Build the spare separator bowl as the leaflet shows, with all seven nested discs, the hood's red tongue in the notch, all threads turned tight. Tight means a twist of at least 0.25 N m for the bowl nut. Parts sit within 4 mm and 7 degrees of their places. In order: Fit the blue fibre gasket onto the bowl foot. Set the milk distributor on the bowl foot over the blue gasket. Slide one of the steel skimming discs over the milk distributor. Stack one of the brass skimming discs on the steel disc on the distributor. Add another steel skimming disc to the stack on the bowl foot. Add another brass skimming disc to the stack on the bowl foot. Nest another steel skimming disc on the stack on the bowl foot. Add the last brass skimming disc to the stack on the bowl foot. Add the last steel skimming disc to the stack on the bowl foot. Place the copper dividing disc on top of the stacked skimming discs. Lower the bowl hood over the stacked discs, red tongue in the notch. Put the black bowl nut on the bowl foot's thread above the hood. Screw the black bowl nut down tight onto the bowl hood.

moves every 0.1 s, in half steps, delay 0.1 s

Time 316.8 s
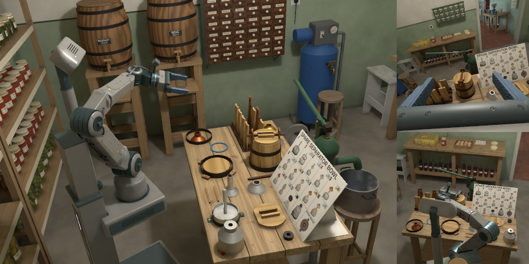C531 R474669638595529510507511401110e386661551

hold
R500496500
R500486500e500486500
R500472500e500470500
R500460500e500458500
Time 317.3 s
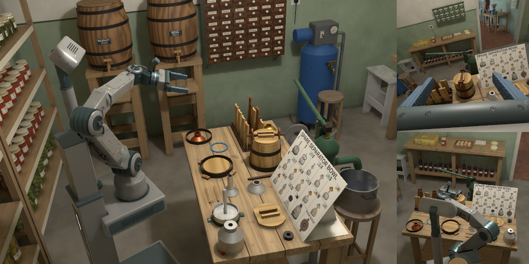C531 R474667638595529510507511401110e386660551

R500452500e500456500
R500444500e500456502
R500448500e500458502
R500460500e500458500
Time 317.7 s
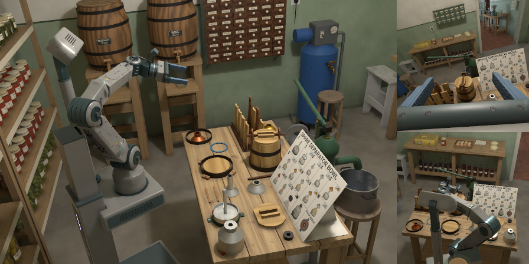C531 R474656638595529510507511401110e386651551

R500460500e500458500
R500460500e500458500
R500460500e500458500
R500458500e500458500
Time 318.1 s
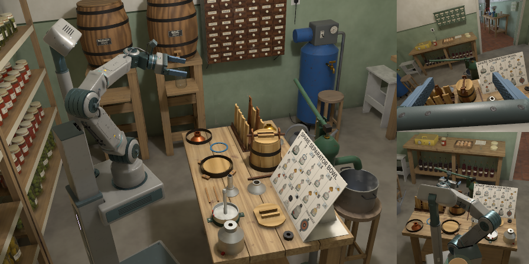C531 R474648638595529510507511401110e386643551

R500458500e500458500
R500460500e500458500
R500458500e500458500
R500458500e500458500
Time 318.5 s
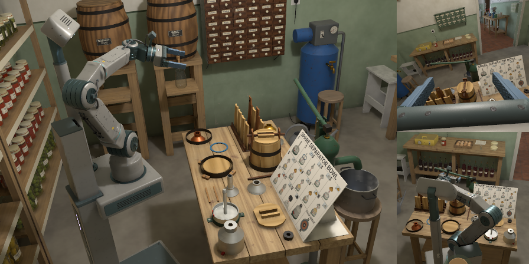C531 R474639638595529510507511401110e386634551

R500466500e500458500
R500478500e500466498
hold
hold
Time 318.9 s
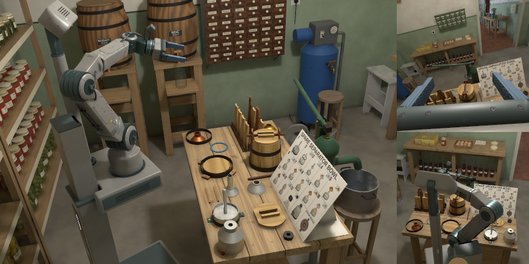C531 R474633638595529510507511401110e386625551

hold
hold
hold
B499500501
B496500508
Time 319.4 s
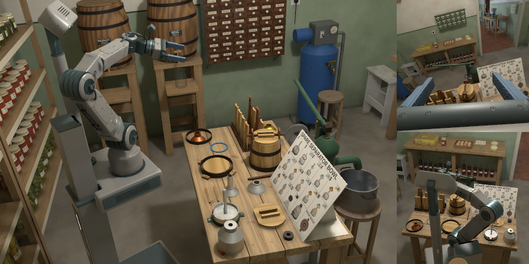C531 R474633638595529510507511401110e386625551

B490500521
B483499536
B476499549
B471498558
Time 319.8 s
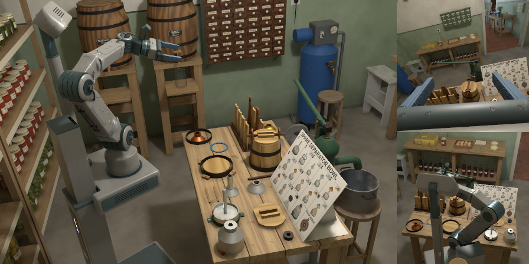C531 R466633641594529517514511402110e385625549

R498500500 B467498566
B464498573
B462497576
B461497579
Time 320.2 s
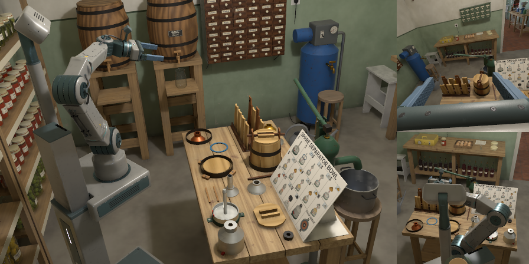C531 R444633647589529535533511406110e382625541

R500498500 B461497578
B462497573
B465498569
B469498561
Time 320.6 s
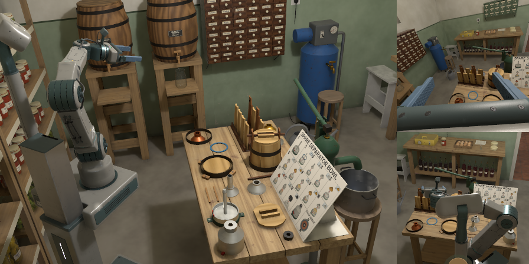C531 R417632648579529554553511416110e381625530

B474498552
R503502502 B479499542
B486499528
B492499514
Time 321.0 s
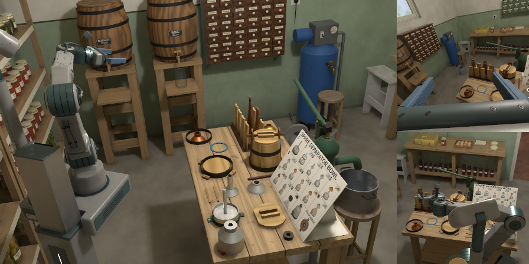C531 R400633645571529565565511425110e382625523

R504500501 B501499505
B513499500
B528499500
B541500503
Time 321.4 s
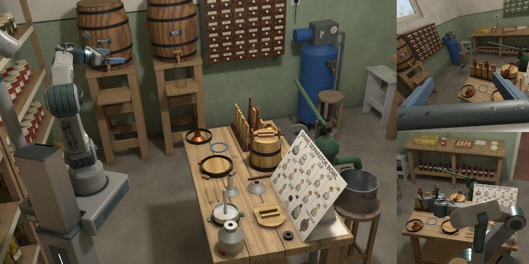C531 R400632646570528566565512425110e383625523

B552500505
B559500505
B563500503
R500500503 B563500503
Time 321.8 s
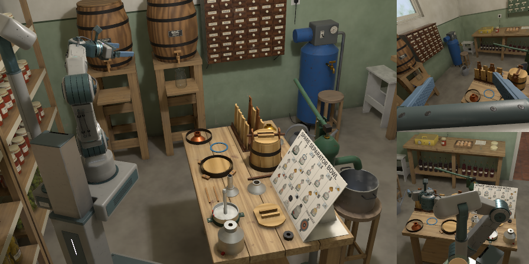C531 R408633668570529566566511425110e389625542

B559500502
B551500502
B540500502
B527500502
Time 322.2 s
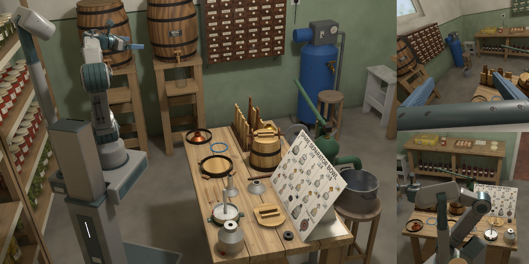C531 R415633691570529566566511426110e398625566

B513500501
B504500497
B503500488
B507500477
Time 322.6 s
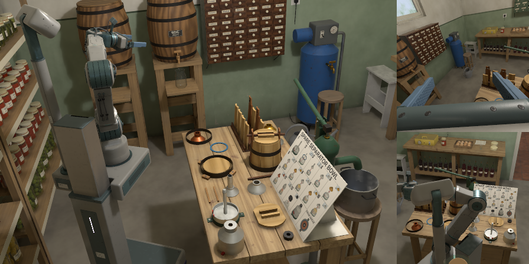C531 R417632695569529566566511426110e400625573

B511500466
R503502503 B515500459
B518500451
B521499445
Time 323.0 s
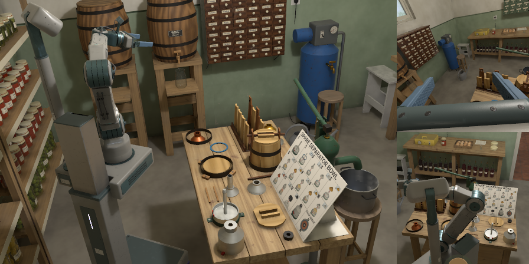C531 R427633696576529559558511420110e399625575

B523499437
B526499432
B528499427
R503500499 B529498422
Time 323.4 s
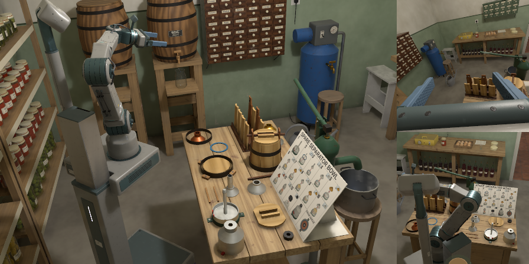C531 R447633694585529544542511410110e397625580

B530498418
B531498417
B531498417
B531498415
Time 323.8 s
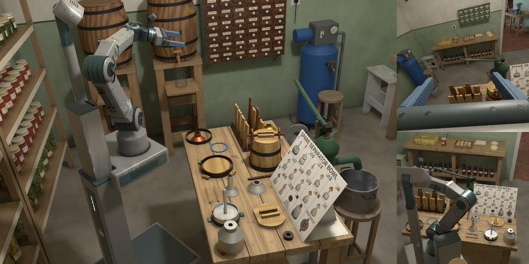C531 R472633687593529522520511403110e396625587

B531497415
B531498418
B530498422
B528498427
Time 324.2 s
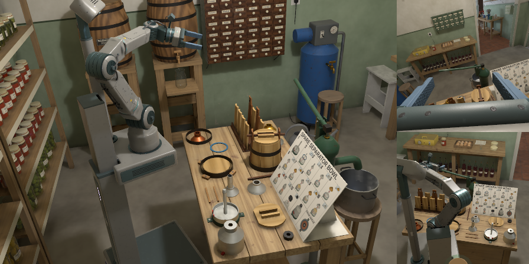C531 R495633673596529499496511401110e397625595

B526498430
B523498437
B521498445
B518499452
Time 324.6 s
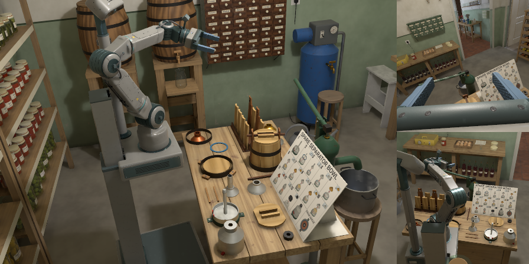C531 R510633658594529480476511404110e399625602

R498500501 B515499461
B512499469
R498498501 B508499478
B505499487
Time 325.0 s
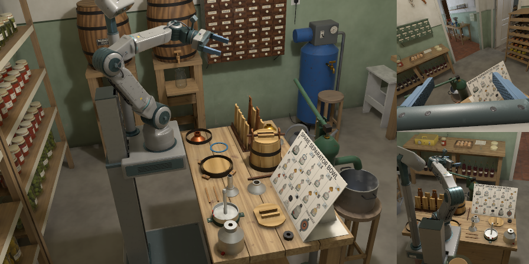C531 R518633649591529470466511407110e401625605

R499500503
hold
hold
hold
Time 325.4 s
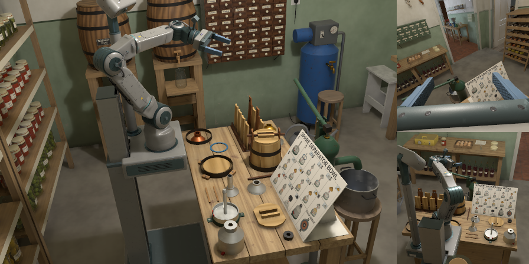C531 R518633648591529469464511407110e402625606

hold
R505518517501500502460 B500500500
R508538536501500504460
R511566549503498507460
R510586554505496513476
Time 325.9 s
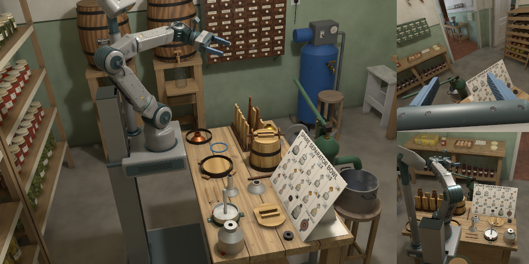C531 R519636651590530469464511407075e403623608

R509598557507494517500
R507600557507492519500
R506600558506492521500
R503600557506494521500
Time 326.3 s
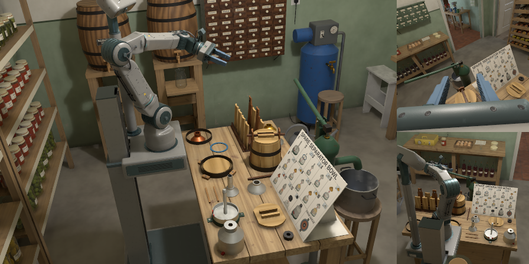C531 R521656663588541474467511406051e410618615

R501600558504494522500
R497600557504492522500
R494598556504492522500
R492598555504494520500
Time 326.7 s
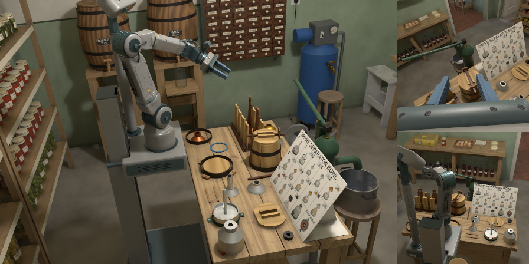C531 R521677675581554479469510405051e420614625

R488598556504494520500
R483598556502492521500
R477598552502492523500
R473598551502494523500
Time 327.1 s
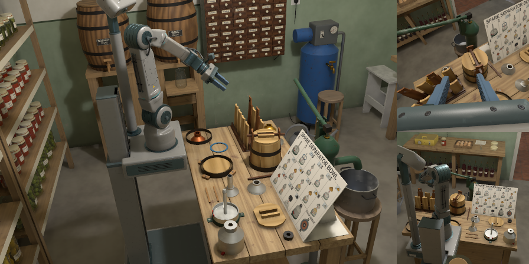C531 R519698687573566484473507404051e431611638

R471598552502494521500
R471596552500492522500
R475600544500492522500
R478602537499494520500
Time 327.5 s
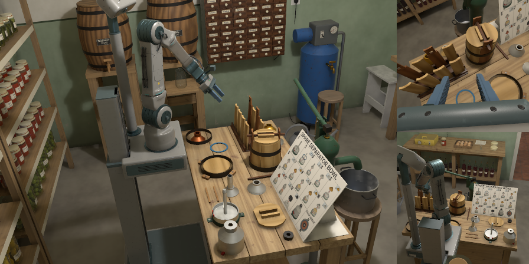C531 R513718698563577488477503403051e442611653

R483606528500496515500e554526588
R488608520500496511500
R495608509
R498608501
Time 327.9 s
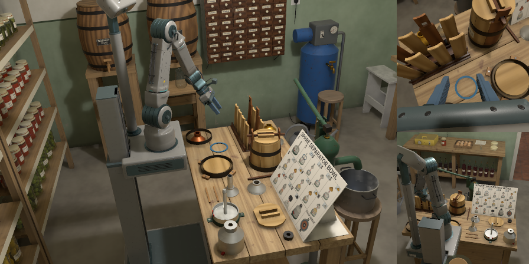C531 R509741704554583489480500402051e454617671

R497608499
R497608499500500500500
R499604498
R502594499
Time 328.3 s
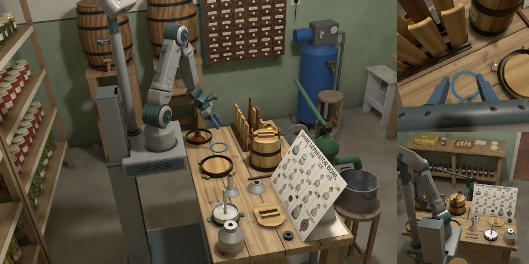C531 R509764704554584489480500402051e465629692

R500572500
R498548501
R499522498
hold
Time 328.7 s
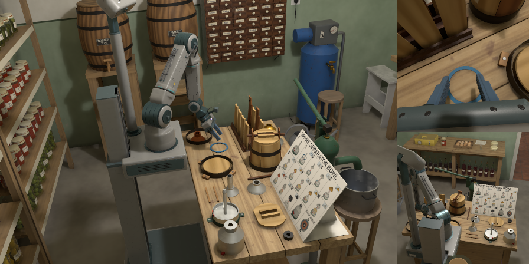C531 R509780704554584489480500402051e474643703

hold
hold
R497524499
R496546500e519544531
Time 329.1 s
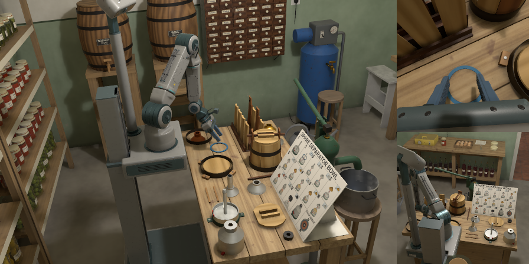C531 R509781704554584489480500402051e475644704

R496558500498500501500
R497554499
R499544498
R500530500
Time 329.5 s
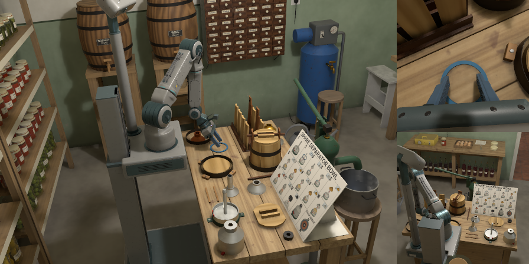C531 R508791704553584489480500402051e479654710

R500514500
hold
hold
R500502500501500502522
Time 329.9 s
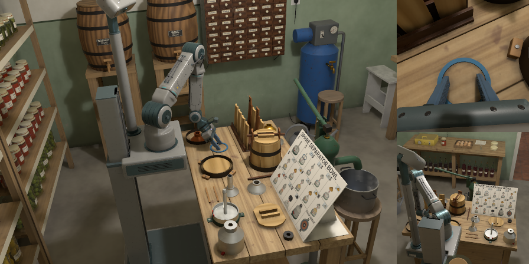C531 R508795704554584489480500402050e481658712

R500502500500498500500
hold
hold
hold
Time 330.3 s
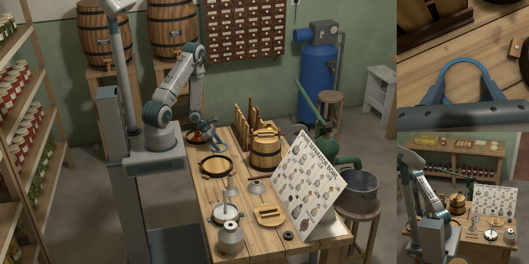C531 R508795704554583489481500402068e481658712

R500498500
R500474500
R501442497
R500412496
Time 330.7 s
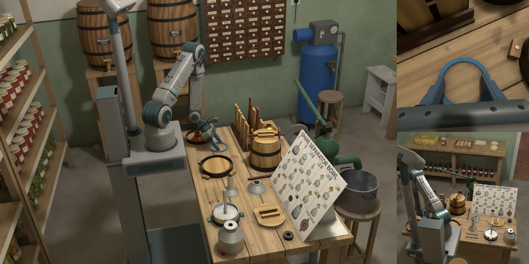C531 R508793705554583490481500402068e481656711

R504396494
R507390491501502502500
R509390486501506502500
R513392478500510500500
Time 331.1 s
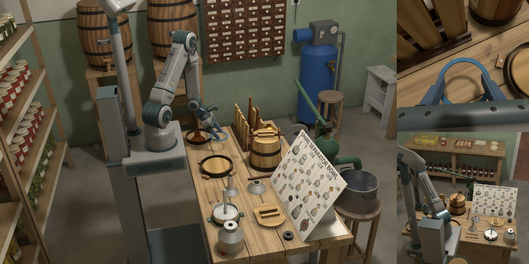C531 R509773703554584490481500402068e470636698

R518398469500512500500
R528406457500516500500
R537414442498518501500
R548434430498518501500
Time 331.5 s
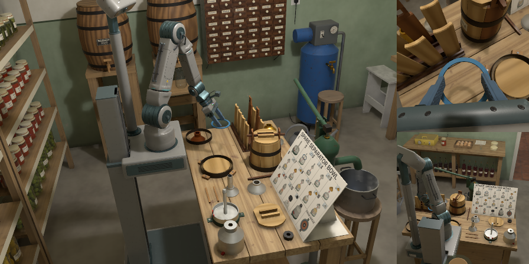C531 R513751697552584485472501404068e460621678

R552456419500518500500
R557476409499518498500
R557488404499518498500
R555494401500518500500
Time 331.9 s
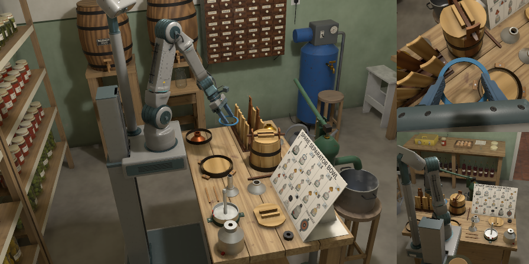C531 R524740680550584478460500408068e458616665

R551494400500518500500
R546494398498518501500
R541494396497518499500
R534494394499518498500
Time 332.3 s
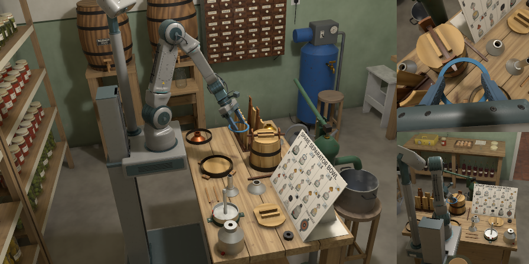C531 R535739659546584472448500415068e462616660

R526492391500518500500
R517492390500518500500
R510492389500518500500e512502480
R499494389500518500500
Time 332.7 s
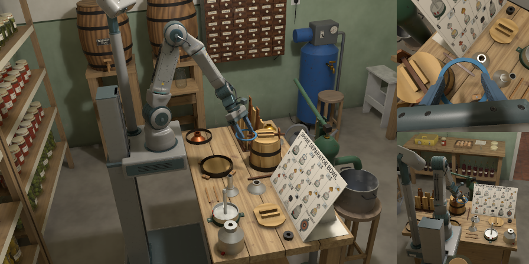C531 R541738637542584466437500422068e466616655

R489492390499518498500
R474492390499518498500
R465492394500518500500
R453494398498518501500
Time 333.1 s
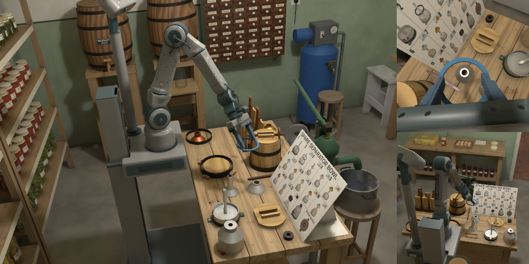C531 R539737613538584461428500431068e467616650

R447494403498518501500
R439494406500518500500
R435494407500518500500
R435494407500518500500
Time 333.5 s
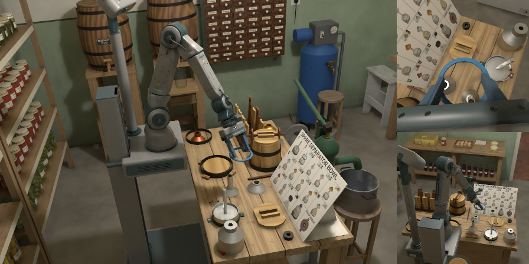C531 R529735592532584456419500441068e465615644

R436496409500518500500
R437500411500516500500
R442508418499514503500e512506471
R458520441499510503500e510506455
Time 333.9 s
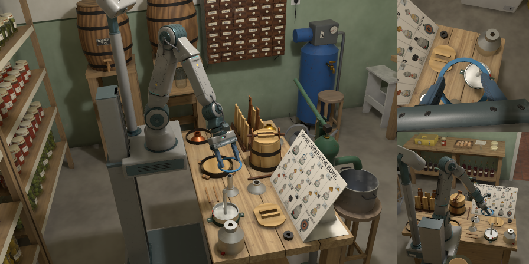C531 R515735573527584453413501451068e464615639

R473530465500506500500e507508446
R486534480499504498500e505508447
R490538485
R490552487498502501500
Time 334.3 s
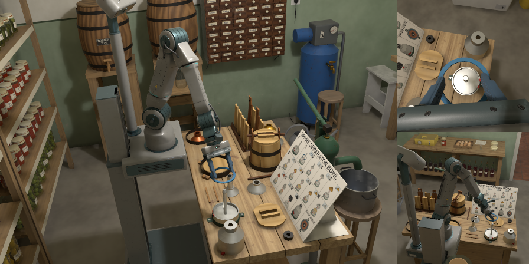C531 R509740563524584451410500456067e466617629

R491568488
R496576495
R500574500502500499500
R501560502
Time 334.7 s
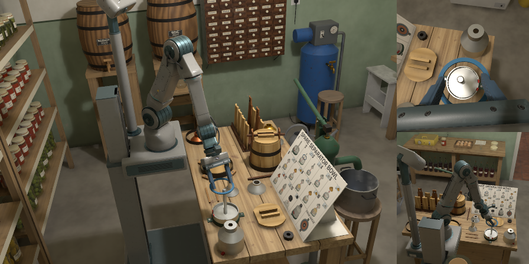C531 R507753561523584450410500457067e471622614

R500544500
R500524500
R500508500
hold
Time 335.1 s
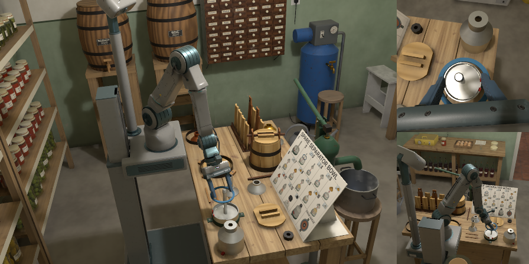C531 R508763561524584451410500457067e476629605

hold
hold
R509518494
R516538492
R512560493
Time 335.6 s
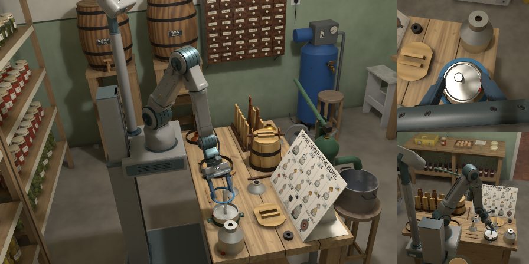C531 R508764561524584451410500457067e477630604

R506570498
R500566500
R500554500
R500538500
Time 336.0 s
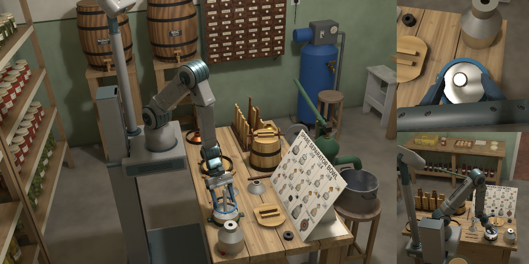C531 R510778560523584451410500457067e485641594

R498528501
R500522500
R500522500
R500522500
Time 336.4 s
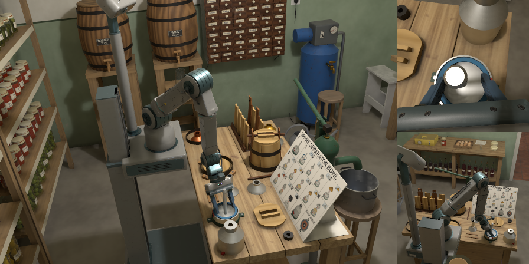C531 R510785560524584451410500457067e488648589

R498522501
R499514503
hold
hold
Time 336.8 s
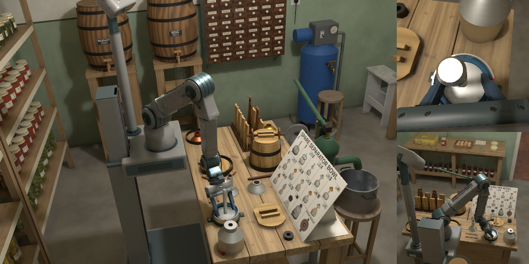C531 R510787560525583450410501457067e489651587

R499510503504500505490
hold
hold
R500508500
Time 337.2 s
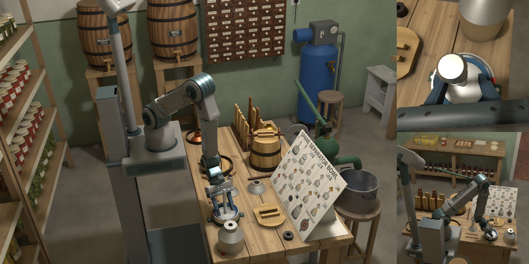C531 R510788560524583450410500457057e489651587

hold
hold
R500480500e478480500
R500450500e461452515
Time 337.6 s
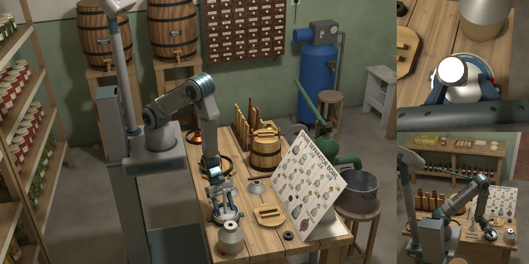C531 R510788560524584450410500457057e489651587

R499416498e454424546
R501400502e452412570
R501394502e449410584
R501394502e450418591
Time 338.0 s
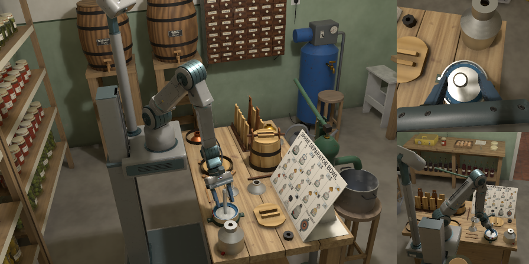C531 R510773560523584451410500457057e480637595

R501400508e454430596
R504414522502502499500e463444596
R509452550507506502500
R512488579513512506500
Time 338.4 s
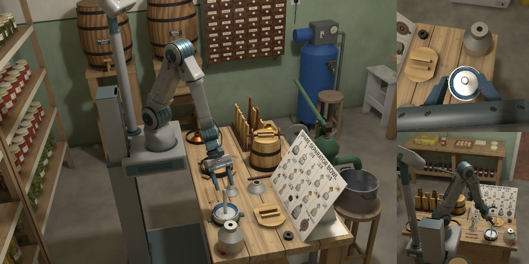C531 R510752562523584451410500457057e470622615

R514518596516514509500
R516534601518516508500
R514542600519516505500
R513544598519516505500
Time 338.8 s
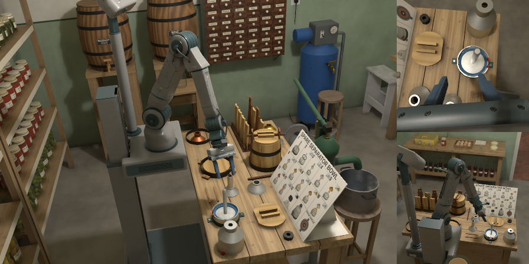C531 R512753581515590459406500466057e477621630

R511544594517516506500
R510544586515514505500
R507538562512508502500
R504528537
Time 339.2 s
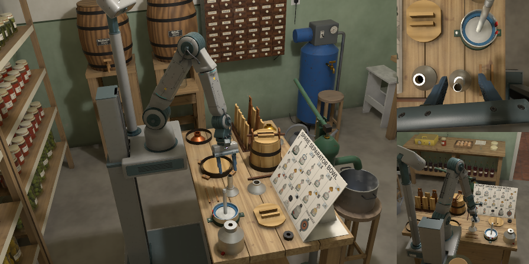C531 R515762600507595469403500476057e484624634

R502516516503502501500
hold
hold
hold
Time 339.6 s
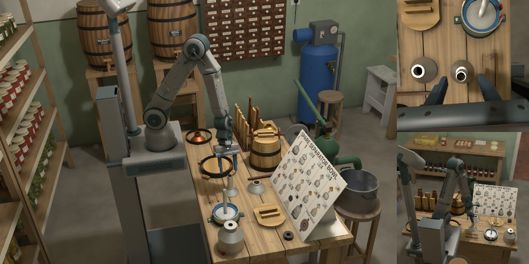C531 R516766605506596471402500478057e488627635

R506508498
R509516494
R509522494
R504526499e537526535
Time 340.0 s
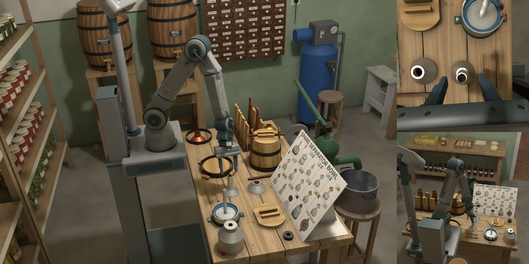C531 R516768605506596471402499478057e490628636

R498530501e548536567
R498530501e555550607
R501524502e551554607
R506518500e537548578
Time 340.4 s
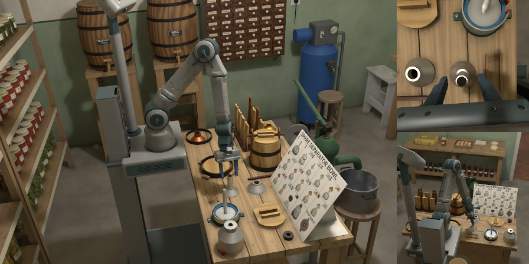C531 R516774605506596472402499478057e500636649

R503512497499500498500e521530541
hold
hold
hold
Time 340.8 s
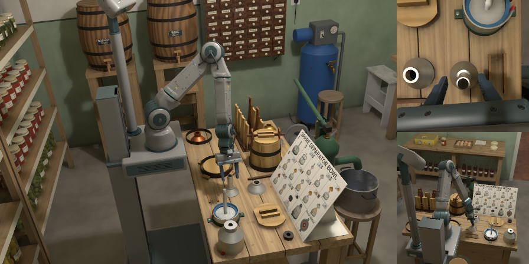C531 R517777605507596471403500478057e505642660

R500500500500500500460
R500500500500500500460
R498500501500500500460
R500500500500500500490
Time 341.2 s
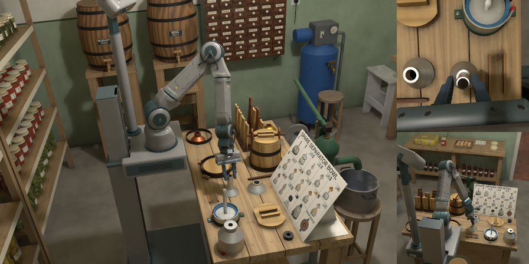C531 R517777605507596471403500478025e505642660

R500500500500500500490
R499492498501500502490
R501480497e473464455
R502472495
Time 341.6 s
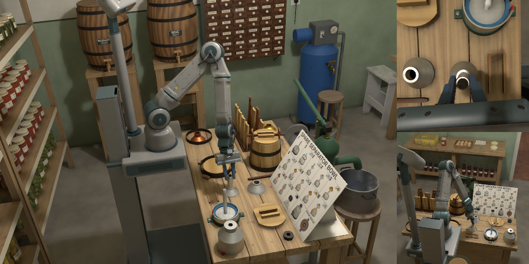C531 R517777605506596472403500478025e504641658

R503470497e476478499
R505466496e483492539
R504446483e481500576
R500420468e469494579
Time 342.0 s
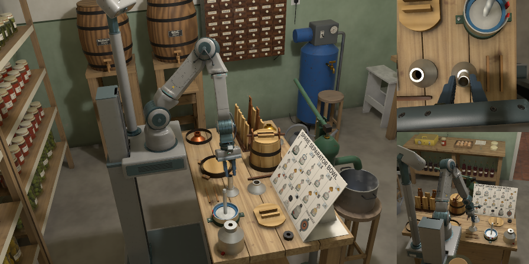C531 R518770603507596472403500478026e499636657

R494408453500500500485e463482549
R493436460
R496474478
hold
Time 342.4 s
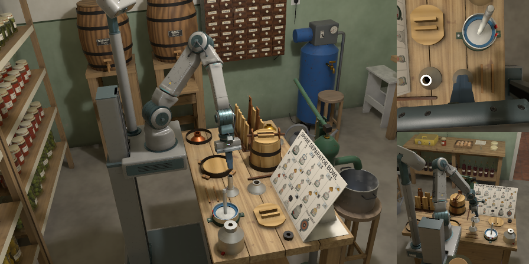C531 R517755596507596472403500477000e492633667

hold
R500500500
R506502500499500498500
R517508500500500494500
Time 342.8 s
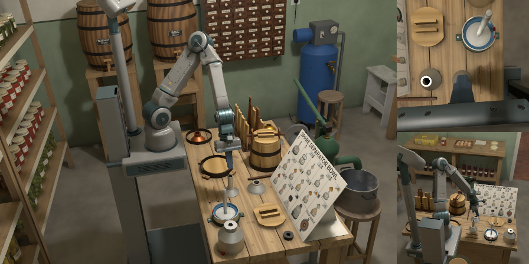C531 R517754595506596472403500477000e492633667

R525512497497502488500
R532514494496504484500
R536514492493508483500
R536514492493510483500
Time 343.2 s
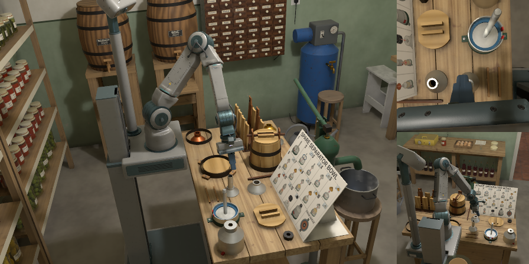C531 R522756595513595470403507479000e492632662

R531510492492514484500e496488452
R522504491490518487500e492488452
R513502495491522493500e488486447
R500498500495524498500e482482443
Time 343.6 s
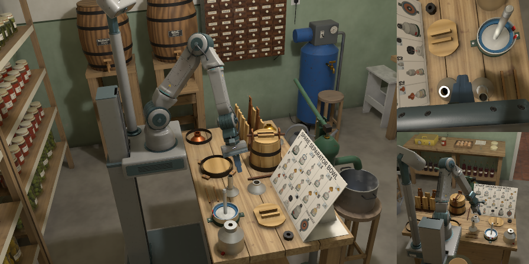C531 R528759593520591463402516488000e492630652

R490494506496526501500
R478492515498526507500e475484454
R471490524503524512500e472484455
R465490527506522515500e472486462
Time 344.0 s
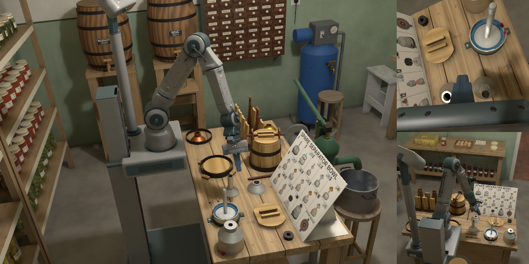C531 R526758595511590457401515506000e487626642

R467490530508518514500e476488471
R470490533508514514500e480490478
R477490528507512512500e484492482
R484494519506508509500
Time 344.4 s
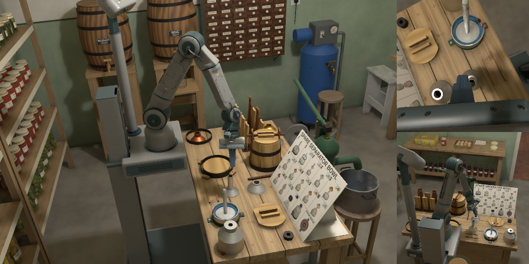C531 R519755601496592461402504519000e482623635

R492498512
hold
hold
hold
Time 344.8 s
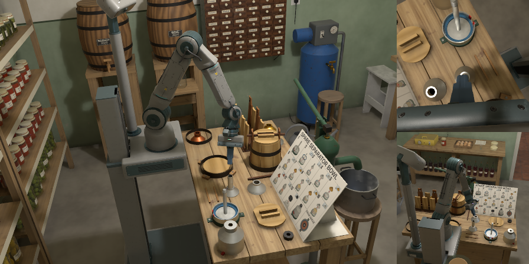C531 R517754604491593463403500523000e481623634

R502500499502500499540
R500498500502500499540
R500498500500500500540
R500500500500500500525
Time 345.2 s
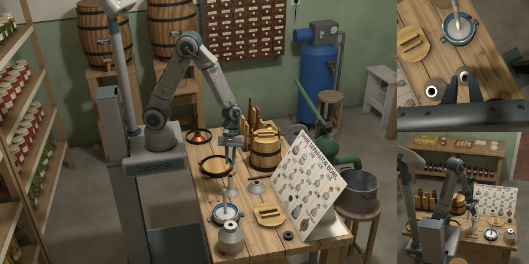C531 R517754604492593464403500523033e480623634

hold
hold
R500502500
R500520500
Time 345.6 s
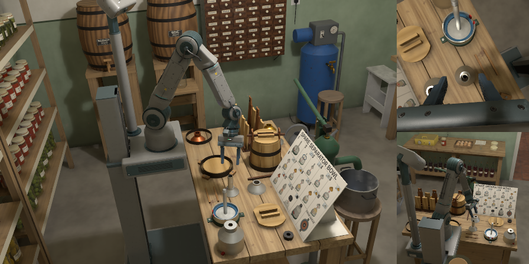C531 R517754604492593464403500523058e480623634

R500542500
R499560498
R501568497
R500568500
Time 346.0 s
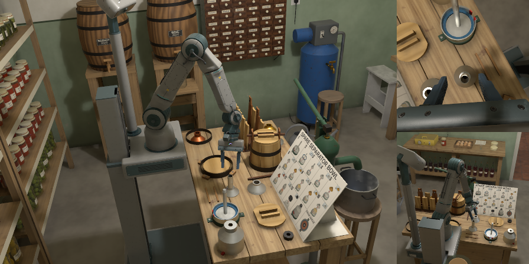C531 R517762604492593464403500523058e488627634

R501562502
R500548500
R500534500
R498518501
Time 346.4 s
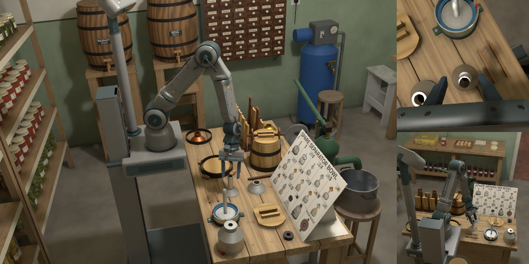C531 R517775604492593464403500523058e500636637

hold
hold
hold
R498498501
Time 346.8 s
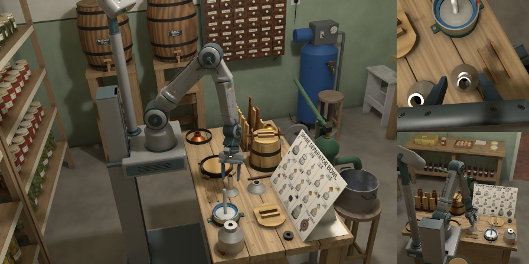C531 R517777604492593464403500523058e502638639

R497498503501500502460
R497500503501500502460
R500500500500500500460
R500500500500500500474
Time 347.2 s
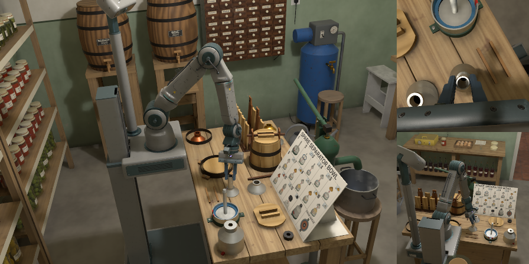C531 R517777604491593464403500523025e502638638

R500496500
R499472498
R498442494
R495416483499504498500
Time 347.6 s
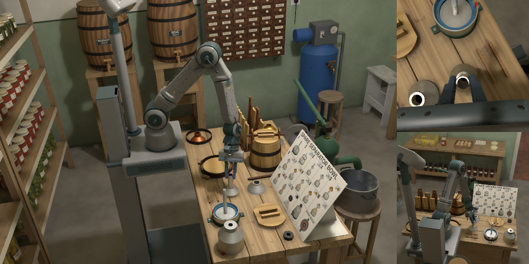C531 R517773604491593464403499523025e500636637

R494404468500506500500
R492406452500508500500
R489412440500508500500
R486420430500508500500
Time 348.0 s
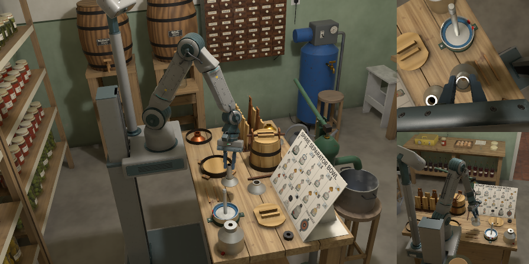C531 R515754596490593465404500527025e482624631

R483424425500508500500
R484432422500508500500
R485438429500508500500
R490452446
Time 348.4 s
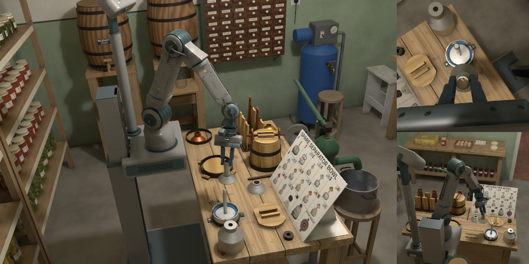C531 R512739581488593466405499533025e469618627

R492468464497502499500
R497484482
hold
hold
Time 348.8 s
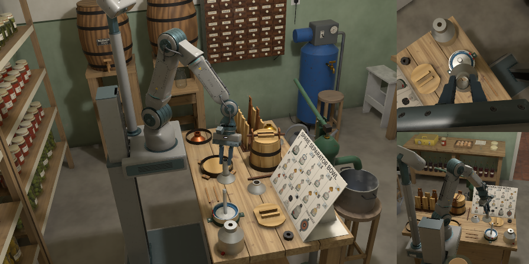C531 R511733574487593465406500534025e464617626

hold
R495500481
R490500459
R488502442500502500500
R489504444
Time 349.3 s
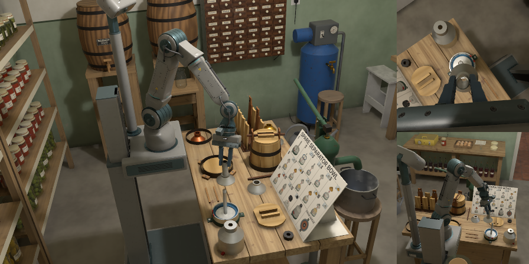C531 R510733570487593465406500534025e465617625

R491508461
R495512476
R496516491
R499520498
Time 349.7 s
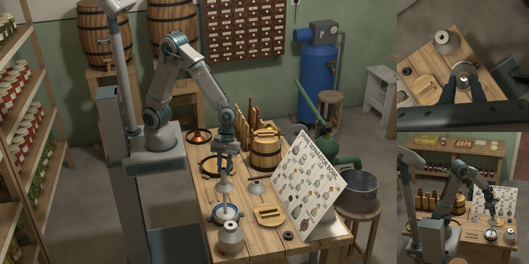C531 R508735561487593465406500535025e467619620

R501530502
R501542502
R500560500
R498576501
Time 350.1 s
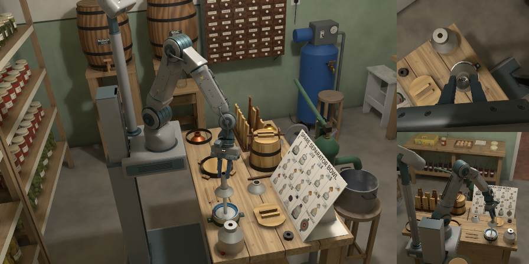C531 R508742561487593465406500535025e471621618

R498584501
R501584502
R500576500
R500568500
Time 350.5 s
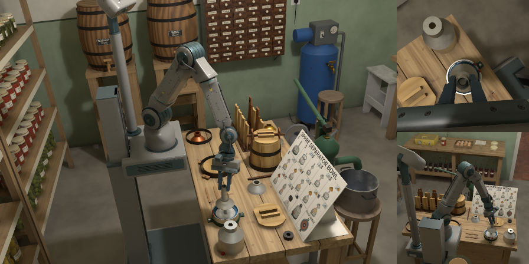C531 R508759561487593465406500535025e483629613

R501550502
R499532503
R498514501
hold
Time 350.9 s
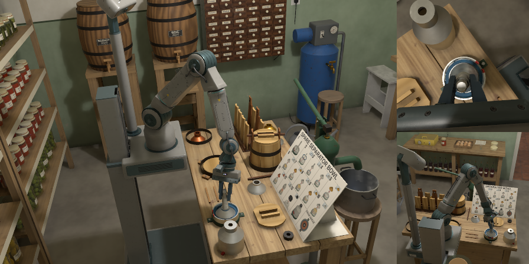C531 R508770561487593465406500535025e493636612

hold
R498506501502500499533
hold
R498504501500500500500
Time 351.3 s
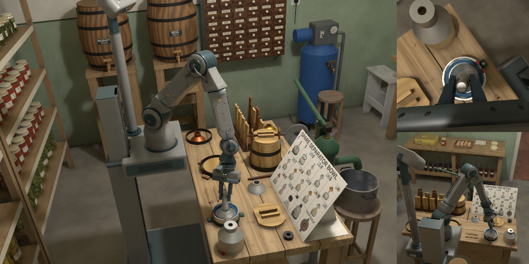C531 R508770561487593465406500535036e493637612

R500498500
R506488510
R515474526
R531470550500492500500
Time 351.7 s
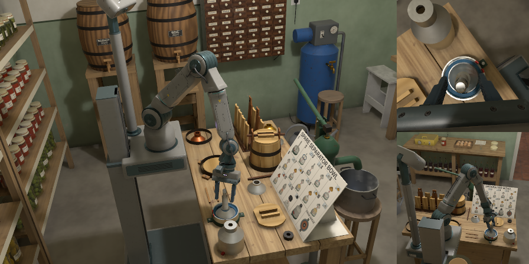C531 R508770561487593465406500535058e493636612

R549480571498482501500
R563498578496472501500
R569516578496468501500
R572526575496466501504
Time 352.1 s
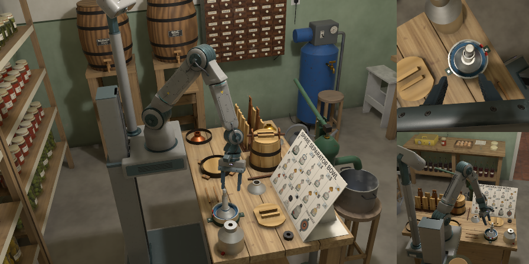C531 R518766575491592463403500524058e493633622

R572532573496466501500
R572534573496466500500
R572536573496466500500
R569536567496466500500
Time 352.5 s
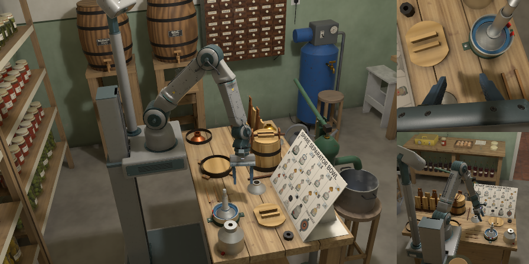C531 R532773590500591459400500499062e503639635

R564536563496470500500
R554538554496476500500
R540538542497486499500
R525536525499494498500
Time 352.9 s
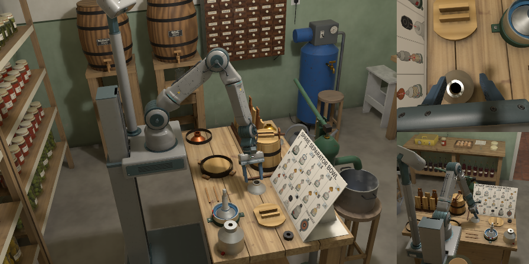C531 R545780604509590457402499478062e510647649

R510530509
R503520501
R500508500
hold
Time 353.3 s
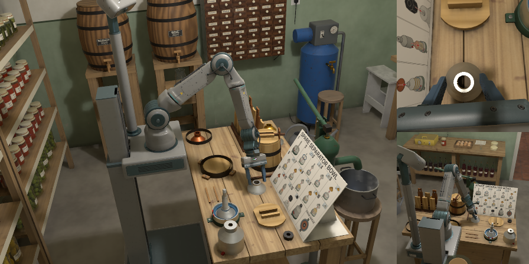C531 R549787607511589457403500475062e514654654

hold
R496500501
R495500504500500500460
R497498503500500500460
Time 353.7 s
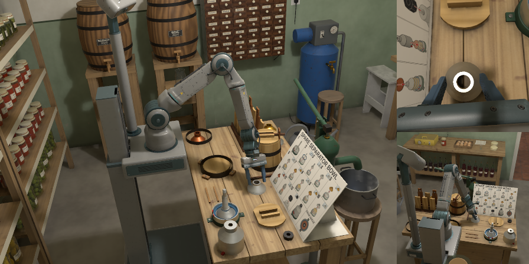C531 R548787607511590457403500475062e514654655

R500498500500500500460
R499502498500500500490
R499496498500500500490
R497472499500500500490
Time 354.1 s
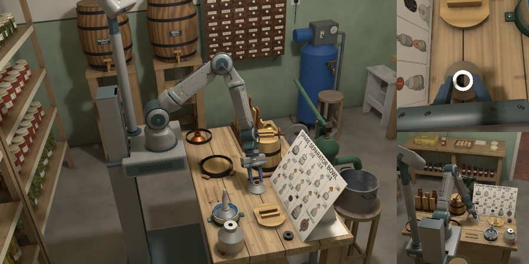C531 R548787608511589457403500475036e514654655

R496442495500502500500
R484416482500508500500
R472408466500518500500
R459412450500526500500
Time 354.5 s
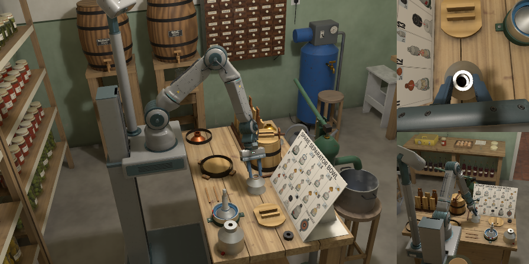C531 R546774605510589456402500479036e508644649

R446424440500532500500
R439434432501536502500
R435442427501536502500
R435448422500536500500
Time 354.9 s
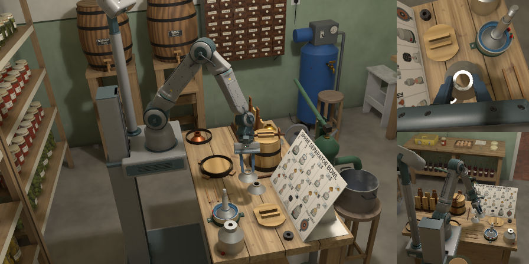C531 R535758592499590456400500502036e494631637

R433450423500534500500
R434450425500536500500
R433452423498536501500
R433460423498532501500
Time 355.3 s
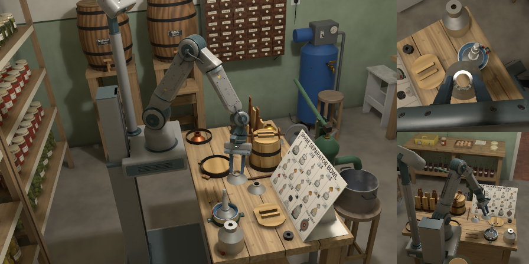C531 R521747576488590458404500528036e484625629

R435474427500528500500
R450508444500518500500
R470542462500508500500
R487566484
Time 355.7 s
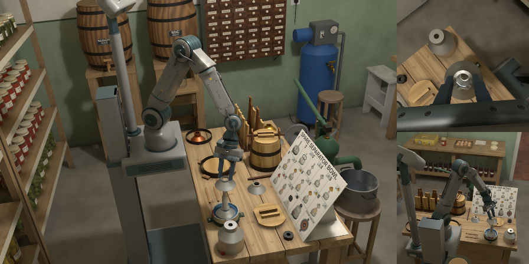C531 R509746562481590460410500544036e479624623

R496570495
R501560502
R501544502
R500524500
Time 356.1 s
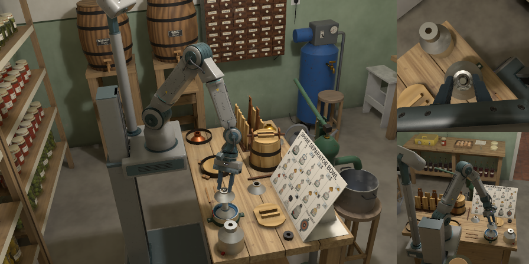C531 R508759561480590460410500544036e489631620

R500508500500500500500
hold
hold
R501510502
R501520502
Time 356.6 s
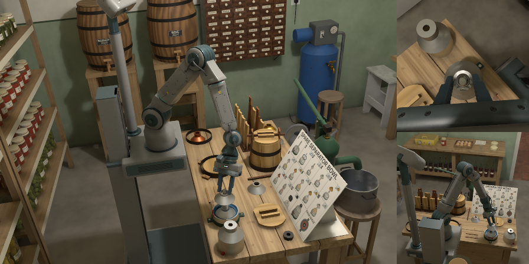C531 R508761561480590460410500544036e491633619

R501524502
R500520500
R499510498
R500504500
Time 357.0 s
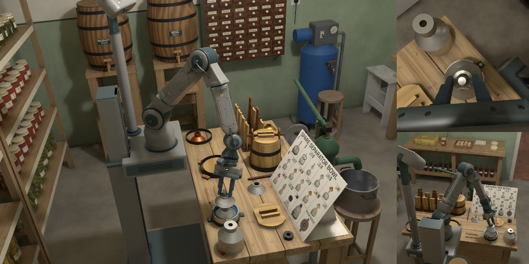C531 R508765561480590460410500544036e495635619

hold
hold
R500522500
R500544500
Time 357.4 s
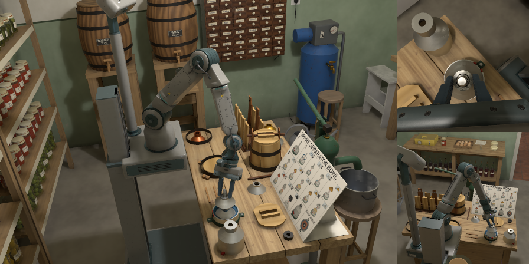C531 R508766561481590460410500544036e495636619

R502558499
R502556499
R498546501
R498532501
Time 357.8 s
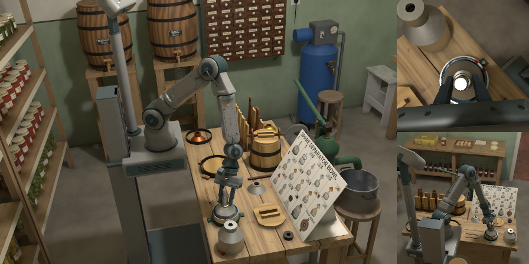C531 R508778561480590460410500544036e504644618

R500516500
R500504500
R500504500500500500500
hold
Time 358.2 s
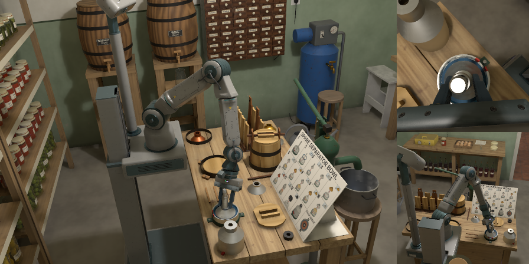C531 R508780561480590460410500544036e507648619

R500504500500500500526
hold
hold
hold
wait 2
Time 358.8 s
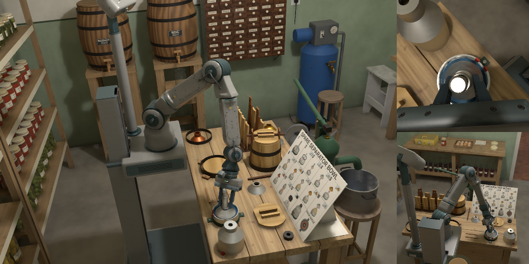C531 R508780561480589460410500544040e507648619

hold
hold
R501494504
R509476518
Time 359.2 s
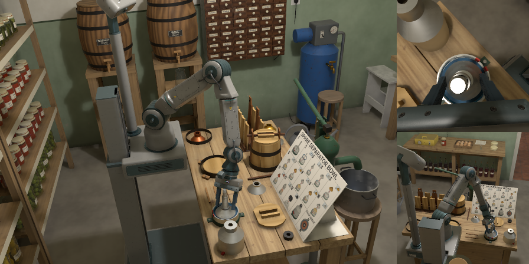C531 R508781561480589460410500544062e507648619

R519454538
R526434556
R533424569
R538424575502494499500
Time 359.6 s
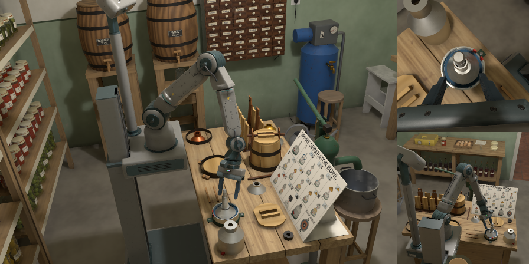C531 R513770570480589460410500544062e502641623

R540428581504486499500
R541434583506478498500
R544438586506470500500
R546446589508464499500
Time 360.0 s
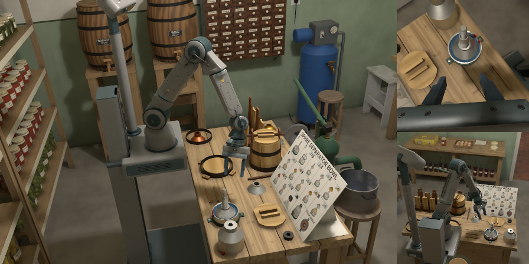C531 R521755587486591460406500533062e490628632

R547450593508462499500
R547456598510460498500
R548462599510460498500
R548468601509460501500
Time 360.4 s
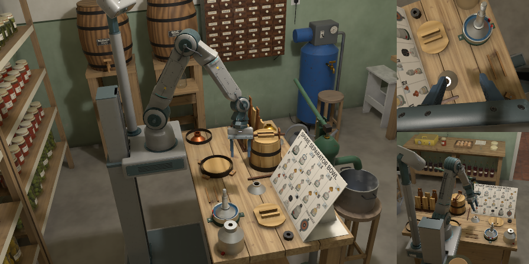C531 R530745607498593464400500505062e479621638

R549472603509462501500
R550480605509462501500
R548484606509460501500
R546490606510460503500
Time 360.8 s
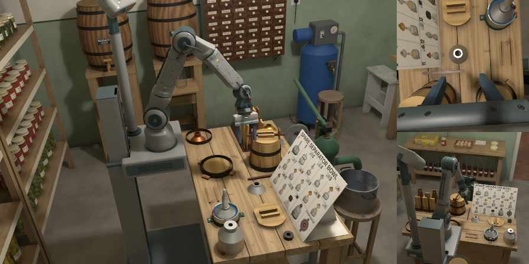C531 R540739629507595470403500477062e476620642

R547492608510460503500
R547494608508460503500
R547494608508462503500
R547494608509462505500
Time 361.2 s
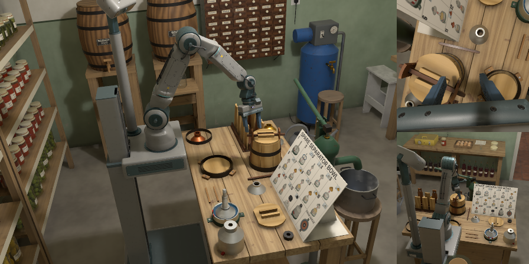C531 R550738652512597478414500449062e479621645

R544494607509460505500
R544494607507460506500
R545494609507460506500
R545496609507460506500
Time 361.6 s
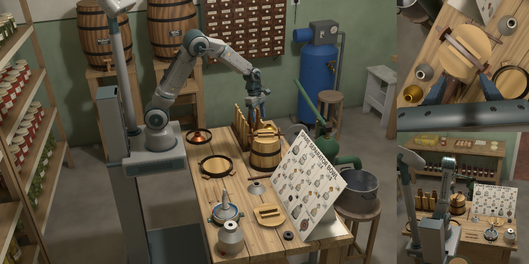C531 R559736675513598487431499427062e487626648

R544496607507460506500
R543498608505462507500
R543502608505462507500
R543512608505460507500
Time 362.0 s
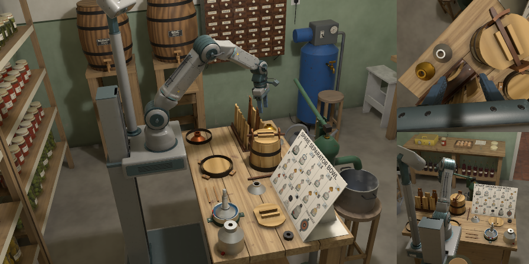C531 R568735698510599494455499411062e498635653

R543522603505460507500
R540536600503460507500
R537550595501460508500
R532568586501462508500
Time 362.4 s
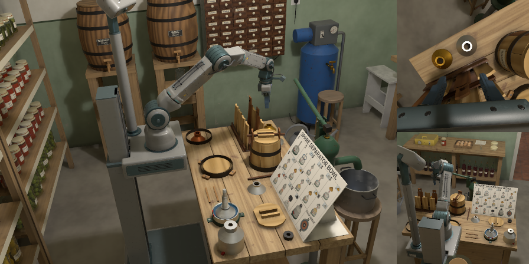C531 R576741720505600499483500401062e510650663

R529582573502466506500
R523594558501474504500
R518602545501482502500
R512606530500490500500
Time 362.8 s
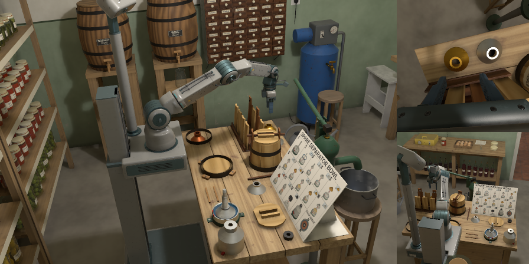C531 R582759734500600500505500400062e519672675

R510604520500496500500
R506590510
R502574506
R500552500
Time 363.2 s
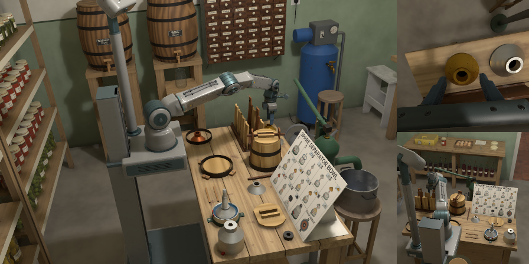C531 R583779738499600500508500400062e521691682

R499534498
R500516500
R500506500
hold
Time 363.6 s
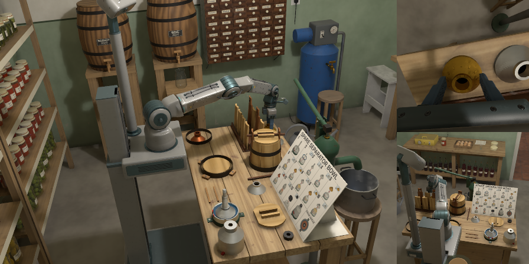C531 R583786738500600500508500400062e522696683

hold
R498496501
R494494502
hold
hold
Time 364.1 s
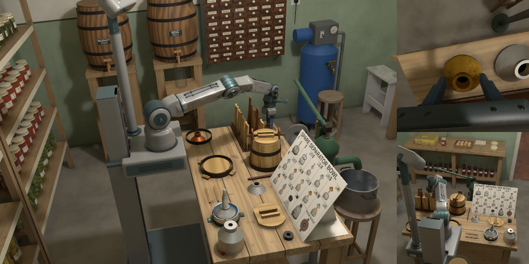C531 R582785738500600500508500400062e521695683

hold
R500500500500500500460
R500498500500500500460
R500500500500500500460
R500500500500500500463
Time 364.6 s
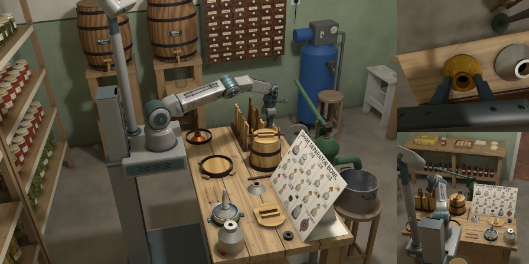C531 R582785738500600500508500400037e521695683

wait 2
R500482500
R500452500
R500418500
R499396498
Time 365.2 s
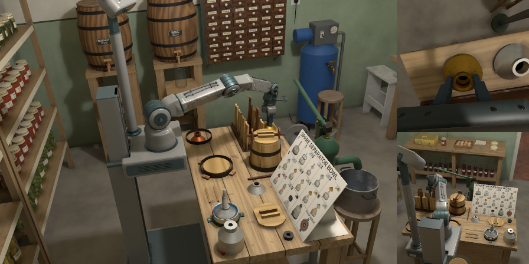C531 R583781738500600500508500400037e521692683

R502386499
R500384500
R497384497
R496384489
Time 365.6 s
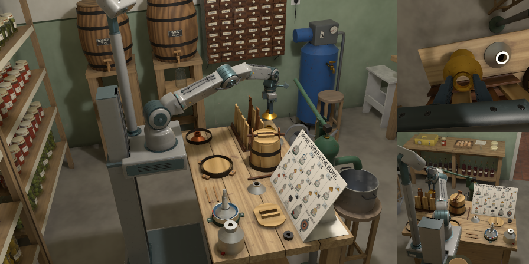C531 R583758738500600500508500400037e519679681

R488396468500502500500
R477416442500506500500
R465438417501514502500
R459462400501520502500
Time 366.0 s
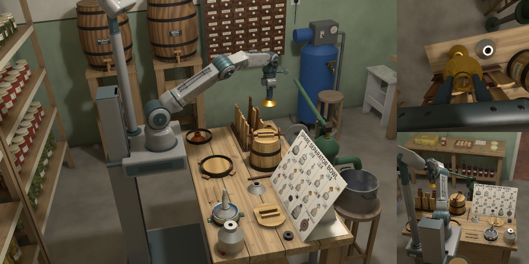C531 R580737732500600500506500400037e515663674

R454482394501522502500
R453494392500524500500
R454500394500526500500
R454500394499526503500
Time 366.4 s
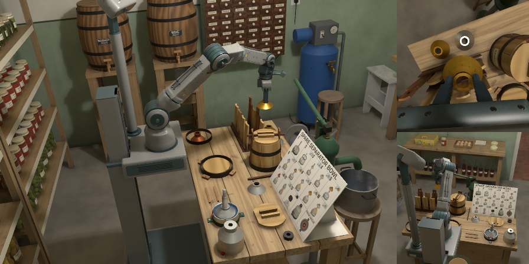C531 R571731711500600500491500400037e507644656

R454500394499526503500
R453500392500526500500
R453500392500526500500
R454500394500524500500
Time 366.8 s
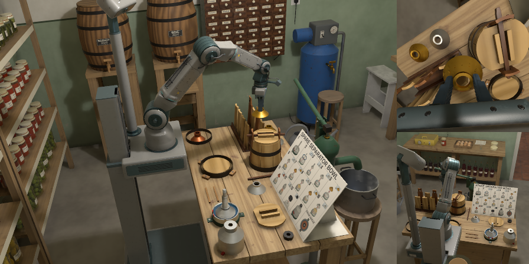C531 R562732688500600500472500404037e496633644

R456500393499524503500
R454500394499526503500
R454500394500526500500
R454500394500526500500
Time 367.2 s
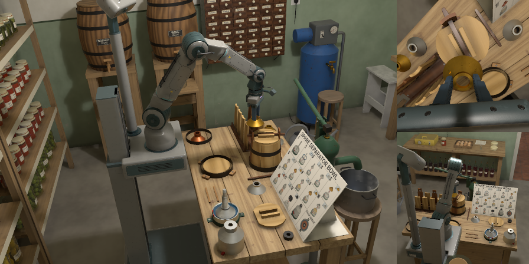C531 R552732666500600500455500411037e485625636

R454498394500526500500
R454500394498526501500
R454500394498526501500
R454500394500526500500
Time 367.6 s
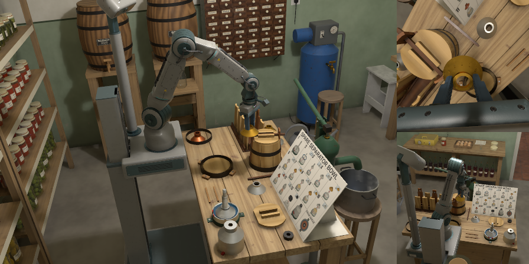C531 R543732643500600500439500421037e474620630

R456500393500524500500
R454500394501524502500
R455500395501526502500
R454500394498526501500
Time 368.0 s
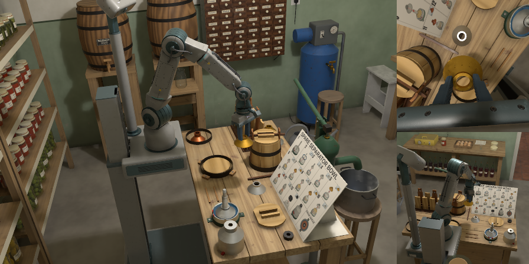C531 R534732621500600501426500433037e466617626

R454500394498526501500
R454500394500526500500
R454500394500526500500
R454500394498526501500
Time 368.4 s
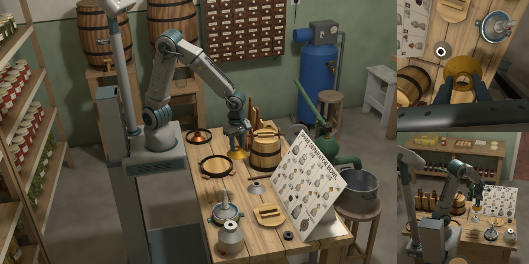C531 R524732598500600501414500449037e461617622

R455504395498524501500
R454510395498522501500
R457524401500518500500
R464540413500514500500
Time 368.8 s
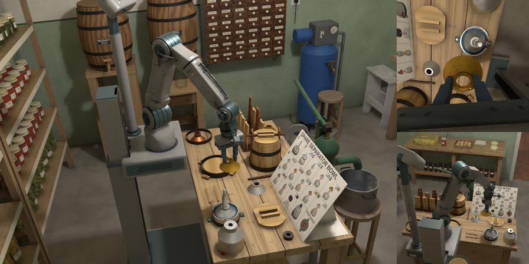C531 R515733576500600500406500465037e460618615

R472558436
R483570464
R493576483
R498578494
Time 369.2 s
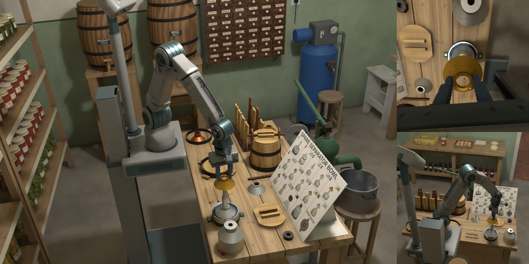C531 R509745562500600501404500471037e463624604

R500570500
R499556503
R499536503
hold
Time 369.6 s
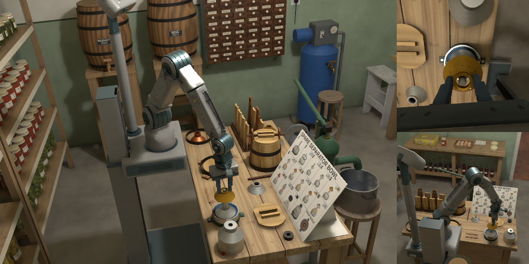C531 R509759561500600500404500471037e469630596

hold
R500498500
hold
R502506499
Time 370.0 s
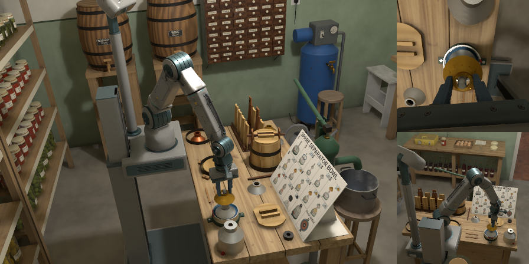C531 R509761561500600500404500471037e470631595

R501516497
R501522497
R500522500
R500516500
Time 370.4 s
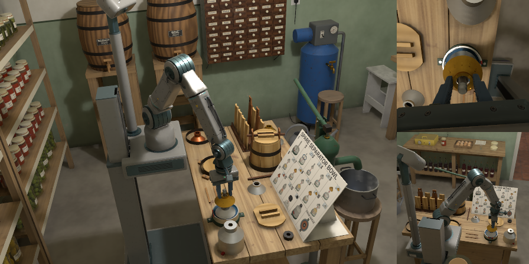C531 R509765561500600500404500471037e471633593

hold
R500502500
hold
hold
R500516500
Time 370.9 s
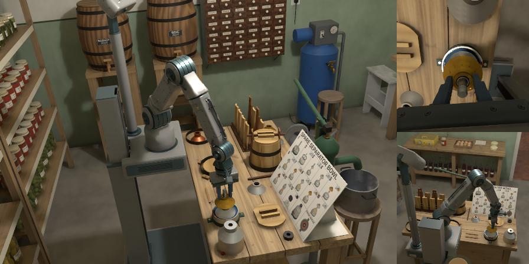C531 R509766561500600500404500471037e472634592

R500534500
R500544500
R500542500
R500532500
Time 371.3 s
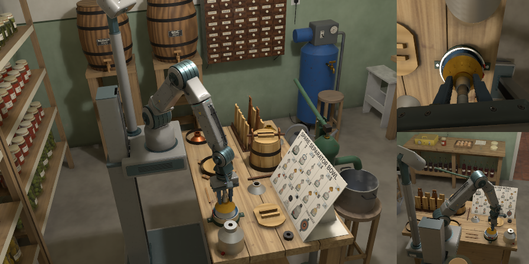C531 R509773561500600501404500471037e475638590

R500522500
hold
R498504501
hold
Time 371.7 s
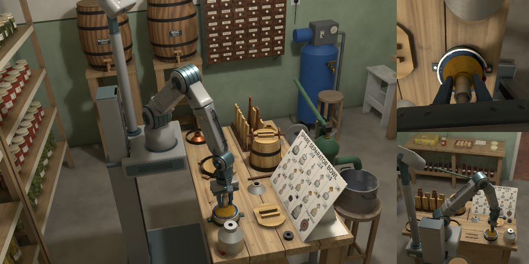C531 R509777561500600500404500471037e477641587

R500500500
R500498500500500500525
hold
hold
R500500500
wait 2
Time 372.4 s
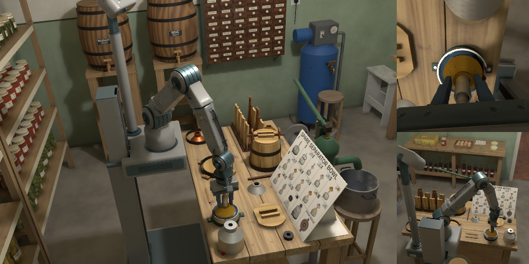C531 R509777561500600500404500471057e477641587

R501496502
R497472510
R495444521
R496424534
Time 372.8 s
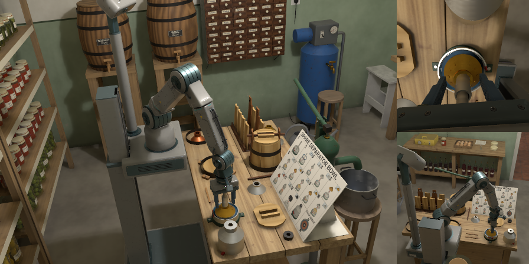C531 R509775561500600500404500471062e476639588

R505424545498498501500
R530454559493486498500
R553492569490472495500
R569524572487462494500
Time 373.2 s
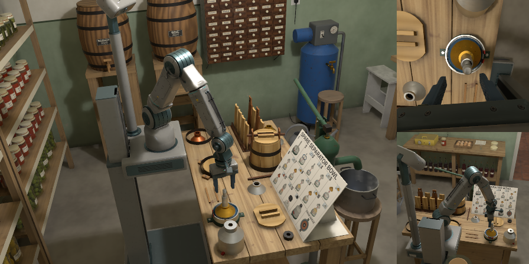C531 R510761570501600498406500467062e471629600

R574540568486460493500
R575544569486460491500
R575546569485460489500
R575544571487458488500
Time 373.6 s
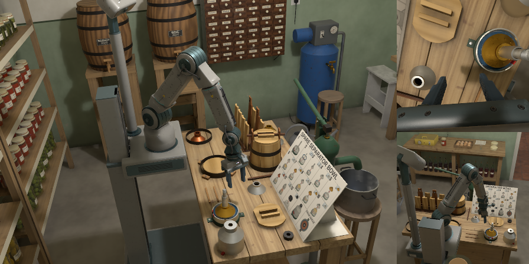C531 R525768585508599489418500442062e485632609

R575544569489460487500
R571544566489462487500
R565546561491466488500
R552544550494476491500
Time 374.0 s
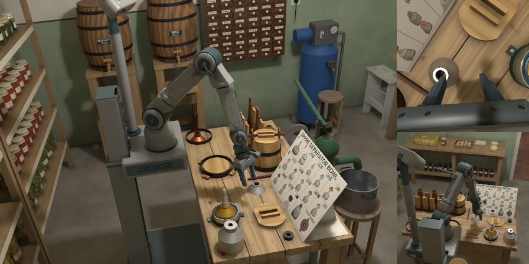C531 R540778600520597484438500421062e501639625

R537542533496488495500
R519536516
R507528506499498498500
R500514500
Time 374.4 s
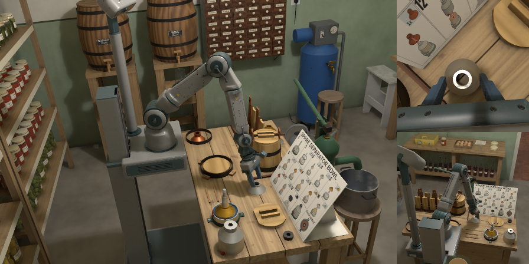C531 R548787608526595484448500415062e511648636

hold
hold
R500500500
R499500498500500500460
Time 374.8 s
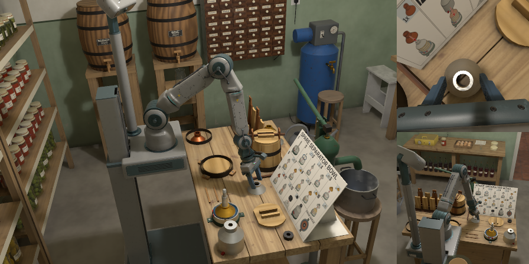C531 R548789608526595484448500414062e512650636

R500500500500500500460
R500500500500500500460
R500500500500500500463
R500494500
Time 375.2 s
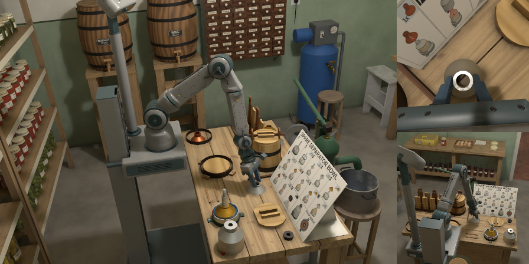C531 R548789608526595484448500414037e512650636

R499470498
R496440495500502500500
R484416482500508500500
R470406469500514500500
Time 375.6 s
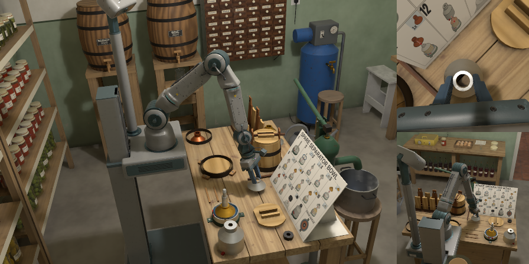C531 R548781607526595484447500415037e508645635

R458412452500520500500
R448422439500524500500
R441432431501526502500
R437440426501526502500
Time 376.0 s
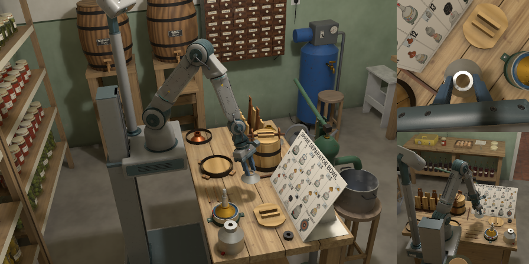C531 R539763596524595480435500424037e491630628

R436444424500526500500e430464474
R434446425500528500500
R434446425500528500500
R433448423500526500500
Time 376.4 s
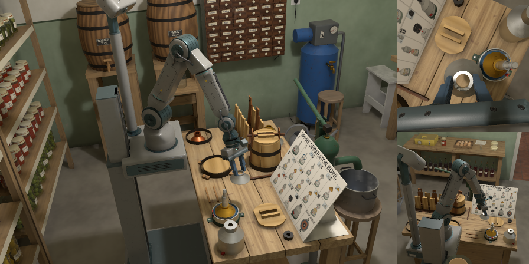C531 R525751581519595476422500438037e475622622

R432458421500524500500
R436472424500522500500
R451504442500514500500
R469538460498506501500
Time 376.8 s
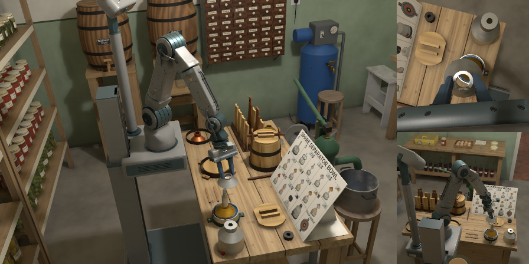C531 R512743565515595473412501452037e463618618

R486564482
R496572495
R498562501500500500500
R499544503
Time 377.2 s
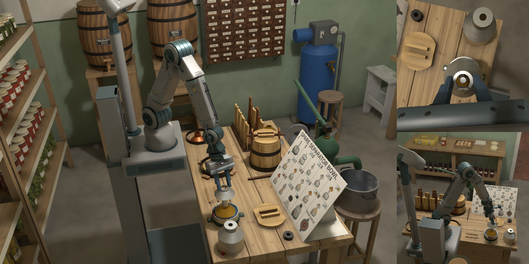C531 R509756561514595473412500453037e470623611

R501524502
hold
R500500500
hold
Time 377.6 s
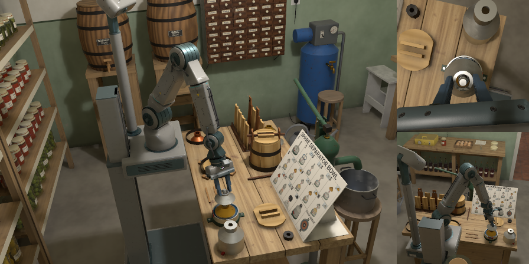C531 R509761561515595473412500453037e476627609

R500500500
R500510500
R499522498
R499530498
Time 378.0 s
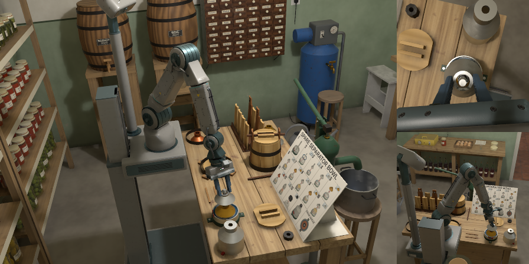C531 R509762561514595473412500453037e476627608

R500536500
R498546501
R500554500
R500546500
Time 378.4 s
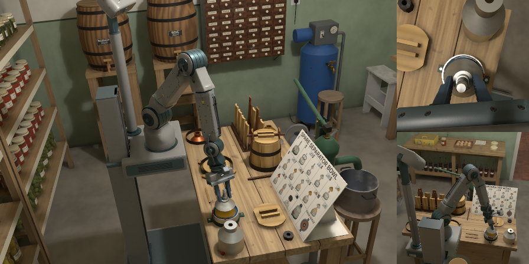C531 R509771561514595473412500453037e483632606

R500532500
R500514500
R500504500
hold
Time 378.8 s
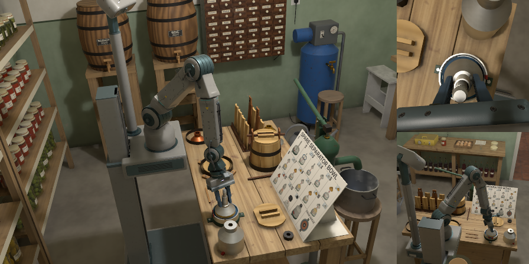C531 R509777561515595473412500453037e489638604

hold
R500502500500500500525
hold
hold
R500500500
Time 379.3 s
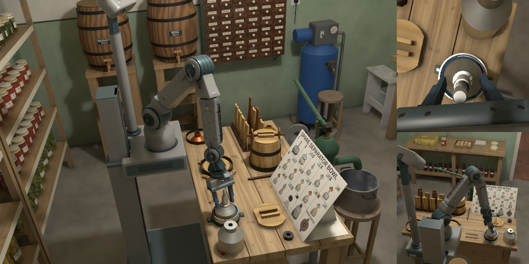C531 R509777561515595473412500453062e489638604

R500484500
R500456500
R500424500
R501402502
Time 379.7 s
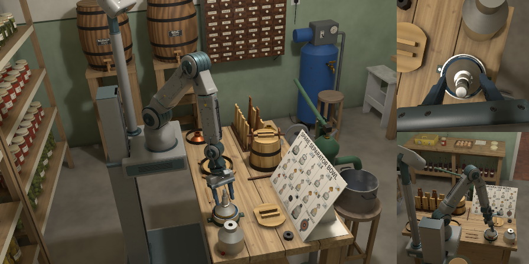C531 R509771561515595473412500453062e486635605

R504396511e414436543
R511398528e423444556
R522414551503496501500e441454562
R533434573503490501500e458466562
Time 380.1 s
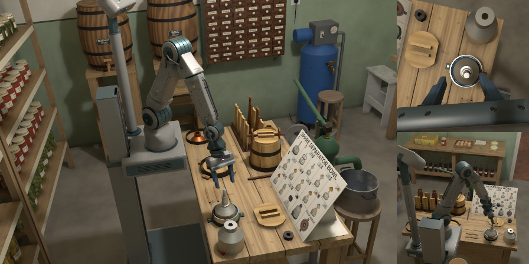C531 R510749565515595473412500453062e469622614

R542458591503486501500e474478555
R545476598503482503500
R545488603503480503500
R545494603505478502500
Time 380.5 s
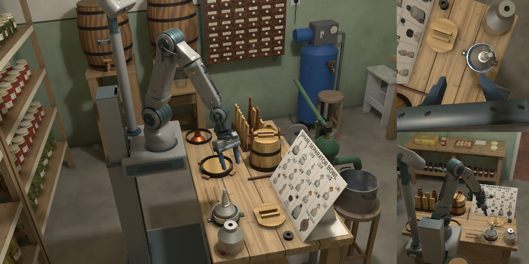C531 R519741584516596476418500443062e463616626

R545496605505478502500
R545496603503478503500
R547496602503480503500
R547494604505480502500
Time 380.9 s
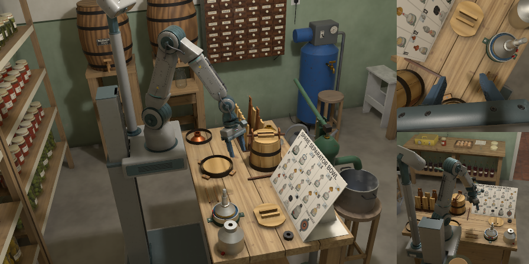C531 R528740606517597481428499431062e463615632

R546496605505478502500
R543496603503478503500
R545496603503478503500
R545496603503478503500
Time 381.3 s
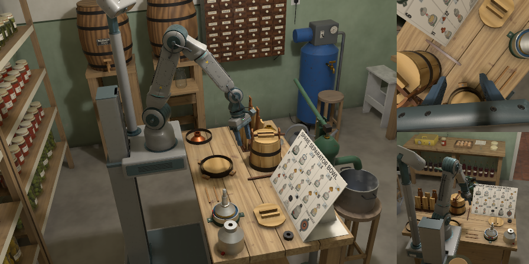C531 R537739628518597486439500421062e467616636

R545496603504478505500
R545494603504478505500
R545494603501480504500
R545496603501480504500
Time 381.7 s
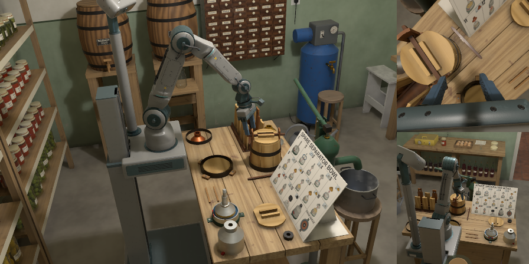C531 R546738650516598491452500412062e474619640

R546496605503478503500
R545496603503478503500
R544494601501478504500
R545494603501478504500
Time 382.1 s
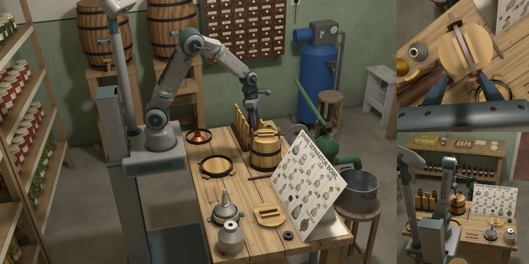C531 R555737671515599495467500406062e483623645

R545496603501480504500
R543496603501480504500e547536542
R543496603501478504500e545540544
R543496603501478504500
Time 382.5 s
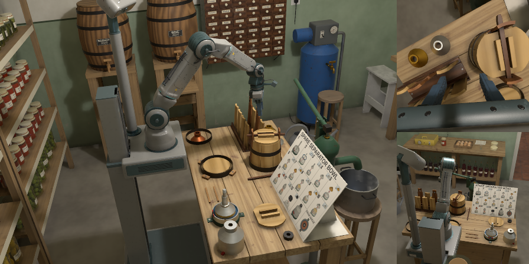C531 R564736693512599497481499402062e493630652

R544496601501478504500
R545494603501478504500
R545498603501480502500
R543506603501482502500
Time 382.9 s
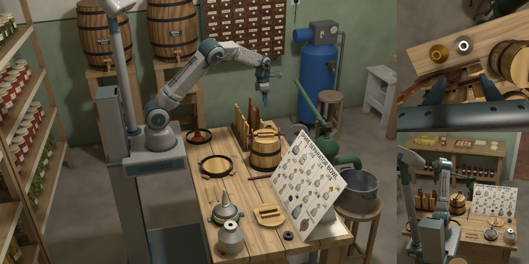C531 R573735715509600500497500400062e503641662

R541524598501484502500
R539546588501488502500
R531570567500492500500
R518592540
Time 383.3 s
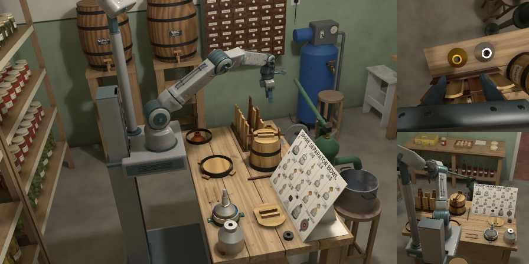C531 R581741734507600500508500400062e512659676

R507604519
R501610504
R500608500
R499606498
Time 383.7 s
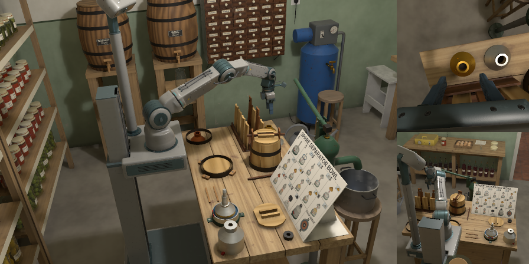C531 R582764738507600500508500400062e516674682

R500596500
R502580499
R500560500
R499540498
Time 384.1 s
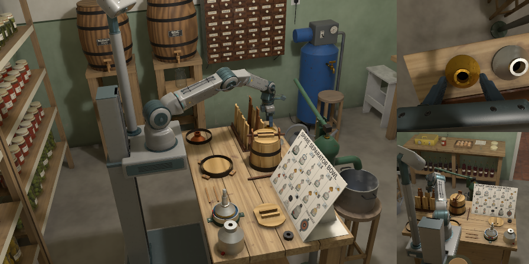C531 R583782738507600500508500400062e519685684

R499524498
hold
hold
hold
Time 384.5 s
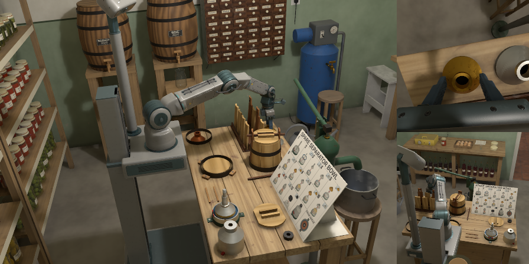C531 R583787738507600501508500400062e520689685

hold
R500500500500498500460
R500500500500498500460
R500500500500500500460
R500500500500500500490
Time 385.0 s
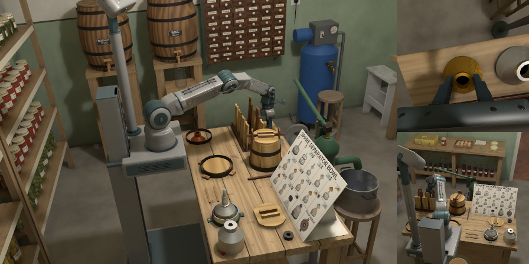C531 R583787738508600501509500400037e520689685

R500494500500500500490
R500468500500500500490
R500438500
R500408500
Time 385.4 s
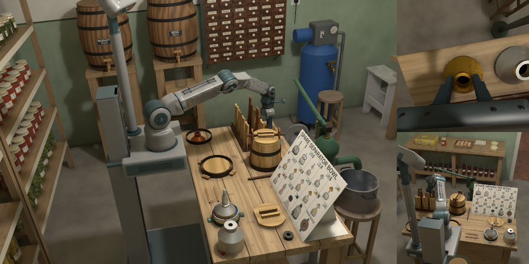C531 R583785738507600500509500400037e520687684

R499394498
R500386500
R499386498
R499386498
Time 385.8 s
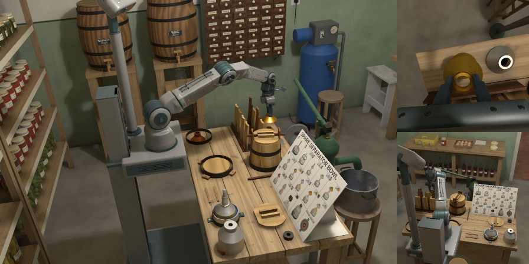C531 R583764738508600501509500400037e517675682

R497388493501502502500
R491398471501504502500
R485412446500508500500
R476444417500512500500
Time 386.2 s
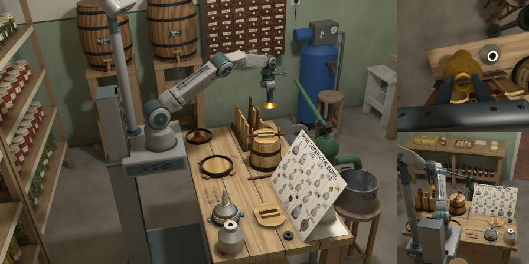C531 R582741736507600501508500400037e513663678

R469474400500518500500
R468494390499522503500
R465498389499524503500
R465500389500524500500
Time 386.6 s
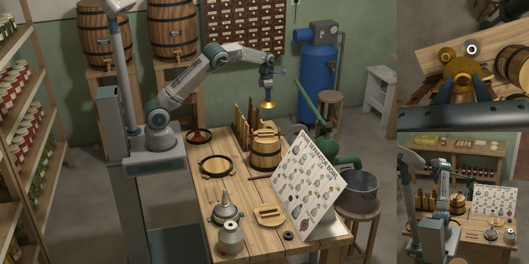C531 R576733716508600500496500400037e507646664

R466498391500522500500
R464498392500522500500
R464498392501524502500
R462498392500524500500
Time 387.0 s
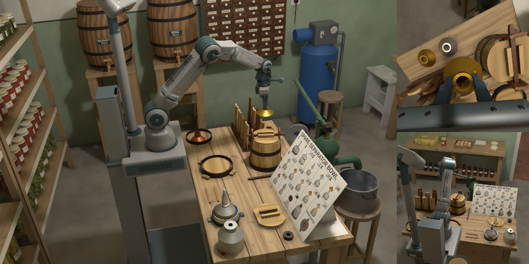C531 R569733694508600499479500402037e498635652

R462498392498524501500
R460500393498524501500
R460500393501524502500
R460500393501524502500
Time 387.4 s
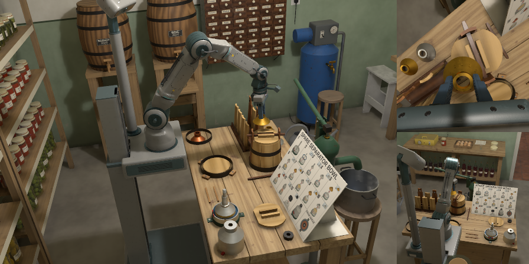C531 R561733671507600497462500407037e489627643

R458498394500524500500
R457498397498524501500
R457498397498522501500
R456500395500524500500
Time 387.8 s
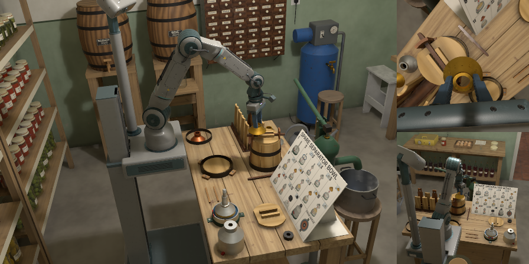C531 R553733649506600496447500415037e480622636

R455500395500524500500
R451498397500524500500
R452498399500524500500
R449500398498524501500
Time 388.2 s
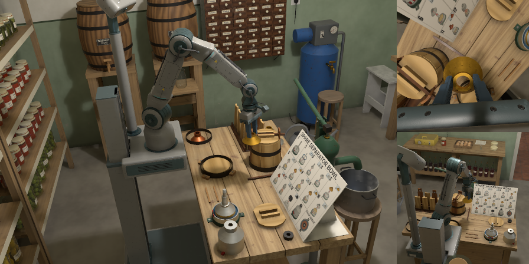C531 R544733627506600495433501426037e472619631

R447500398498522501500
R448498400500522500500
R446498401500524500500
R444498402500524500500
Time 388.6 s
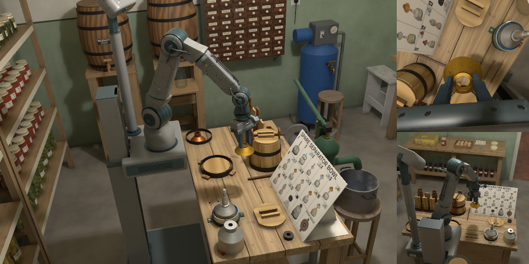C531 R533733605505600494422500438037e466617627

R444500402501524502500
R444500402499524503500
R446500401498524501500
R446502401500520500500
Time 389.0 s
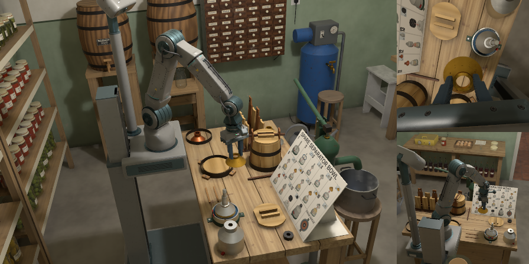C531 R522733584503600494412500453037e462617622

R446510405500518500500
R457532424498512501500e512516465
R471554447498508501500e524522463
R485568472e531526460
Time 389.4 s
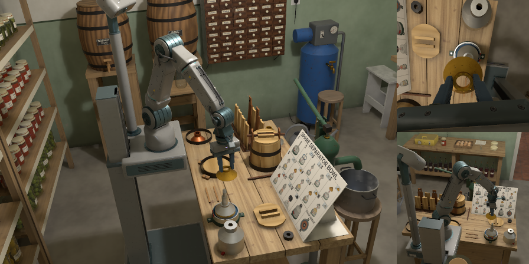C531 R511736565503600494406500465037e462619614

R490574487
R497578497
R500576500
R500562500
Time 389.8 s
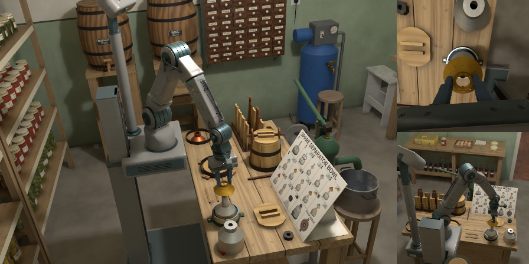C531 R509751561502600493406500466037e469625606

R500544500
R500524500
R501508502
hold
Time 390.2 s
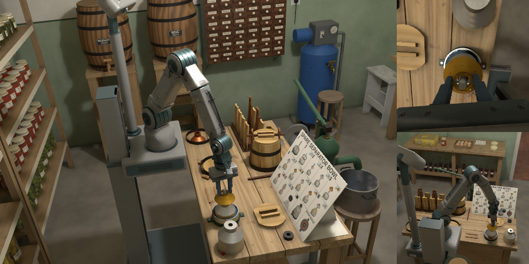C531 R509761561502600493406500466037e474630600

hold
R500510500
R500522500
R499524498
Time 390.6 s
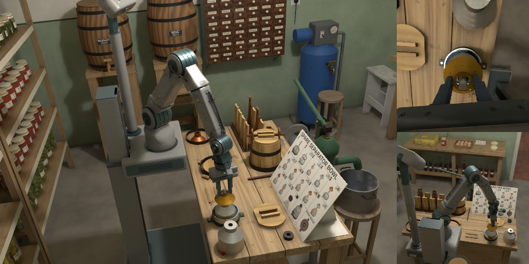C531 R509762561502600493406500466037e474630600

R500518500
R500510500
hold
R500500500
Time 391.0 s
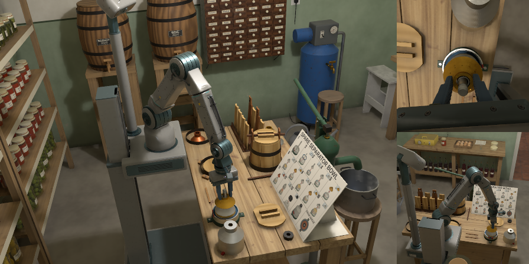C531 R509766561502600493406500466037e476633598

hold
R500504500
R500522500
R500542500
R500544500
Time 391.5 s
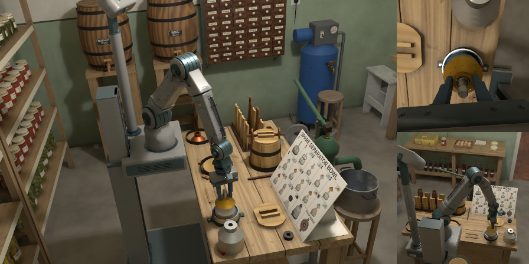C531 R509768561502600493406500466037e477634597

R500534500
R500516500
R500506500
hold
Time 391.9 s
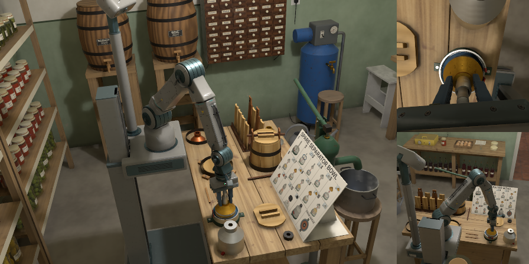C531 R509775561502600493406500466037e480638594

hold
R500506500500500500525
hold
hold
hold
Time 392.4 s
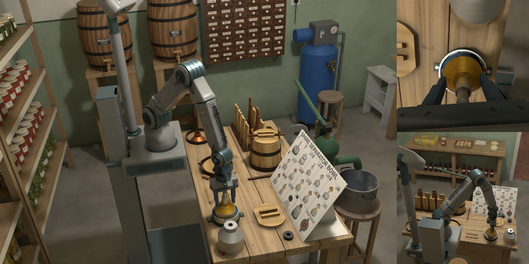C531 R509776561502600493406500466062e481638593

R495486510
R492464529
R487442550
R488428567500498500500
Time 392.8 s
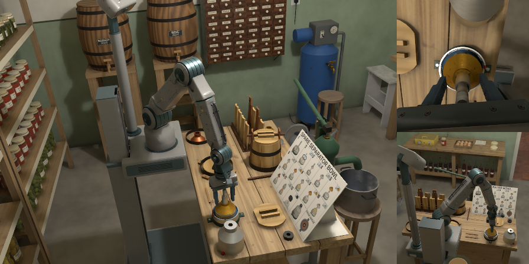C531 R508773563502600493406500466062e479635596

R491424576500496500500
R498426582500492500500e458444585
R508432587502486499500e459452583
R519438591503478501500e458462574
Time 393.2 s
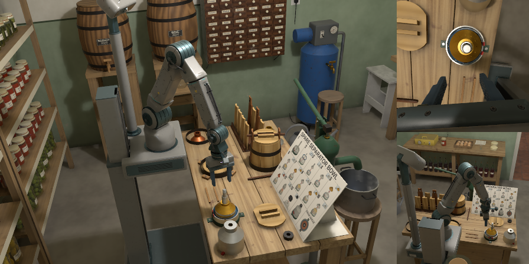C531 R506757578503600493407500463062e471623612

R527446595501474502500e461470565
R536454596500474500500
R543462597502474499500
R550470594503474501500
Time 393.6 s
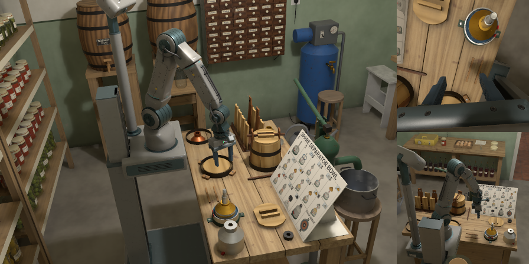C531 R511745598504600493415500448062e463616627

R558478593501474502500
R563486594500474500500
R566490592502472499500
R567492589502472499500
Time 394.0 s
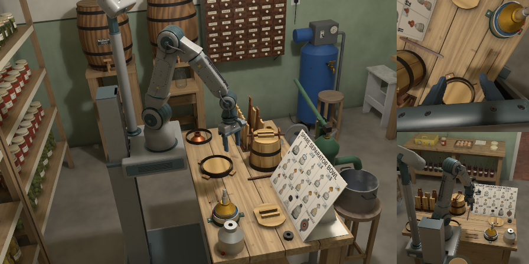C531 R523740618504600494426499433062e463615633

R567494589502474499500
R567496589500474500500
R568494589500472500500
R568494589500472500500
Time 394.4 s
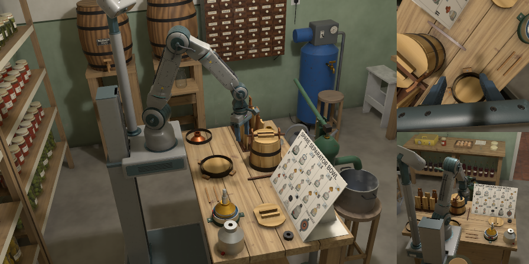C531 R536739637505600496441500419062e471618636

R567494589502474499500
R566494592502474499500
R568494589500474500500
R567494589500474500500
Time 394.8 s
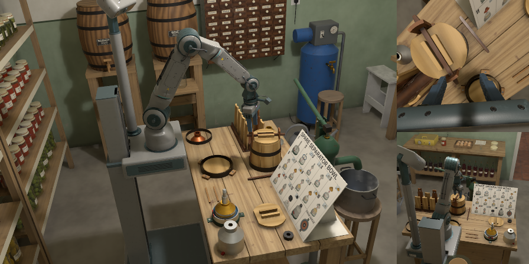C531 R550737657506600497458500409062e481623640

R568496591500472500500
R566500592502472499500
R566510590501474497500
R565520588499474498500
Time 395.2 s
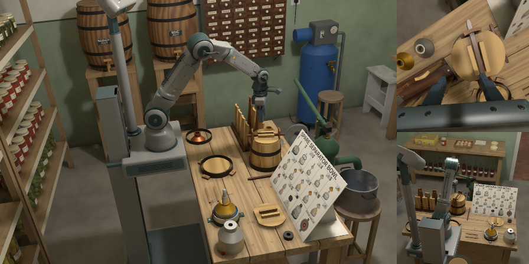C531 R564737676506600498476500403062e493630645

R563532585500474500500e561562545
R560546582500474500500
R555562573502474499500
R547576565502474499500
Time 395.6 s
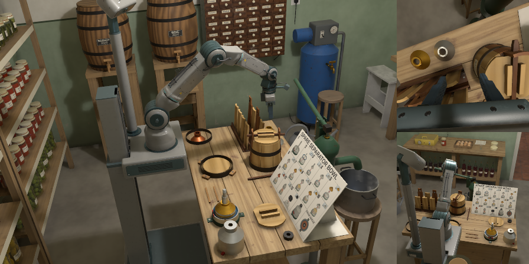C531 R577743694506600499495500400062e506643654

R539588551499478498500
R531598541499484498500
R522604530501490497500
R514606520
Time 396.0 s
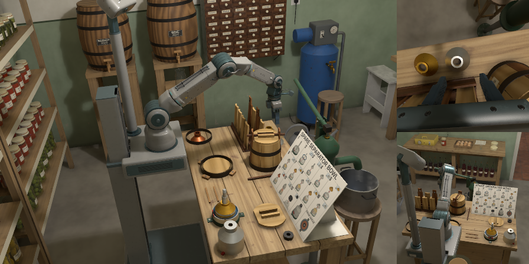C531 R586761706506600500511500401062e517661662

R508596510
R504580505500500500500
R503560501
R500542500
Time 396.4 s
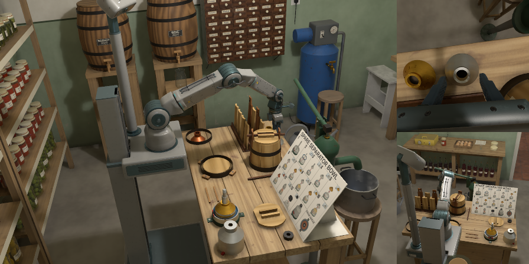C531 R588781709506600501513500401062e523675666

R500524500
hold
hold
hold
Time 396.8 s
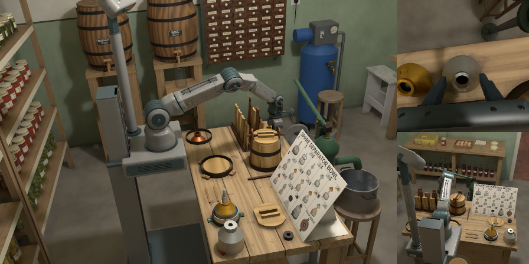C531 R588787709506600501513500401062e524679667

hold
R501498502
R501498502500500500460
R501498502500500500460
R500500500500500500460
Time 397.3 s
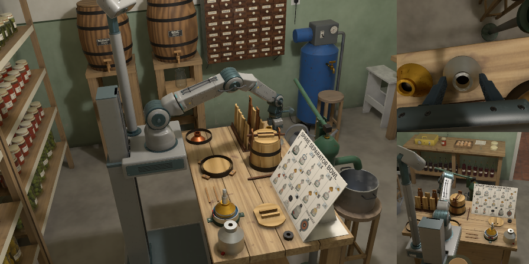C531 R588787709506600501513500401045e524679667

R500500500500500500463
R500494500
R500468500
R500438500
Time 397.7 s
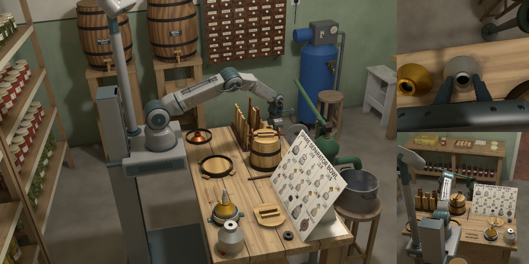C531 R588786709506600501513500401037e524679667

R500408500
R500394500
R500386500
R499386498
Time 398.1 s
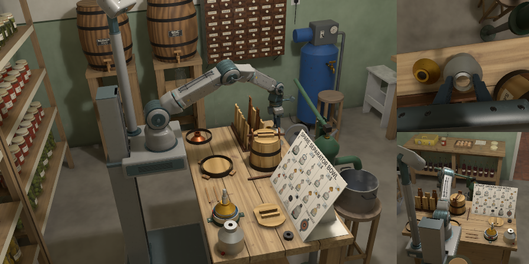C531 R588766709507600501513500401037e520669665

R499386496
R496390491
R489398472500506500500
R479412448500510500500
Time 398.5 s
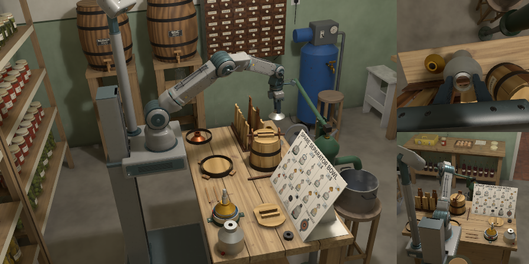C531 R588743708507600501513500401037e515657662

R469444422500516500500
R462476403501522502500e455436451
R458494394501524502500
R456498395500526500500
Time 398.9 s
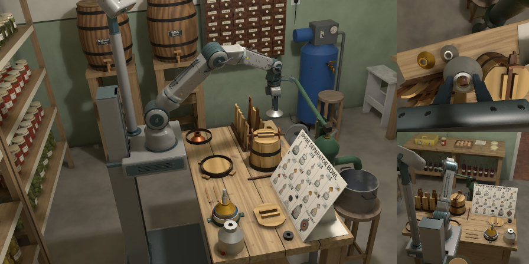C531 R581733691507600500500500400037e506643653

R454500394500528500500
R454498395500528500500
R454498395499526503500
R453498396499526503500
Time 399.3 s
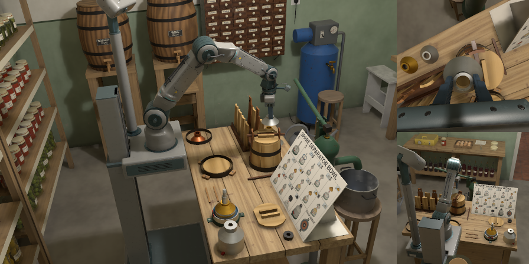C531 R572733669507600499480501402037e497633643

R453500396500526500500
R451500397500528500500
R451498397500528500500
R450498399500526500500
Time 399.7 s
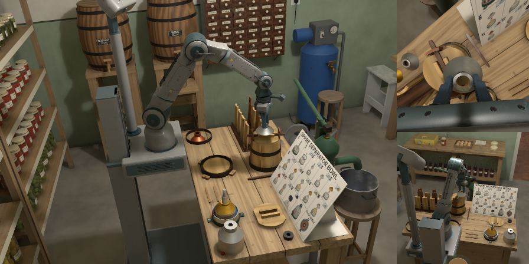C531 R562733647506600498461501408037e487626636

R447498398498526501500
R445500399498526501500
R446500401501526502500
R446500401500528500500
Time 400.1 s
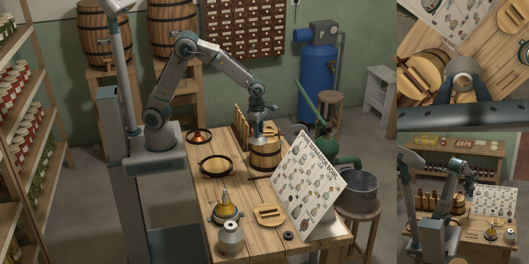C531 R551733626506600496445500417037e478622630

R442498402500528500500
R438498404500526500500
R439498406500526500500
R437500406498528501500
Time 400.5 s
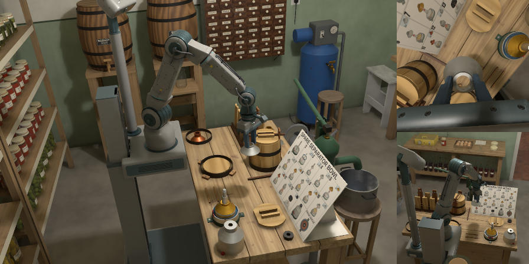C531 R539733605505600496429501429037e471619626

R436500407499528503500
R434498408500526500500
R434500408500526500500
R434500408500526500500
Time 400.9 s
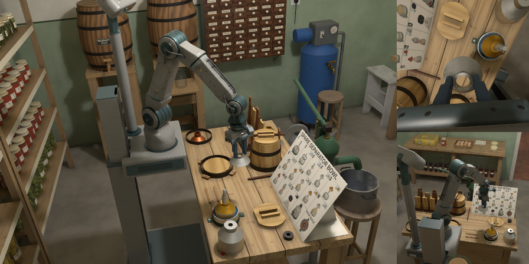C531 R526733585504600495417501445037e465618622

R434504408498524501500
R435510412498522501500
R449532430500516500500
R466554451501510502500
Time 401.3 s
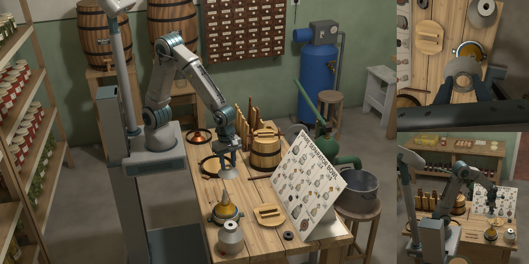C531 R513734566503600494408500460037e462618616

R481570473
R490574487
R497576497
R500574500
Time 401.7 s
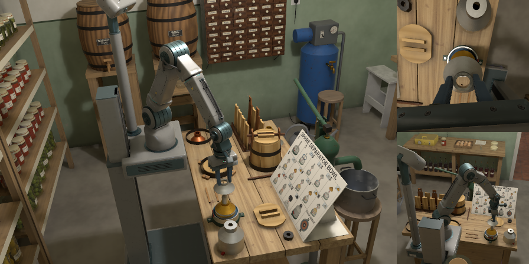C531 R509749561502600494407500462037e467623607

R500562500
R500546500
R499524503
hold
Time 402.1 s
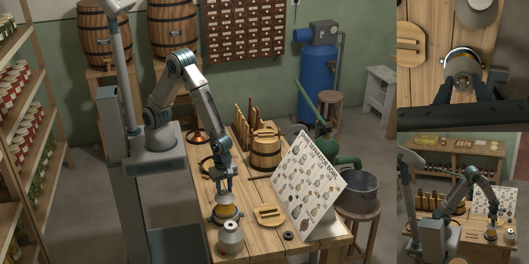C531 R509761561502600494407500462037e473629600

hold
R500498500
R500500500
R501508497
R501518497
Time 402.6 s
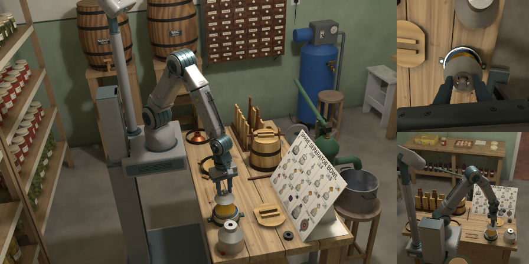C531 R509761561502600494407500462037e473630600

R501522497
R502524499
R501532502
R500540500
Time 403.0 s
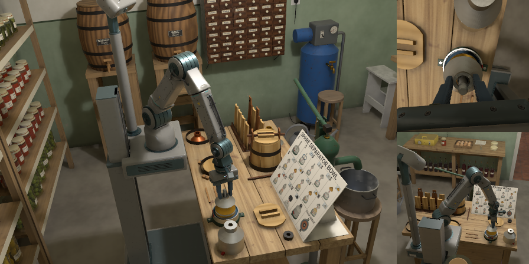C531 R509766561502600494407500462037e475632597

R500536500
R500524500
R498512501
hold
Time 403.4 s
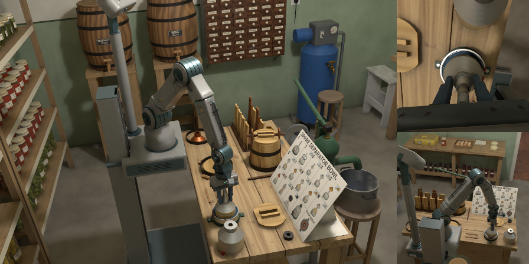C531 R509773561502600494407500462037e479637594

hold
R500506500500500500525
hold
R500504500
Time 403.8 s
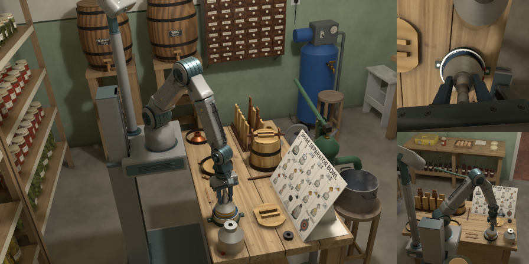C531 R509773561502600494407500462051e479637594

hold
R495486510
R491466527
R487444550
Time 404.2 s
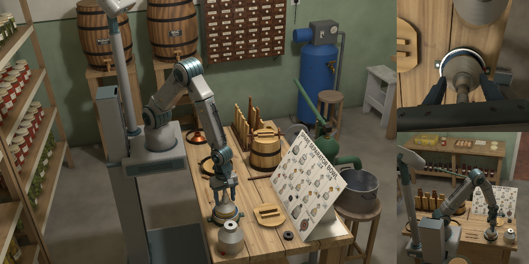C531 R509773561502600494407500462062e478636594

R483428567
R488424578500498500500
R493426585500494500500
R503432589500488500500
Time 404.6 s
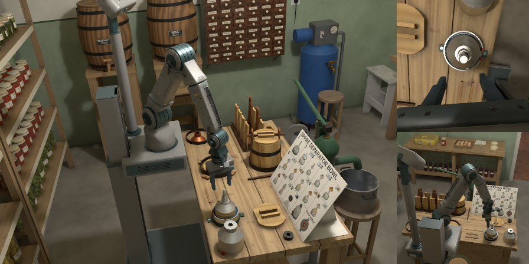C531 R506759574503600494408500462062e471625608

R509440593502482499500
R517448597503478501500
R525456597501476502500
R535466600500476500500
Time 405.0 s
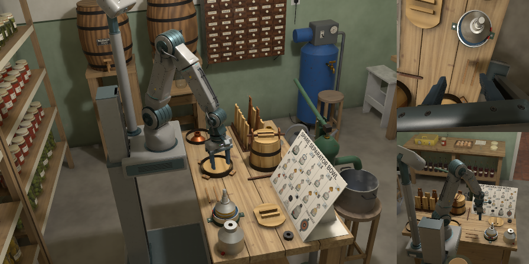C531 R507746593503600494413500451062e461616624

R540474602502476499500
R544480601502476499500
R550488599500478500500
R554494599500478500500
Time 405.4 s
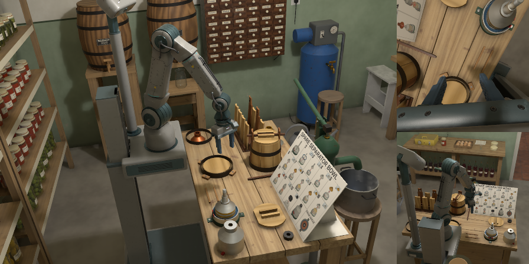C531 R515740615504600495423500437062e457614633

R556496598502476499500
R557496596502476499500
R557496596500476500500
R556498598500476500500
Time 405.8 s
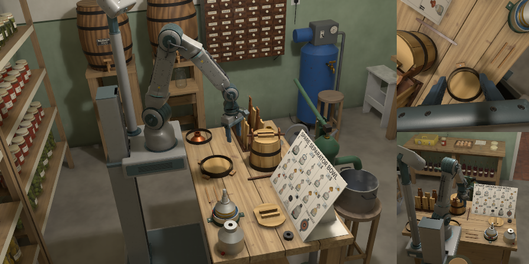C531 R526738635505600495434500425062e463615636

R556498598500476500500
R556498598502476499500
R556498598502476499500
R556498598500476500500
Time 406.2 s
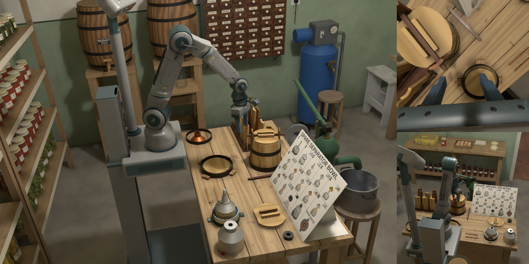C531 R537738656506600496449500414062e473618640

R555496596500478500500
R555496596502476499500
R556498598501476497500
R556498598499476498500
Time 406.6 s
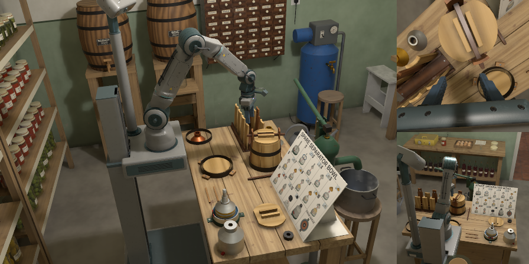C531 R549737677506600498464500407062e484624645

R556498598500476500500
R556496598500476500500
R555496596502478499500
R556498598501476497500
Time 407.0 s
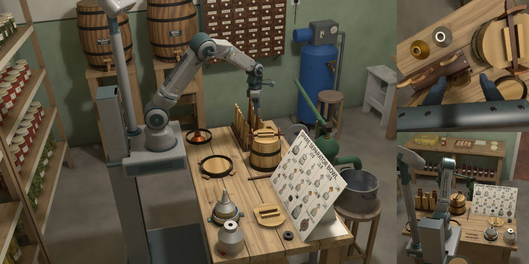C531 R560737698506600498481500402062e496633653

R556498598499476498500
R556502598500478500500
R554508599502478499500
R552524593502480499500
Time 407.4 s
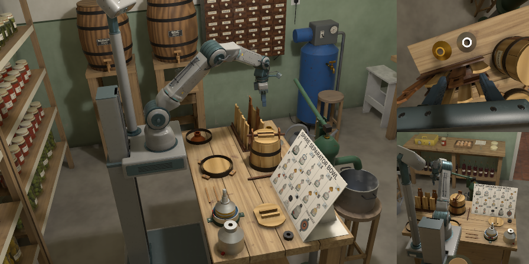C531 R572736719507600499497500400062e506646664

R548544584499486498500
R536570565499492498500
R522592541
R511604517
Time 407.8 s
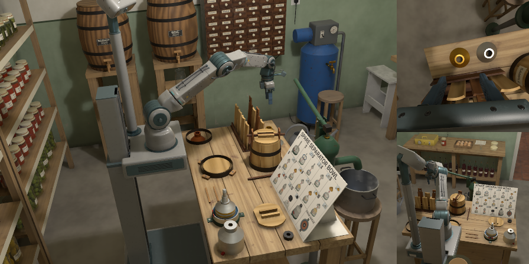C531 R581745736506600500508499400062e514665678

R504610505
R503610501
R500608500
R500596500
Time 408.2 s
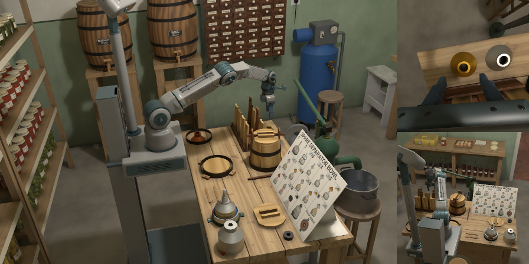C531 R582768739507600500508500400062e518678682

R500580500
R499560498
R499542498
R500524500
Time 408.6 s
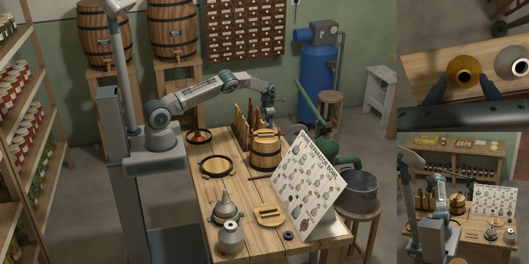C531 R582785739507600500508500400062e520689684

hold
hold
hold
hold
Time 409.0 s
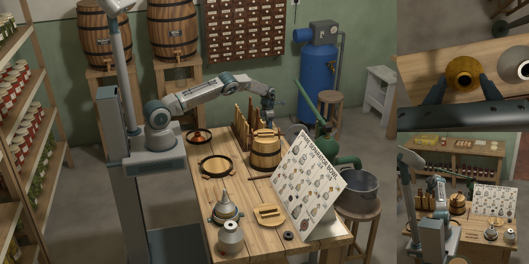C531 R582789739507600500508500400062e520691684

R500500496
R500500494500498500460
R500500496500498500460
R499500498500500500460
R500500500500500500490
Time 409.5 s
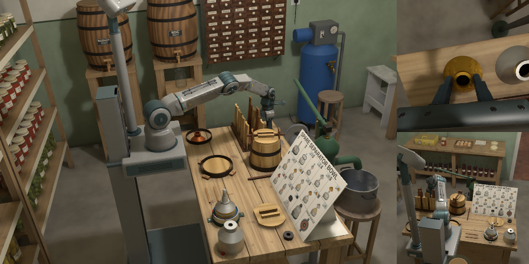C531 R582789738507600500509500400037e520691684

R500494500500500500490
R500470500500500500490
R500438500
R499408496
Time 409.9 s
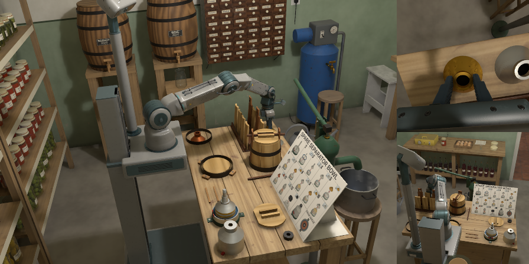C531 R582786738507600500509500400037e520689683

R498392494
R498386490500502500500
R497386486500504500500
R496388478501508502500
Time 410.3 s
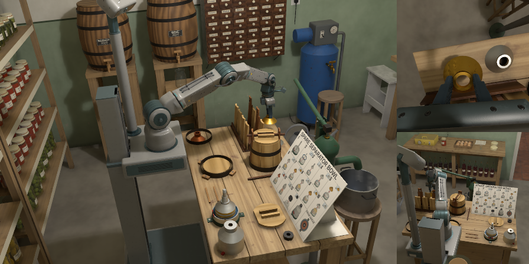C531 R582765737508600501509500400037e518675680

R495388472501512502500
R494394462500516500500
R491398450500520500500
R486412432500522500500
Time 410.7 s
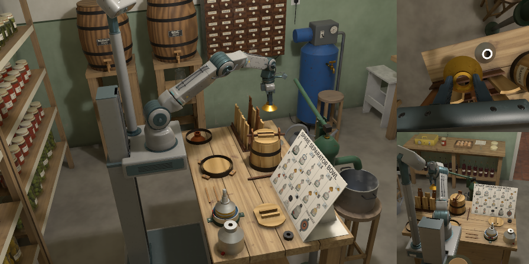C531 R581742731508600500501500400037e513660674

R484428416500522500500
R481454402499522503500
R479478392499522503500
R478500388500522500500
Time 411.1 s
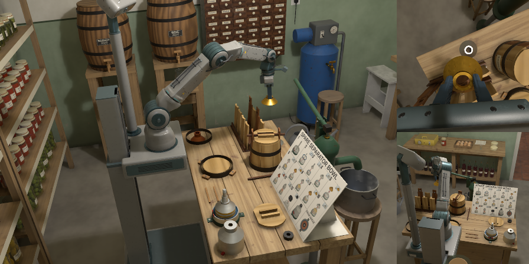C531 R578727715508600499485500401037e506645663

R475508387500522500500
R473510388500522500500
R474512390501522502500
R472512391501522502500
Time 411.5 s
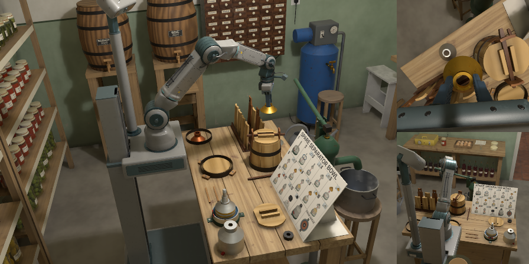C531 R573728691507600498469501405037e499635650

R469512390498522501500e465470465
R466512391498522501500e462472470
R464512392500522500500
R464512392500522500500
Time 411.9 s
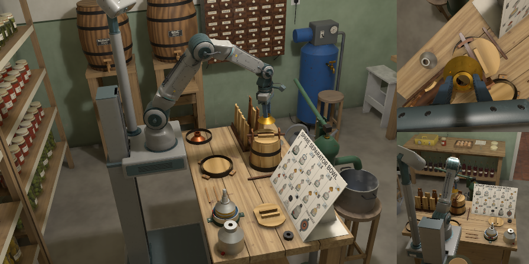C531 R567731668507600497454500411037e492629642

R461512391500522500500
R459512396500522500500
R456512395498522501500
R454512395498522501500
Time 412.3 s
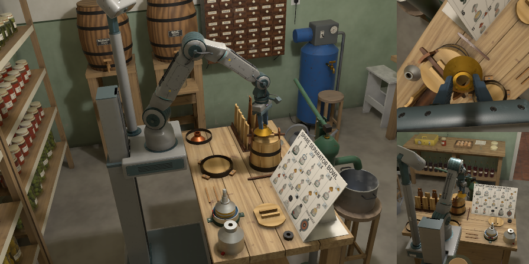C531 R559733645506600496440501420037e484625635

R453512396500522500500
R450512399500522500500
R445512399501522502500
R444512402501522502500
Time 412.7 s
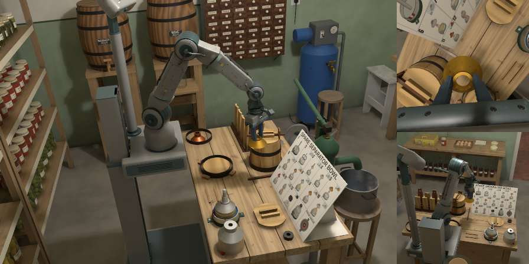C531 R550736624506600495428501430037e478622629

R440512403500522500500
R437512405498522501500
R435512407498522501500
R435512407500522500500
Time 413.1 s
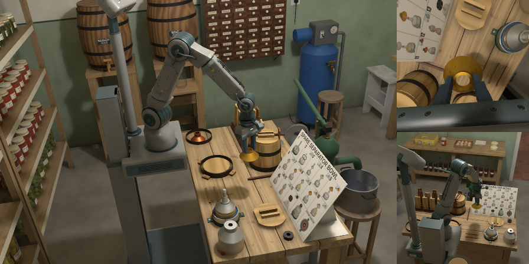C531 R538739603504600494418500443037e472621623

R435512407500522500500
R433512406500522500500
R434514408498520501500
R435514407498516501500
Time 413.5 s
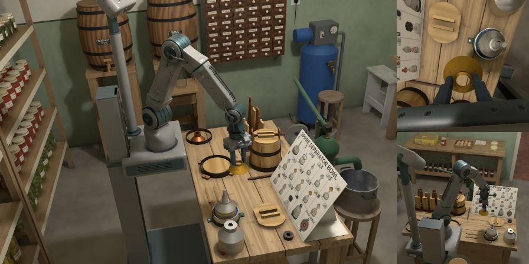C531 R524742583503600494410500457037e468620617

R437514411500512500500
R447524424500508500500
R461538444
R480558471
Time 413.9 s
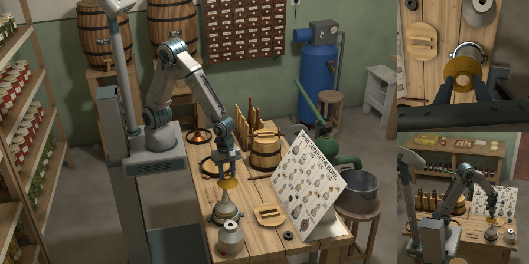C531 R512745565503600494406501465037e465622608

R494568491
R498562501
R501546502
R500524500
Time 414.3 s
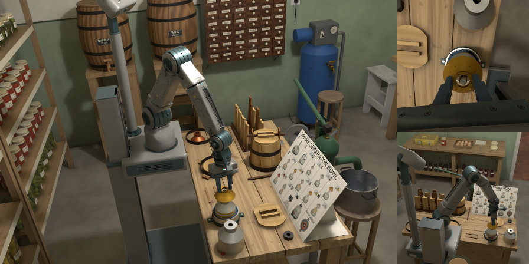C531 R509758561503600493406500466037e470628600

hold
hold
hold
R498508501
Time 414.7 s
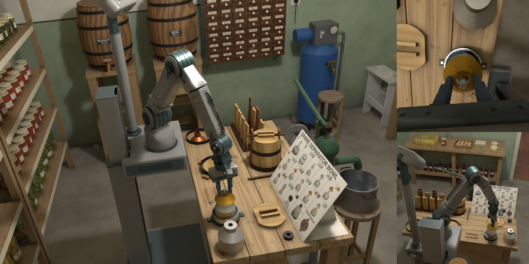C531 R509761561503600493406500466037e471630599

R498518501
R498522501
R500520500
R500524500
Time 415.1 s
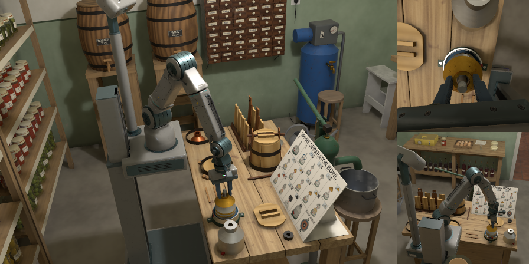C531 R509765561503600493406500465037e473631597

R500532500
R500528500
R500520500
hold
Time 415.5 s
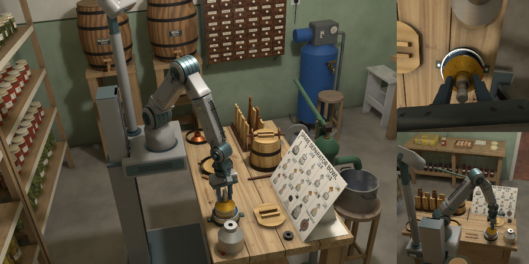C531 R509770561503600493406500466037e476635594

hold
R500508500500500500525
hold
hold
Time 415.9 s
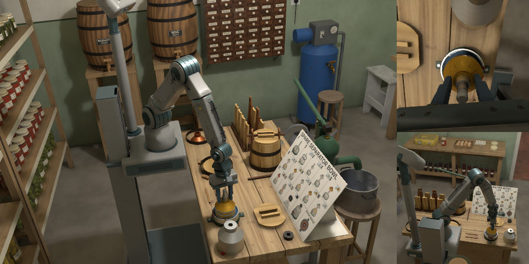C531 R509771561503600493406500466057e476635594

R500500500
R499494503
R498470512
R496444523
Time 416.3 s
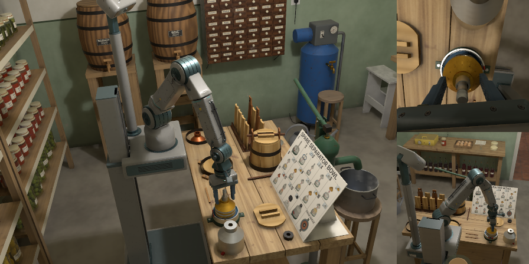C531 R509771561503600493406500466062e476635594

R498420539500498500500e466446561
R504412554501496502500e462444573
R516418567501490502500e463450575
R524430578502484499500e468460571
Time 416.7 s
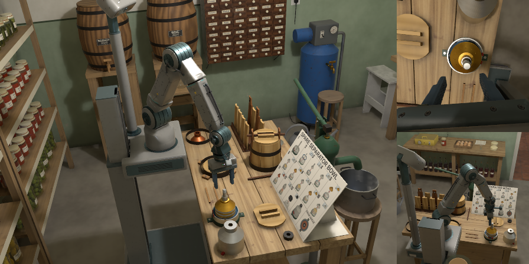C531 R509754570502600493407500463062e470625606

R537446589502480499500e479470562
R547462591500476500500
R554478593501474502500
R556488594500474500500
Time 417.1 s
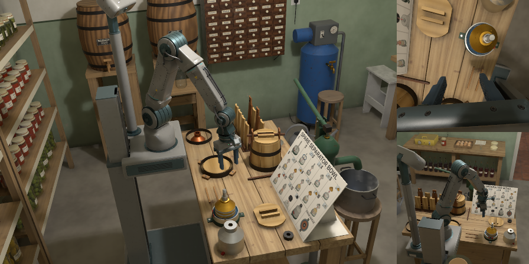C531 R517744589504600493414500449062e465618619

R559492595502474499500
R560494597502474499500
R559494595500474500500
R557494596500474500500
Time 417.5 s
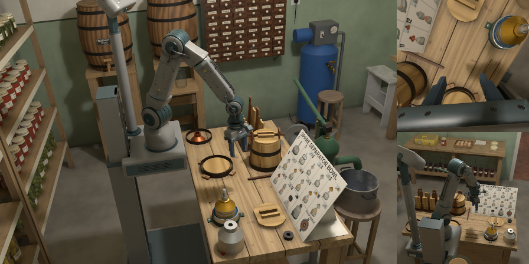C531 R529742609505600495425500434062e468618625

R559494595502474499500
R559494595502474499500
R559494595500474500500
R559494595500474500500
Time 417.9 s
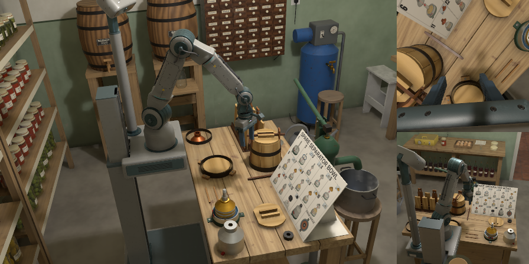C531 R541741629506600496439500421062e474620630

R559494595500474500500
R559494595500474500500
R557494596502474499500
R557494596502474499500
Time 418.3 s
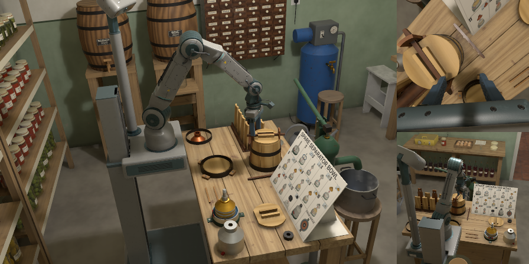C531 R553739649506600496455499411062e483623635

R559494595500474500500
R559496595500474500500
R559500595500472500500
R557506596502474499500
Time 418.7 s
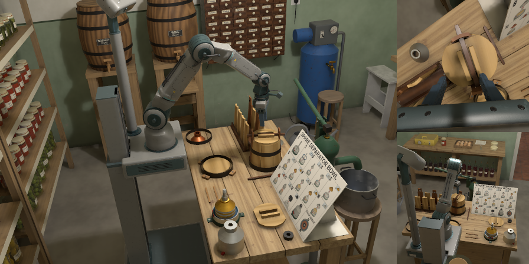C531 R565738670506600498473500404062e493630640

R556516594502474499500
R556526592500474500500
R554540588499474498500
R550554583499474498500
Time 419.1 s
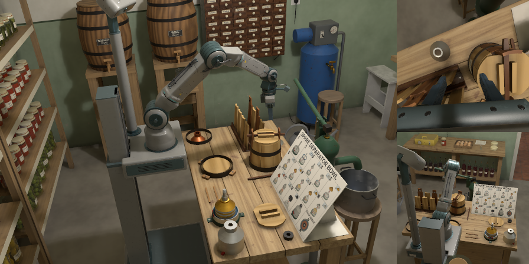C531 R576742689506600499492500400062e505641648

R543570571500474500500
R537582561502478499500
R530594548502482499500
R524600538501488497500
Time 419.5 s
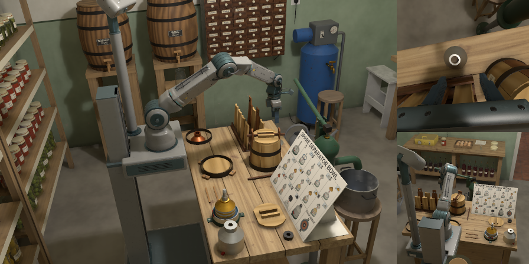C531 R585757704506600501509500400062e516657657

R517604526499494498500
R508600516
R503586507
R501570504502500499500
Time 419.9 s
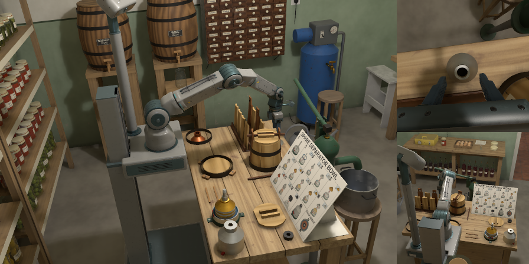C531 R588779709506600500513500401062e523673663

R502550499
R500534500
R500516500
hold
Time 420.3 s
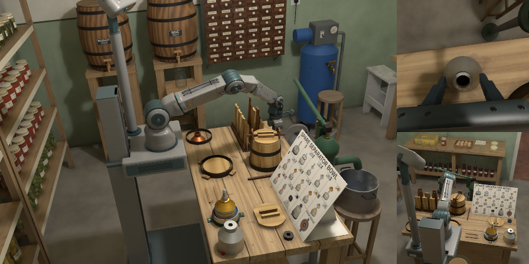C531 R588789709506600501513500401062e525681665

hold
hold
R500498500500500500460
R500500500500500500460
R500500500500500500460
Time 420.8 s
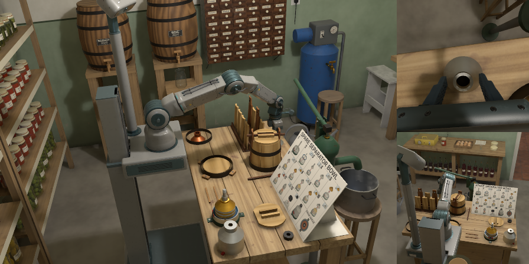C531 R588789709506600501513500401045e525682665

R500500500500500500490
R500484500500500500490
R499456498500500500490
R499422498
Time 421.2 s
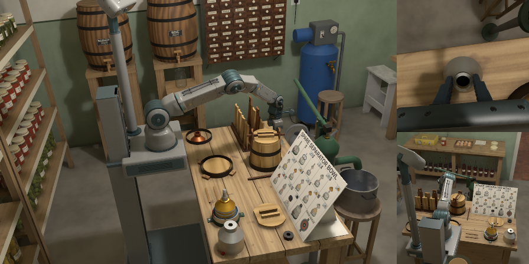C531 R588787709506600501513500401037e525681665

R499400496
R498390494
R496390489500502500500e473432487
R494390485500506500500e470432488
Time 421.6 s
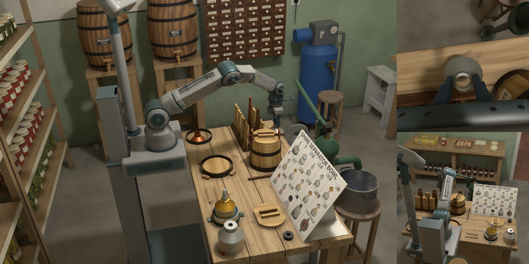C531 R588766708507600501513500401037e521669662

R492390480500512500500
R489392472500516500500
R485396463501520502500
R480404450499522503500
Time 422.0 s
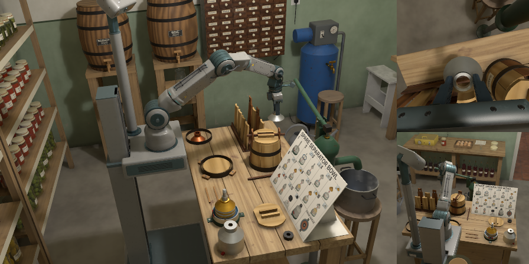C531 R586743704507600501504500400037e514654658

R475416437498524501500
R469434422500524500500
R464456409500524500500
R460478400501526502500
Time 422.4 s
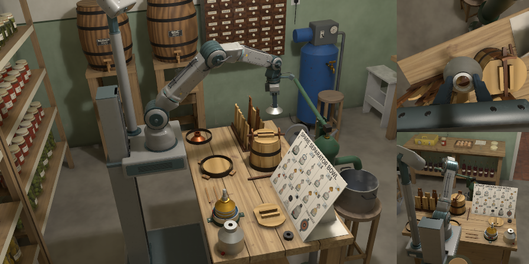C531 R580727689507600499487500401037e505641651

R459498396501524502500
R457506397500524500500
R457510397500524500500
R455510397498524501500
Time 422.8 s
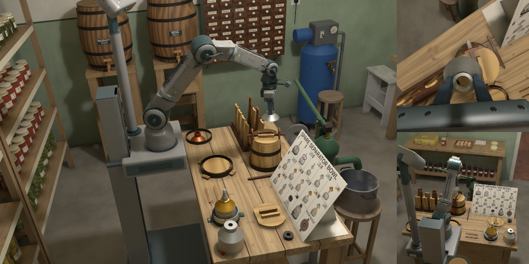C531 R572727668507600498469501405037e495631641

R453510398498524501500
R451508399500524500500
R450508399500524500500
R450508399500524500500
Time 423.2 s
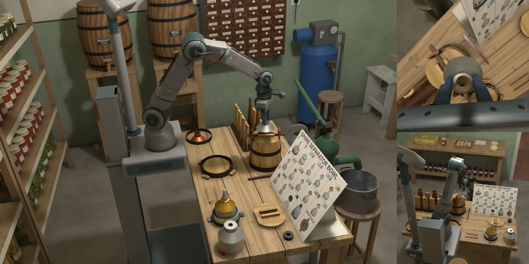C531 R562729646506600497453501412037e486625634

R450510401500524500500
R447510403501524502500
R445510404499524503500
R445508404498524501500
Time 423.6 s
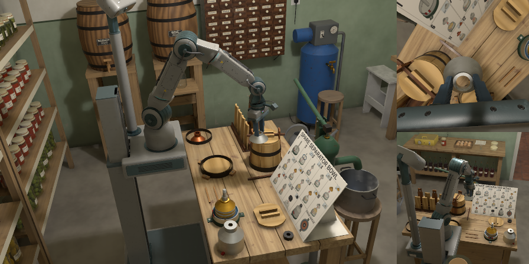C531 R552731625505600496438500421037e478622629

R444508406500524500500
R439508406500524500500
R437510406500524500500
R438510408500524500500
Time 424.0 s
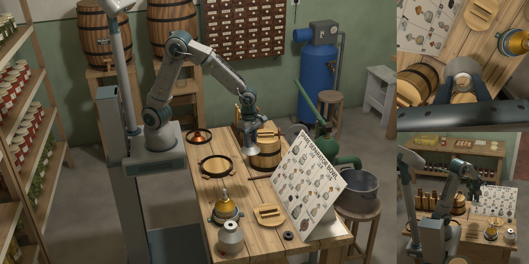C531 R540733605504600495425500433037e471619624

R436510409500524500500
R436508409498524501500
R434508410498524501500
R434508410500524500500
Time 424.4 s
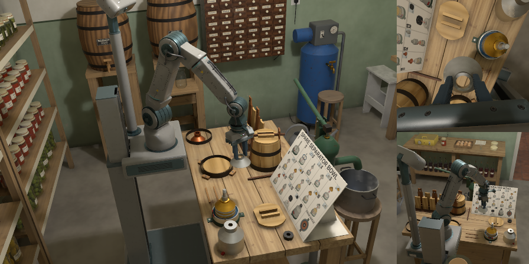C531 R527735586504600495415500448037e466618620

R434510410500522500500
R440518414500518500500
R447530424498512501500
R458546443499508503500
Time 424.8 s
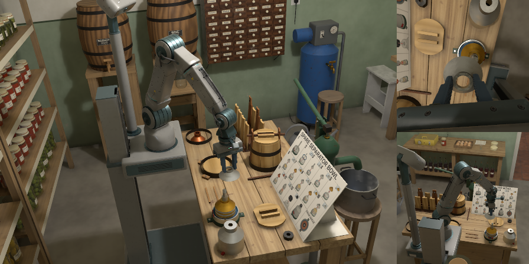C531 R514738567503600494408501461037e463619614

R473560465
R490570485500500500500
R497576497
R500568500
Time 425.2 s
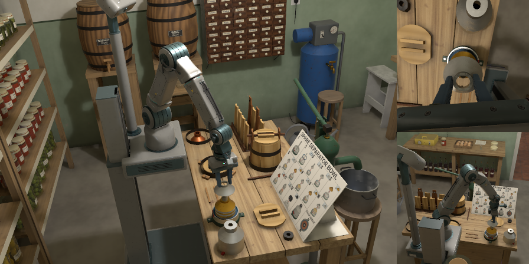C531 R509751561502600494407500463037e466624604

R500554500
R500532500
R499514503
hold
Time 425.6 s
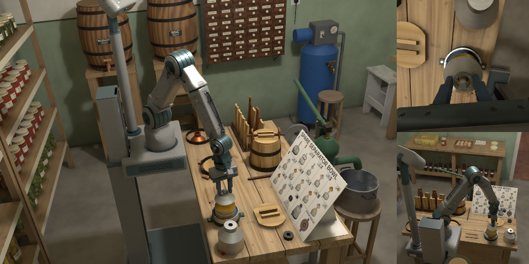C531 R509761561502600494407500463037e471630598

hold
hold
R502510499
R502520499
R500526500
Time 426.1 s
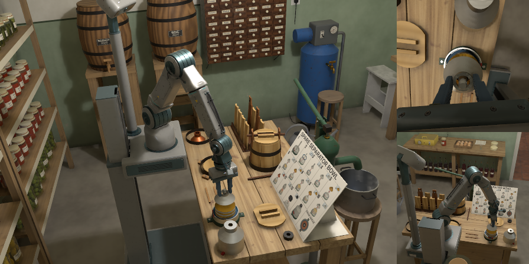C531 R509762561502600494407500463037e472630598

R500526500
R498526501
R500522500
R500512500
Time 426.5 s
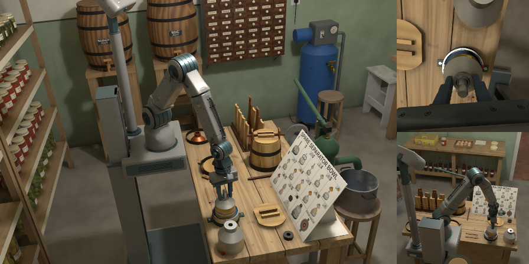C531 R509768561503600494407500463037e475633595

R500506500
hold
hold
R500506500500500500525
hold
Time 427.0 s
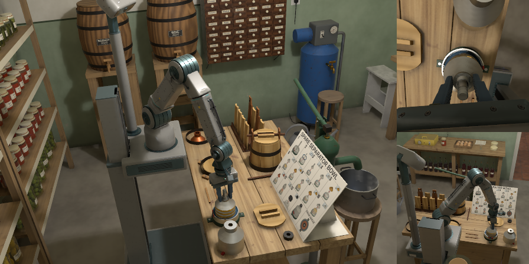C531 R509769561503600494407500463037e475634595

hold
hold
R495486510e498488518
R489466528
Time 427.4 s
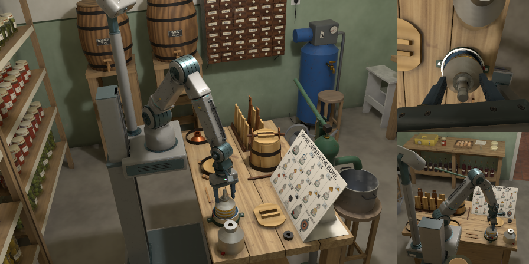C531 R509769561502600494407500463062e476635594

R486444551
R487432570
R497438585500496500500
R510454597497492499500
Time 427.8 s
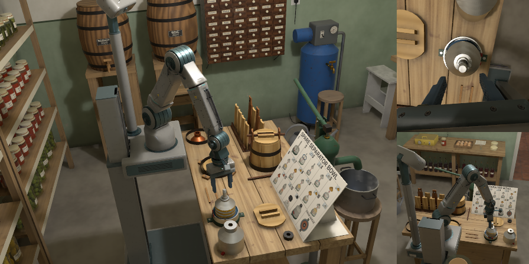C531 R506759570503600494407500463062e470626605

R523474603497490499500
R533490605496488500500
R539500605495486498500
R539504605497486497500
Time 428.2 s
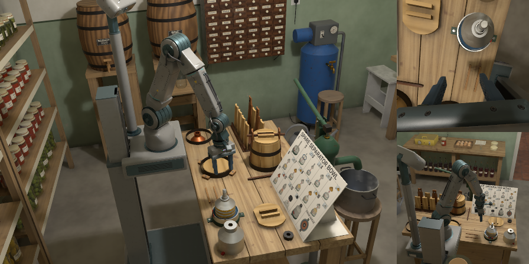C531 R510753591504600491410500456062e468619620

R535504606497486497500
R534502607497486497500
R530502609496486495500
R525502608497486497500
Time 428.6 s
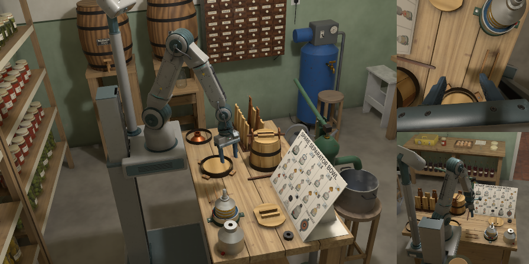C531 R518753614507599489415500447062e472619632

R522502610497486497500
R518502611497486497500
R512502611496486495500
R507502611496486495500
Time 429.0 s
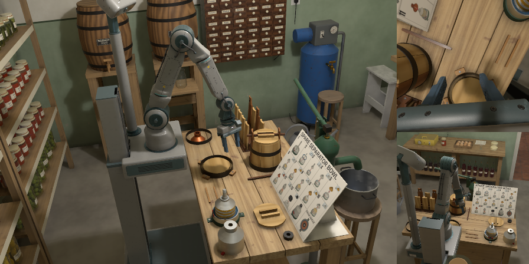C531 R522754637511598486421500439062e474619645

R501504611497486497500e496506571
R494504610497486497500e490506568
R484502612497486497500
R476502608496486495500
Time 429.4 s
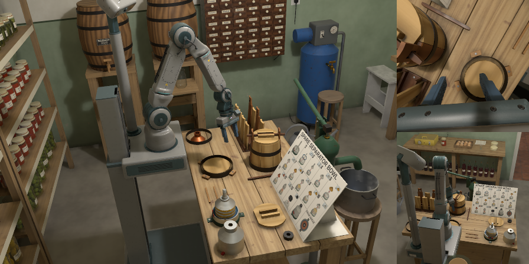C531 R522754660515598484427500431062e473620659

R468502605496486495500
R459502604497486497500
R449502600497486497500
R440504593496486495500
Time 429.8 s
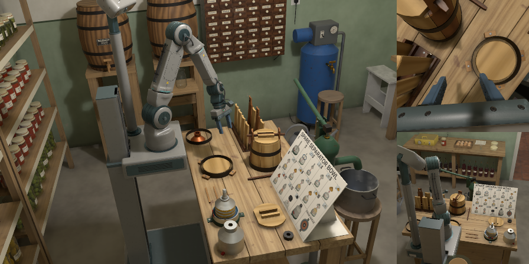C531 R515755683519597483435500424062e468621671

R434504588498486494500
R430502585499486496500
R430502584499486496500
R430502584497486497500
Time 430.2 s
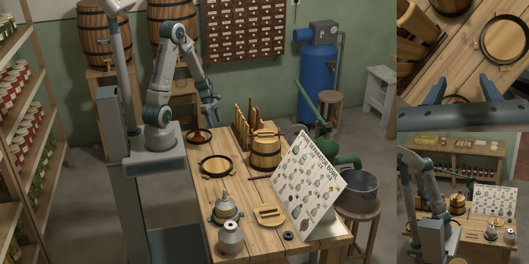C531 R501755702525595483443500418062e460622681

R429504586496486495500
R429508586498486494500
R436528577499488496500
R449560561499490498500e473546579
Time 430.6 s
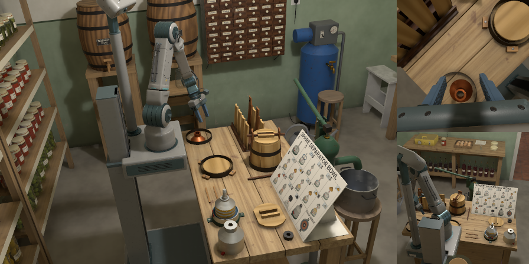C531 R486756719530594483451500413062e452624689

R465588542499492498500
R480598525499494498500
R490594513
R497580503
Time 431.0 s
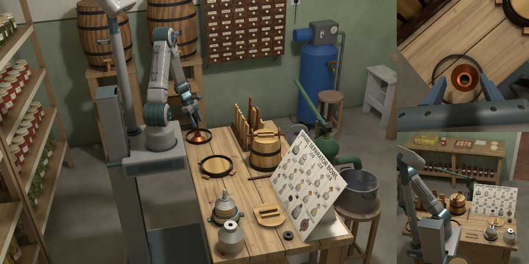C531 R478772729532593484456500410062e447636707

R498562501
R500542500
R502524499
hold
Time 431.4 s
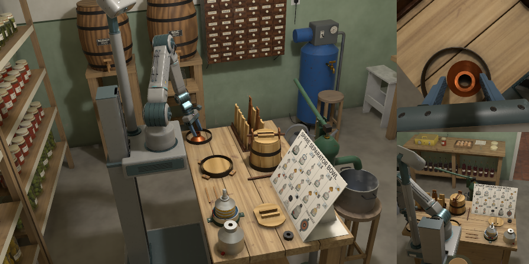C531 R477786730532593484457500410062e444647718

hold
hold
hold
R495502498
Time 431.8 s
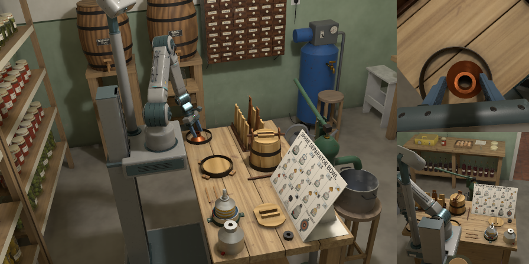C531 R477788729532593484457500410062e444648719

R492502497
R492502497
hold
hold
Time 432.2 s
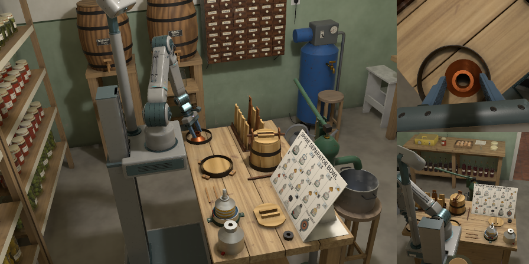C531 R476788729532593484457500410062e443648719

R500500500500500500460
R500500500500500500460
R500500500500500500460
R500498500500500500490
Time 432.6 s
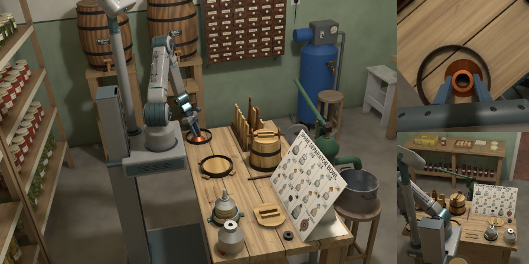C531 R476788729532593484457500410037e443648719

R500494500500500500490
R500470500500500500490
R501440497
R502410495
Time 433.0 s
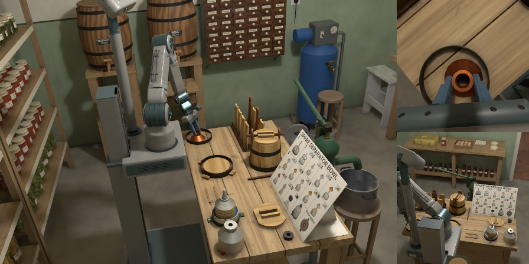C531 R476784729532593485457500410037e444646717

R504396494
R507390491500504500500
R511390485500508500500
R517392478500512500500
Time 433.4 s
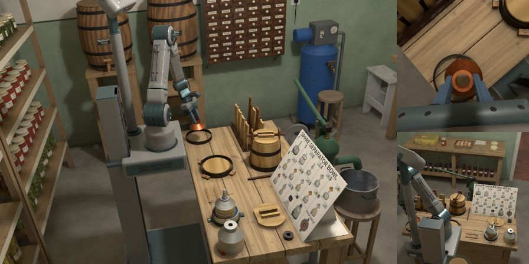C531 R477762728532593484455500411037e447631701

R525396471498518501500
R533404459498522501500
R543416446500526500500
R555440431500528500500
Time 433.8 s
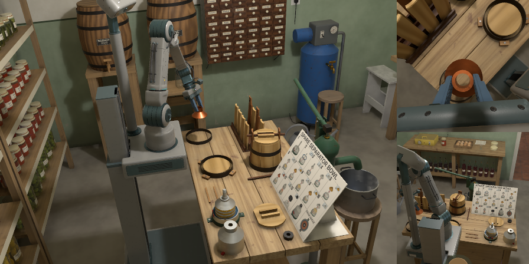C531 R483741721529593480444500417037e448619681

R565462420500528500500
R570482415499526498500
R569492413499526498500
R565498410500526500500
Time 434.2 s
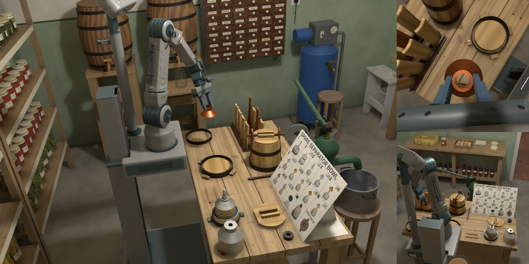C531 R497734704525594475429500430037e449615668

R565498408498526501500
R561498405497528499500
R557496404499528498500e512500487
R554496401500526500500
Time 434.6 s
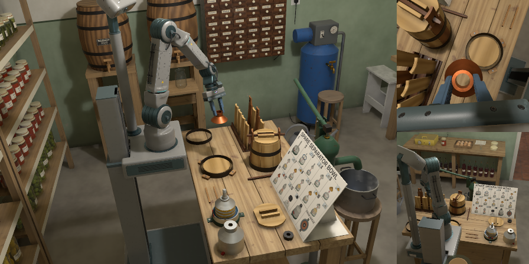C531 R510734685519593470416500446037e453614664

R549496401500526500500
R546498398499528498500
R543498395499526498500
R535496394500526500500
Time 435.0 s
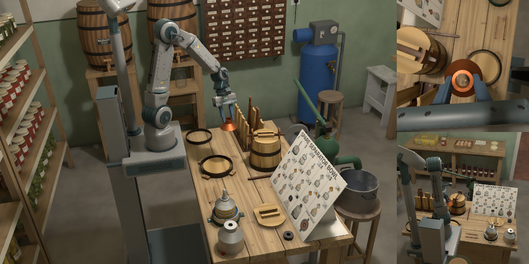C531 R521733664513594467407500463037e456614660

R528496392500526500500
R521496391498528501500
R514498389497528499500
R506498390499526498500
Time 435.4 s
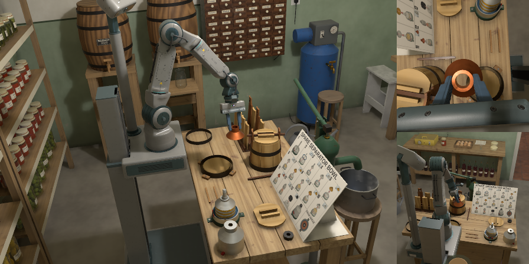C531 R527732641506594465402500482037e461615657

R497496389500526500500
R488496389500526500500
R480496390498526501500
R472498391498526501500
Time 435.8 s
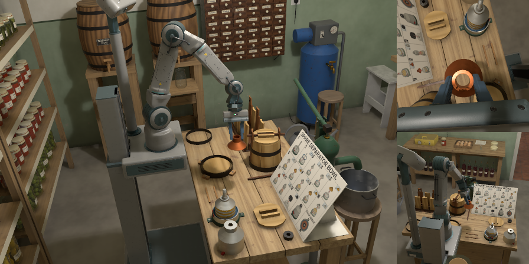C531 R526732617500594465400500501037e464615652

R466498393500528500500e514504482
R465498394499528498500
R465496395497526499500
R463496394498526501500
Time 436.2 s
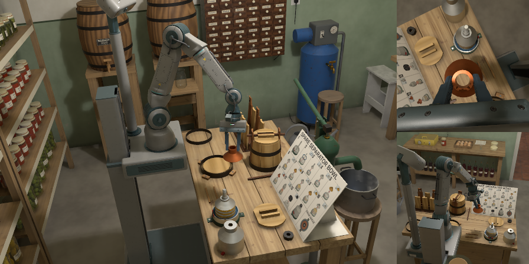C531 R519732595493594465402500521037e467616647

R463498394500526500500
R465500394500522500500
R465508400498518501500
R473530420498514501500
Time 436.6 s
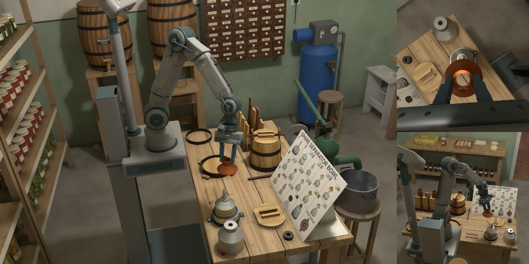C531 R512732572487594467407500537037e473618640

R482552445500508500500
R490568469
R494574485
R499576496
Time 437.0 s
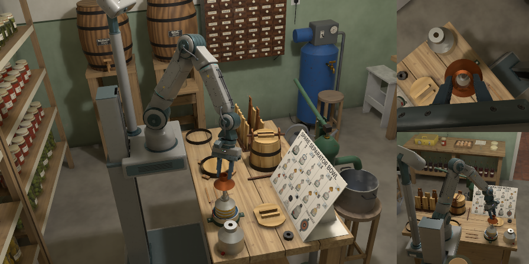C531 R509743562485594468409500542037e483624632

R500574500
R501562502
R501544502
R501522502
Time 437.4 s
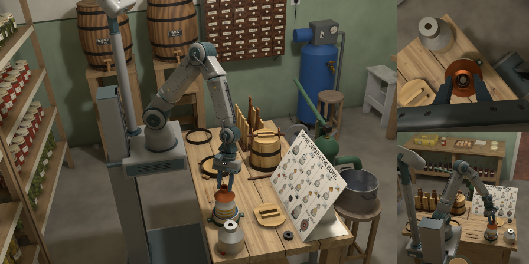C531 R509758562485594468409500542037e493632627

hold
hold
hold
R500508500
R499518498
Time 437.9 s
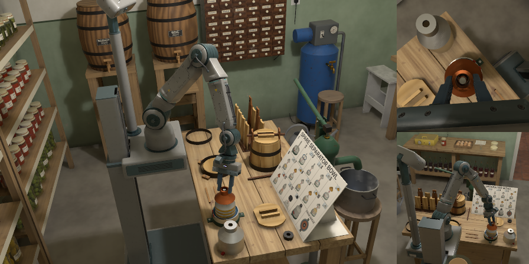C531 R509760562485594468409500542037e495633626

R499520498
R500518500
R499516503
R500516500
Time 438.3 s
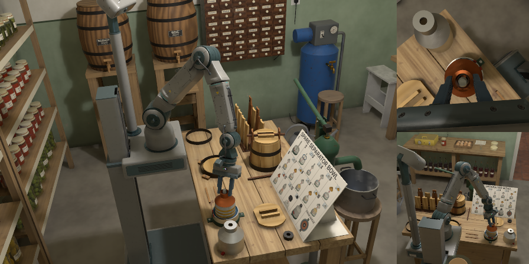C531 R508763561485594468409500542037e497636625

R500510500
hold
hold
R500500500498500501525
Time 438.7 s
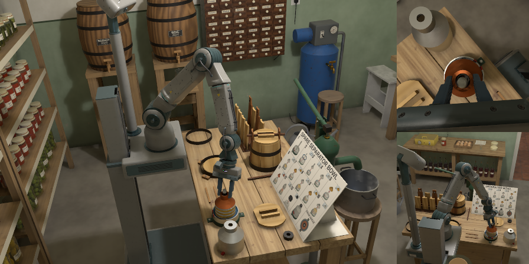C531 R508766562485594468409500542037e498637624

hold
hold
hold
R499488498
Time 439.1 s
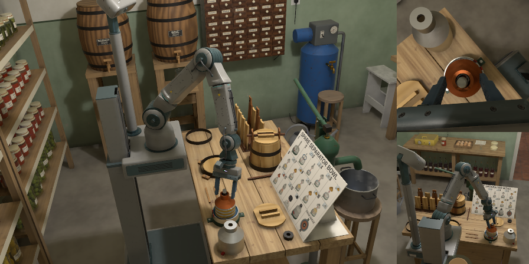C531 R508766562485593467409500542062e499637625

R500466494e480480508
R499452477506504498500e465474488
R502456450512512493500e457478450
R500472423520518490500e456492416
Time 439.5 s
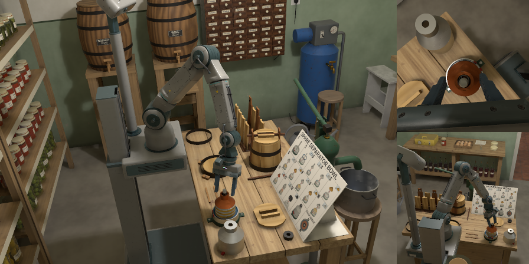C531 R509760560485594468410500543062e495634625

R499490410523520487500
R501502409522520485514
R503510409522522485500
R504516412522520485500
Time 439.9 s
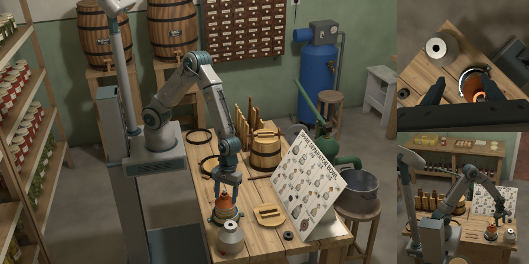C531 R509756542490598485416500555076e487635606

R504520417519518484500
R502520435512514487500
R500518457506508493500
R501514480
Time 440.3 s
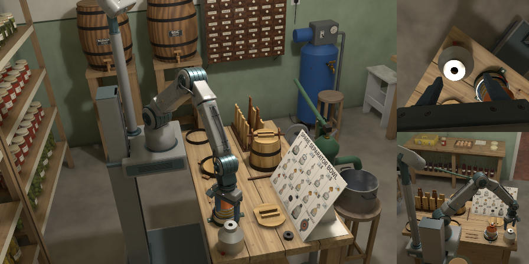C531 R510760525499600499424500565076e482645587

R502506493
hold
hold
R500500500
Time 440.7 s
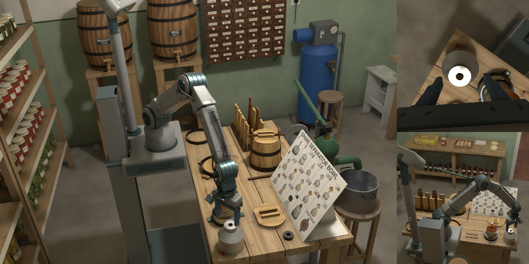C531 R510762523500600500425500566076e482647585

R504510500
R513524501
R515536500
R511542500
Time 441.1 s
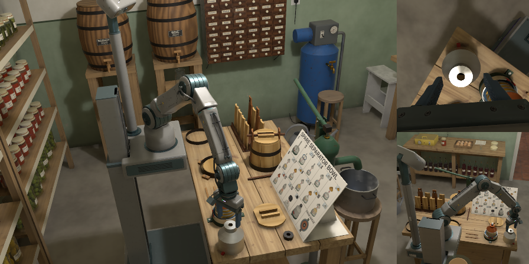C531 R512765523500600500425500566076e483649584

R502538499
R500526500
R500514500
hold
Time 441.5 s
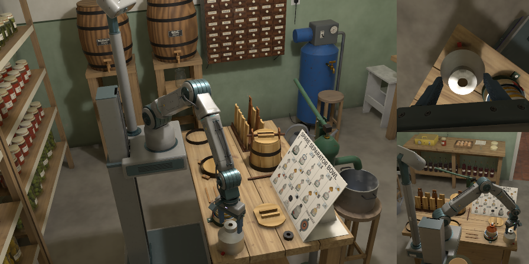C531 R512772523500600500425500566076e485653581

R500502500
hold
hold
R500500500500500500460
R500500500500500500460
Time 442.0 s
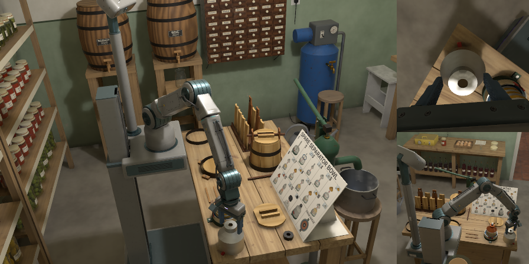C531 R512772523500600500425500566076e485654581

R500500500500500500460
R500500500500500500490
R500484500500500500490e502492510
R499456503500500500490e497476519
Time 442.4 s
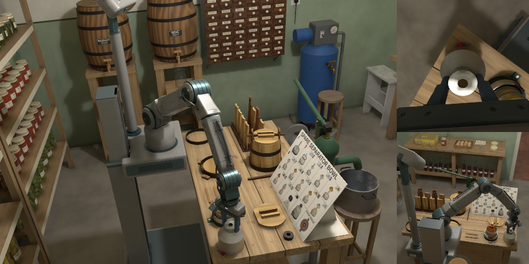C531 R512772523500600500425500566050e485654581

R500422504500502500500e488456530
R499396509499506498500e481444540
R498388516499518498500e480440549
R498390527500532500500
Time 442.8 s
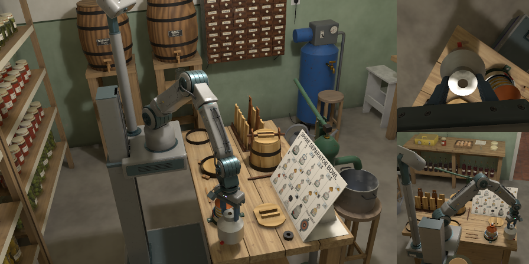C531 R512756524501600500427500569050e484646587

R496396540500540500500
R496404555500544500500
R494416571500546500500
R493430587500546500500
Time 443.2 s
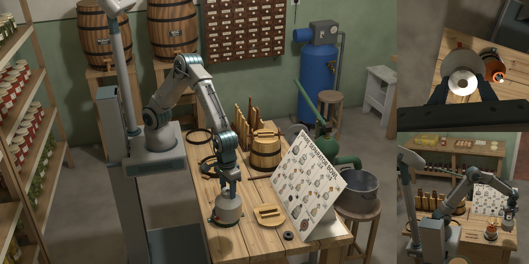C531 R511735533500600500451500587050e479633600

R492448595500544500500
R491464602500544500500
R492488594500536500500
R493518576502524499500
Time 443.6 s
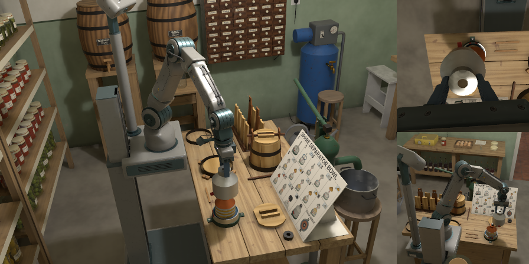C531 R509726553500600499481501598050e472622617

R496546549502512499500
R500564522
R500572506
R499576498
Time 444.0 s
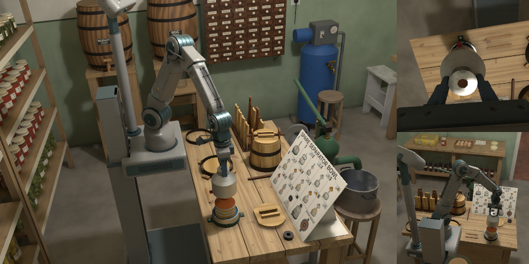C531 R509736562501600500489500599050e472621621

R499574498
R498574501
R499566503
R498550501
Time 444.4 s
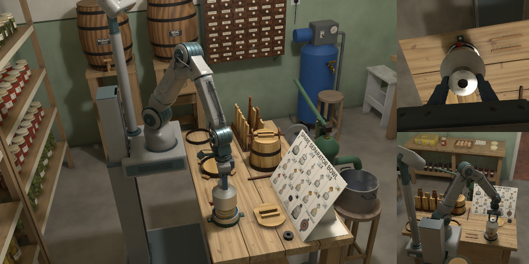C531 R509752562501600500489500599050e480627614

R500530500
hold
R500500500
hold
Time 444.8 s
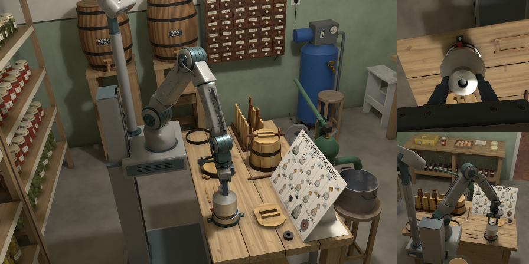C531 R509758562501600500489500599050e483631610

hold
R501498502501502502500
R501500502501504502500
R503506501
R500510500
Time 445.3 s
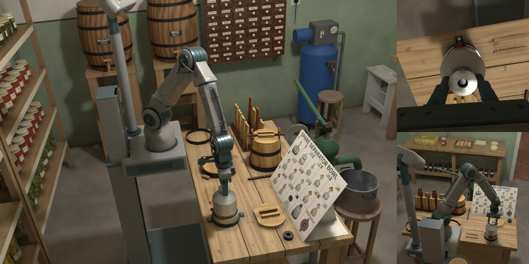C531 R509759562500600501490499600050e484631610

R500512500
R500514500
R500514500
R500514500
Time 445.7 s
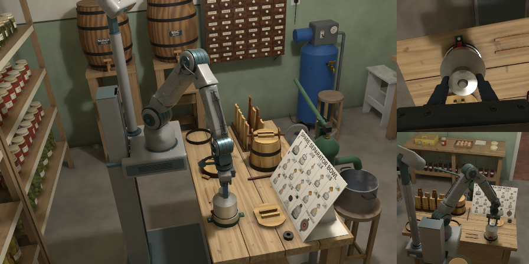C531 R509762562500600501490499600050e485632609

R498512501
R498510501
hold
hold
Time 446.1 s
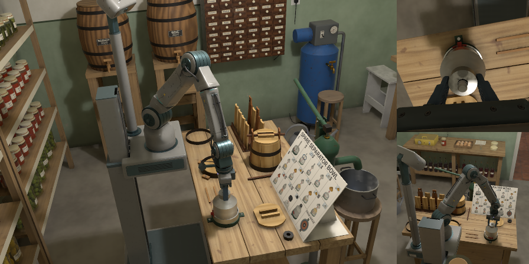C531 R509765562500600501490499600050e486634607

R500504500500500500522
hold
hold
hold
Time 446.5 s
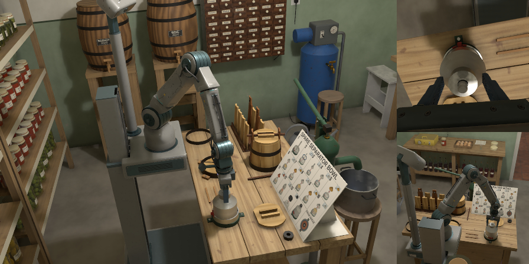C531 R509765562500600501490499600072e486634607

R500494500
R502472499
R509450494
R530446484500498500500e499488526
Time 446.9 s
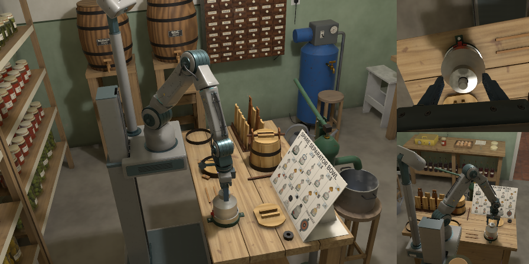C531 R509761562500600501490499600072e485633608

R555458472500494500500
R574490460500490500500
R583516454500486500490
R585534454500484500500
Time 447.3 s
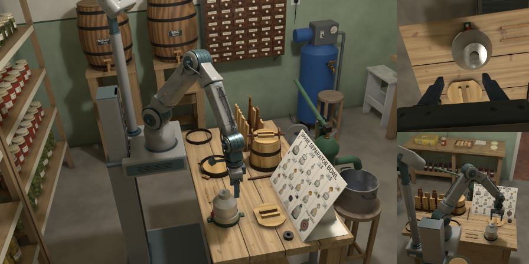C531 R521755555500600500485500599070e488634610

R585542454498484501500
R584544456498486501500
R584544456499486498500
R583544454499486498500
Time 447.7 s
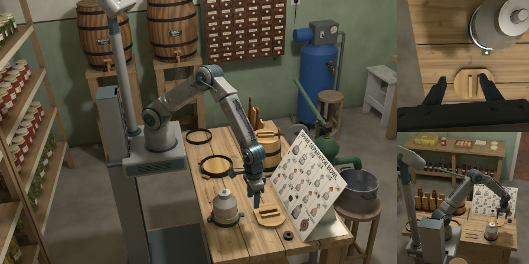C531 R539764546499600500474499597062e499648602

R583546454499484498500
R584546456499484498500
R584546456499486498500
R578546458499488498500
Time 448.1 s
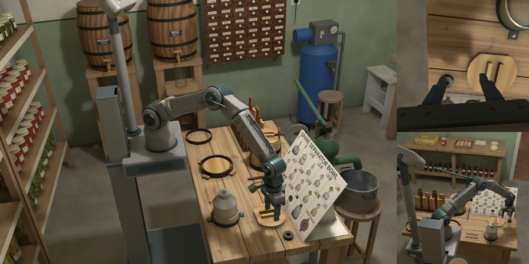C531 R557773537500600501464499593062e507666594

R569546462498490501500
R550540474498494501500
R528530485499496498500
R512514493
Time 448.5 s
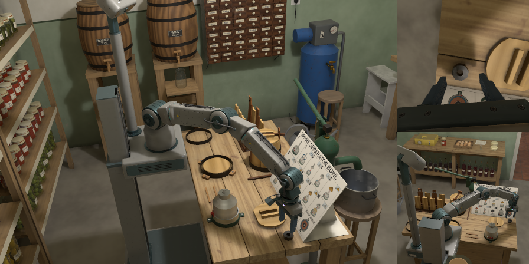C531 R569782531499600500458499591062e511689588

R504504499499500498500
hold
hold
R502508499500514500500
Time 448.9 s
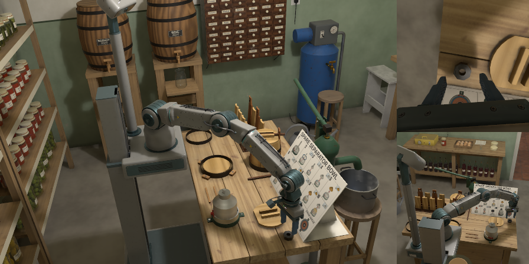C531 R570784530500600500458500591062e511693587

R502520499500526500500
R500526500500534500500
R500526500500534500500
R500530500499528498500
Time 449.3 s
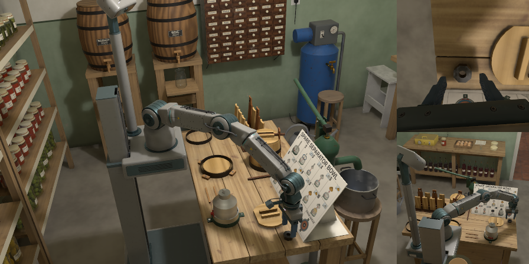C531 R570787530500600500476500597062e512696587

R500536500499520498500
R500532500500512500500
R500526500
R500514500
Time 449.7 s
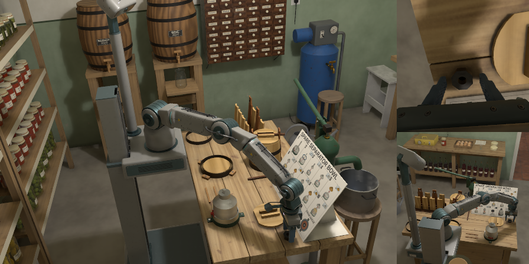C531 R570794530500600500488500599062e512701586

hold
hold
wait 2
R500500500500500500460
R500500500500500500460
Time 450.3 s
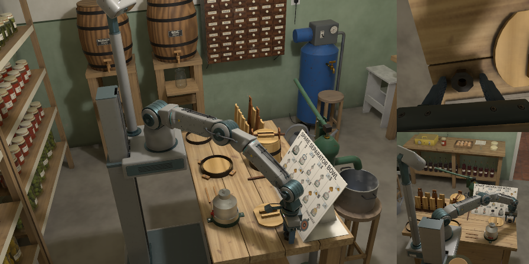C531 R570795530500600500488500599062e512703586

R500500500500500500460
R500500500500500500490
R500484500500500500490
R498454501500500500490
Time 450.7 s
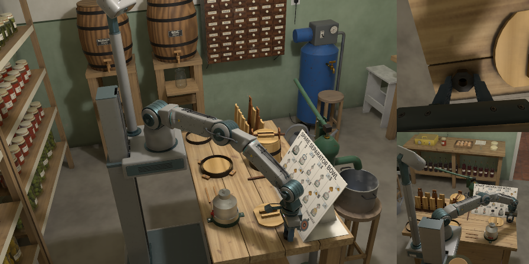C531 R570795530500600500488500599038e512703586

R488424507500488500500
R470410516500468500500e495384526
R450410526500446500500e488368529
R434422535501428502500
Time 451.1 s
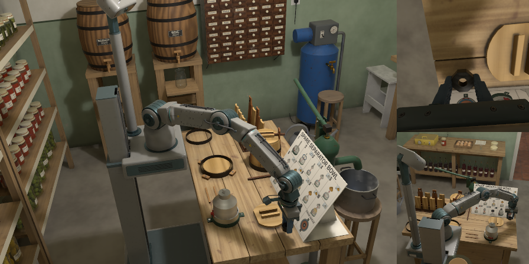C531 R568782531500600500478500598038e512687589

R422436542501418502500
R414448544501412502500
R413454547501412502500
R411458548501412502500
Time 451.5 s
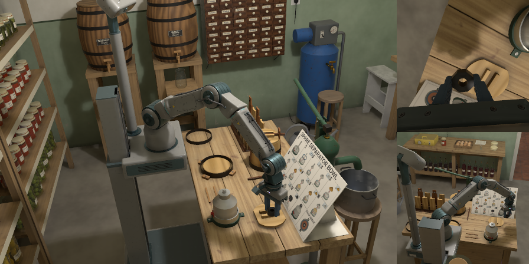C531 R552768539501600500429501570038e503660594

R411458548501412502500
R411458548501412502500
R413460547501412504500
R413460547503412503500
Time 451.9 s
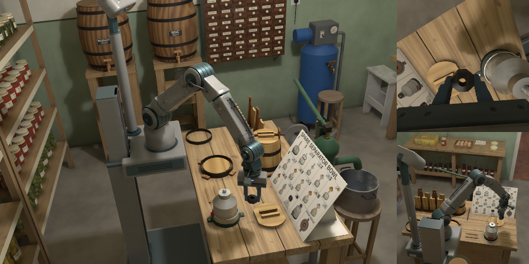C531 R534759549501600499401501514038e488642596

R412464545503418501500
R412472545502430499500
R427488539500450500500e435466509
R453508527501476502500e458486493
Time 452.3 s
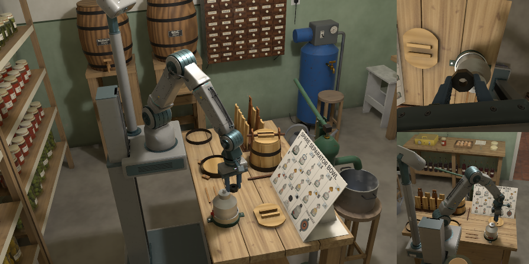C531 R516752558501600500410501457038e471629599

R477516513e480500487
hold
R498502501500500500500
hold
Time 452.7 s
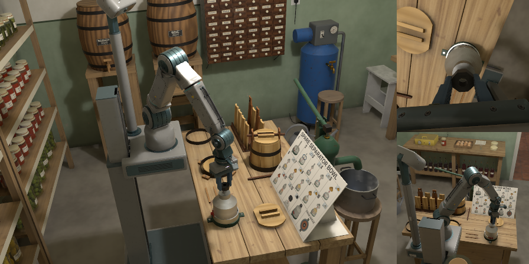C531 R509754562500600500415500447038e465627598

hold
R500506500
R498512501
R498516501e498508484
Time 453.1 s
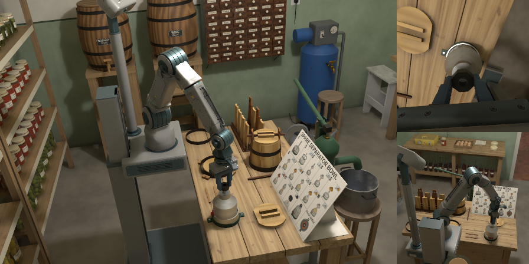C531 R509754562500600500415500447038e465628598

R498518501e496510480
R498518501
R501514502
R499508503
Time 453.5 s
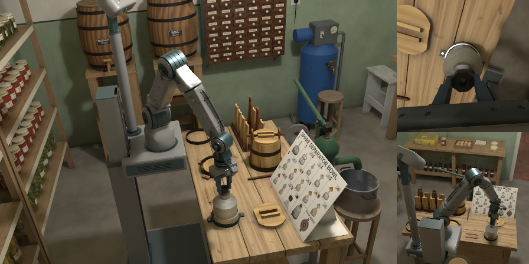C531 R509758562501600500415500447038e465629595

hold
hold
R498506501501546502500
R498506501500592500500
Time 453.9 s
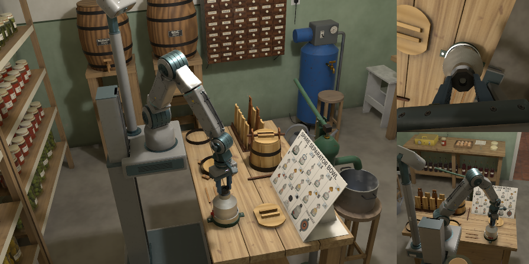C531 R509758562501600500414500450038e465630594

R498506501500612500500
R498504501500614500500
R498504501500616500500
R498504501500618500500
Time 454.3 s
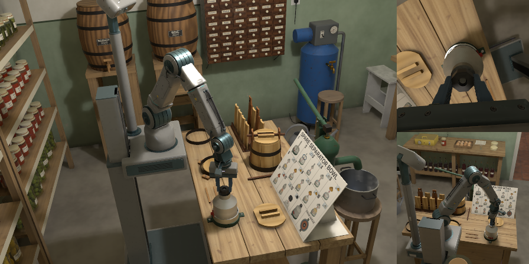C531 R509758562500600500403500526038e470629599

R496504501500618500500
R496504501500616500500
R496504501499616498500
R494502502499616498500
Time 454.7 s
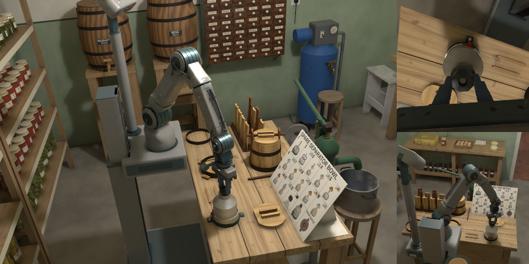C531 R509758562500600500454500589038e476629604

R494502502500616500500
R494502502500616500500e536508531
R494502502500616500500
R494502502500616500500
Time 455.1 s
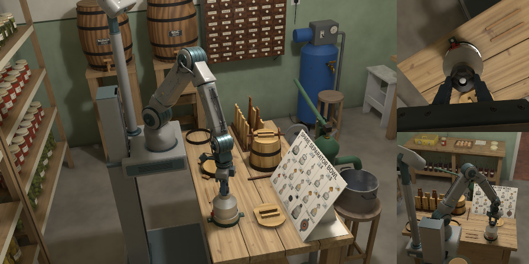C531 R509758562500600500534500594038e483630609

R494500502500618500500
R495500504500618500500
R495500504500616500500
R495500504500616500500
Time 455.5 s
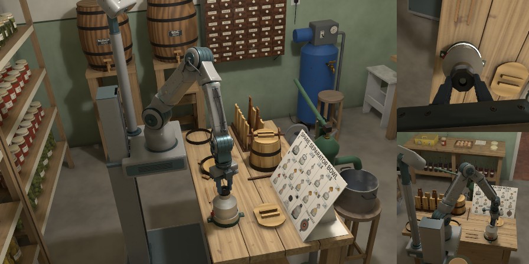C531 R509759562500600500593500538038e489633615

R495500504498616501500
R495498504497616499500
R497498503499616498500
R497498503499616498500
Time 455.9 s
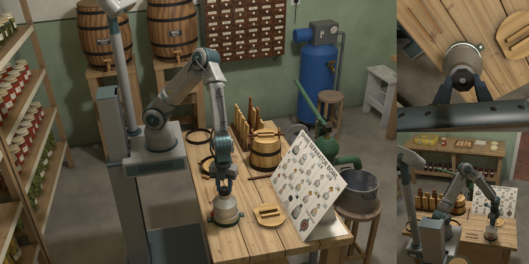C531 R509759562500600500591500457038e496636621

R497498503499616498500e540528536
R499498503499616498500
R499496503497616499500
R499496503497616499500
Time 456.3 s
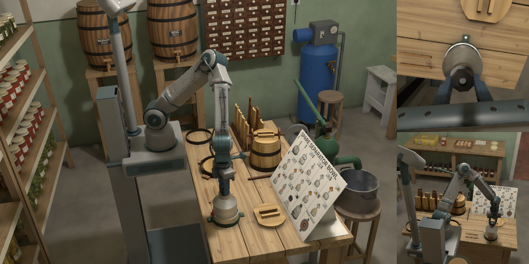C531 R509759562500600501530501405038e504642627

R499496503497616499500
R501496502497616499500
R500496500497616499500
R500494500497608499500
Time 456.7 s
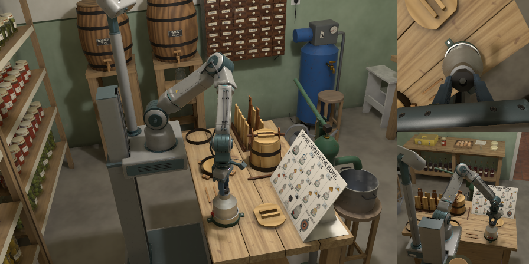C531 R509759562500600501450501414038e511648632

R500494500497570499500
hold
hold
hold
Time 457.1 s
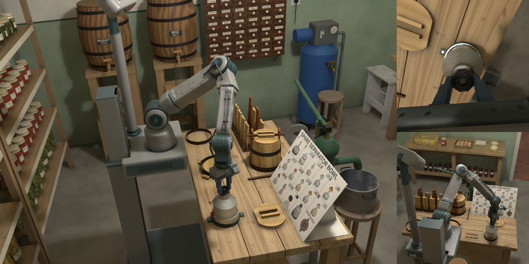C531 R509759562500600501419501441038e514653635

R500494500498500501516
hold
hold
R500502500
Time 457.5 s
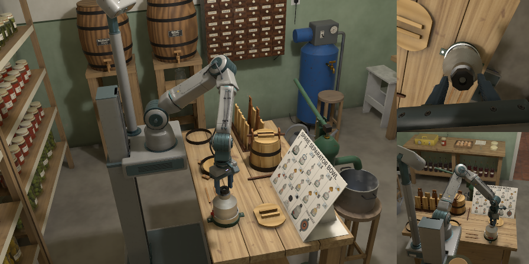C531 R509758562500600500419500441054e514652636

R500502500500476500500
R498500501500430500500e485482489
R498500501500398500500
R497500499501386502500
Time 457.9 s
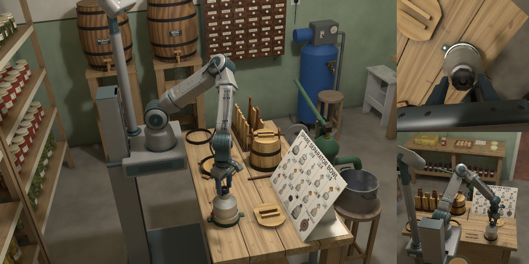C531 R509758562500600500442500419054e513651635

R500500500501384502500
R500498500501384502500
R500498500500384500500e468468474
R500500500502384499500
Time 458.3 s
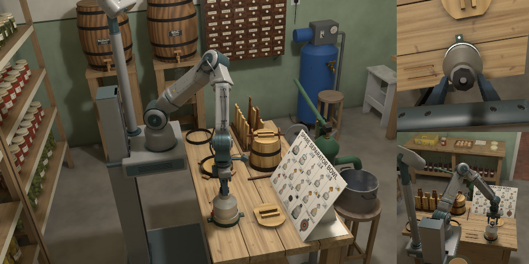C531 R508758562500600500521500402054e506643630

R500500500501384502500
R500498500501384502500
R500498500501386502500
R500500500501386502500
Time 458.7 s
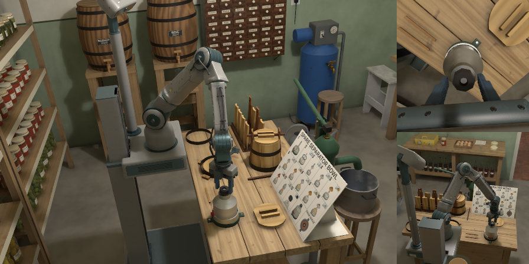C531 R509758562500600500587500451054e499637624

R500500500500384500500
R498500501502384499500
R498498501501386502500
R500498500501386502500e472490479
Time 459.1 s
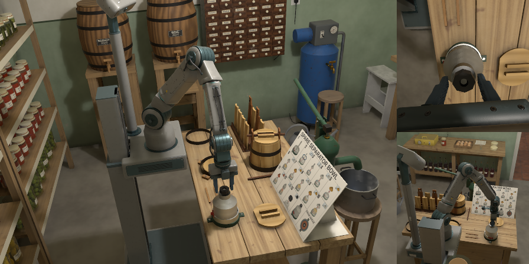C531 R508758562500600500595500532054e491633617

R503500501501384502500
R500500500500384500500
R500500500500386500500
R500500500501386502500
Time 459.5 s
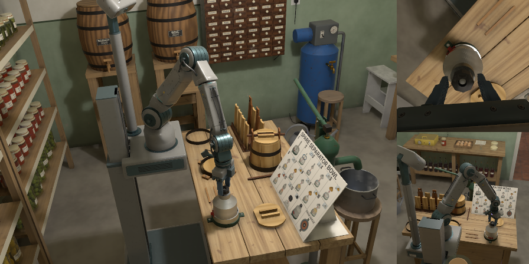C531 R509758562500600500540500592054e485631612

R500500500501384502500
R500500500501384502500
R498498501502386499500
R500498500502386499500
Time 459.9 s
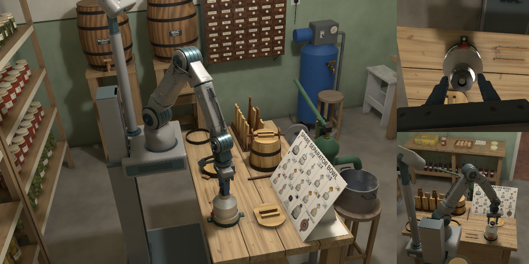C531 R508758562500600500458500591054e478629606

R500500500500384500500
R500500500500384500500e477498481
R501500502500386500500
R501500502500386500500
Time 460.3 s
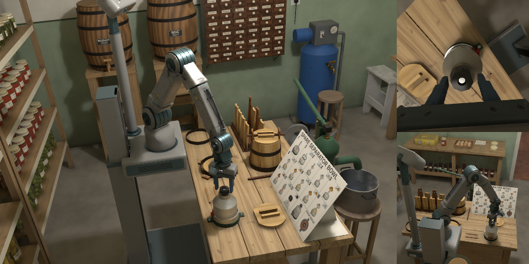C531 R508757562500600500405500530054e472629601

R500500500500384500500
R500500500501384502500
R500498500500410500500
R500500500500454500500
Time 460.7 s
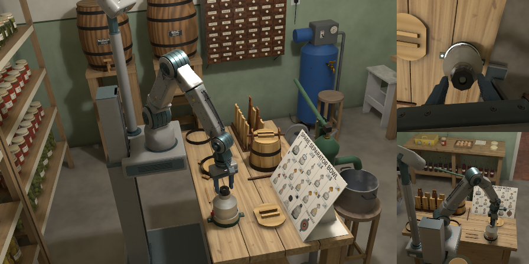C531 R509757562500600500413500450054e466629596

hold
hold
R500500500500502500460
R500498500500502500460
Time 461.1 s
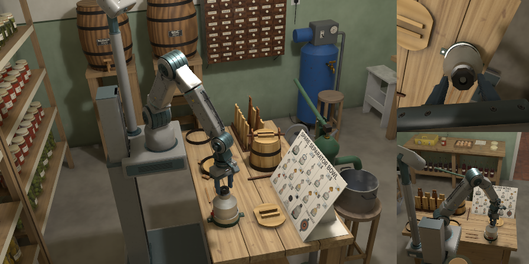C531 R509757562500600500419500441054e465629595

R500498500500500500460
R500498500500500500490
R500498500500500500490
R500498500500500500490
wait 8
R500496500500546500500
R500496500500592500500
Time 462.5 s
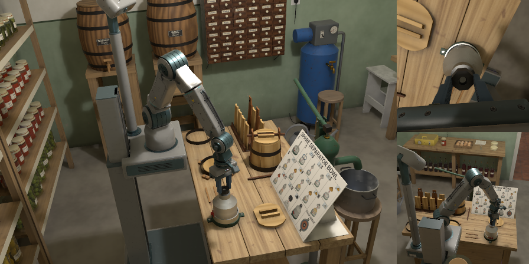C531 R508757562500600500419500441038e465629595

R500496500499614498500
R498496501499614498500
R497496499499614498500
R497496499499616498500
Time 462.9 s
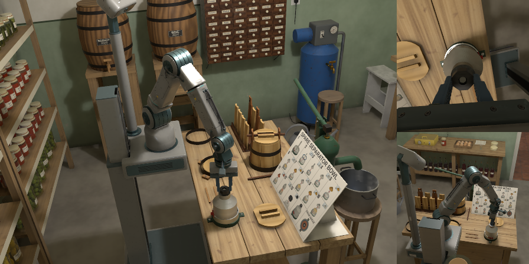C531 R509758562500600500400500510038e470629599

R496496500499616498500
R496496500497614499500
R496496500497614499500
R494496500498616501500
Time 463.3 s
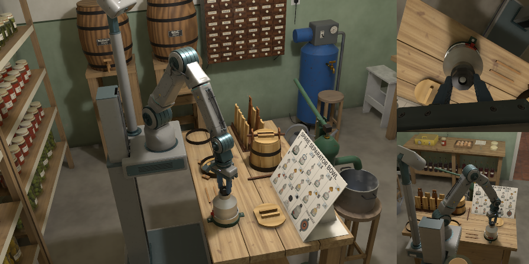C531 R509758562500600501440500580038e476629604

R494496500498616501500
R494496502498614501500
R493496503498614501500
R493496503498614501500
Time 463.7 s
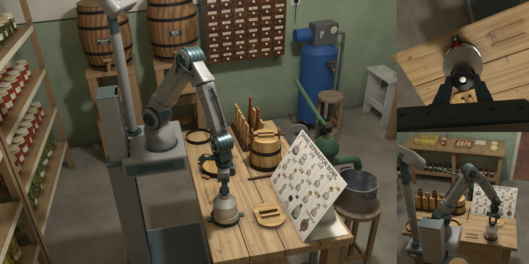C531 R509758562500600501519499598038e481630609

R493494503498614501500
R493494505498614501500
R493494505498616501500
R493494505500616500500
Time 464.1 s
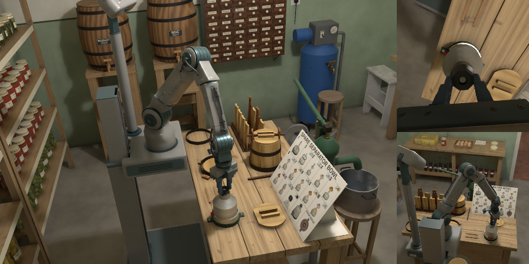C531 R509758561501600500585499553038e487632614

R495494504500614500500
R495494504500614500500
R496494506500614500500
R498494505500614500500e538522537
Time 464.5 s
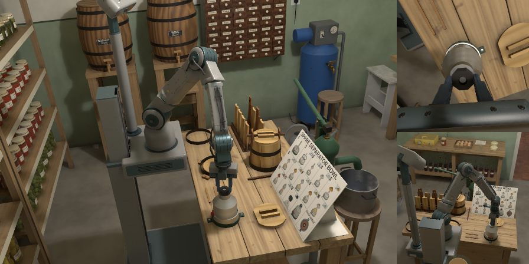C531 R509758561500600500596500473038e494635620

R498494505499614498500
R498494505499614498500
R499492503499614498500
R499492503499616498500
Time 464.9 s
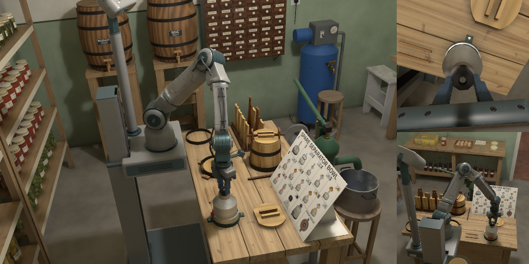C531 R508758562500600500545500411038e502640626

R501492502497616499500
R501492502497614499500
R500492500497614499500
R500492500497606499500e531534529
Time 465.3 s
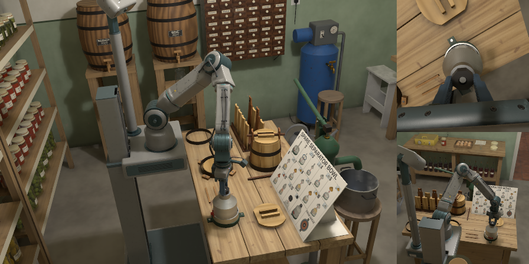C531 R508758562500600501465501406038e509646632

R500492500497568499500
R500492500498528501500
hold
hold
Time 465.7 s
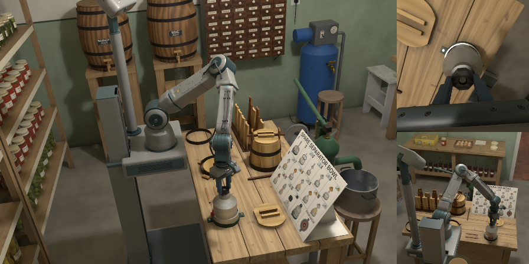C531 R509758562500600501423500436038e513652635

R499492498498498501516
hold
hold
hold
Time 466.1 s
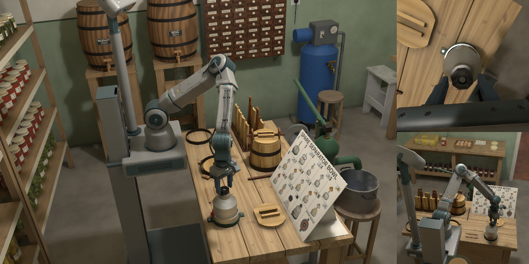C531 R509757562500600500423500436054e513651635

R499502503500492500500
R499500503500454500500
R498500501501412502500
R499500498501388502500
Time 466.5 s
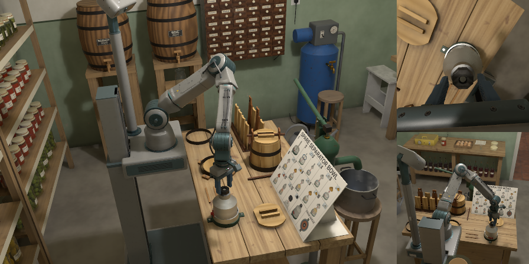C531 R509757562500600500432500426054e512650635

R499500498503384501500
R500500500502384499500e468470474
R500500500500384500500
R501500502501384502500
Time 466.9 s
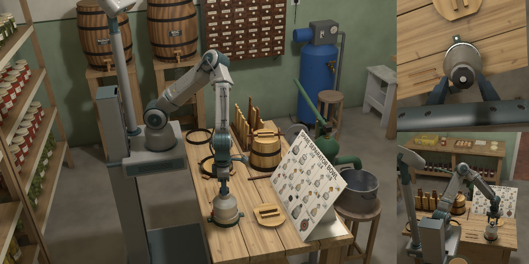C531 R508757562500600500508500400054e505643629

R500500500501386502500
R499500498500386500500
R498500501500384500500
R498498501501384502500
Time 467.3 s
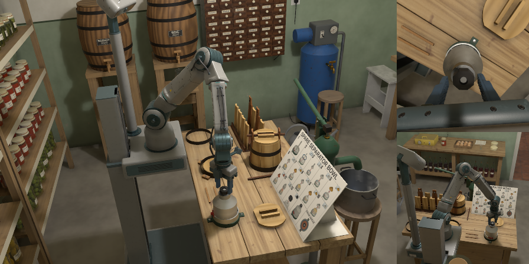C531 R509758562500600500579500439054e498637624

R500500500501384502500
R502500499501386502500
R500500500501386502500
R500500500503384501500
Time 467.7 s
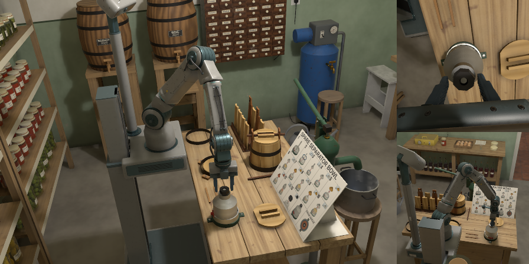C531 R509758562500600500598500518054e491633617

R500500500502384499500
R500500500500386500500
R499500503500386500500e475492480
R501500502501384502500
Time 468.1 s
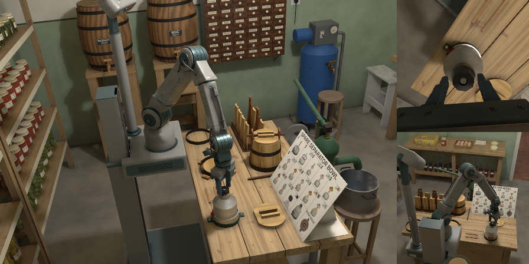C531 R508758562500600500552500585054e483630611

R500500500501384502500
R500500500500386500500
R500500500500386500500
R500500500500384500500
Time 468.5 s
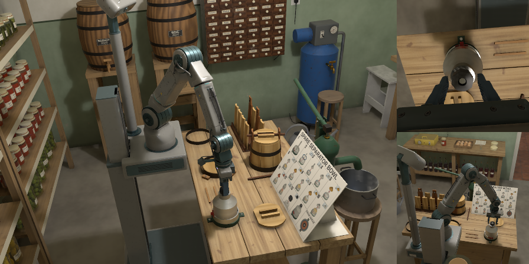C531 R508757562500600500472500596054e478629606

R500500500501384502500
R500500500501386502500
R501500502500386500500
R500500500502384499500
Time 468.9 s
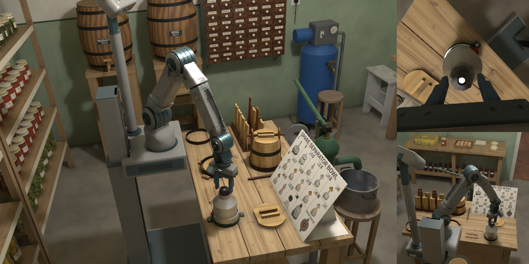C531 R508757562500600500410500543054e472629601

R500500500502384499500
R500500500500386500500
R501500502500394500500
R501500502500432500500e477506479
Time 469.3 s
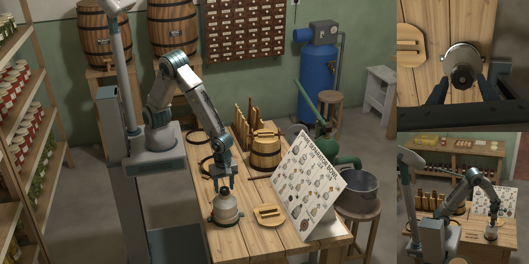C531 R509757562500600500408500462054e465629595

R500500500500474500500
hold
R500500500500500500500
R500500500500500500460
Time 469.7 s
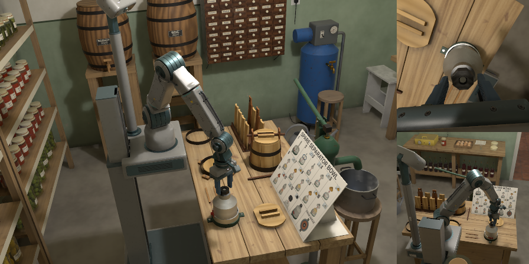C531 R509757562500600500424500436054e462630593

R500500500500500500460
R500500500500500500460
R501500502500500500490
R501500502500502500490
R501500502500500500490
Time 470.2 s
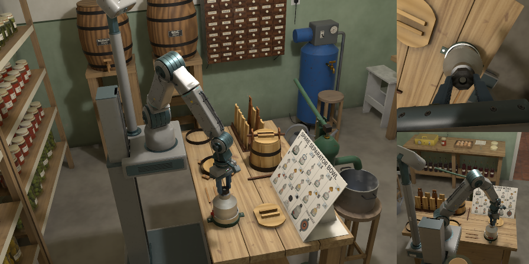C531 R508757562500600500424500435038e462630593

R501500502500500500500
hold
hold
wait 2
R498500501500546500500
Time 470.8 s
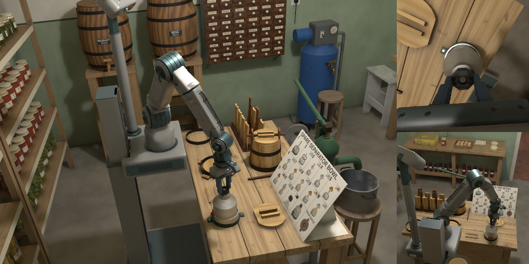C531 R509757562500600500424500436038e462630593

R498500501500592500500
R498500501500614500500
R498500501500614500500
R498500501500614500500
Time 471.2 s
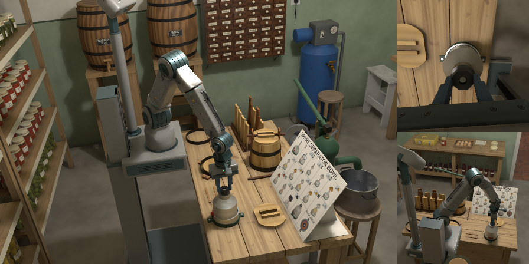C531 R509757562500600500402500482038e466629596

R498500501500616500500
R498500501500616500500
R496500501499616498500
R496500501499616498500
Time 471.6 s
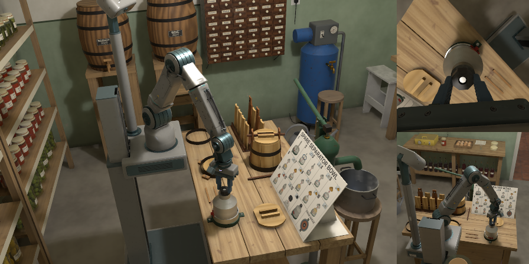C531 R509758562500600500420500560038e472629601

R496500501500614500500
R494498502498614501500
R494498502498616501500
R494498502500616500500
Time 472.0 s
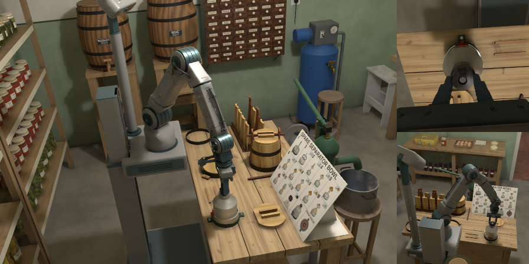C531 R509758562500600500490500600038e478629606

R494498502500616500500
R494498502498616501500
R494498502498614501500
R495498504500614500500
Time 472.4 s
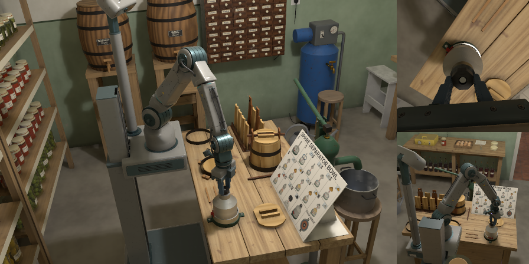C531 R509758562500600500567500574038e484630611

R495498504500616500500e537512535
R495498504500616500500
R495498504500614500500
R495498504500614500500
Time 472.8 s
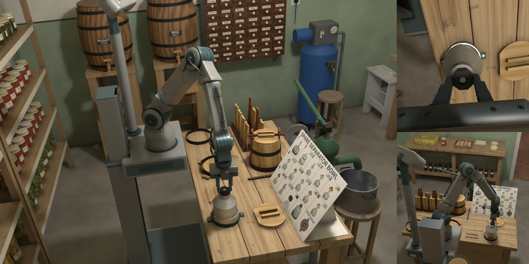C531 R509758562500600500600500501038e491633617

R497498503500616500500
R497496503499616498500
R497496503499616498500
R499496503497614499500
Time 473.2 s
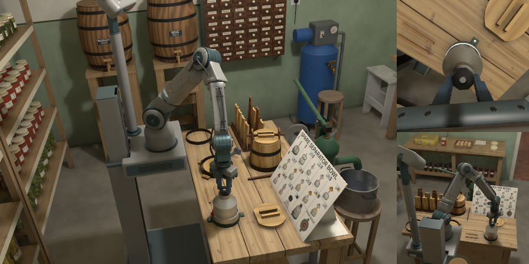C531 R509758562500600500568500427038e498637623

R499496503497614499500
R499496503497616499500
R499496503497616499500
R498496501497614499500
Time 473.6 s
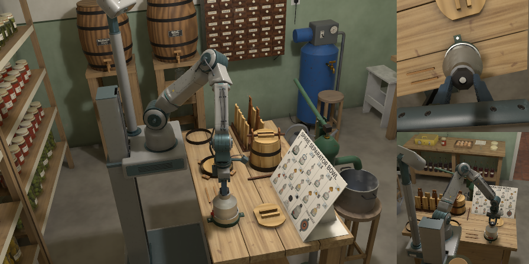C531 R509758562500600501492501400038e505643629

R500496500497606499500
R500496500498570501500
R500496500498528501500
hold
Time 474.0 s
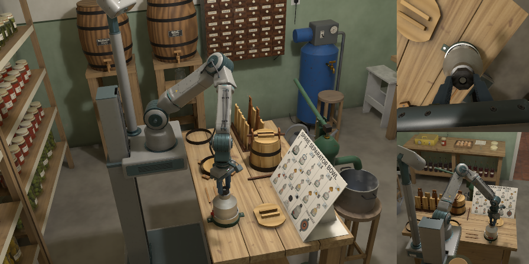C531 R509758562500600501430501429038e511648633

hold
R500496500498500501516
hold
hold
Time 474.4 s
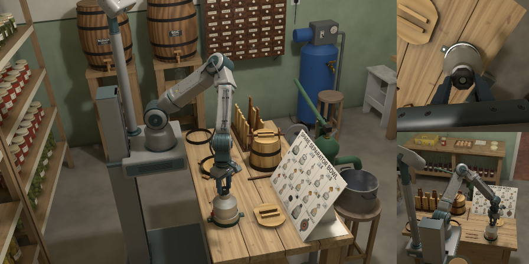C531 R509758562500600500428500431054e511649633

R498500501
R498500501500474500500e497496499
R500500500500430500500
R500500500500398500500
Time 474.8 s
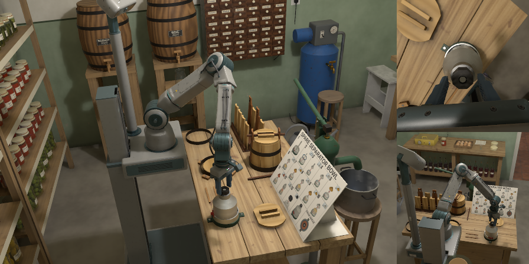C531 R509758562500600500438500422054e511648633

R497500499501386502500
R497500499501384502500
R500500500501384502500
R500500500500384500500
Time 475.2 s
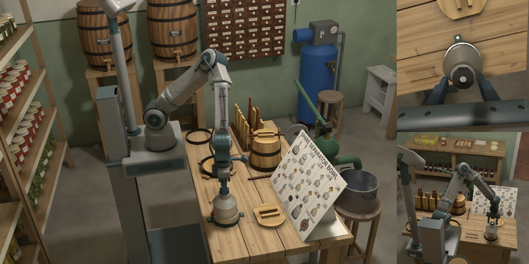C531 R508758562500600500515500401054e504642628

R500500500500384500500
R500500500501384502500
R500500500501386502500e471482475
R500500500501386502500
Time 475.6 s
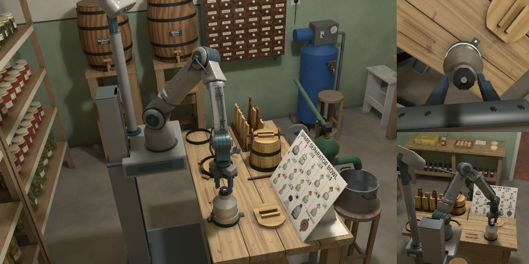C531 R508758562500600500584500445054e496636622

R500500500503384501500
R500500500503384501500
R500500500500386500500
R500500500500386500500
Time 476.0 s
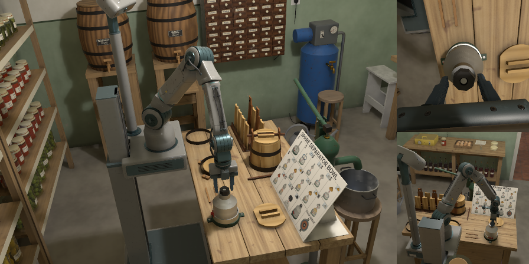C531 R509758562500600500597500525054e490632616

R500498500500384500500
R500500500501384502500
R500500500501384502500
R501500502501386502500
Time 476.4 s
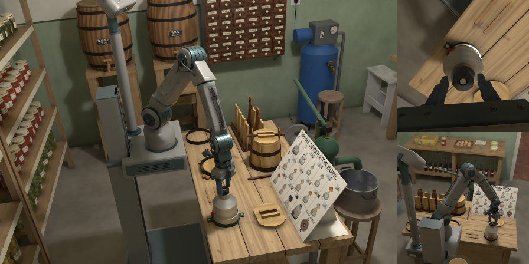C531 R508758562500600500546500589054e483630610

R500500500500386500500
R500500500502386499500
R500500500502384499500e474498478
R500500500500384500500
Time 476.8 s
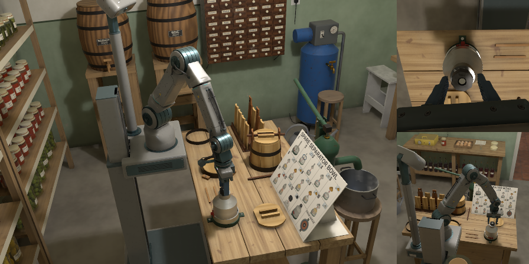C531 R509758562500600500465500594054e476629604

R501500502500384500500
R498500501500386500500
R498500501500386500500
R501500502500384500500
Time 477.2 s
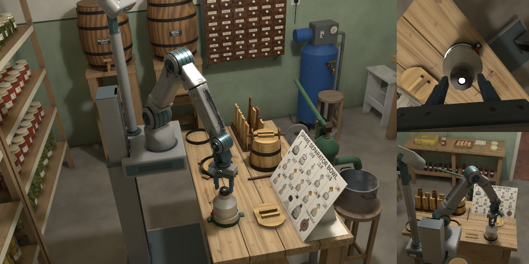C531 R508758562500600500407500537054e471629600

R501500502501384502500
R500502500500386500500
R500502500500386500500
R500500500500410500500e467508470
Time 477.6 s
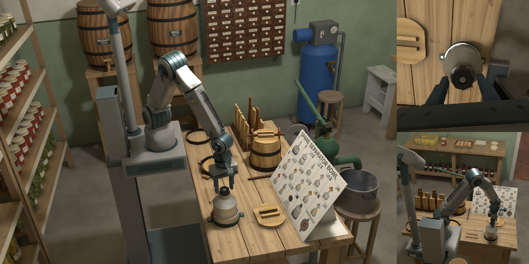C531 R509758562500600500410500455054e465630594

R500500500500454500500
hold
hold
R501500502500502500460
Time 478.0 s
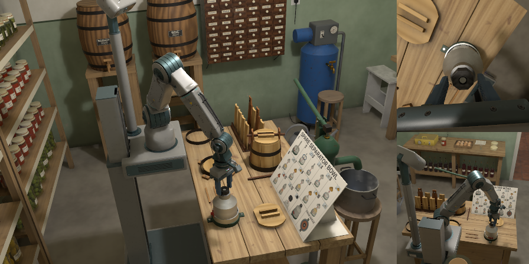C531 R508758562500600500428500430054e461631590

R500500500500500500460
R500500500500500500460
hold
hold
hold
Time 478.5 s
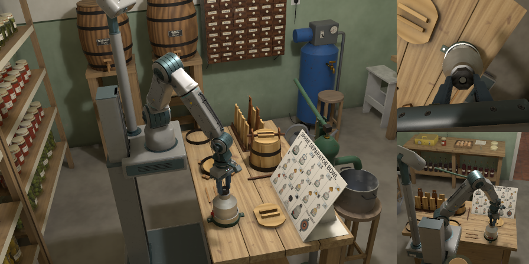C531 R508758562500600500428500430038e461631591

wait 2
R500500500500546500500
R500500500500590500500
R500498500500610500500
R500498500499610498500
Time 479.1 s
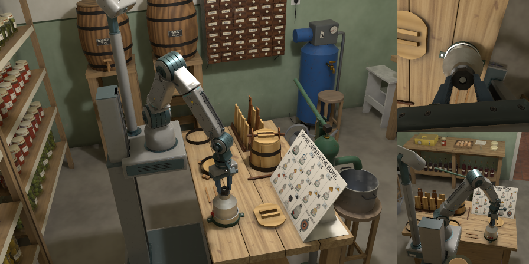C531 R509758562500600500406500465038e463630593

R499498498499612498500
R497498499499612498500
R497498499499612498500
R496498500500612500500
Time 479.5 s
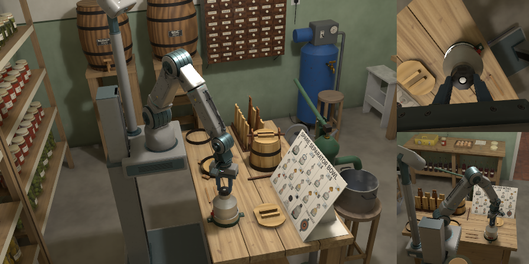C531 R509758562500600500410500543038e469629598

R496498500500612500500
R496498500498612501500
R494498500498612501500
R494498500498612501500
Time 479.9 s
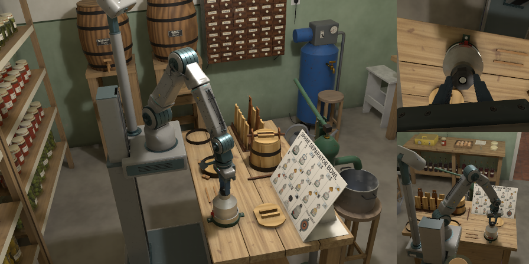C531 R509758562500600501469500595038e474629602

R492498501498612501500
R493498503498610501500
R493498503498610501500
R493496503498612501500
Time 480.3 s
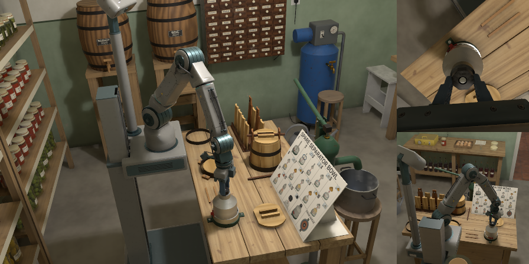C531 R509758562501600500547499588038e480630607

R493496505500612500500
R493496505500612500500
R493496505500612500500
R494496507500612500500
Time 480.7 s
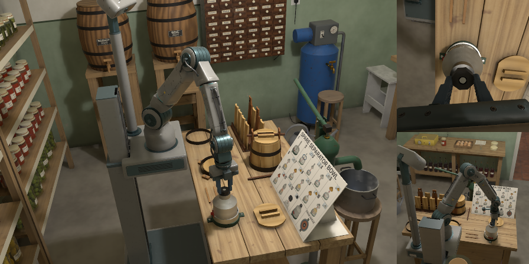C531 R509758561501600500596499527038e486631613

R496496506500612500500
R496496506500610500500
R498496505500610500500
R498496505499612498500
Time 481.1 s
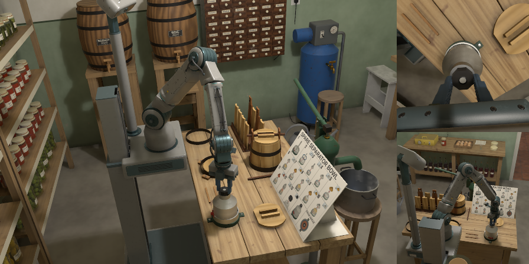C531 R509759561500600500586500449038e493634618

R498496505499612498500
R500496504499612498500
R499494503499612498500e537526535
R501494502499604498500
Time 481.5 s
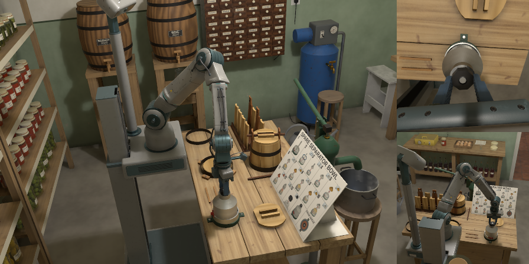C531 R508759562500600500522500402038e500639624

R501494502497566499500
hold
hold
R500494500500500500500
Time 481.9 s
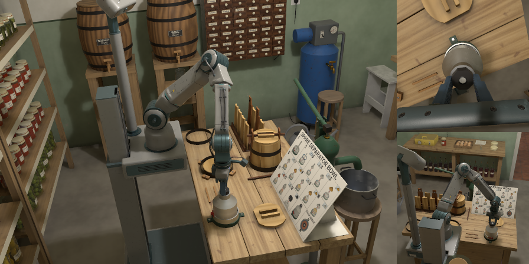C531 R508759562500600500483500402038e505643628

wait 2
R501494502497542499500
R501494502497578499500
R500494500497562499500
hold
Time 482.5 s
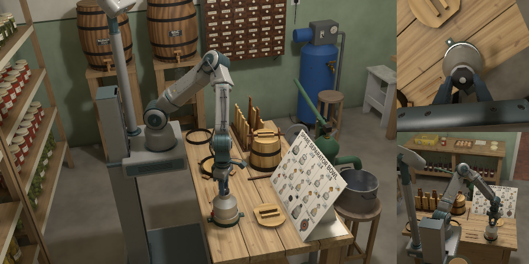C531 R508759562500600500456500410038e507645630

R500494500500506500500
hold
hold
R500494500500502500524
hold
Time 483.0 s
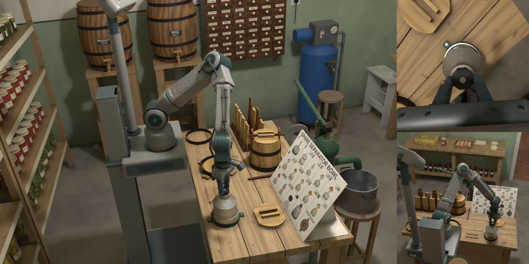C531 R508759562500600500448500414038e508645631

hold
R500500500500502500500
R500498500
R498474501
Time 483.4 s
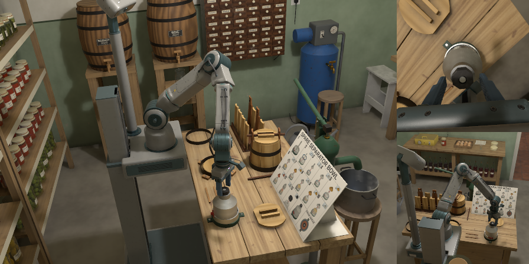C531 R509758562500600500447500415062e508645631

R497446503
R491422510
R484412519
R473414530
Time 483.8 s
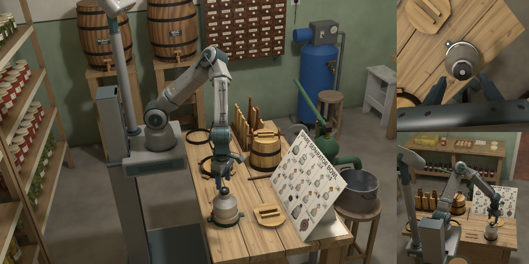C531 R508748563500600500447500415062e504640635

R467426537
R474448532
R483468522
R491484510
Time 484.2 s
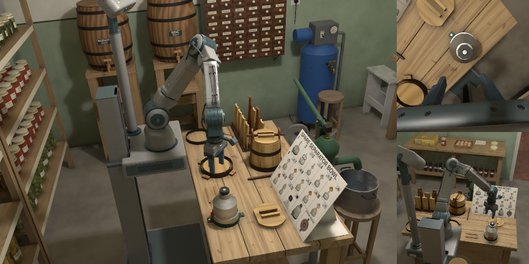C531 R502733569500600500447500415062e493630645

hold
hold
hold
hold
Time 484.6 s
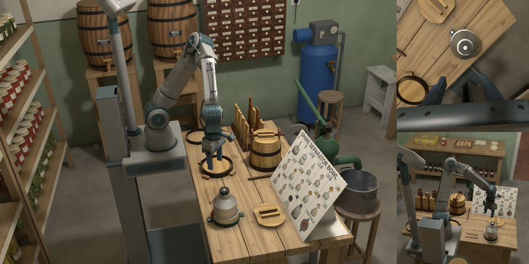C531 R501731570500600500447500415062e491629646

hold
R502502499
hold
hold
hold
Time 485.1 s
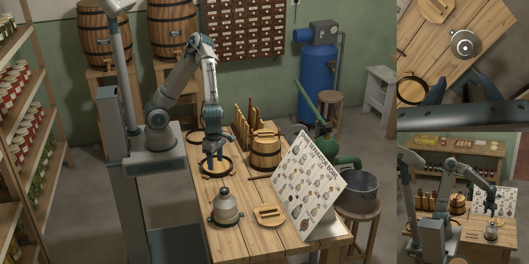C531 R501731570500600500447500415062e491629646

hold
hold
hold
hold
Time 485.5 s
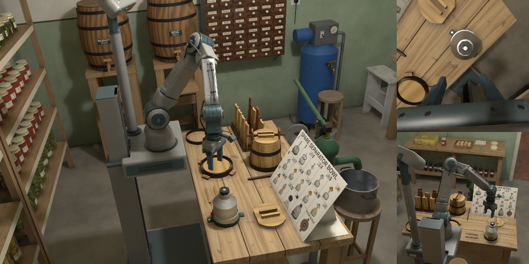C531 R501731570500600500447500415062e491629646

hold
hold
hold
hold
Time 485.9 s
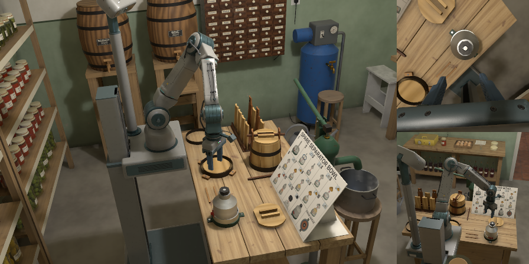C531 R501731570500600500447500415062e491629646

done
